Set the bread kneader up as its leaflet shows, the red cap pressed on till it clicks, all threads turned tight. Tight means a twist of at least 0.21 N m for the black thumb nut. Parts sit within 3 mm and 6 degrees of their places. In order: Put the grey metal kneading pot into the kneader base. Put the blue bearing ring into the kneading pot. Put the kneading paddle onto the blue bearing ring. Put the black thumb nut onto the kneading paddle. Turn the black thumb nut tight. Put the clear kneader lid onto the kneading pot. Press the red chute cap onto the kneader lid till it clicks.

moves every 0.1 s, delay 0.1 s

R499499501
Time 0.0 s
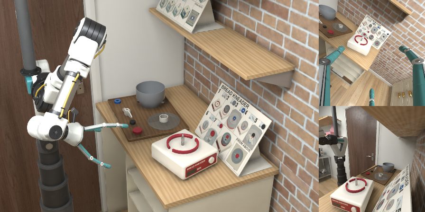C530 R450743610573550548556498417175t500404700i583548700m417548700e436642625

B501504503
B505515509
B510530518
B514544526
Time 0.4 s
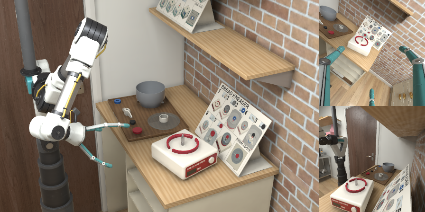C530 R452744613572549550557499418175t500404700i583548700m417548700e436642628

R497495511 B516553532
B517557534
B517555534
B515548530
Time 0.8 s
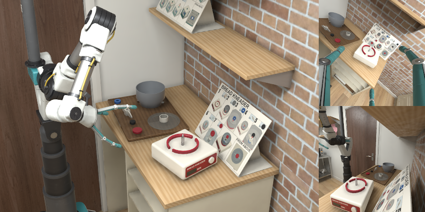C530 R456742653566550556566497425175t500404700i583548700m417548700e440641666

B512537524
B507523515
hold
hold
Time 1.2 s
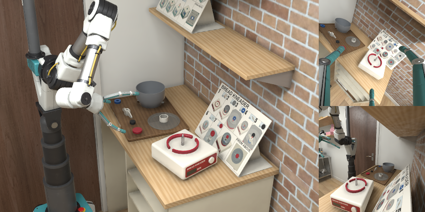C530 R458742669563550559569497428175t500404700i583548700m417548700e442642678

hold
hold
hold
hold
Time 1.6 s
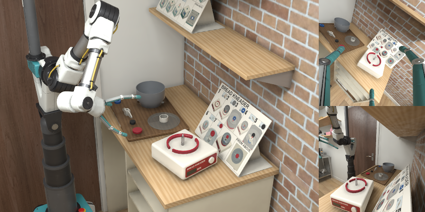C530 R460744665563549560569499428175t500404700i583548700m417548700e442642678

hold
hold
hold
hold
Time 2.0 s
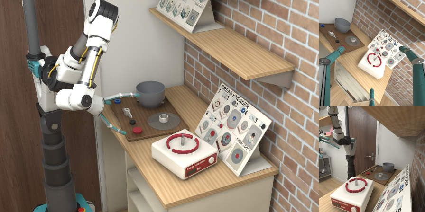C530 R458743667563550559569498428175t500404700i583548700m417548700e442642679

B500500500
hold
R498498500499501501500
R499497498498503502500
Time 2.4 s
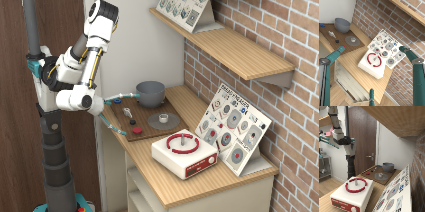C530 R458743667563550559569498428175t500404700i583548700m417548700e442642679

R500497495496505504500e510504513
R501496491494507505500e515507521
R502494489492509506500e520510529
R503492487490512507500e523513536
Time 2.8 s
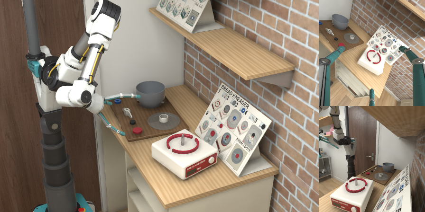C530 R459743664564556552564497423175t500404700i583548700m417548700e445643686

R505490485488513508500e525516543
R507487485487515508500e527521550
R509485485485515507500e529527555
R512482487484515506500e530534559
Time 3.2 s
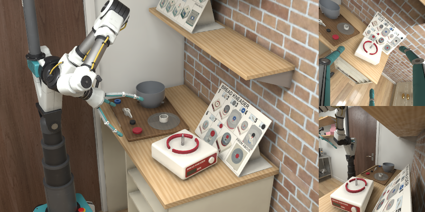C530 R461741658565566537554493416175t500404700i583548700m417548700e451646698

R514480490483515505500e529541562
R517479494482514503500e527548564
R520478499482513502500e524554565
R523478505482511500500e520560565
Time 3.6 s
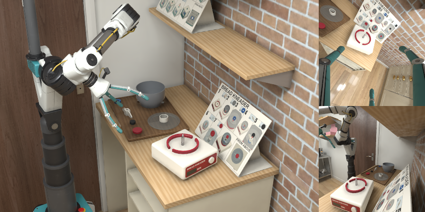C530 R467735653565575509539477411175t500404700i583548700m417548700e461662724

R526479511482508499500e515565563
R527481517483506497500e510569560
R528484522484503497500e504570556
R528488527486501496500e499570551
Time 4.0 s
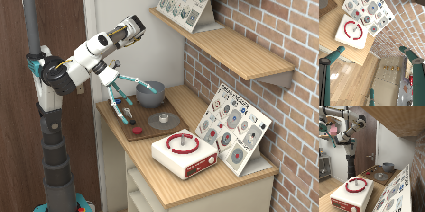C530 R476729656566574490532460414175t500404700i583548700m417548700e465683744

R528492531488499496500e494569546
R526496533490498496500e490566542
R524499534492497496500e487561535
R520502534493496497500
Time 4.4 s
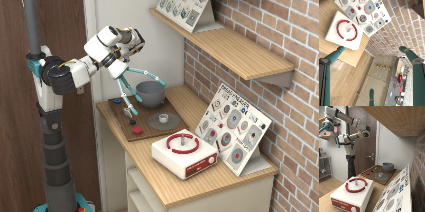C530 R485727665569570481531448420175t500404700i583548700m417548700e462704759

R517504532495495497500e486549523
R514504529496495498500e486541519
R510504524497496498500e489535512
R507504519e490527509
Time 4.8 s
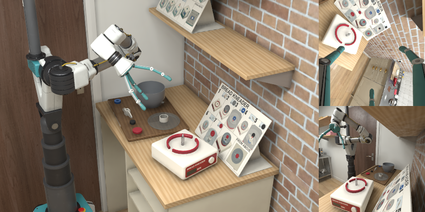C530 R491728675571568481534444425175t500404700i583548700m417548700e457718766

R504503513499498499500
hold
hold
hold
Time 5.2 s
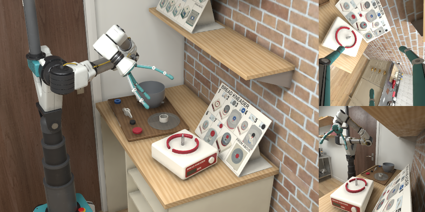C530 R492729678572567482534443426175t500404700i583548700m417548700e455723768

R498499501
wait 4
R497498500
R496497501
hold
hold
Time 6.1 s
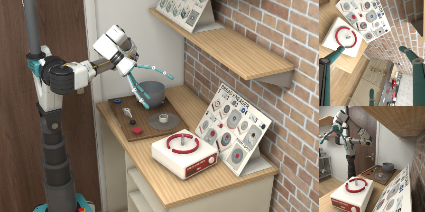C530 R492729678572567482535443426175t500404700i583548700m417548700e455723768

hold
hold
R505500504497498499500
R512502509492496499500
R521504517486493499500e482546511
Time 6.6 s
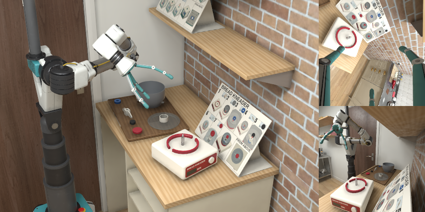C530 R492729678572567481535442427175t500404700i583548700m417548700e453724770

R526506525481491498500e479570506
R527508532478489498500e477589498
R525511539478489498500e472595491
R521513548483488498500e468588487
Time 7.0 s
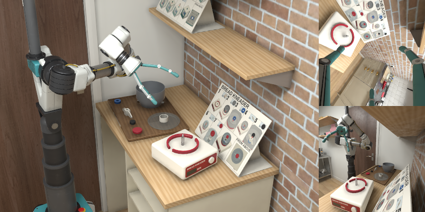C530 R500731684575562476539430441175t500404700i583548700m417548700e448741771

R518515557489488498500e466575486
R513516563495487497500e467565484
R509516566498487497500e471560479
R504516568500487497500e475557472
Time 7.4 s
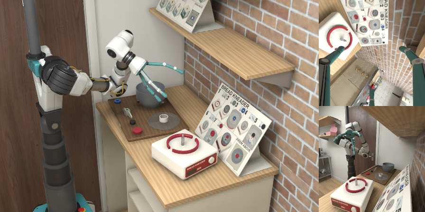C530 R507735703579556477545421459175t500404700i583548700m417548700e435771766

R500516568500488498500e475551472
R497517569500488498500e475546472
R495517569499488497500e470539478
R493518569499488496500e472537476
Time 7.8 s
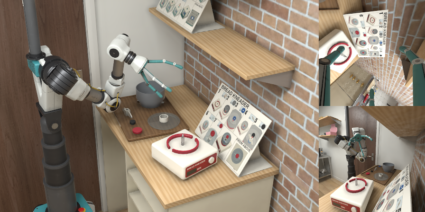C530 R508741725583554487547419465175t500404700i583548700m417548700e427787757

R491518568499487496500e470533478
R487519567499488496500e476532472
R484520566499488496500e474528475
R481521566498488497500e471523482
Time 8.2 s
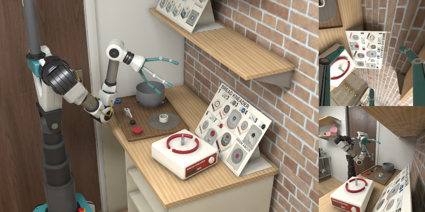C530 R506746746586550496547416472175t500404700i583548700m417548700e418797750

R479521566497487499500e472517489
R477520565495487502500e486510490
R475520564493487505500e493504496
R474520561492487506500e493500503
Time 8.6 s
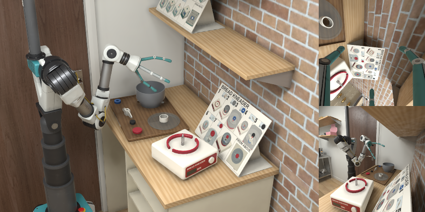C530 R501752765587549504549415480175t500404700i583548700m417548700e412801747

R472521561492486507500e487497510
R469520560492486507500e483496513
R468520559492485507500e482495514
R466521558492485507500e484496512
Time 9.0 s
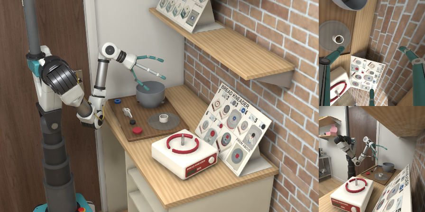C530 R491760787581557512557418497175t500404700i583548700m417548700e408800750

R465521557492484507500e495497506
R464522556492484506500e497497505
R464522555493484506500e495497506
R463523555493484505500e497497505
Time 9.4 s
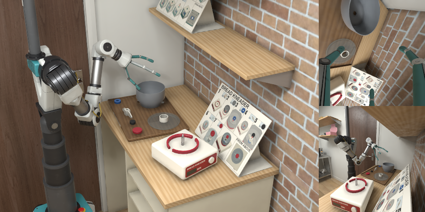C530 R480768806574564520562423515175t500404700i583548700m417548700e405799752

R463522555494484505500e501496505
R463521554495484505500e500496505
R466520551495484504500e503496505
R471517543496487504500e507496503
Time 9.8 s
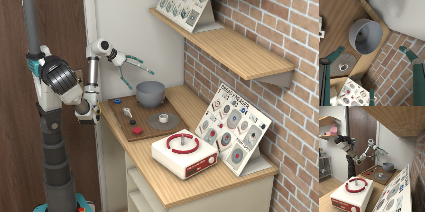C530 R469776823567569527562428530175t500404700i583548700m417548700e405798754

R477513532497490502500e508497502
R486508519499493502500
R492504510500496501500
hold
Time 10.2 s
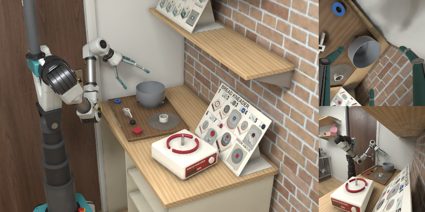C530 R462780834562572532560430539175t500404700i583548700m417548700e407797754

hold
R499499500
hold
hold
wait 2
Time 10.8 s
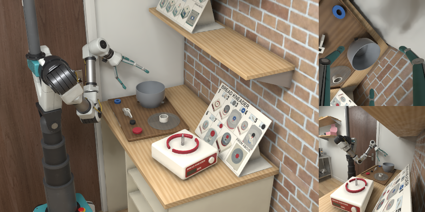C530 R461780834561572533560431540175t500404700i583548700m417548700e407797754

R500500499
hold
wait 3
R502504499501498499500
R505510498502497498500
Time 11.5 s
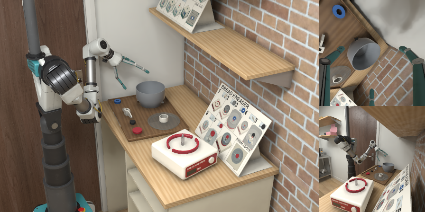C530 R462781834561572533560430540175t500404700i583548700m417548700e407798754

R509517496503495498500
R511520496504494497500
R510519497504494497500
R508516497504495497500
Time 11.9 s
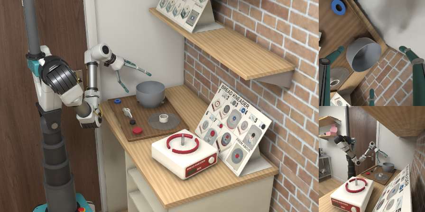C530 R465786833561569539556428541175t500404700i583548700m417548700e408803746

R505509498
R502505499
hold
hold
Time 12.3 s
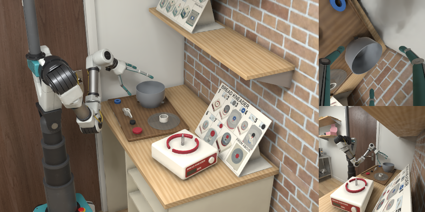C530 R467789833561567542554426540175t500404700i583548700m417548700e408805742

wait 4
R498500501
hold
hold
R499499501
hold
hold
Re515498496
Re535495490
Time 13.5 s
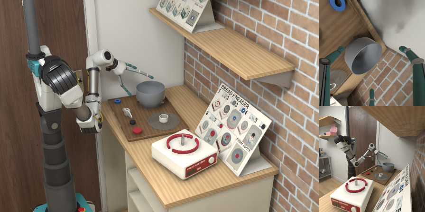C530 R467789834561567542554426540175t500404700i583548700m417548700e409805741

R498499500500499500500e555490484
Re565485482
Re568479482
Re568473483
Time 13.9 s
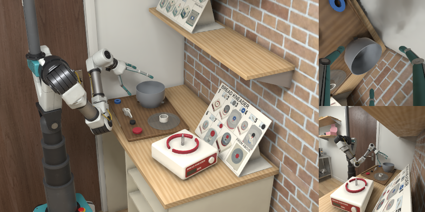C530 R467789834561567543553425540175t500404700i583548700m417548700e422803738

Re565468485
Re563463486
R499500500e560459488
Re557454490
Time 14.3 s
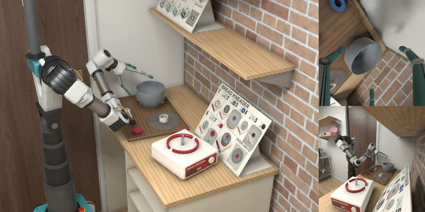C530 R467789834562566543553425540175t500404700i583548700m417548700e443794733

R499501499e553450491
Re550446493
R499500499499500501500e546442494
Re542439497
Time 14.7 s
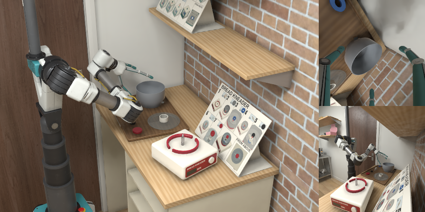C530 R467789834562566543553425540175t500404700i583548700m417548700e463774730

Re537436498
R498500500e533433500
Re528430502
R499500499e524428502
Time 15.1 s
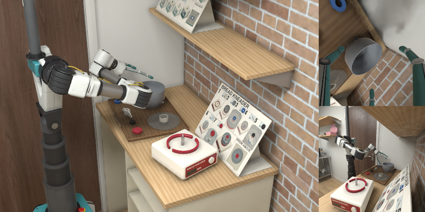C530 R467789834562566543553425540175t500404700i583548700m417548700e474754730

Re518429504
Re511446503
hold
hold
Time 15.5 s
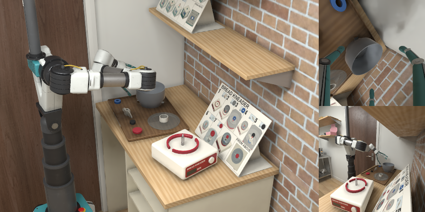C530 R467789833562566543553425540175t500404700i583548700m417548700e479735732

hold
hold
R502500501497499502500
R505500503494498505500
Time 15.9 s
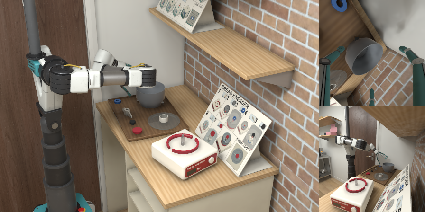C530 R467789833561567542553426540175t500404700i583548700m417548700e479735732

R511501504490497509500
R514501506487496512500
R516502507485495514500
R516502508484495516500e502483500
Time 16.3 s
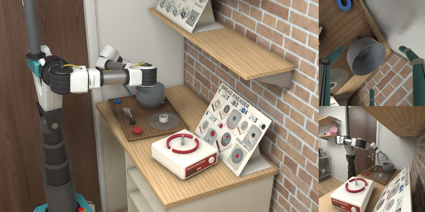C530 R471791834551578535559438552175t500404700i583548700m417548700e480731731

R517502508484494517500e501482502
R518502508485494517500e499485506
R518502508485494517500
R518502508485494517500
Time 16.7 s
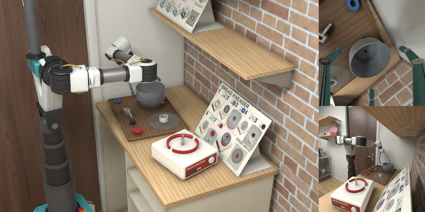C530 R475793836536590525565457563175t500404700i583548700m417548700e480727732

R518503508485493517500
R518504508486493517500
R517504508487493517500
R516503508488494516500
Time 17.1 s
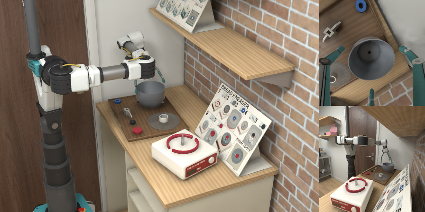C530 R480795837517598511566481573175t500404700i583548700m417548700e477725737

R513503506490495514500
R509502505493496510500
R505501502496497506500
hold
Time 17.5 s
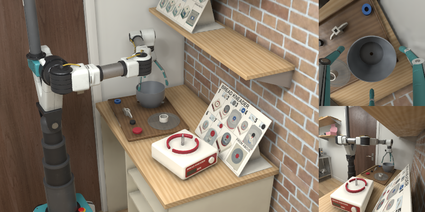C530 R483796839501600501563498578175t500404700i583548700m417548700e473725745

hold
hold
hold
R498505501
R497511501500501500500
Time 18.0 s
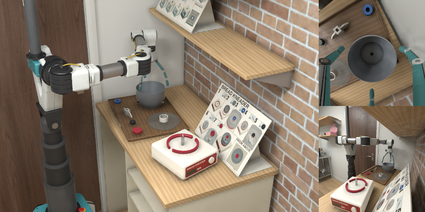C530 R484796838500600500562500578175t500404700i583548700m417548700e472725747

R497516500
R497517500
R498517500
R498515500
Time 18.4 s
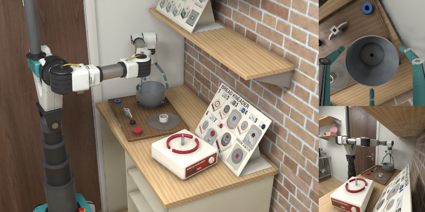C530 R483802838500600500563500578175t500404700i583548700m417548700e472728747

R499511500
hold
hold
hold
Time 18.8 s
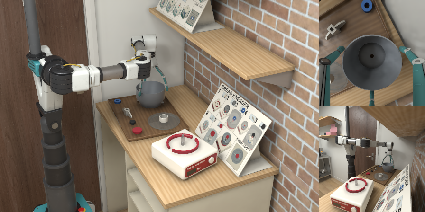C530 R483805838500600500563500578175t500406700i582547700m418547700e472730747

hold
Rt500505500i496498500m504498500
hold
Rt500505500i496498500m504498500
Rt500499500i496498500m504498500
Rt500499500m504498500
Rt500505501i496497501m504498501
Rt500515503i484490504m516491504
Rt500524504i471483506m528484506
R498493501t500525505i466480506m533480506e500493501
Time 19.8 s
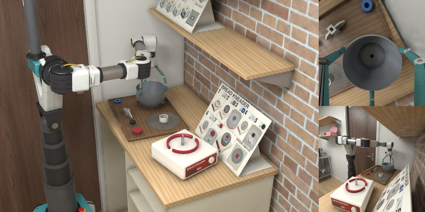C530 R483805838500600500563500578166t500411700i578545699m423545700e472730747

R498483501
R498471497
R496461492500499500500t500524504i468481505m532481505
R492460479500496500500
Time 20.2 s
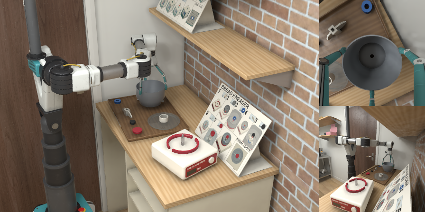C530 R483802839500600500563500578165t500411700i577545700m424545700e472727747

R489467464500490500500
R486476449499484500500
R486482439499480500500
R488484434499478500500e522494437
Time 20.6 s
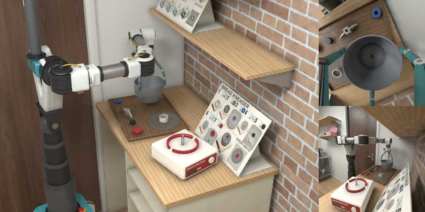C530 R480791827500600500554500584165t500412700i577546700m424545700e480722732

R493483433499478500500e518493437
R497481433499477501500e515492435
R501478434499477501500e511490436
R503477434499477501500
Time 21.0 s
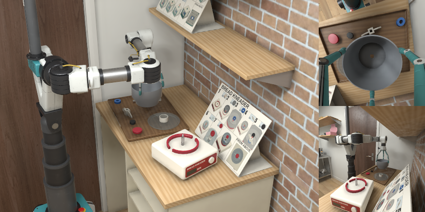C530 R479786806500600500532500595165t500412700i577546700m424545700e485720712

R506474435499478500500m532482505
R507473436499478500500
R508473436499478500500
R508473436499478500500i467481505
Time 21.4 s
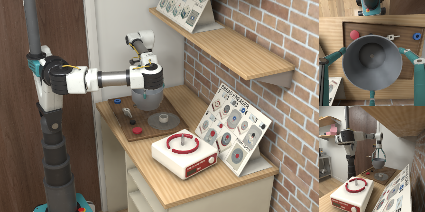C530 R481780788500600500510500599165t500412700i577546700m424545700e486718697

R509473436499478500500
R508473437499478500500
R508474440499479500500e485492441
R507477447499481500500
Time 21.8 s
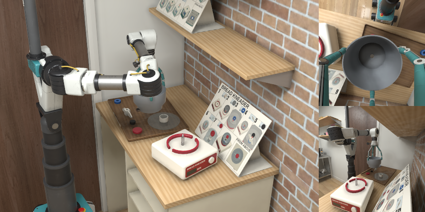C530 R484771765500600500483500599165t500412700i577546700m424546700e483715673

R505480458500485500500
R502486471500490500500
R501491485499494500500
R499495494
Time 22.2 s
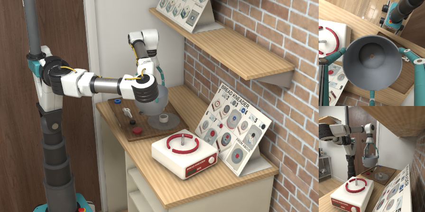C530 R486766751500600501467499595165t500412700i577546700m424545700e479714662

Ri467482505m532483505
hold
hold
hold
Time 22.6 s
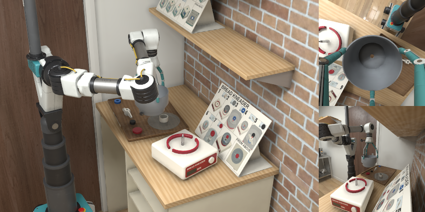C530 R486766751500600500466501594164t500413700i577546699m424546700e479714662

hold
R498497501
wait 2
R505497491500501500500
R512497480500502500500
R523497465501504500500
R531497453501504500500
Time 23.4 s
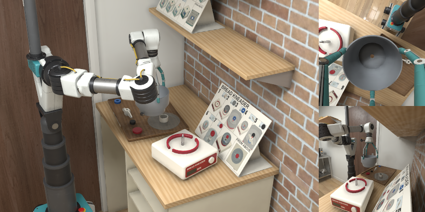C530 R488766749500600499467501594164t500413700i577546699m424546700e479714661

R536497446500505500500
R538497442500505500500
R539497441499505500500i466482506m533484505e477503463
R540497441500506499500e477502465
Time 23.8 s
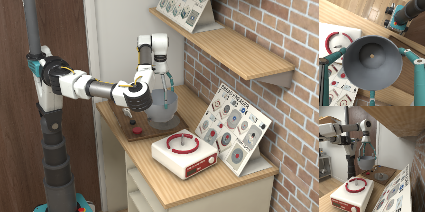C530 R500766731499600500472499596164t500413700i577546699m424546700e471716645

R540497441500506499500e478502469
R539497442500506499500e481503474
R537497445499505499500e484504479
R533497450499504499500e487503484
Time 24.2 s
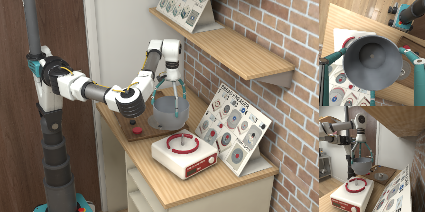C530 R512766714500600501477499597165t500413700i577547699m425547700e466717638

R525498461499503499500e490502488
R517499472
R509501484500502500500t500521504i465483506m532482505
R504503493500501500500
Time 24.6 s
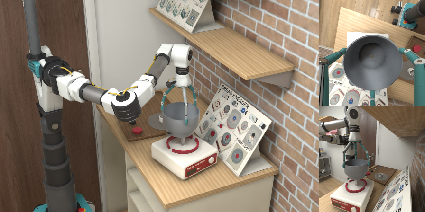C530 R522766700500600500481500598165t500413700i577547699m425547700e462717634

R501506498
R499508500
R498510500
R498511500
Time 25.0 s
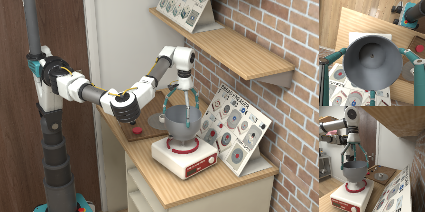C530 R523768698500600500482500598165t500413700i577547700m424547700e462718633

R498512501
R498513501
R498515501
R498516500
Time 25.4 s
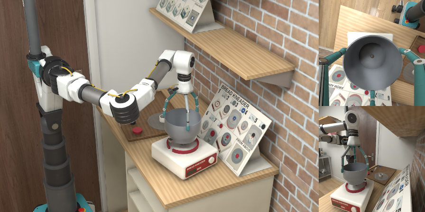C530 R523773698500600500482500598165t500413700i577547700m424547700e461719632

R498516500
R498515501
R498513501m533484505
R498511501
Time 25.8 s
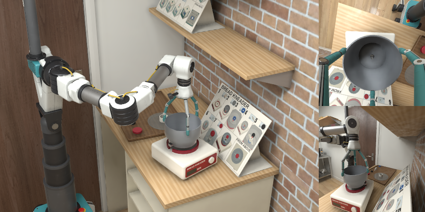C530 R523779698500600500482500598165t500413700i577547700m424547700e461721632

R498510501
R498509501
R498505501i464483505
hold
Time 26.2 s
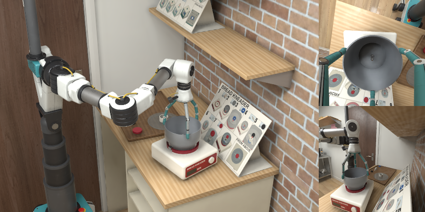C530 R523784698500600500482500598165t500413700i577547700m424547700e461721632

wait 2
R498500500t500511502i483492504m517492504
Rt500501500i501500500m501500500
Rt500499500i501500500m500501500
Rt500499500i501500500m499501500
R498498501t500498501i501501501m499501501
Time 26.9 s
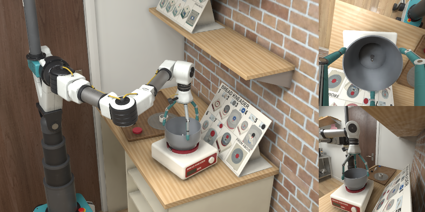C530 R523784698500600500482500598170t500411699i579549699m421549699e461722632

R498496501t500498501i502501501m499501501
R498488501t500494500i504501500m497501500
R498480501i503499500m497500500
R498474501m497499500
R498473500t500499500i501499500
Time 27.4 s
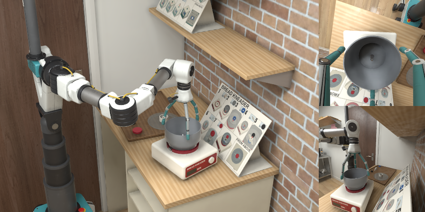C530 R523782698500600500482500598175t500405700i583550700m418550699e461721632

R499480500
hold
hold
hold
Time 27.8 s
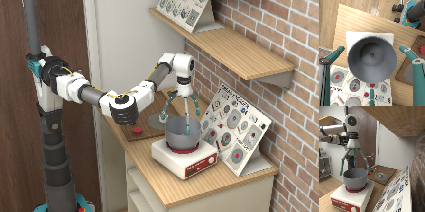C530 R523775698500600500482500598175t500404700i583549700m417549700e461720632

hold
R496490507500499500500t500503500i498498500m502498500
R493482515500498499500t500508500i493495500m507495500
R487481532503498497500t500511500i490494500m510494500e506494506
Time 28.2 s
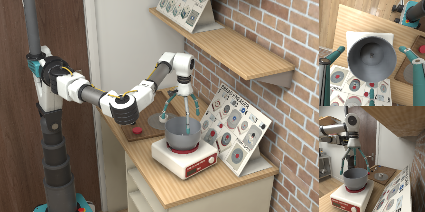C530 R523773700500600501481499598171t500408700i580546700m420546700e462720633

R480486547505498494500t500511500i490495500m510495500e506496506
R475493559507498492500t500511500i491495500m510495500e506497506
R473498565508498490500t500511500i491495500m509495500
R473501567509498490500t500511500i491494500m509494500
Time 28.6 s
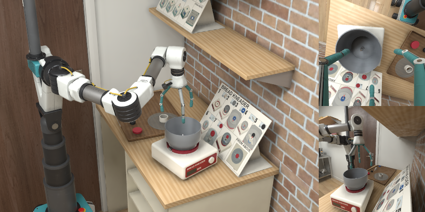C530 R517770716508599506479495598140t500424700i566538700m434538700e464718636

R472503567510498490500t500511500i491494500m509494500
R472503567510498490500t500511500i491495500m509494500
R471503567510499490500t500511500i490495500m510495500
R471503568510499490500t500511500i490495500m510495500e515506521
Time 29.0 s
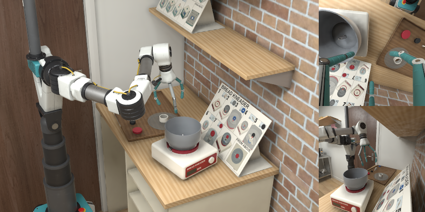C530 R510771738519597516476488596110t500440700i554531700m446531700e469720641

R470504568510498490500t500511500i490494500m510494500e516506524
R469506567510498490500t500511500i490494500m510494500e517507528
R468508565509498490500t500512500i490494500m510494500
R466511564509498490500t500512500i490494500m510494500
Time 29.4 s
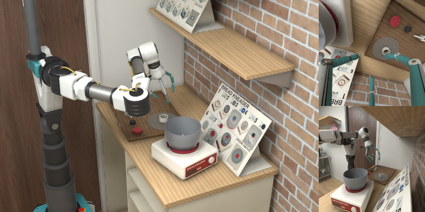C530 R502773760529592526473482595080t500455700i541524700m460523700e475722652

R465513563509498490500t500511500i490494500m510494500
R463515562510498490500t500506500i495497500m505497500
R461517561509499491500i496497500m504498500e516523549
R460518560504499495500t500506499i493496499m507496499e516519560
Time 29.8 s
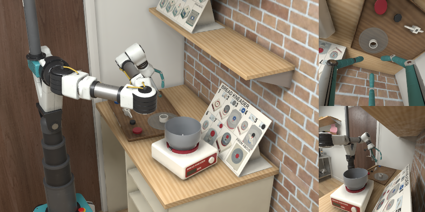C530 R492778780538586535469476592059t500465700i532518700m468518700e481728667

R459519559499498500500t500501500i498499500m502499500e515512568
R460521559494498505500t500499500
R459523557491498508500
R458524555490498510500
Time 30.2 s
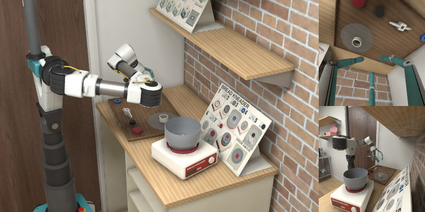C530 R479785798535588532468479592055t500466700i529517700m471517700e485732691

R456526553489498511500
R455528550489498511500
R454530548489498511500
R454531546490498510500e484510566
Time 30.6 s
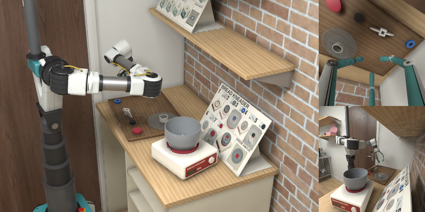C530 R465794814524595522468486594055t500466700i530517700m471517700e484734715

R453532545490498510500e481511562
R453533545490498511500
R453534544490499511500
R454533543490499511500
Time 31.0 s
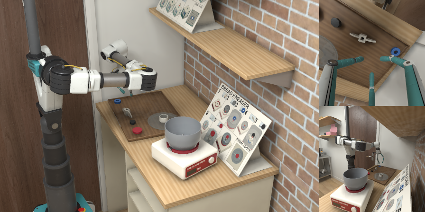C530 R450805827512599511468494594055t500466700i530517700m471517700e477738736

R456531540491498510500
R463526534492498508500
R471520526494499506500
R482512516
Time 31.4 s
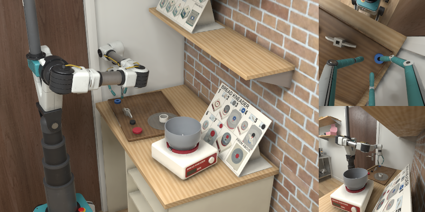C530 R438814837503600502467499594055t500466700i530517700m471517700e469742748

R490506507499500502500
hold
hold
hold
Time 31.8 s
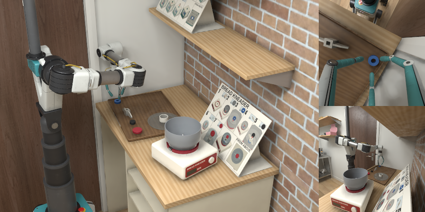C530 R435816840500600500467500594055t500466700i530517700m471517700e465744753

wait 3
R500499500
hold
hold
R498505502500496500500
R497511503500493500500
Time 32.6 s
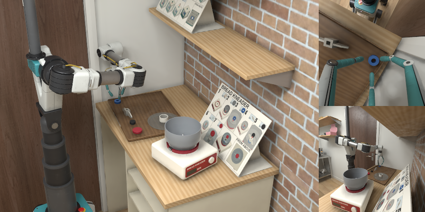C530 R435816840500600500466500594055t500466700i530517700m471517700e465744753

R496518504500491500500
R496521504500492500500
R497522504500494500500
R497520502
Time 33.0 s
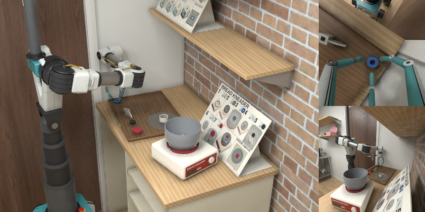C530 R434822841500600500459500591055t500466700i530517700m471517700e464746754

R498515501
hold
hold
hold
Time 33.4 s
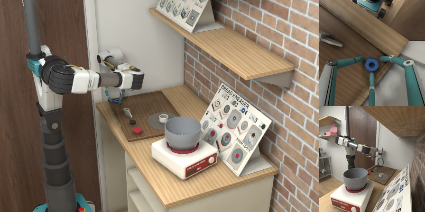C530 R434826841500600500457500590055t500466700i529517700m471517700e463749754

hold
Rt500505500i495497500m505497500
hold
Rt500505500i495497500m505497500
Rt500505500i495497500m505497500
Rt500505500i495497500m505497500
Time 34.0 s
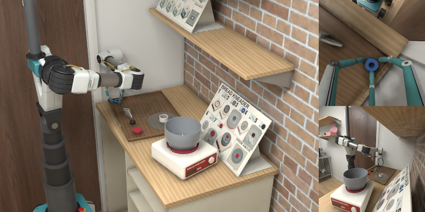C530 R434826841500600500457500590043t500472700i524514700m476514700e463749754

Rt500505500i495497500m505497500
Rt500501500i495497500m501499500
Rt500504499i494497498m506497498
Rt500510497i488493496m513493496
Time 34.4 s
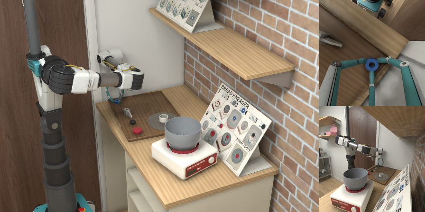C530 R434826841500600500457500590037t500475700i521512700m478512700e463749754

Rt500515495i483490493m519490493
R499493500i483490494m519489494
R499482500e503488502
R500468498i482489494m518489494
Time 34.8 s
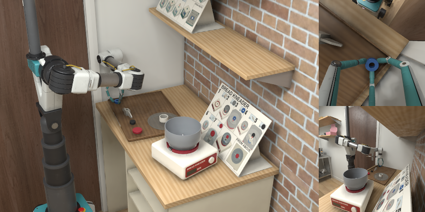C530 R434826841500600500457500590034t500477699i520512699m480512699e463748754

R503458494
R508454485
R515454474
R522459462
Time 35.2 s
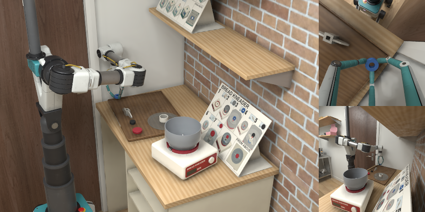C530 R435815840500600500457500590034t500477699i520512699m480512700e466742753

R528466453
R532472446
R534476443e529487443
R535477441
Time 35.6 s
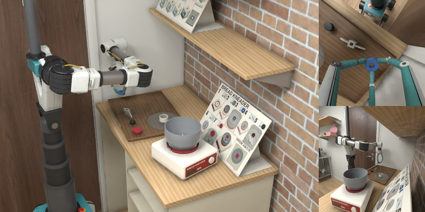C530 R443804827500600501457499590034t500477699i520512699m480512700e475738740

R535478441
R535478441
R535478442
R535478442
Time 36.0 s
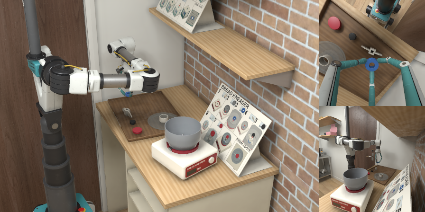C530 R457796806500600501457499590034t500477699i520512699m480512700e484733715

R535478442
R535478442
R535478442e501487437
R535478442e498484436
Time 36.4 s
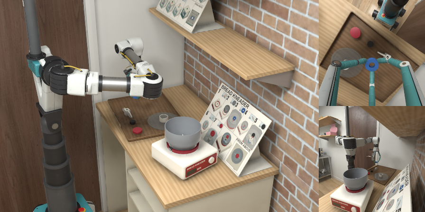C530 R467790789500600501457499590034t500477699i520512699m480512700e486731700

R535478442e494486438
R534478442e491487438
R535478442
R535478442
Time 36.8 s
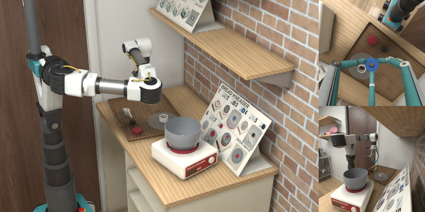C530 R478784771500600501457499590034t500477699i520512699m480512700e485726680

R535477442
R535478441
R535479441
R535481441
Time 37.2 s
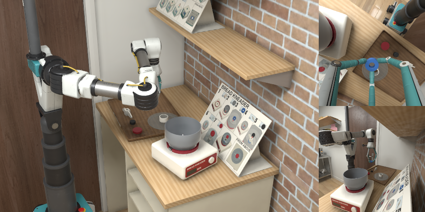C530 R490777752500600501457499590034t500477699i520512699m480512700e480723663

R535482441
R536484441
R536487440
R536490439t500512497m518489493
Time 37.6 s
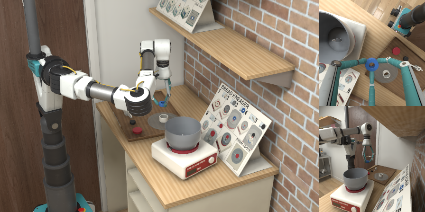C530 R503771731500600501457499590034t500477699i520512699m480512700e472721646

R536494439
R536498440
R535503442e481499475
R530511450e483500479
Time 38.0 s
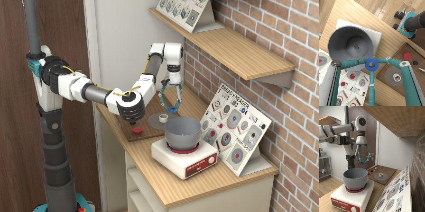C530 R514770714499600501457499590034t500477699i520512699m480512699e467721639

R522520462e486501483
R514529476
R507535487
R502536494
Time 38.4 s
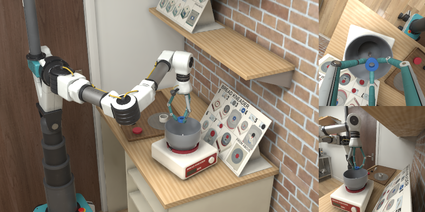C530 R523777700499600500457499590034t500477699i520512699m480512699e462722633

R500533498
R498526500
R498515501
hold
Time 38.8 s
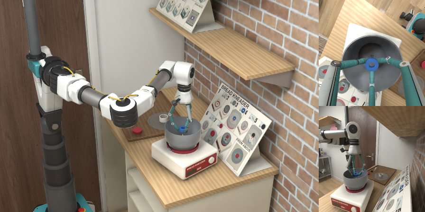C530 R523787699500600500457500590034t500477699i520512699m480512699e461724632

hold
hold
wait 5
R498502501
R498506501
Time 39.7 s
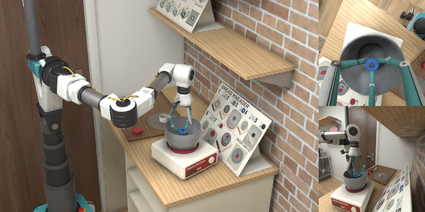C530 R523788699500600500457500590034t500477699i520512699m480512699e461724632

R498511501
R498513500
R498514500
R498514500
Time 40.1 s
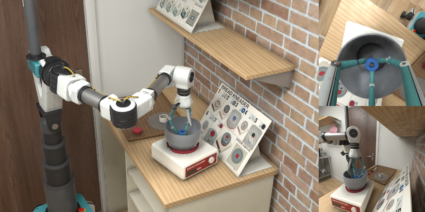C530 R523791699500600500457500590034t500477699i520512699m480512699e461725632

R498514501
R498515501
R498517501
R499518501
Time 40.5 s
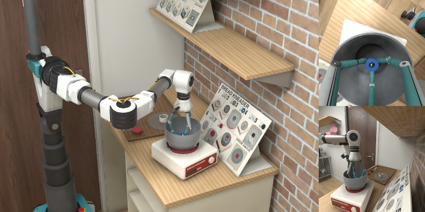C530 R523796699500600500457500590034t500477699i520512699m480512699e460726632

R499519500
R499518500
R498513500
hold
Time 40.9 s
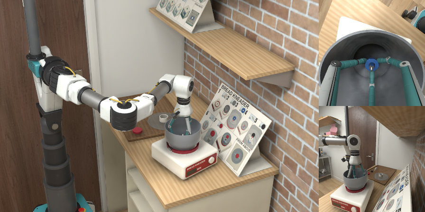C530 R523803699500600500457500590034t500477699i520511699m480512699e460727632

hold
hold
Rt500509498i486492495m513492496
R499500501t500503500i495497499m505497499
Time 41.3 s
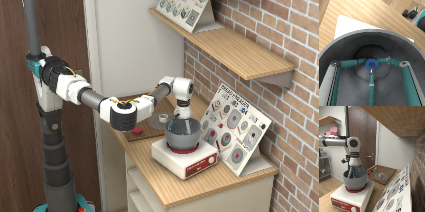C530 R523804699500600500457500590034t500477699i520511699m480511699e460728631

Rt500499500i501500500m500501500
R499497501i501501500m499501500
R499487501500501500500t500499500i502501500m499501500
R498473501t500498500i502501500m498501500
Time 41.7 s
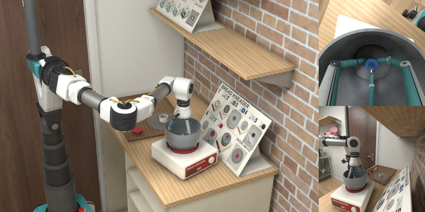C530 R523804699500600500457500590038t500474699i522512699m478513699e460727632

R498453501500502499500t500494500i505503500m495503500
R498439501500503500500t500493500i506504500m494504500
R498430503500503500500t500496500
R496429508500504500500e508485508
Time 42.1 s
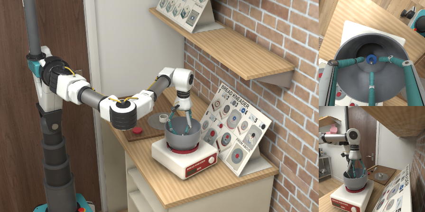C530 R523790699500600500459500591051t500468700i527516700m473516700e460725631

R492439523502504497500e508485508
R486452540504505493500e509489511
R481472555506505490500
R478487565508505488500
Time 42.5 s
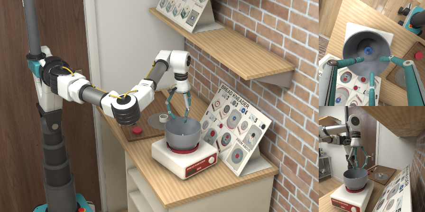C530 R520771709506600503464499593053t500467699i528516700m472517700e464721635

R477498569510505487500
R475503570511505487500
R474505570511505487500
R473506570511505487500e513507518
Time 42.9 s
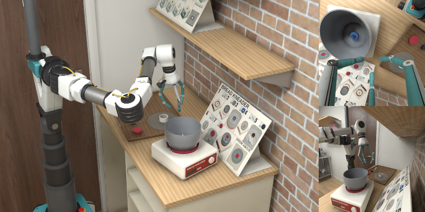C530 R516771729519597511468495595053t500467699i528516700m472517700e466722638

R471509569512505487500
R468512568512505487500
R464516565512504487500
R461519563512504488500
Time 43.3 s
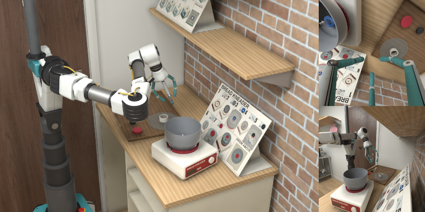C530 R507775753536591522473487595053t500467699i528516700m472517700e473727649

R458522560509504492500
R456524558506505498500
R455525555501505505500e521519560
R455528553497505510500e519515566
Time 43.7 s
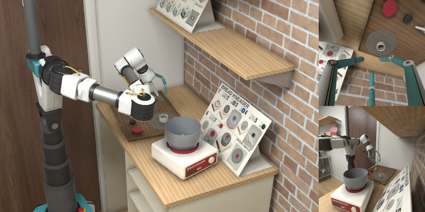C530 R494782772541587527477481596053t500467699i528516700m472517700e480735665

R455529550494505514500e516511567
R453531547492505516500
R451533544492506516500
R449534541491506516500
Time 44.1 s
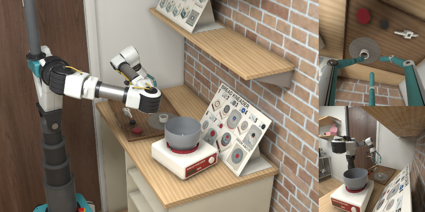C530 R480793787528594518486486598053t500467699i528516700m472517700e484739688

R448536539492506516500
R449536538491506516500
R450537536492505515500
R452535534492505514500
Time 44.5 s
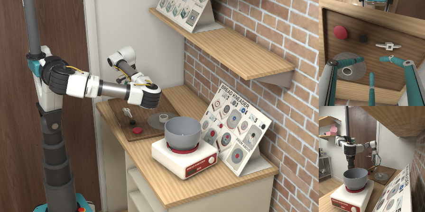C530 R463805798512599507494493600053t500467699i528516700m472517700e483746708

R459529528493504512500
R468522522494504509500
R480513514
R489506507499501503500
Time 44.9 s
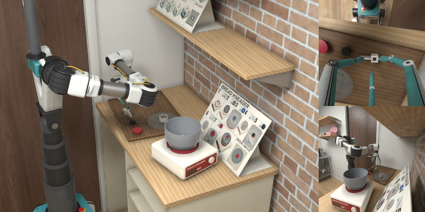C530 R451813806501600500499500600053t500467699i528516700m472517700e479751720

hold
hold
R499499500
hold
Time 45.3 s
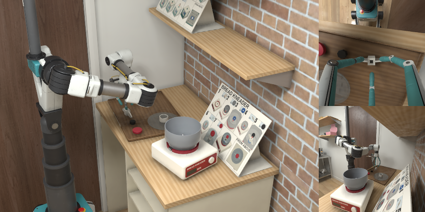C530 R450814806500600500499500600053t500467699i528516700m472517700e479751720

hold
hold
R499499500
R499500500
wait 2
R499506500t500501500i499499500m501499500
R499513500t500505499i493496499m507496499
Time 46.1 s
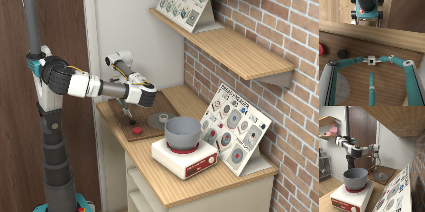C530 R450814806500600500499500600052t500468700i528516700m472516700e478752720

R499519500t500502500i498499500m502499500
R499521501t500503499i497498499m503498499
R498521501t500500501i501501500m499500500
R499518500
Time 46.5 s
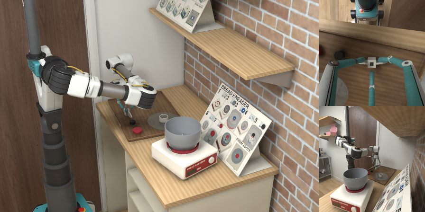C530 R450821806500600500499500600044t500471699i524514699m476514699e477755719

R499512500
hold
hold
hold
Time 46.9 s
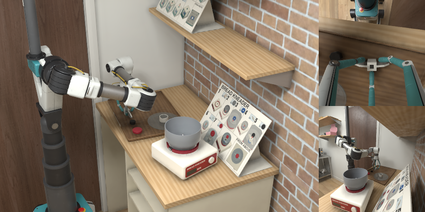C530 R450824806500600500499500600045t500471700i525515699m475514699e477756719

hold
Rt500506500i497498501m504498501
hold
Rt500506499i496497500m504498500
Rt500506500i495497500m505497500
Rt500505500i495497500m505497500
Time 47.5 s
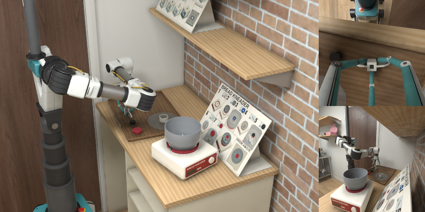C530 R450824806500600500499500600036t500477700i522513700m479512700e477757719

Rt500505500i495497500m505497500
Rt500500499i500500499m501499500
Rt500506498i492495497m507496497
Rt500512496i486491495m513492495
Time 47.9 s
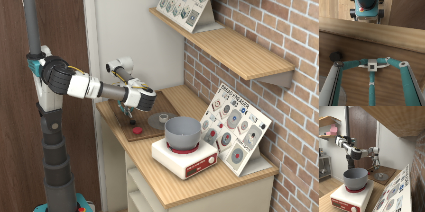C530 R450824806500600500499500600029t500480700i519512700m483510700e477757719

Rt500516495i481489493m518490493
R498493500
R498482500t500511497i485489495m514492495
R500469498t500509498i488490496m511493496e507481500
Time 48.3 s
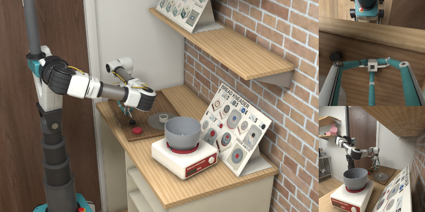C530 R450823806500600500499500600025t500483699i518512699m485509699e477756719

R503458495e509476497
R508453487499503500500m511494496
R514451478499508500500
R521454467499513500500e516463466
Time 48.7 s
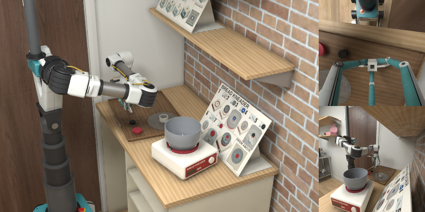C530 R452811804500600500500500600025t500482699i518511699m485509699e480748717

R527459458500517500500e516462453
R532463451500520500500
R533467447500522500500
R534468446499522500500
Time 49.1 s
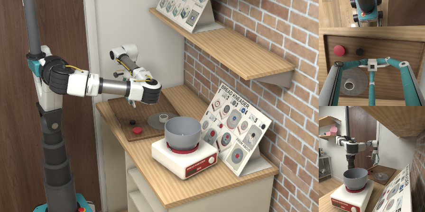C530 R461798791500600500519500598025t500482699i518511699m485509699e485738701

R535469446499522500500
R535469446499522500500
R535469446499522500500
R535469446499522500500
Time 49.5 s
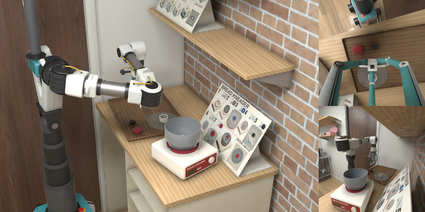C530 R471790776500600500539500592025t500482699i518511699m485509699e485734687

R535468446499522500500
R535469446500522500500
R535469446500522500500e484482447
R535470446500522500500e483484452
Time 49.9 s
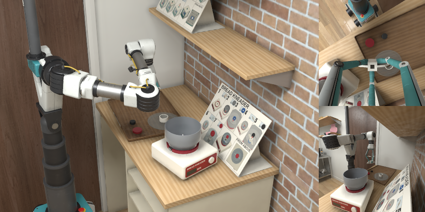C530 R484779756500600500562500578025t500482699i518511699m485509699e481727666

R536472445499522500500e481483453
R536475445499522500500e480488456
R537478444499522500500
R538483442499522500500
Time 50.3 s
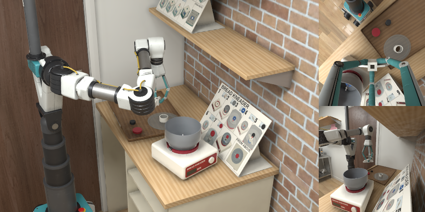C530 R494772741499600500577500564025t500482699i518511699m485509699e476723655

R538486441499521499500
R538491441500521499500
R538494441499522499500
R538499442499522500500
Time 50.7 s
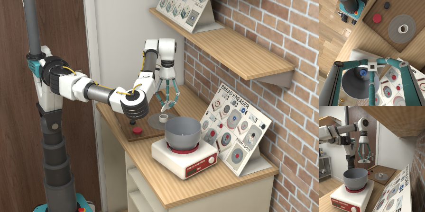C530 R508767720499600500591500541025t500482699i518511699m485509699e468722641

R536504445499521500500m510493497
R531512452500517500500
R523521464500512499500
R514529476
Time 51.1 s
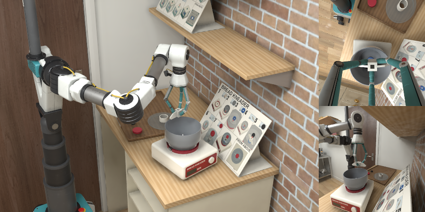C530 R519769705499600500598501522025t500482699i518511699m485509699e465722636

R507535488
R502536495
R499534499
R498526500
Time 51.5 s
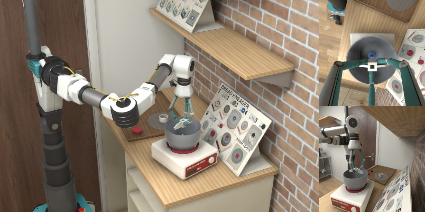C530 R523780699499600500599501517025t500482699i518511699m485509699e462725633

hold
R498506500
hold
hold
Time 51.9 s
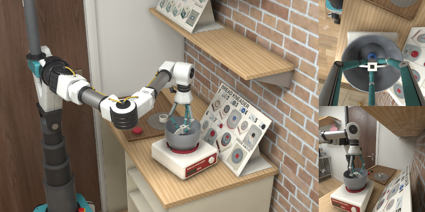C530 R523786699500600500599500517025t500482699i518511699m485509699e461726632

Ri487490496m510494497
hold
hold
hold
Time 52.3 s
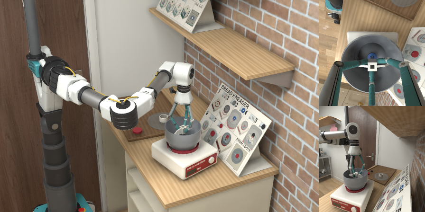C530 R523786699500600500599500517025t500482699i518511700m484509699e461726632

R498498501
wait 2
R498502501500501500500
R497506501500502500500
R497510501e498500498
R497512500i487489495m509495497e498500498
R498513500e498501498
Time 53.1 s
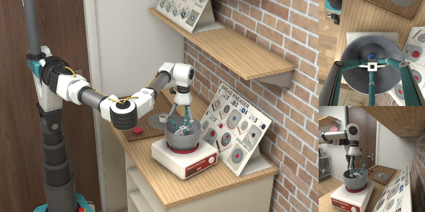C530 R522788699499600500599501515025t500482699i518511700m484509699e461726632

R498514500e498502498
R499515501500499499500e498503498
R499517501500498499500t501511496i486489494m510494496e499502499
R498517501500497500500
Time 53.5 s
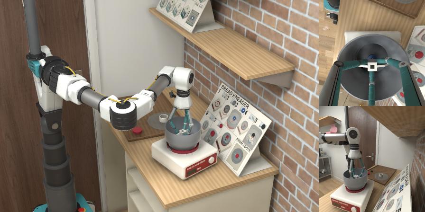C530 R523793699500600500599500515025t500482699i518510700m484509699e460726631

R498517501500496500500t501512496i484487493m512492495
R498512501t501512496m513492495
Rt501514496i483486493m515491495
Rt501514496
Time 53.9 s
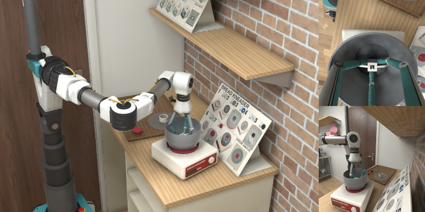C530 R523798699500600500598500519025t500482699i517511699m484509699e460727631

Rt501514496i484486493
Rt501513496
hold
Rt500510497i488489495m512494496
R497499501t500503499i496496499m504498499
R498500501t500499500i501500500m499500500
R498499501t500499500i501500500m499500500
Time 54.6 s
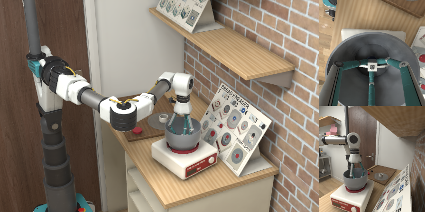C530 R523799699500600500598500519026t500482699i518511699m484509699e460727631

R498496500t500498500i502500500m499501500
R498486500t500498500i502500500m499501500
R498472500t500494500i505502500m495503500
R499453501t500491501i508504500m492505500
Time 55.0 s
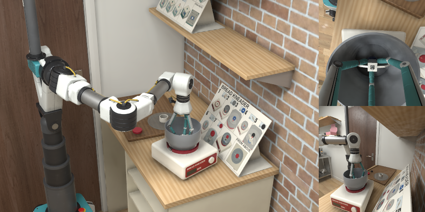C530 R522797699500600500598500519032t500479699i521513700m481511700e460726631

R499439502i505502500
R497434510500498499500t500496500m497502500
R494438518501495498500
R491453529502489495500
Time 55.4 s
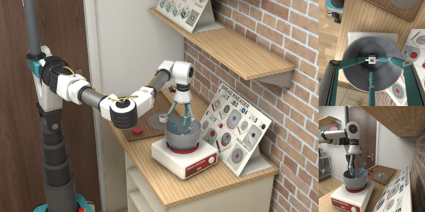C530 R522780700501600500598499520048t500470700i527515700m474515700e462723633

R488471536502484493500
R487487541503480490500
R487495543503478489500
R486500544503477488500e503501504
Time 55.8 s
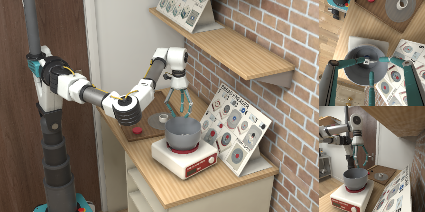C530 R520771711508600503593491536048t500470699i527515700m474515700e464723636

R486502544502477488500e504500505
R485504544501477488500e505502506
R485504543501477488500
R483506543500477487500
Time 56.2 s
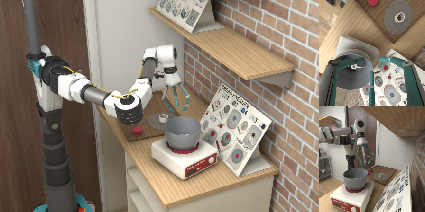C530 R517772725520598509579479557048t500470699i527515700m474515700e467724639

R481508542500477487500
R478510540499477487500
R476512538498478486500
R474514537497478486500
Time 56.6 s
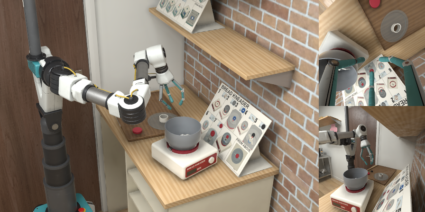C530 R512774738530594514559470575048t500470699i527515700m474515700e469726643

R473517535497479486500
R471519535496479488500
R469521534494479492500
R466523535491479497500
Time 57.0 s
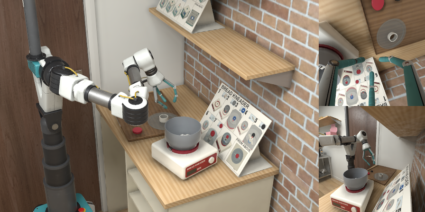C530 R505780750540590519535466587048t500470699i527515700m474515700e473731648

R465525535489479502500
R463527534487479506500e517509538
R462528533487479508500e516507540
R460529530487479509500e514507540
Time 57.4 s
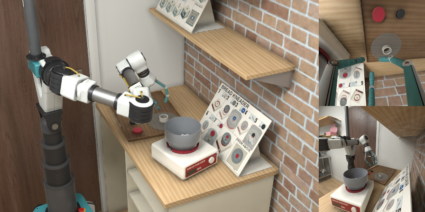C530 R494788761534593516514478596048t500470699i527515700m474515700e478735661

R460530529488479509500e512509539
R459531527489479510500
R459532526490478510500
R459533524490478510500
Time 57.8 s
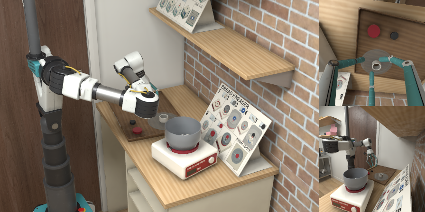C530 R481798769521597510493491599048t500470699i527515700m474515700e482738675

R459533523491478511500
R459533522492478511500
R461531521493480511500
R467525518495483509500
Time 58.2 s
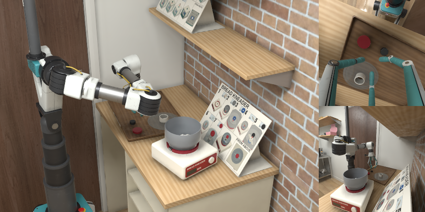C530 R469808775510599505473498596048t500470699i527515700m474515700e483742684

R474519514496487507500
R484511509498492504500
hold
hold
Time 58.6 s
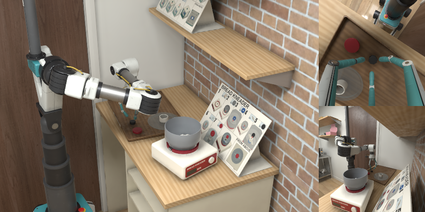C530 R459816780500600500457500590048t500470699i527515700m474515700e483746692

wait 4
R499500500
hold
hold
R499499500
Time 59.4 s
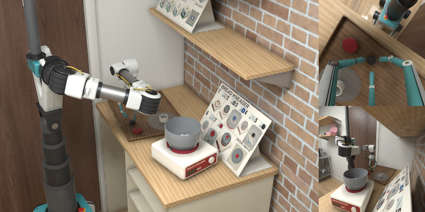C530 R459816780500600500456500590048t500470699i527515700m474515700e483746692

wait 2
R499506500
R499513501
R499519500
R499520501
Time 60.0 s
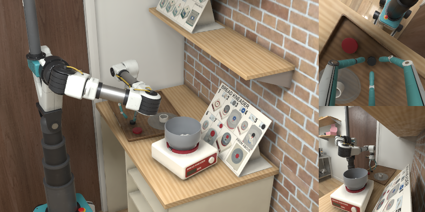C530 R459819780500600500456500590048t500470699i527515700m474515700e482748692

R499519501
R499517501
R499512500
hold
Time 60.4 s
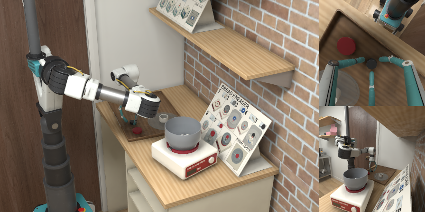C530 R459825780500600500457500590048t500470699i527515700m474515700e482751692

hold
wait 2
Rt500505500i495497500m505497500
hold
Rt500505500i495497500m505497500
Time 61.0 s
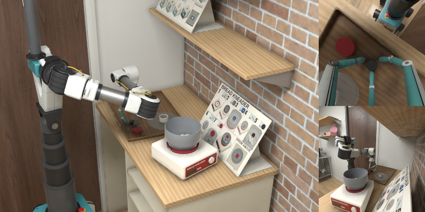C530 R459826780500600500456500590042t500473699i524514700m477513700e481751692

Rt500504500i495497500m505497500
Rt500504500i495497500m505497500
Rt500504500i495497500m505497500
Rt500505500i495497500m505497500
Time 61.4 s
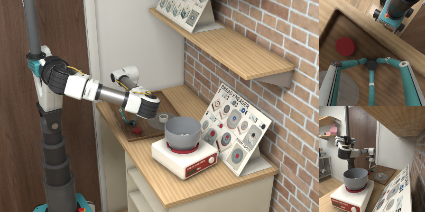C530 R459826780500600500456500590029t500479699i518510700m483510700e481751692

Rt500503499i495497498m505497498
Rt500507497i489494495m511494495
Rt500513496i483490493m517490493
R499493500t500513496i482490493m518491493
R499481500
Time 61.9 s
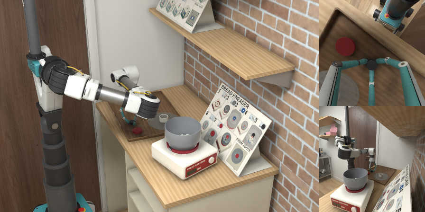C530 R460826780500600500456500590026t500480699i517510699m484509699e481751692

R500467499e506480497
R503457495
R506453490500496500500
R510454485500491500500
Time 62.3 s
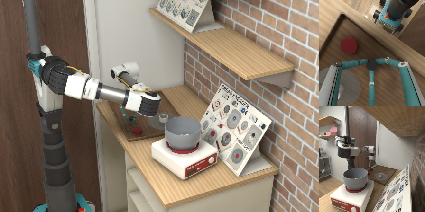C530 R460816779500600500456500590025t500481699i517510699m484509699e483744690

R515458480499484500500
R519463475499480500500
R522468471499477500500
R523471468500475500500
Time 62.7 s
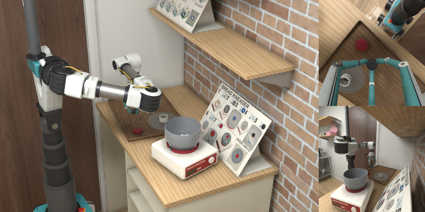C530 R465803773500600500442500582025t500481699i517510699m484509699e484736682

R524472467500474500500
R525473467500474500500
R525473467499475500500
R525473467499475500500
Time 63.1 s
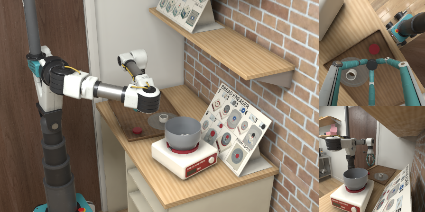C530 R472796764500600500424500565025t500481699i517510699m484509699e483732673

R525474467499475500500
R525473467500475500500
R525473467500474500500
R525473467500474499500e487487469
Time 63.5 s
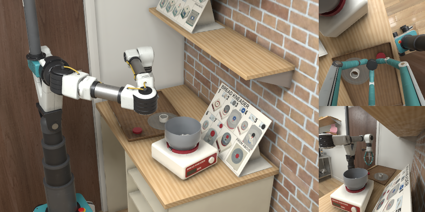C530 R482787752500600500408500539025t500481699i517510699m484509699e479727660

R525474467499474499500e487486471
R525474467499475499500i483489494m518492494
R526475466499475500500
R526477465500475500500
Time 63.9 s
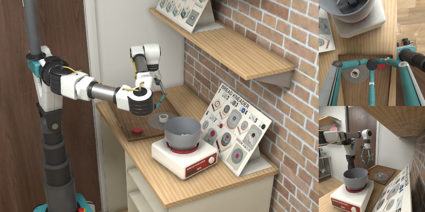C530 R490779741500600500401500512025t500481699i517509699m485509699e475723652

R527479464500474500500
R527481464500474500500
R527483463499474499500i481490493m517492494
R528486463500475499500
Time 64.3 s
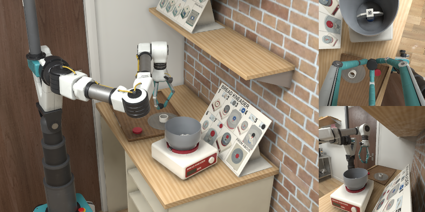C530 R499773730500600500401500484025t500481699i517509699m485509699e471721645

R529489462500475499500
R529492462500475500500
R529494461499474500500
R529496462499474499500
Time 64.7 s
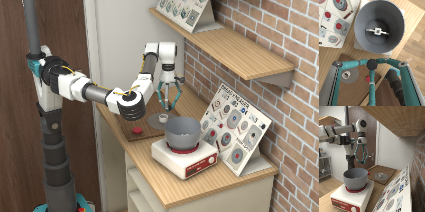C530 R509770718500600500409500458025t500481699i517510699m485509699e467721639

R528499462499474499500
R527504463500475499500
R524510466500479500500
R520519473500485500500
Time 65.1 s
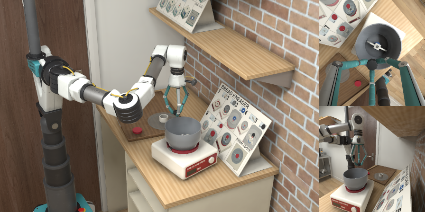C530 R518770706500600500424500435025t500481699i517510699m485509699e464721635

R514527481499491499500
R508534489499495499500
R503536494
R500534498
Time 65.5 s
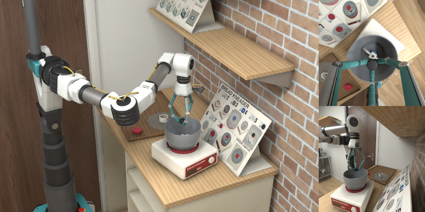C530 R523779699500600500432500427025t500481699i517510699m485509699e462723633

R499526499
R498515500e497499496
hold
R499500501501500500500
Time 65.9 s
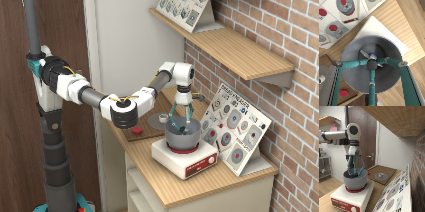C530 R523787699500600499432499427025t500481699i517510699m485509699e461724632

R498499501i481491493m516491494
hold
hold
R497501501500498500500
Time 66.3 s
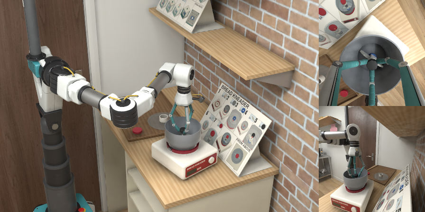C530 R523788699500600500432500427025t500481698i517510699m485509699e461724632

R497503502500495500500
R497506502
R497508502
R498509502
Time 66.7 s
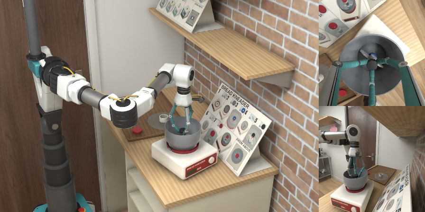C530 R523789699500600500435500424025t500481698i517510699m485509699e461724632

R498509501
R498507500500502500500
R498507500500509500500
R499506500500528500500t501511497i482490494m518492494
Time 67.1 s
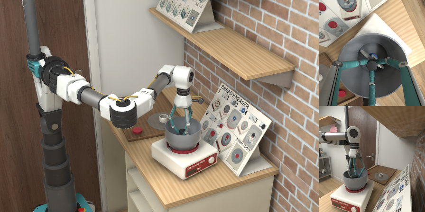C530 R523790699500600500435500424025t500481698i516510699m484509699e461724632

R500506500500548500500
R500506500500564501500
R500506500500572501500
R500506500500575501500
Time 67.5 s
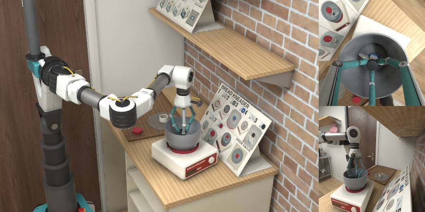C530 R523790700501600500407501464025t500481698i517510699m485509699e461725632

R500506499500576501500
R500506498500577501500e499500499
R499506498500577501500e499500499
R499506498500577501500e498500498
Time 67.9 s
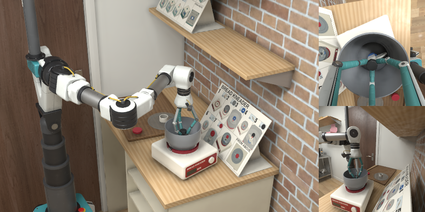C530 R524790700501600500410500543025t500481698i517510699m485510699e461725632

R498506498500577501500e498501498
R498506497500577501500e498501498
R498506497500576501500e498501498
R498506498500576501500e498501498
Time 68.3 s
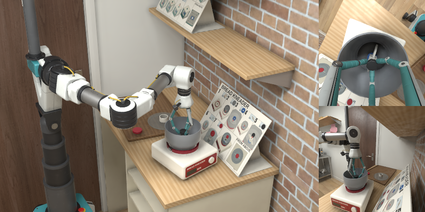C530 R524790699500600500470500596025t500481698i517510699m485510699e461725632

R497506498500576501500e498501498
R497506498500577501500e498499497
R496506498500577501500t501511497i481492494m516491494
R497501499500577500500
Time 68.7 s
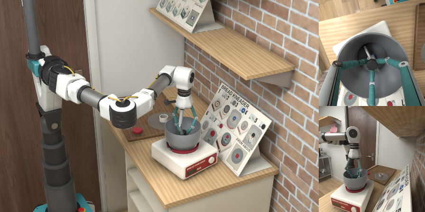C530 R524792698500600500550500587025t500481698i518510699m485510699e461725632

R496500499500576500500
R497500500500576500500
R497500500500576500500
R497500501500576500500
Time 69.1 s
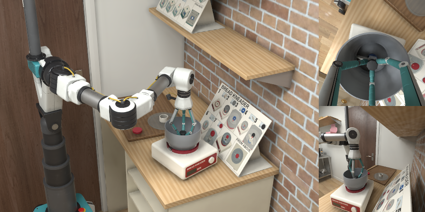C530 R523792698500600500597500523025t500481698i517510699m485510699e460725631

R496500501500576501500
R496500501500576501500
R497500501500576501500e500498500
R497500502500576500500
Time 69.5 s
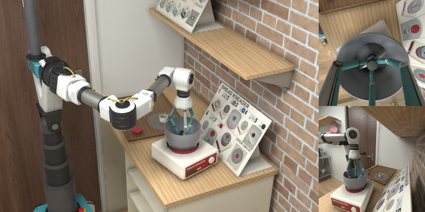C530 R523792698500600500588500453025t500482698i517510699m485510699e460726631

R497500502500576500500
R497500502500576500500
R497500502500572501500
R498500502500553501500
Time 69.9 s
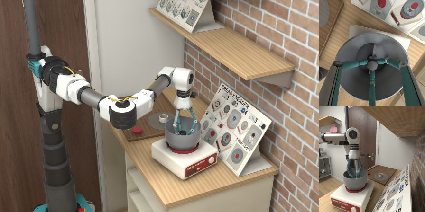C530 R523792699500600500516500401025t500481698i517510699m485510699e460725631

R498500502500531500500
Rt501510497i480491493m515490494
hold
hold
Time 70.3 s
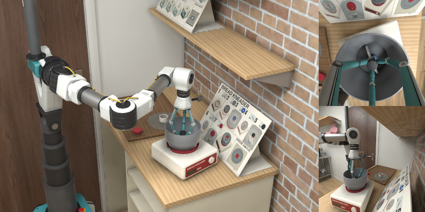C530 R523792699500600500479500402025t500481698i517510699m485510699e460726631

hold
R497500501500498501500t501507498i485493495m512493496
R497500501500496501500t500502500i495498499m504498499
R498500501500493500500t500499500i501500500m499500500
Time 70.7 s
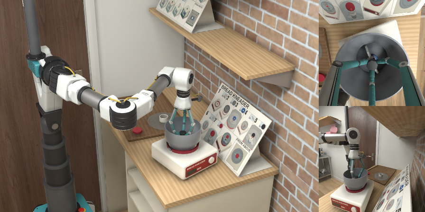C530 R523792699500600500479500402025t500481698i517510699m485510699e460726631

R498499501500486500500t500499500i501501500m499501500
R498499501500469500500t500498500i501501500m498501500
R499498500500450500500t500498500i501501500m498501500
R500498500500436500500t500496500i503501500m497502500
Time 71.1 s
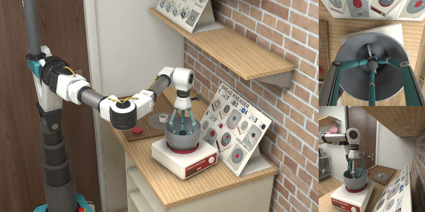C530 R523793699500600500507500400031t500478699i520513699m482511699e460726632

R500497500500429500500t500498500i503501500e500498500
R500498500500426500500t500499500m497502500
R499498500500425500500t500499500i501500500m497501500
R499498500500425500500t500498501
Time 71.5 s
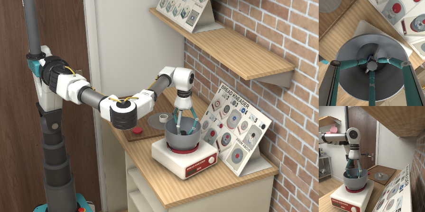C530 R523792699500600500568500427037t500476699i522514699m479513699e461725632

R499498500500425500500t500498501
R499498501500425500500
R498499501500425500500t500499500m499500500e499497498
R498499501500425500500
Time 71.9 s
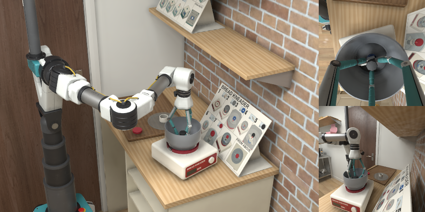C530 R523792699500600500600500510040t500474700i523513699m477513699e461726632

R498499500500425500500
R499498500500425500500
R499499500500425500500
R499498500500425500500
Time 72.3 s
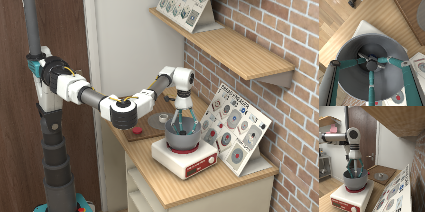C530 R523792699500600500561500579041t500473699i523513699m477513699e461725632

R498499501500425500500
R498498501500425500500
R498498501500425499500
R498498500500425499500e499499499
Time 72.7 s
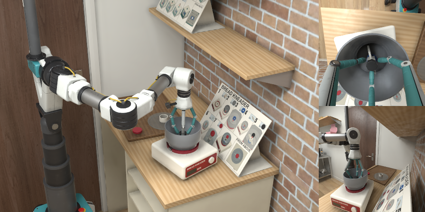C530 R523792699500600500495500600041t500473699i523513699m477513699e461726632

R498499500500425500500
R498499500500425500500
R499499501500425500500
R499499501500425500500
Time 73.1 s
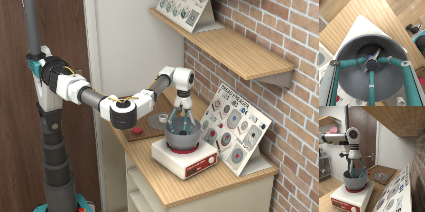C530 R523792699500600500418500557041t500473699i523513699m477513699e460726632

R499498501500425500500e499499499
R498498500500426499500
R498498500500426499500
R498498500500425499500
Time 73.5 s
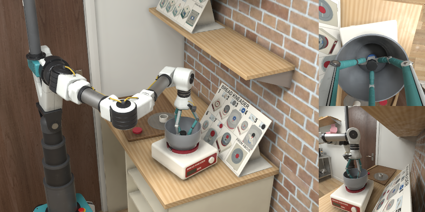C530 R523792699500600500401500490041t500473699i523513699m477513699e461725632

R499499501500429500500
R499499501500447500500
hold
R498498500500487500500
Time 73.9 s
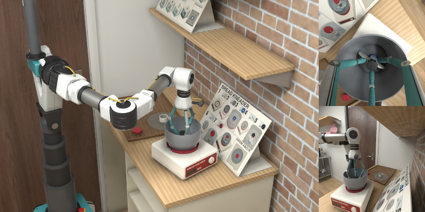C530 R523792699500600500431500428041t500473699i523513699m477513699e460726632

R498498500
hold
hold
R499499501500502500500t500503500i498498500m502499500
R498499501500503500500t500505500i496497500m504498500
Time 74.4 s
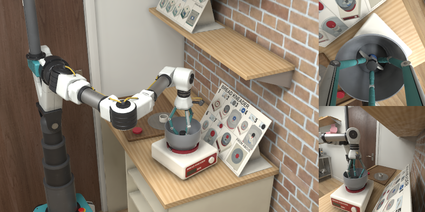C530 R523792699500600500436500423040t500473699i523513699m477513699e460726632

R498499501500504500500t500505500i496498500
R498498501500505500500t500505500i496498500m504498500
R499498500500505500500t500505500i496498500m504498500
R499498500500505500500t500505500i499500500m504498500
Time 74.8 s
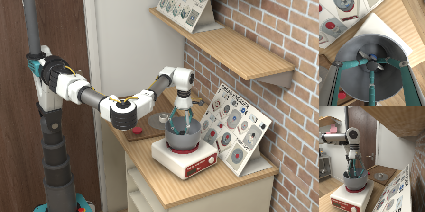C530 R523792699500600500433500426030t500479700i519511700m481511699e460726632

R498499500500507500500t500502499i498499499m501499499
R498499500500512500500t500506498i491495497m508495497
R498499500500529500500t500511496i485491495m514491495e499496498
R499498500500548500500t500512496i484492495m514491495
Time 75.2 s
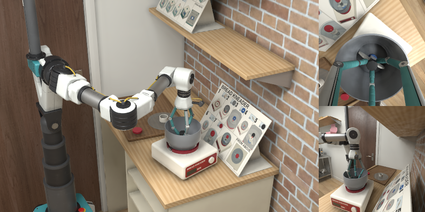C530 R523792699500600500428500431027t500481700i518510699m483510699e460726632

R499498500500563500500t500513496
R499498500500571500500
R498498500499574500500i484491494m514490495
R498498501499574500500
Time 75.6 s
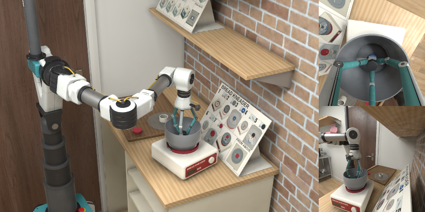C530 R523792699500600501400500492026t500482699i517510699m483510699e460725631

R498498501499574500500t500513496
R498498501500574500500i484490494m515489494
R498498500500575500500t500514496e499499499
R498498500500575500500
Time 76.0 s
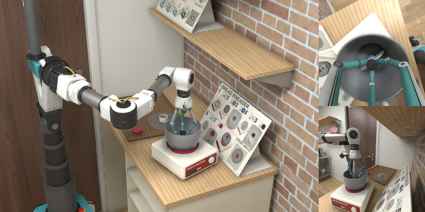C530 R523792699500600500425500566025t500481699i516510699m483510699e461726632

R498498500500575500500
R498498501500575500500
R498498501500574500500
R498498501500574500500
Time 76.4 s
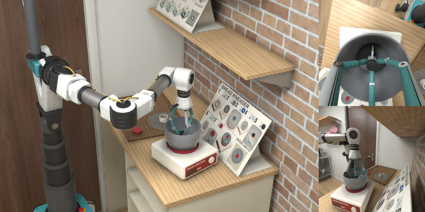C530 R523792699500600500496500600025t500482699i516510699m483510699e460726632

R498498501500574500500e500497499
R498498501500575500500
R498498501500575500500
R498498501500575500500
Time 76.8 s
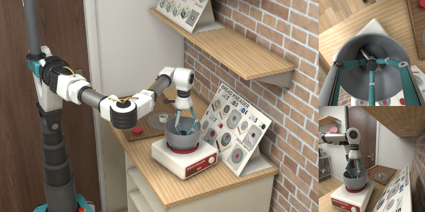C530 R523792699500600500570500572025t500482699i516510699m483510699e461725632

R498498501500574500500
R498498501500574500500
R498498501500574500500
R498498501500575500500
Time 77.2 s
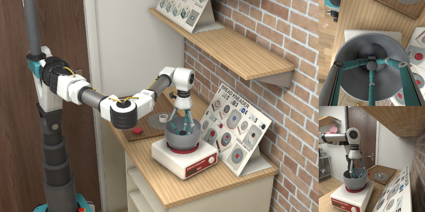C530 R523793699500600500600500500025t500482699i516510699m483510699e461725632

R498498501500575500500
R499498501500575500500e499499499
R499498501500575500500
R498498501500575500500i484489494m515488494
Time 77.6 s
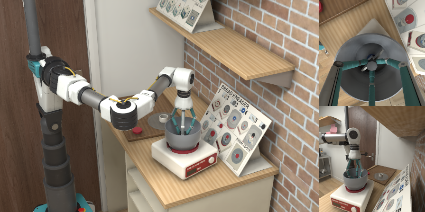C530 R523793699499600500569500427025t500482699i516510699m483510699e461726632

R498498500500574500500
R498498500500571500500
R498498501500552500500
hold
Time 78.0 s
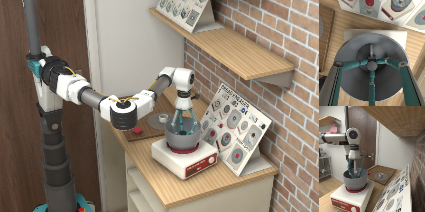C530 R523793699499600500497500400025t500482699i517510699m483510699e461726632

R499498501500513499500
hold
hold
R499498501500500500500
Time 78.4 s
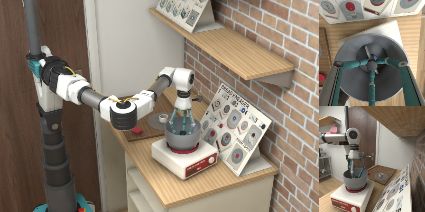C530 R523793699500600500479500402025t500482699i517510699m483510699e460726632

Rt500510497i488492496m511490496
R498498501500498500500t500503499i496497499m504497499
R498498500500497500500t500499500i501500500m500501500
R498498500500493500500t500499500i501500500m499501500
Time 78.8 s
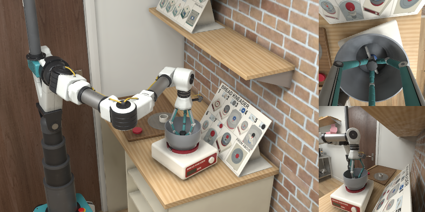C530 R523792699500600500480500402028t500481699i518511700m482511699e460726632

R499498500500487500500t500498500i501500500m499501500
R499499500500469500500t500498500i502501500m498501500e500498500
R499499501500450500500t500495500i505502500m496502500
R498499501500436500500t500495500
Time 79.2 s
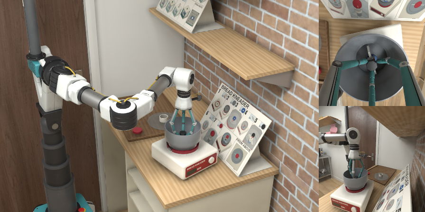C530 R523792699500600500507500400034t500477699i521512700m480512699e461726632

R498498501500429499500
R498498500500426499500m499500500
R498498500500425500500m499500500
R499499500500425500500e500497499
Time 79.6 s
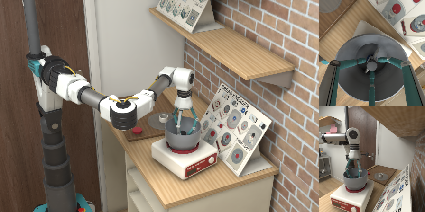C530 R523792699500600500575500434040t500474699i523513700m477513699e460726632

R499499501500425500500
R499499500500425500500
R498498500500425500500
R498498500500425500500
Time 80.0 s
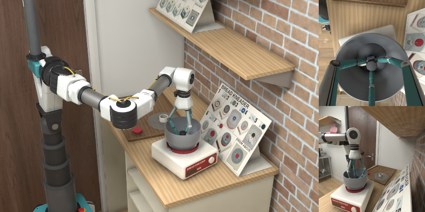C530 R523793699500600500600500500040t500474699i523513700m477513699e461725632

R499498501500426500500
R499499501500425499500
R499499501500425499500
R498499500500425499500
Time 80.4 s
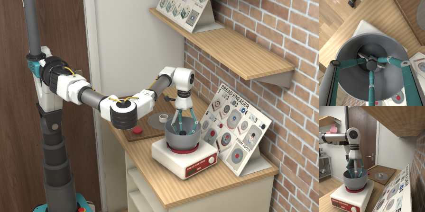C530 R523793699500600500561500579040t500474699i523513700m477513699e461726632

R498498500500425500500e499499499
R498498500500425500500
R498498501500425500500
R498499501500425500500
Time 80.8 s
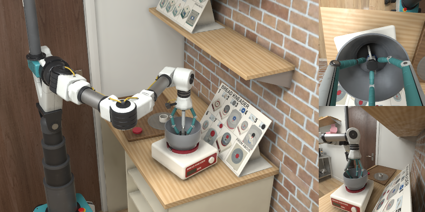C530 R523792699500600500485500599040t500474699i523513700m477513699e460725632

R498499501500425500500
R499499501500425499500e500499500
R499498501500425499500
R499498500500426499500
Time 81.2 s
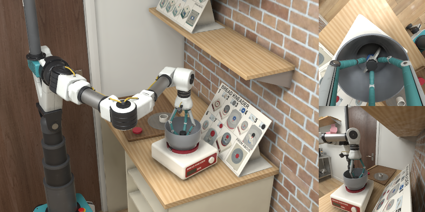C530 R523793699500600500424500565040t500474699i523513700m477513699e461726632

R498498500500426499500
R498499500500425500500
R498498501500425500500
R498498501500425500500e500497499
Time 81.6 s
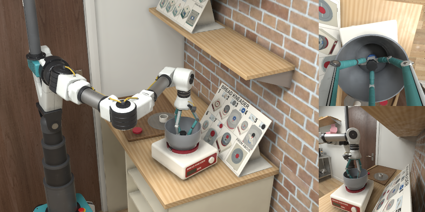C530 R523792699500600500401500490040t500474699i523513700m477513699e460726631

R498499501500429499500
R499499500500448499500
R499498500500469499500
R499498500500487500500
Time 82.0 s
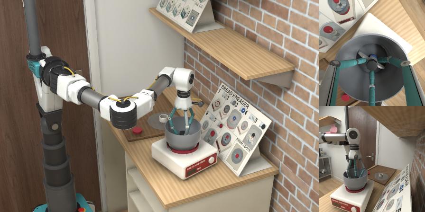C530 R523792699500600500433500426040t500474699i523513700m477513699e460725631

hold
hold
hold
R498498501500502500500t500502500i497498500m502499500
R498498501500503500500t500505500i495497500m504498500
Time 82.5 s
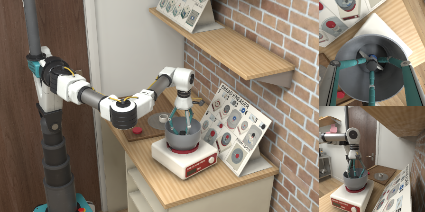C530 R523792699500600500436500423040t500474699i523513700m477513699e461725632

R498499501500504500500i495497500m504498500
R498499500500505499500t500505500i495497500m504498500
R499499500500505499500t500505500i499500500m504498500
R498498500500505500500t500501500m504498500
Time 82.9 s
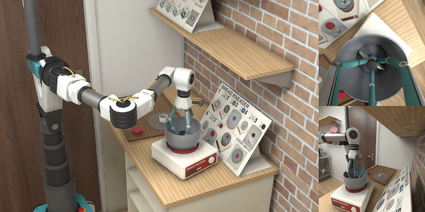C530 R523792699500600500432500426029t500480699i518510700m482511699e460725631

R498498501500507500500t500501500i497499499m501499500
R498499500500512500500t500506498i490494497m507495498
R499499501500529500500t500511497i485492495m512493496
R499498501500548500500i485493495
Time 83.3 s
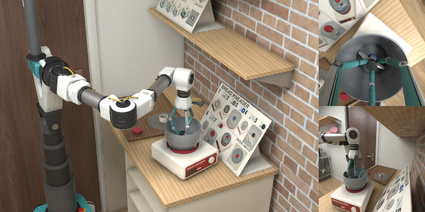C530 R523792699500600500427500431027t500480700i518510700m483510700e460725631

R499498501500563500500t500510497m511492495
R498498501500571500500t500510497i485493495m511491495
R498498501500573500500i484493495m512491495
R498498501500574500500
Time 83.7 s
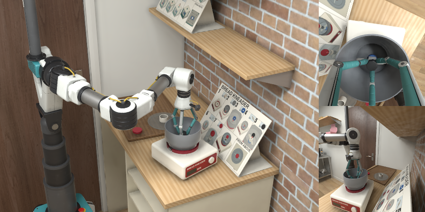C530 R523793699500600500400500492026t500481699i518509700m484510699e460726631

R498498501500574500500t500510497m513491495e500498500
R498498501500575500500t500511497
R498498501500575500500i483492494
R498498501500575500500t500511496m514490494
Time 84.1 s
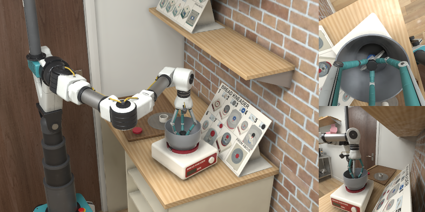C530 R523793699500600500425500566026t500481699i518509700m484510699e460725631

R499498501500574500500i482492494
R499498501500574500500t500512496
R499498501500574500500
R499498500500575500500m515490494e500499500
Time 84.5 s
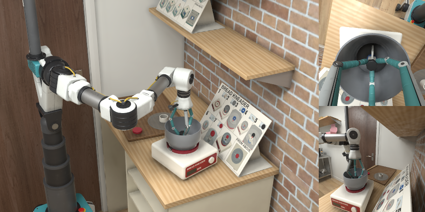C530 R523793699500600500486500599025t500481699i517509700m484510699e461726632

R499498500500575500500t500513496i481492493m515489494
R499498500500575500500
R499498500500575500500m516489494
R499498500500575500500
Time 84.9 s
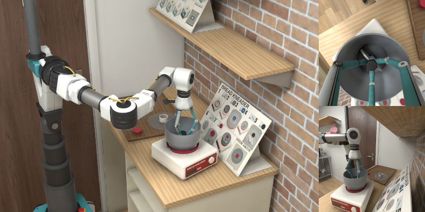C530 R523793699500600500570500572025t500481699i517509699m484510699e461726632

R498498500500575500500e499497498
R498498500500574500500
R498498500500574500500
R499498500500574500500
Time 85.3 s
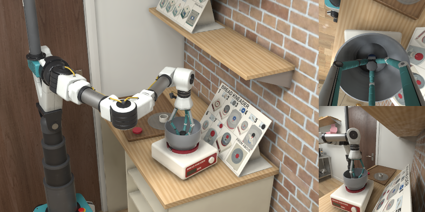C530 R523793699500600500600500499025t500481699i517509699m484510699e461725632

R498498500500575500500
R498498500500575500500
R498498500500575500500
R498498500500575500500
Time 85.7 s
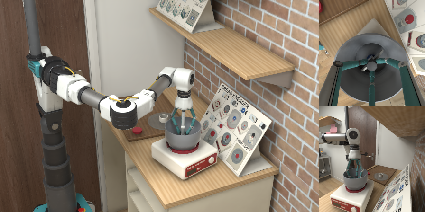C530 R523793699500600500569501427025t500481699i517509699m484510699e460726632

R498498500500574500500
R498498500500571500500e500498500
R498498501500552500500
hold
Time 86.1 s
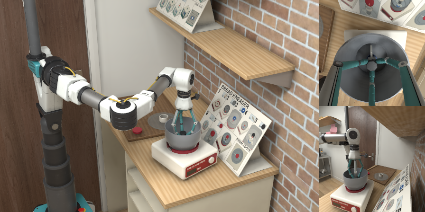C530 R523793699500600500497500400025t500481699i517509699m484510699e460725631

R498498501500513500500
hold
hold
hold
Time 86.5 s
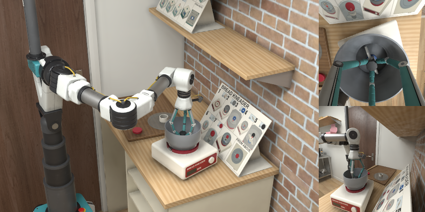C530 R523793699500600500479500402025t500481699i517509699m484510699e460725631

R498498500500498500500t500510497i485494495m512491495
R498498500500496500500t500503499i495498499m504497499
R498498501500493500500t500499500i501500500m499500500
R498498501500487500500t500499500i501500500m499501500
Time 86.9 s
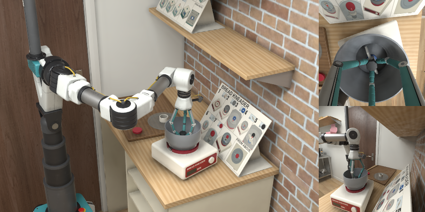C530 R523793699500600500482500402028t500480699i518510700m482510699e460725631

R498498501500469499500t500499500i501501500m499501500
R498498500500450499500t500498500i502501500m499501500
R498499500500436499500t500495500i505503500m496503500
R498499500500429500500t500495500
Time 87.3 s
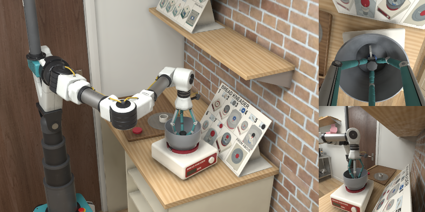C530 R523793699500600500516500401032t500478699i520511700m481511700e460725631

R499499501500426500500i502502500m497502500
R499498501500425500500
R499498501500425500500e500499500
R498498500500425500500
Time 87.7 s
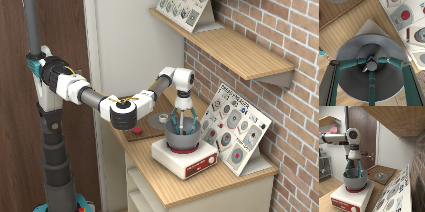C530 R523793699500600500587501451041t500473699i523513700m477514700e460726632

R498499500500425499500
R498499500500425499500
R499499500500425499500
R499498501500425500500e501497500
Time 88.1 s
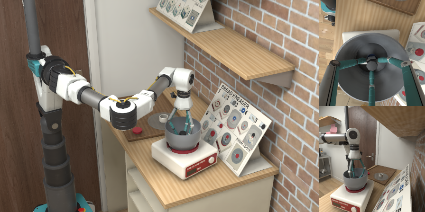C530 R523793699500600500596500529041t500473699i523514700m477514700e460726631

R499498501499425500500
R499498501500425500500
R498498500500426500500
R498498500500426500500
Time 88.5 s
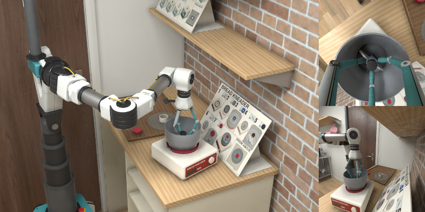C530 R523793699500600500544500590041t500473699i523514700m477514700e461725632

R498498500500425499500
R499499501500425499500
R499499501500425499500
R498499501500425500500
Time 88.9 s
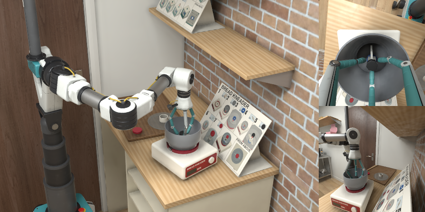C530 R523793699500600500466500594041t500473699i523514700m477514700e460726631

R498498501500425500500e500498500
R498498500500425500500
R499498500500425499500
R499499500500425499500
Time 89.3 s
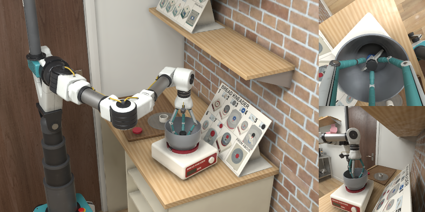C530 R523793699500600500408500539041t500473699i523514700m477514700e460725632

R499499501500425499500
R498499501500425500500
R498499501500425500500
R498499500500429500500e499499499
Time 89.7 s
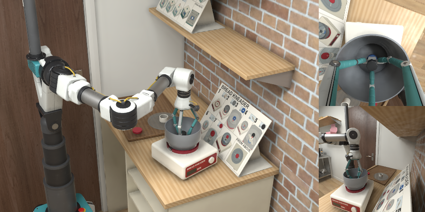C530 R523793699500600500408500460041t500473699i523514700m477514700e461726632

R498498500500448499500
R498498500500470499500
hold
hold
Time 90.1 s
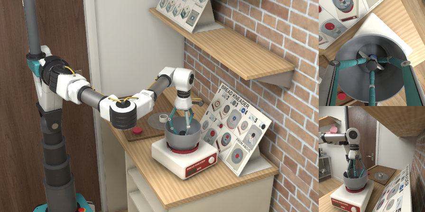C530 R523793699500600500435500424041t500473699i523514700m477514700e460725631

hold
hold
R499498501500501500500t500502501i497498500m502498500
R499498501500503500500t500504501i495497500m504497500
R499498501500504500500t500505500i495497500m504497500
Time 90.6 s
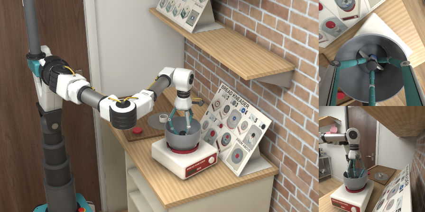C530 R523793699500600500435500424037t500475700i521512700m478512700e460725631

R498498501500505500500t500506500i495497500m504498500
R498498500500505500500t500506500i495497500m504498500
R498499500500505500500t500501500i499499500m505498500
R498499500500506500500t500504498i495497498m504498499
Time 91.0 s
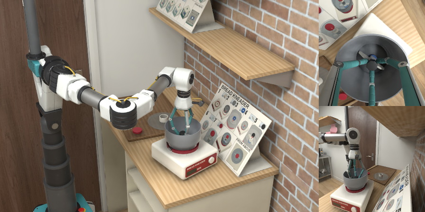C530 R523793699500600500431500428028t500479700i518510700m483510700e460725631

R498499500500512500500t500510496i488494495m510494496
R499499500500529500500t500512496i485493495m512493495
R499498501500548500500
R498498501500563500500m511492495
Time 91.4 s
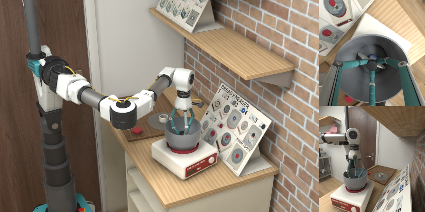C530 R523793699500600500415500447026t500481699i517508700m484510699e460725631

R498498501500571500500t500511497i485494495m512491495e500497499
R498498501500574500500
R498498501500574500500i484494495
R498498501500574500500t500512497m512490496
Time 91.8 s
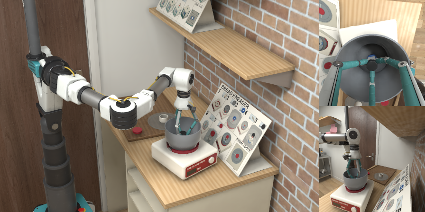C530 R523793699500600500402500522026t500481699i517508699m484510699e460725631

R498498501500574500500i483494495
R498498501500575500500m513490495
R499498501500575500500i483493494m514489494
R499498501500575500500
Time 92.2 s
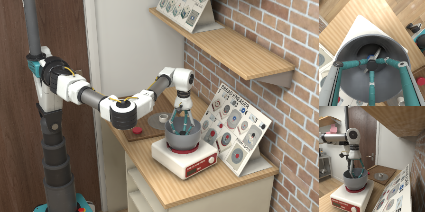C530 R523793698500600500448500586025t500481699i516509700m483510699e460725631

R499498501500574500500t500513496m515489494
R499498501500574500500i482493494e499499499
R499498501500575500500t500514496i480492493m516488494
R499498501500575500500
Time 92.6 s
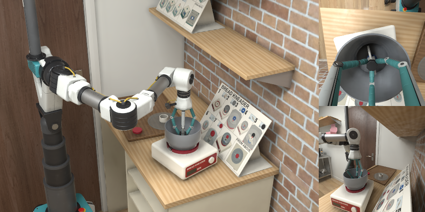C530 R523793699500600500526500597025t500481699i516509700m483510699e461725632

R499498500500575500500
R499498500500575500500
R499498500500575500500
R499498500500575500500e499497498
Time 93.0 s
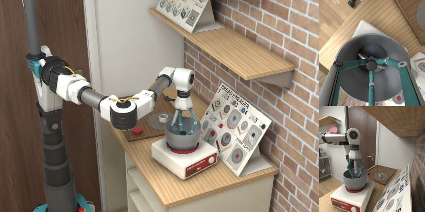C530 R523793699500600500588501548025t500481699i516509700m483510699e461726632

R499498500500574499500
R499498500500574499500
R499498500500574500500
R499498500500575500500
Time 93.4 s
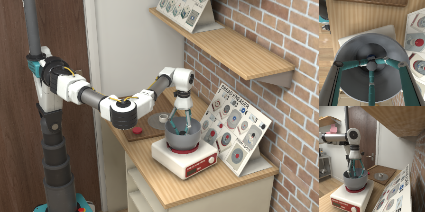C530 R523793699500600500598500479025t500481699i516509700m483510699e461725632

R499498500500575500500
R498498500500575500500
R498498500500575500500
R498498500500574500500
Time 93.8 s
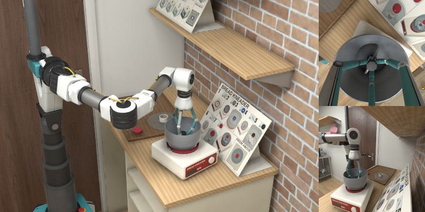C530 R523793699500600500552500415025t500481699i516509700m483509699e461726632

R498498500500571500500e499498499
R498498500500552500500
hold
R498498500500513500500
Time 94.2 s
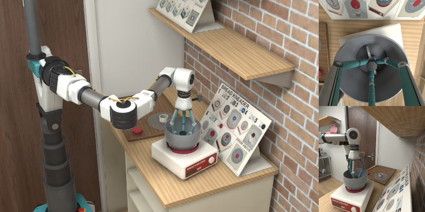C530 R523793699500600500483500402025t500481699i516509700m483509699e460725632

hold
hold
hold
R498498500500498500500t500510497i485495495m513491495
R498498500500496500500t500504499i495498499m504497499
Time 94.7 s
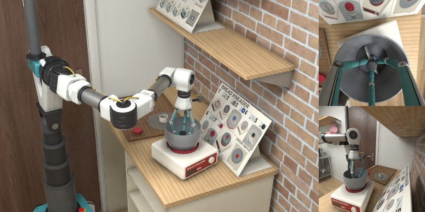C530 R523793699500600500479500402025t500481699i516509699m483509699e460725632

R498498500500493500500t500499500i501500500m499500500
R497498501500487499500t500499500i501501500m499501500
R498498501500470499500t500499500i501501500m499501500
R498499501500451499500t500499500i502501500m498501500
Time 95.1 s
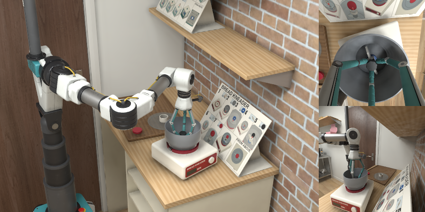C530 R523793699500600500485500401029t500479700i517510700m481510700e460725632

R498499501500436500500t500495500i506503500m496503500
R498499501499430500500m496503500
R498499501499427500500m498502500
R499498501500427500500
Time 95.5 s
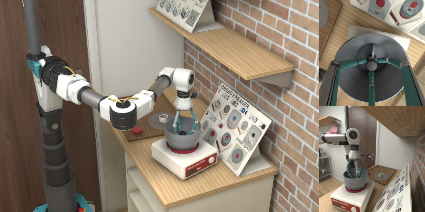C530 R523793699500600500551500414040t500474700i523513700m477513700e461726632

R499498500500426500500e499496498
R499498500500426500500
R498498500500426500500
R498498501500426500500
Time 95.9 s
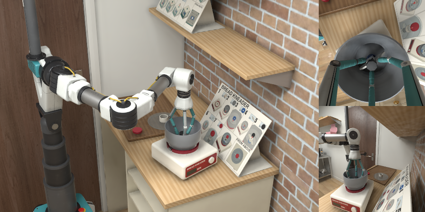C530 R523793699500600500597500477041t500473700i523513700m477513700e461725632

R498498501500427500500
R499499501500427500500
R499499500500426500500
R499499500500426500500
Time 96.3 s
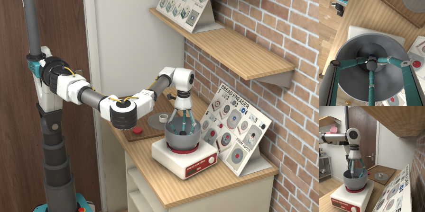C530 R523793699500600500585500553041t500473700i523513700m477513700e461725632

R498499500500426500500
R498498501500426500500
R498498501500426499500e499498499
R498498501500426499500
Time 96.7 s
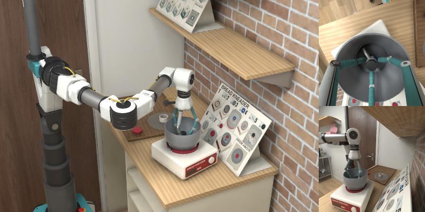C530 R523793699500600500520500598041t500473700i523513700m477513700e461726632

R498499500500427500500
R498499500500427500500
R499499501500426500500
R499499501500426500500
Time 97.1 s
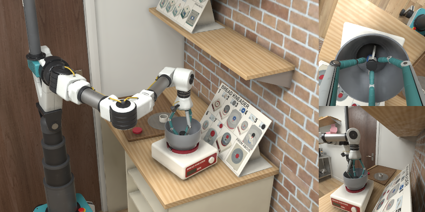C530 R523793699500600500444500583041t500473700i523513700m477513700e461725632

R499498501500426500500
R498498500500426499500e499496498
R498498500500426499500
R498498500500427499500
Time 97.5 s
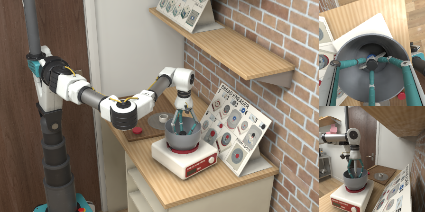C530 R523793699500600500401500517041t500473700i523513700m477513700e461725632

R498498500500427500500
R499499501500430500500
R499499501500448500500
hold
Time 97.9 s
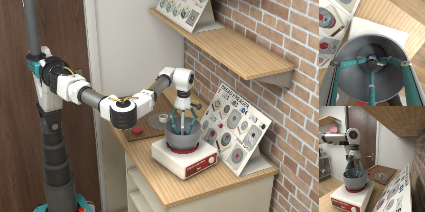C530 R523793699500600500418500443041t500473700i523513700m477513700e461725632

hold
R498498500500496500500
hold
hold
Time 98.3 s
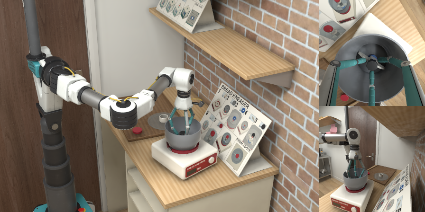C530 R523793699500600500429500430041t500473700i523513700m477513700e461725632

hold
R499499501500502500500t500503500i497498500m503498500
R499499501500503499500t500505500i495497500m505497500
R499499501500504499500t500505500i495497500m505497500
R498499500500504500500t500505500i495497500m505497500
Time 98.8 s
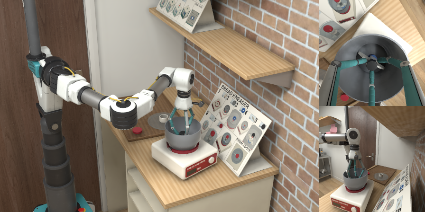C530 R523793699500600500428500431032t500477700i520511700m481511700e461725632

R498498500500505500500t500505500i495497500m505497500
R498499500500505500500t500501499i498499499m502499499
R498499500500507500500t500507497i491495496m509495496
R498499500500512500500t500513495i483491493m517490493
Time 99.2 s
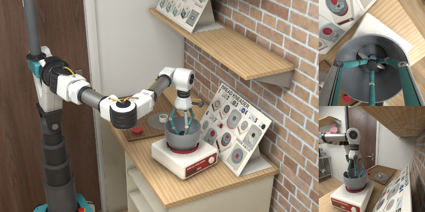C530 R523793699500600500425500434028t500480700i518510700m482510700e461725632

R499498500500529500500t500517494i478488491m521487491
R499498500500547500500t500512497i484493495m514492495
R499498500500562500500t500511497
R498498500500569500500
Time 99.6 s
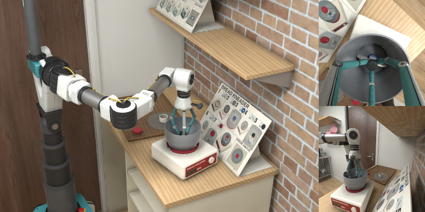C530 R523793699500600500411500455025t500481698i517509699m484509699e460725632

R498498500500572500500i485492495e500498500
R498498500500572500500
R498498500500573500500
R498498501500573500500
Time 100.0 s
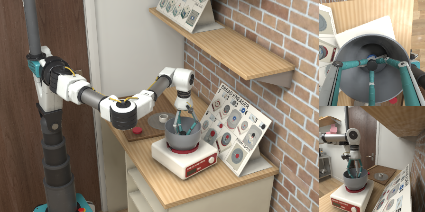C530 R523793699500600500407500538025t500481699i517509699m483509699e460725631

R498498501500573500500
R498498501500573500500
R498498501500572500500
R498498501500572500500e500499500
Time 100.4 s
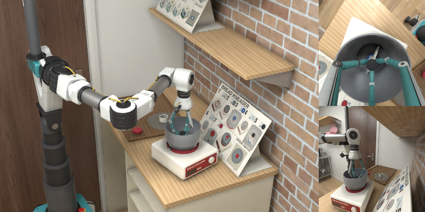C530 R523793699500600500462500592025t500481699i517509699m484509699e460726631

R498498501500573500500
R498498501500573500500
R498498501500573500500
R498498501500573500500
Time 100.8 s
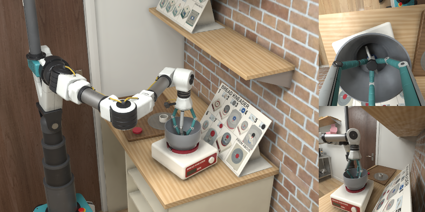C530 R523793699500600500538500592025t500481699i517509699m484509699e460726632

R498498501500573500500
R498498501500573500500e499497498
R499498501500573500500
R499498501500569500500
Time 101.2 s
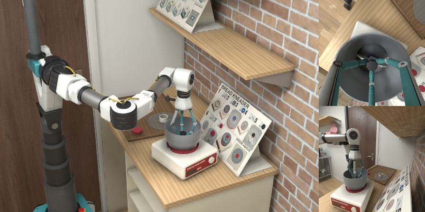C530 R523793699500600500593500538025t500481699i517509699m484509699e461725632

R499498501501551500500
hold
Rt500513496i482491493m516490494
R499498501500504500500t500514496i480490492m518489493
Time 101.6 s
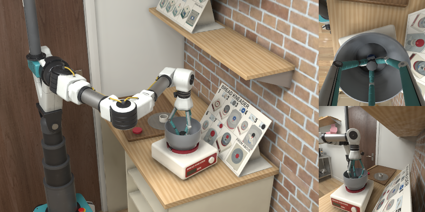C530 R523793699500600500599500486025t500481699i517509699m483509699e460725631

Rt500516495i478489491m521488492
Rm521489492
R499498501500503499500i479489492
R498498501500519499500
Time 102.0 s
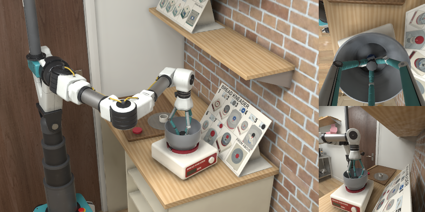C530 R523793699499600500599501484025t500481699i516509699m483509699e461725632

R498498501500538500500
R499498501500554500500
R499498501500558500500t500513496i482490493m518491493
R499498501500544500500t500510497i485492495m515493495
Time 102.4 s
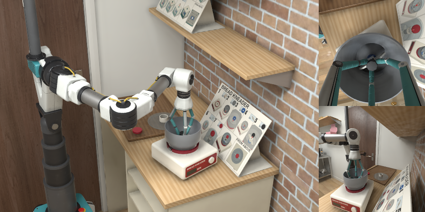C530 R523793699500600500589500455025t500481698i516509699m483509699e460725632

Rt500512497i483491494m517491494
R499498500500511500500t500514496i481489493m519490493
Rt500516495i478488492m521489492
hold
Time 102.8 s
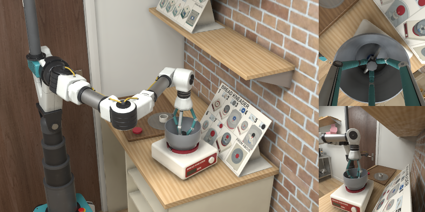C530 R523793699500600500566500424025t500481699i516509699m483509699e461726632

hold
R499498501500519500500
R499498501500538500500
R499498501500555500500
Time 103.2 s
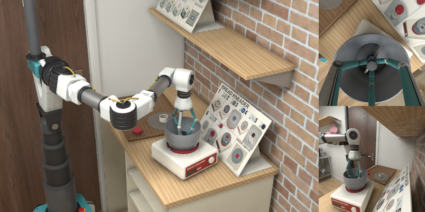C530 R523793699500600500563500422025t500481699i516509699m484509699e460726632

R499498500500558500500e500498500
R499498500500544500500
Rt500513496i481490493m518491494
Rt500511497i483492494m516492495
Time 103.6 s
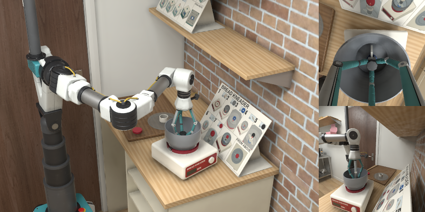C530 R523793699500600500507500400025t500481699i516509699m484509699e460725632

Rt500513496i481490493m518490494
Rt500515496i479489492m520489493
Rt500516495i478489491m521488492
R499498500500503500500
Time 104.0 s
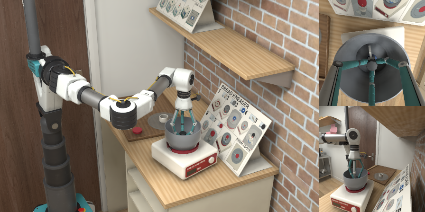C530 R523793699500600500502500400025t500481699i517509699m484509699e460725632

R499498500500515500500
R499498500500527500500
R499498500500526500500
R499498500499518499500
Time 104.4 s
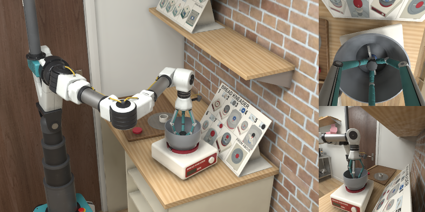C530 R523793699500600500490500401025t500481699i517509699m484509699e460725632

hold
hold
R499498500500501500500
hold
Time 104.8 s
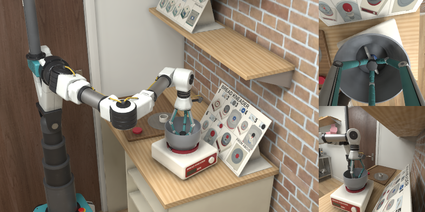C530 R523793699500600500474500403025t500481699i517509699m484509699e460726632

hold
R499498500500498500500t500512497i483492494m515491494
R499498500500496500500t500504499i494497498m505497498
R499498500500493500500t500499500i501500500m499500500
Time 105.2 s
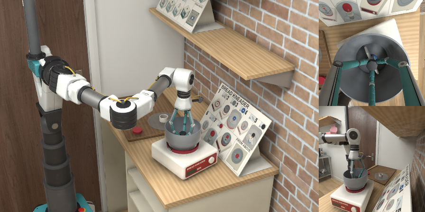C530 R523793699500600500475500403025t500481699i517509699m484509699e461726632

R499498500500487500500t500499500i501501500m499501500
R498498500500470500500t500499500i502501500m499501500
R498498500500452499500t500498500i502501500m499501500
R498498500500438499500t500495500i505503500m496503500
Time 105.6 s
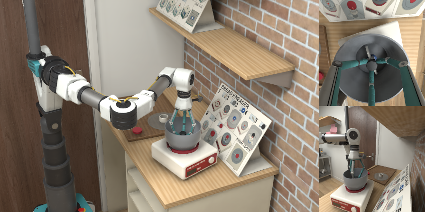C530 R523793699500600500488500401030t500479699i518510700m481510700e461726632

R498499501500431500500m496503500
R498499501500429500500e500497499
R498499501500428500500t500499500
R499498500500428500500
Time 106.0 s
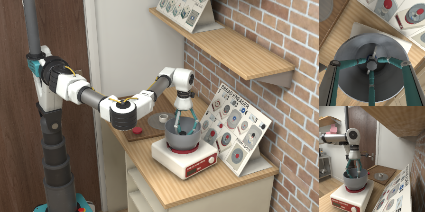C530 R523793699500600500562500422040t500474699i523513700m477513700e460725631

R498498500500428500500
R498498500500428500500
R499499501500428500500
R499499501500428500500
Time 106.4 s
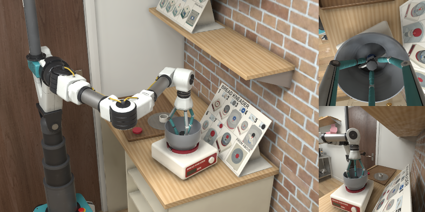C530 R523793699500600500599500488041t500474699i523513700m476513700e460725631

R499499501500428500500
R499498501500428499500
R498498501500427499500e499498499
R498498500500427500500
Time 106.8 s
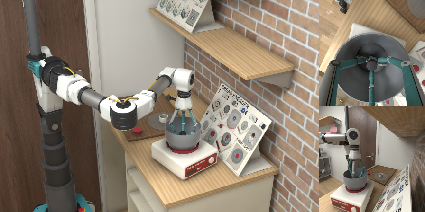C530 R523793699500600500579500562041t500474699i523513700m476513700e461726632

R498499500500428500500
R498499501500428500500
R498499501500428500500
R498498501500428500500
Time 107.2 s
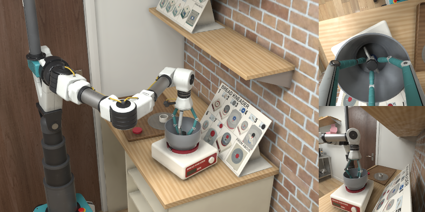C530 R523793699500600500522500598041t500474699i523513700m476513700e461725632

R498498500500428499500
R499498500500428499500e499499499
R499498500500428499500
R499499501500428500500
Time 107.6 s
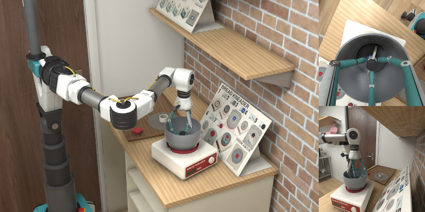C530 R523793699500600500438500579041t500474699i523513700m476513700e460726632

R499499501500428500500
R498499501500428500500
R498499500500428499500e499496498
R498498500500428499500
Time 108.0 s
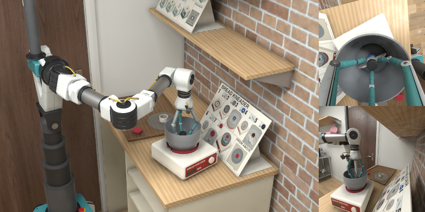C530 R523793699499600500401499513041t500474699i523513700m476513700e461726632

R498498500500431499500
R498498501500449500500
hold
R499498501500488500500
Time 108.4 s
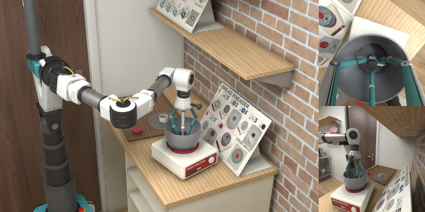C530 R523793699500600500415500447041t500474699i523513700m476513700e461725632

hold
hold
R498499500
Rt500502500i497499500m503499500
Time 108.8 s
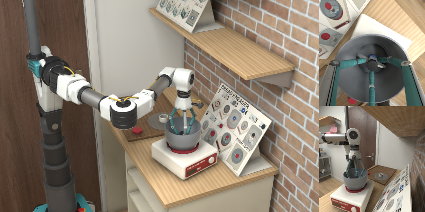C530 R523793699500600500418500442041t500474699i523513700m476513700e461725632

R498499500500501500500t500504500i495498500m505498500
R498499500500503500500m505497500
R498498500500504500500t500504500i496497500m504497500
R499498500500505500500t500504500i496497500m504497500
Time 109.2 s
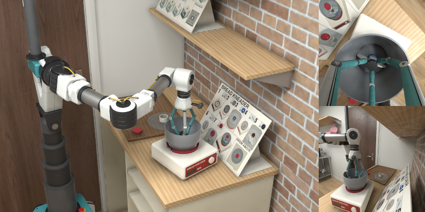C530 R523793699500600500417500444030t500478699i518511700m482511700e460725631

R499498500500505500500t500504501i496497500m505497500
R499499500500505500500t500502499i496498498m504498498
R498499501500506500500t500508497i488494495m512493495
R498499501500511499500t500514495i481489493m519488492
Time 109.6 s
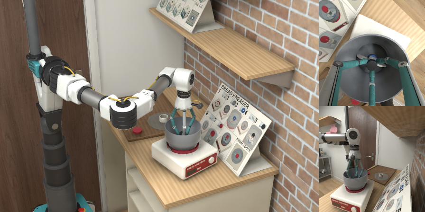C530 R523793699500600500414500449027t500480699i517509699m483510699e460725631

R499498500499528499500t500516495i479489492m521487492
R499498500499547500500m520487492
R499498500500562500500i478490492m519487492
R499498500500569500500i477493492m518484492
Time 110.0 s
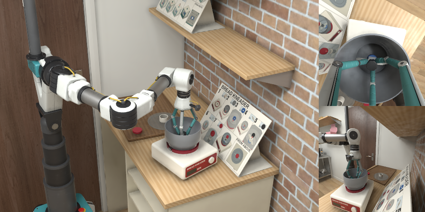C530 R523793699500600500401500486025t500481698i518506699m486512699e461725632

R498498500500571500500i476495492m516482492
R498498500500568500500
R498498501500550500500i476497492m515480492
R498498501500530500500i475499492m515478492
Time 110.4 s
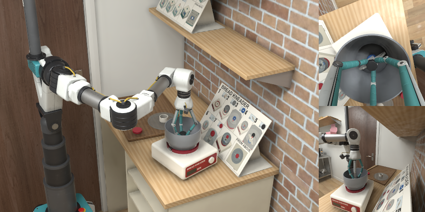C530 R523793698500600500416500555024t500482698i518504699m487514699e460726632

Ri474501492m514476492
hold
Ri473502492m512475492
Ri473503492m512474492
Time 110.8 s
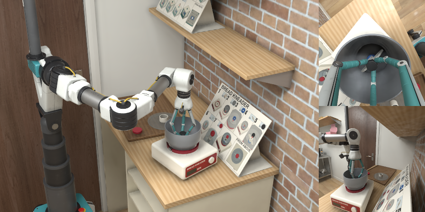C530 R523793698500600500423500563024t500482698i517504699m487513699e461726632

R499498501500502500500
R499498501500510500500i473504492
R499498501500518500500e500498500
R499498501500518500500
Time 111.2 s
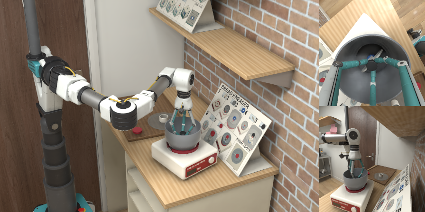C530 R523793698499600500425500567024t500482698i517505699m486513699e461726632

hold
hold
hold
hold
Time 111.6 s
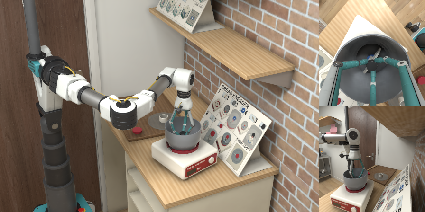C530 R523793698499600500434500575024t500482698i517505699m486513699e461725632

hold
Rt500507498i488499497m508489497
R499499501t500501500i500500501m500500501
Rt500499500i501501500m499500500
R498496501t500498500m498499500
R498486501i500502499m497500499
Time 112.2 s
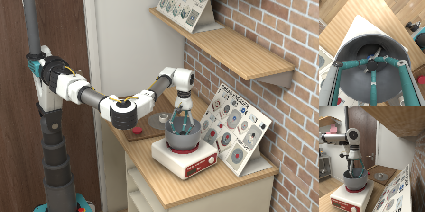C530 R523793699499600500435500576028t500480699i520504699m485515700e461725632

R498472501500499499500t500498500i501503500m497501500
R498454503500497499500t500491500i507508500m491503500
R498443507500495499500t500485501i512512500m487504500
R495444521501494495500t500487501i511510500m487504500
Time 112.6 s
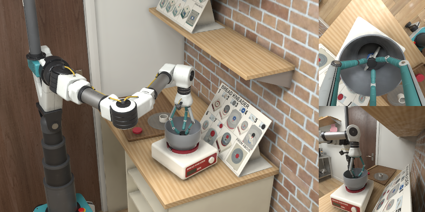C530 R523784699500600500434500575042t500472699i524511699m478516700e461724633

R493455536503493490500m492502500
R489473549505493484500e503495503
R487488557507493481500i500501500
R486500561508493478500
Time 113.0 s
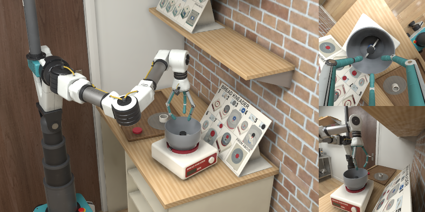C530 R522771710511599504429506570062t500463700i533518699m468519700e463722635

R486506563508492477500
R485512562508492477500
R483515561507492477500
R481520560507493476500
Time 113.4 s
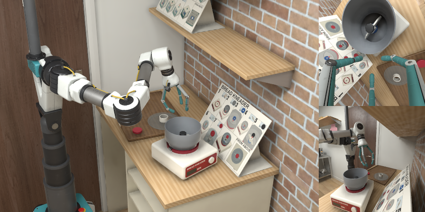C530 R520773730535593513426519565062t500463700i533519699m468519700e465725637

R479525559506493477500e511522517
R478529559504492484500
R479531558501492492500
R480534559498491502500
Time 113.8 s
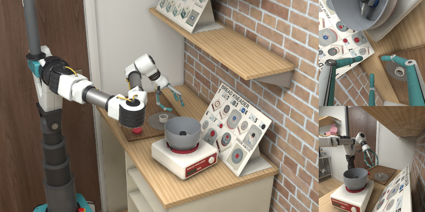C530 R517780746552583520427531561062t500463700i533519699m468519700e469731643

R481537558495491508500
R480540557493490513500
R480542555492490515500
R480542553493489516500
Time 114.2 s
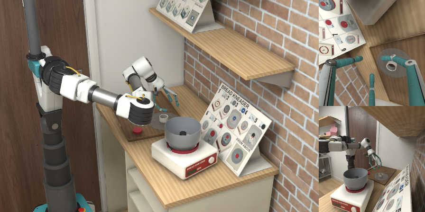C530 R510793767544588521419528551062t500463700i533519699m468519700e479738664

R480541549494490515500
R483535541495491512500
R486527531497494509500
R491516519498496506500
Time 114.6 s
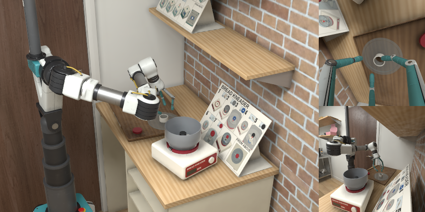C530 R503807782527595518410518541062t500463700i533519699m468519700e482743679

hold
hold
hold
hold
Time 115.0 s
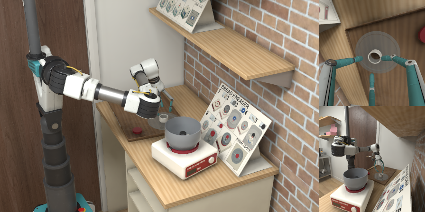C530 R501810785523596518409515538062t500463700i533519699m468519700e482744681

R499506498
R499513495500501500500e498503493
R499520495
R499523497
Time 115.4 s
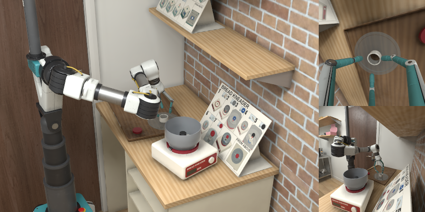C530 R501813784523596518409514539062t500463700i533519699m468519700e482745680

R499523499
R499520500
R498513500
R498507500
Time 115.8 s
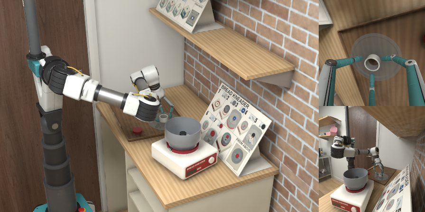C530 R502820784523596518409514539062t500463700i533519699m468519700e481748680

hold
hold
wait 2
Rt500505500i497498501m504497500
hold
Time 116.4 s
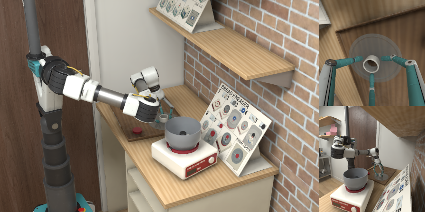C530 R501821784523596518409514539061t500463700i532518699m468519700e481748680

Rt500505500i496498500m504497500
Rt500505500i496497500m505498500
Rt500505500i496497500m505498500
Rt500505500i496498500m505498500
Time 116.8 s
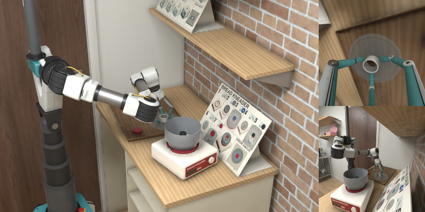C530 R501821784523596518409514539048t500470700i527515699m473515700e481748680

Rt500500499i496498500m500499500
Rt500499500i495498500m499500500
Rt500506499i496497499m506496498
Rt500512497i491495497m514492496
Rt500517496i484491495m520489494
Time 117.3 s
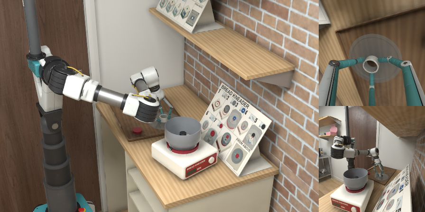C530 R501821784523596518409514539044t500472699i523514699m475515700e481748680

Ri483490494m520488494
R499492501
R499481500t500514496m519487494
R499467499
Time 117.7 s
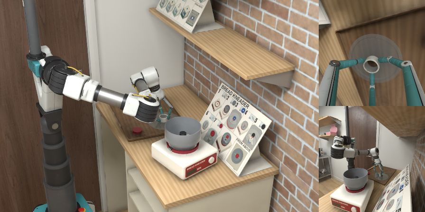C530 R501820784522596518409514539042t500473699i523514699m475516699e481747680

R500455496
R501447490500502500500
R503443483500505500500
R505441475500508500500
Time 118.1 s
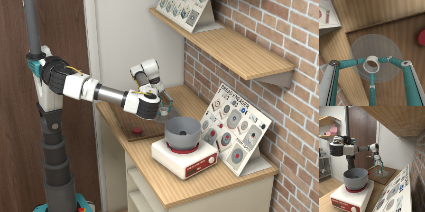C530 R502807782523596518409514540042t500473699i523514699m475516699e482743679

R507442466500511500500e498471472
R509442459499513501500e496469468
R509443455499514501500
R510445452499514501500
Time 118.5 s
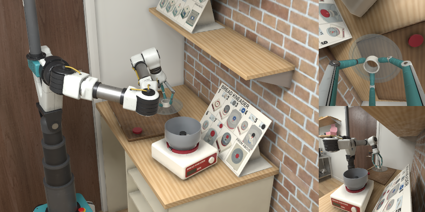C530 R505787769525596514416514552042t500473699i523514699m475516699e481732669

R510448450499514500500
R512453446499514500500
R513458442499514500500
R514466438500514500500
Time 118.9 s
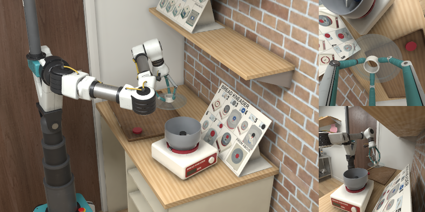C530 R509772752526596510424514564042t500473699i523514699m475516699e478725657

R515473435500514500500
R515482433500514500500t500513497m518486494
R515488432499514500500
R515494431499514499500
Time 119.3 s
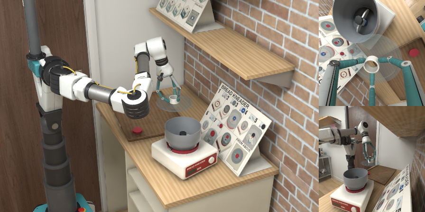C530 R515766731527596506435513575042t500473699i523513699m475515699e469722643

R516496430499514499500
R515499432499513499500
R514502436500512499500
R511507448500510499500
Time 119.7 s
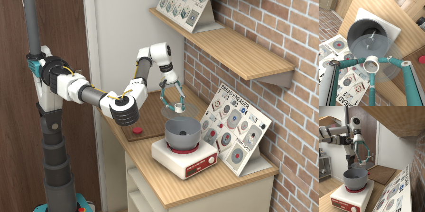C530 R520765711528596502445514582042t500473699i523513699m475515699e462721633

R508512462
R504513478
R501509490
R499504497
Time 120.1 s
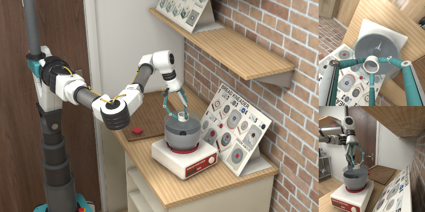C530 R523770699529596501451514586042t500473699i523513699m475515699e453721624

hold
hold
hold
R498502501
R497506501
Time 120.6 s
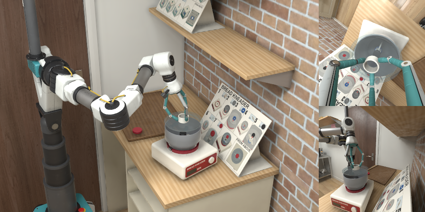C530 R523770699529596500451515586042t500473699i523513699m475515699e453721624

R497509501
R497511501
R498511501
R498511501
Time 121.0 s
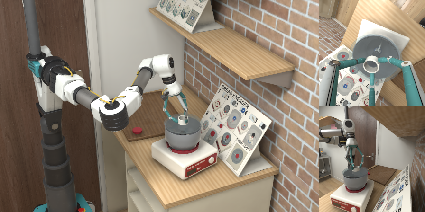C530 R522774699529596500451515586042t500473699i523513699m475515699e452722623

R498507500
hold
R498500501
hold
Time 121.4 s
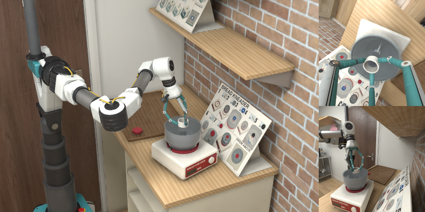C530 R522776699529596500451515586042t500473699i522513699m475515699e452722623

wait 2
R499500500t500510498i488493497m514491496
Rt500504499i496498499m505497499
Rt500499500i501500500m499500500
R498497501t500499500i501501500m499501500
R498488503t500498500i501501500m499501500
R497477507500500499500t500498500i502501500m499501500
R495470522502500498500t500494500i505503500m496502500
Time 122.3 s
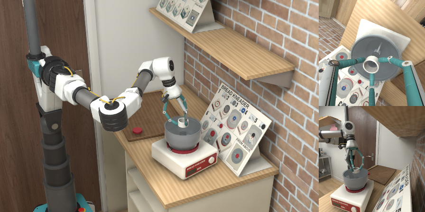C530 R522775699529596500451515586048t500470699i524515699m473516700e452722624

R491471539503499496500t500490500i509505500m492504500e518497515
R488482555505499495500t500492500i508504500m494503500e522500521
R485494564506499493500e523501523
R480507566507499493500
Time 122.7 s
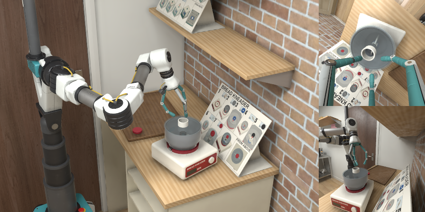C530 R520767711533594504451514586066t500460699i533519699m466520700e459722630

R475515564507499492500
R468524558508499492500
R462530552507499493500
R457535545504499499500
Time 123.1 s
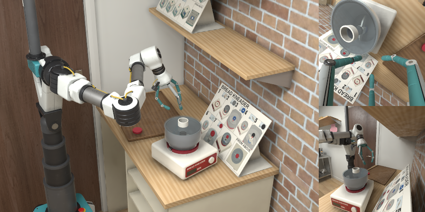C530 R515771729540591510452512587067t500460699i534520699m466520700e464724636

R455538541501499506500
R454541537498499511500
R454542533496500514500e520514534
R453543530495500516500
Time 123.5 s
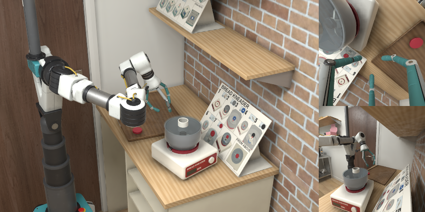C530 R500785744536592512451508587067t500460699i534520699m466520700e472731647

R452543526494500516500
R452544524495500516500
R451545523495499516500
R452545521495500516500
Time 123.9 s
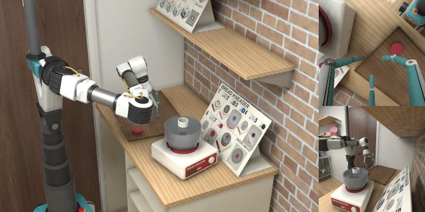C530 R484800752520598506450505586067t500460699i534520699m466520700e477737658

R455542520495500515500
R462535516496500513500
R471527512497500510500
R481515507
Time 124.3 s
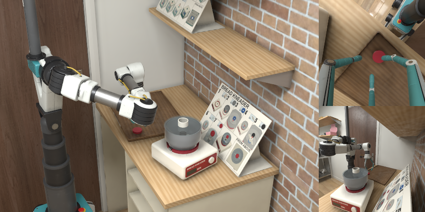C530 R471812757505600502449501586067t500460699i534520699m466520700e479743666

R490508504
hold
R498500501
hold
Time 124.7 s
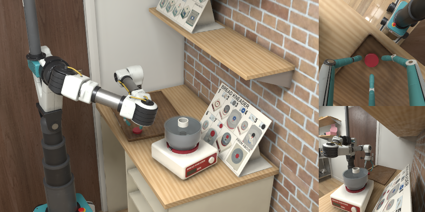C530 R467816759500600500449500586067t500460699i534520699m466520700e479745669

hold
R499508500
R499517500
R499524500
R498523500
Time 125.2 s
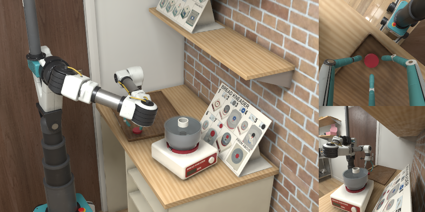C530 R467819759500600500449500586067t500460699i534520699m466520700e478747668

R499516501
hold
hold
hold
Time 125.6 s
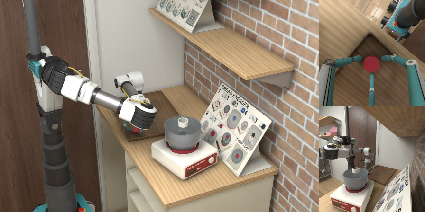C530 R467825759500600500449500586067t500460699i534520699m466520700e478749668

R498499500
hold
Rt500503500i498499500m503499500
Rt500505500i496498500m504498500
Rt500505500m504497500
Rt500505500i496498500m504497500
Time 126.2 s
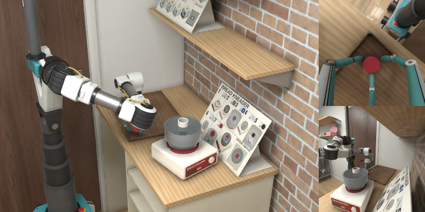C530 R467825759500600500449500586060t500464699i531518699m469518700e478749668

Rt500505500i496498500m505497500
Rt500505500i496498500m505498500
Rt500505500i497498500m505498500
Rt500499500i497497501m500499500
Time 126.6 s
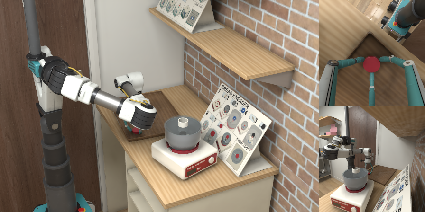C530 R467825759500600500449500586050t500469700i527516699m473516700e478749668

Rt500505499i494496499m507495498
Rt500517495i481489494m521487493
Rt500528491i469483488m533481487
Rt500529491i467481487m535479486
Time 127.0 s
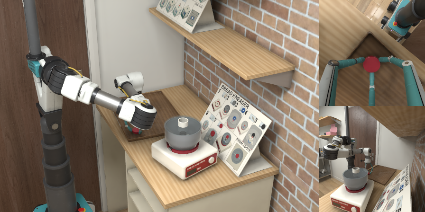C530 R467825759500600500449500586046t500471698i525515699m475516699e478749668

R499497501t500527492
R499488501i467479486
R499475500t500526492
R501462498m534478486e504478496
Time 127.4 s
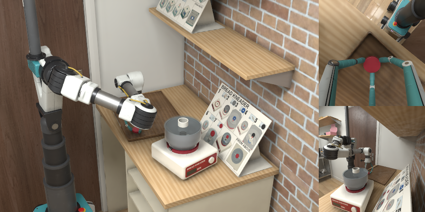C530 R467822759500600500449500586045t500472698i525516699m475516699e478748668

R504453495
R509447490
R514445484499500500500
R520445477
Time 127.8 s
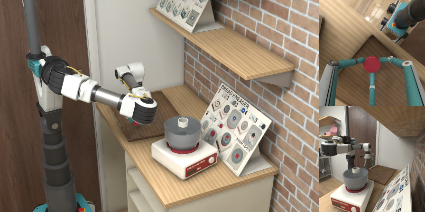C530 R469807756500600500449500586045t500472698i525516699m475516699e479739666

R526446471
R530447467
R532447464
R533447463
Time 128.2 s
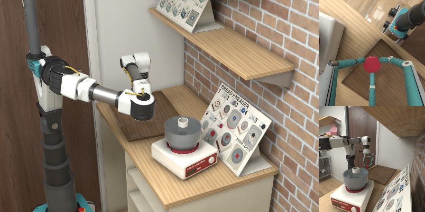C530 R478790747500600500449500586045t500472698i525516699m475516699e477730656

R533447463
R534449462
R536452461
R538456459
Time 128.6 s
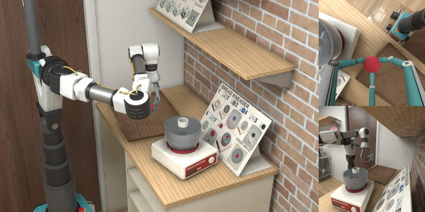C530 R490774734500600500449500586045t500472698i525516699m475516699e472724647

R540461456
R542469454e485489478
R545476451
R546485449
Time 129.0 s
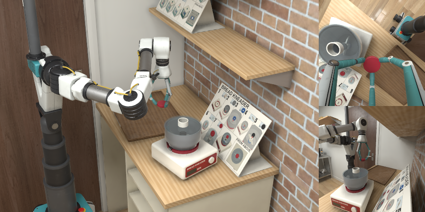C530 R503764720500600500449500586045t500472698i525516699m475516699e468720641

R546492449
R544498451
R539504456
R530510467
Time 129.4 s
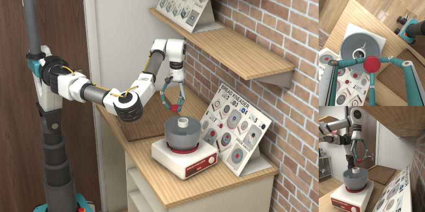C530 R518763704499600500449499586045t500472698i525516699m475516699e465720636

R519515478
R510512489
hold
hold
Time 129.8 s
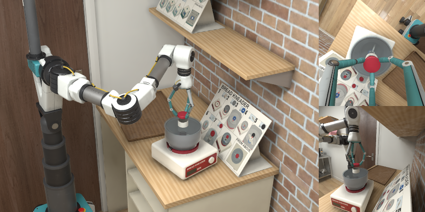C530 R523767699500600500449500586045t500472698i525516699m475516699e463721635

Rt500526493i467479486m534477486
hold
hold
hold
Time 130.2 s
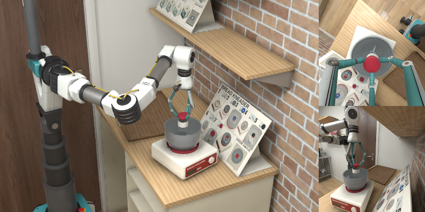C530 R523767699500600500449500586045t500471699i524515699m474515699e463721635

hold
R497498501
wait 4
R498502501
R498505501
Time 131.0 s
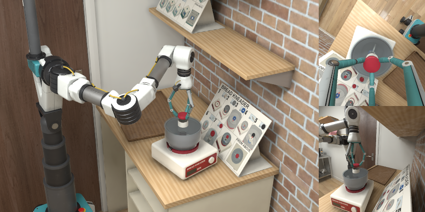C530 R523767699500600500449500586045t500471699i524515699m474515699e463721635

R498509500
R498510500i468478486
R498510500
R498510501
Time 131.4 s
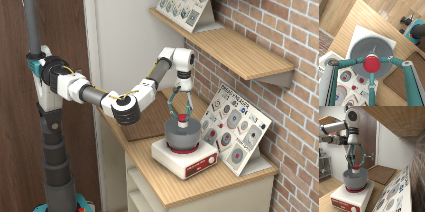C530 R523770699500600500449500586045t500471699i524515699m475515699e463722634

R498510501
R498510501
R498511501
R499513501
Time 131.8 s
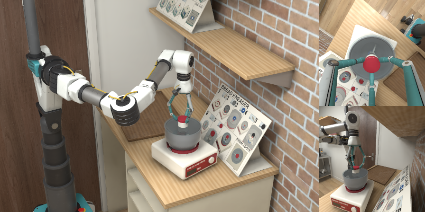C530 R523772699501600500449500586045t500471699i524514698m475515699e462722634

R499513501
Rt500528491i468481488m534480487
R499507500
R499501500
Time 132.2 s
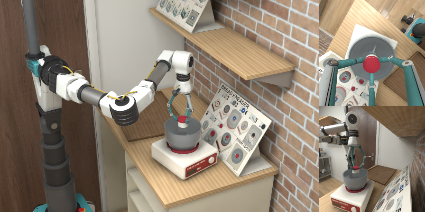C530 R523773699501600500449501586045t500471698i524514698m475515699e462723633

R499496500
R499493501
R498492501
hold
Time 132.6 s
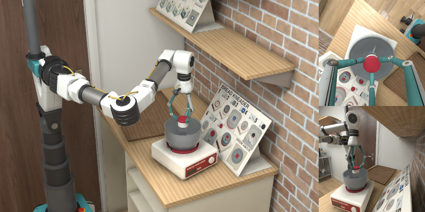C530 R523772699500600500449500586045t500471698i525515699m475515699e463722634

hold
hold
hold
hold
R498500500
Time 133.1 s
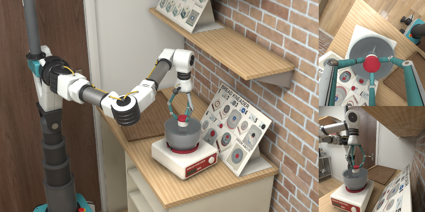C530 R523771699500600500449500586045t500471698i525515699m475515699e463722634

R499502500
R499503499
hold
hold
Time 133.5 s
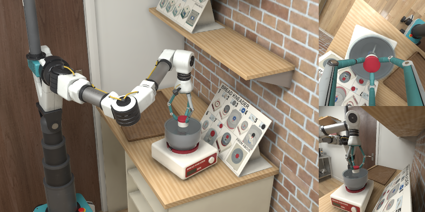C530 R523772699500600500449500586045t500471698i525515699m475515699e463722634

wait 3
Rt500527492i467481487
hold
hold
R498499500t500514497i483490495m518489495
Rt500499500i500500501m500500501
Ri501500500m499500500
R499497500t500499500i501500500m499500500
R499489500t500499500i501501500m499501500
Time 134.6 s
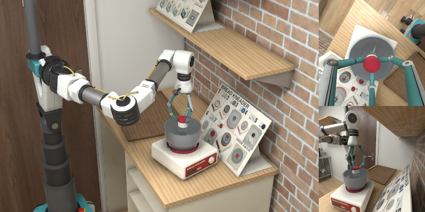C530 R523772698500600500449500586050t500469698i526516699m473516700e462722634

R498479500t500498500i502501500m499501500
R496472501500500497500t500491501i508504500m492504500
R494470501500500495500t500485501i513507500m487506500
R491473501500500489500t500484501i514508500m486507500
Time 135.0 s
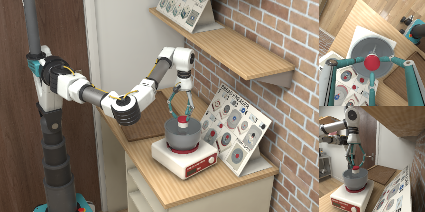C530 R523766698501600500449501586063t500462699i532519699m468519700e463721634

R489475500500500484500
R486478500500500480500t500496500
R484479500501500478500
R484481501501500477500i501500500
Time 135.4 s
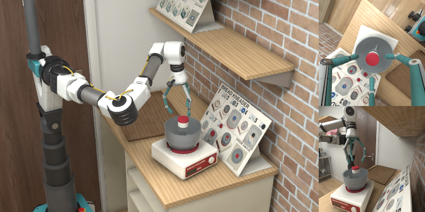C530 R522760698515599500450508586088t500449700i543525699m457525700e459720630

R484481501501499477500
R484482501500499477500
R485483501500499479500
R487486501500500483500
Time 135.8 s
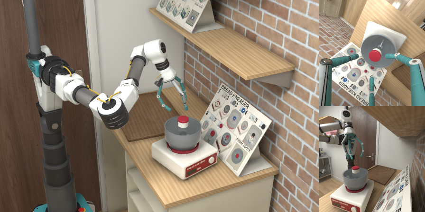C530 R519754698540592500453520586089t500449700i544525699m456525700e451719622

R491490501501500487500
R494494501500500492500
hold
hold
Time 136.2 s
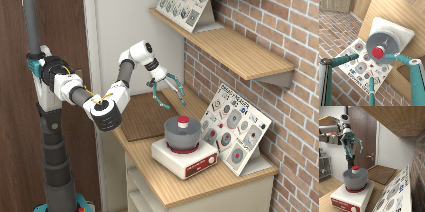C530 R517750698555584501457527586089t500449700i544525699m456525700e445718618

hold
hold
hold
hold
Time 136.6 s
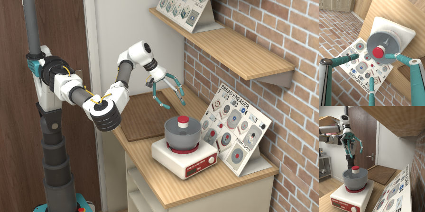C530 R517750698555583500457528586089t500449700i544525699m456525700e445718618

hold
hold
hold
hold
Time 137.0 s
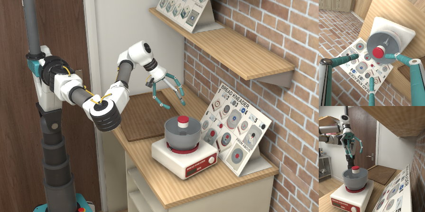C530 R517750698555583500457528586089t500449700i544525699m456525700e445718618

done
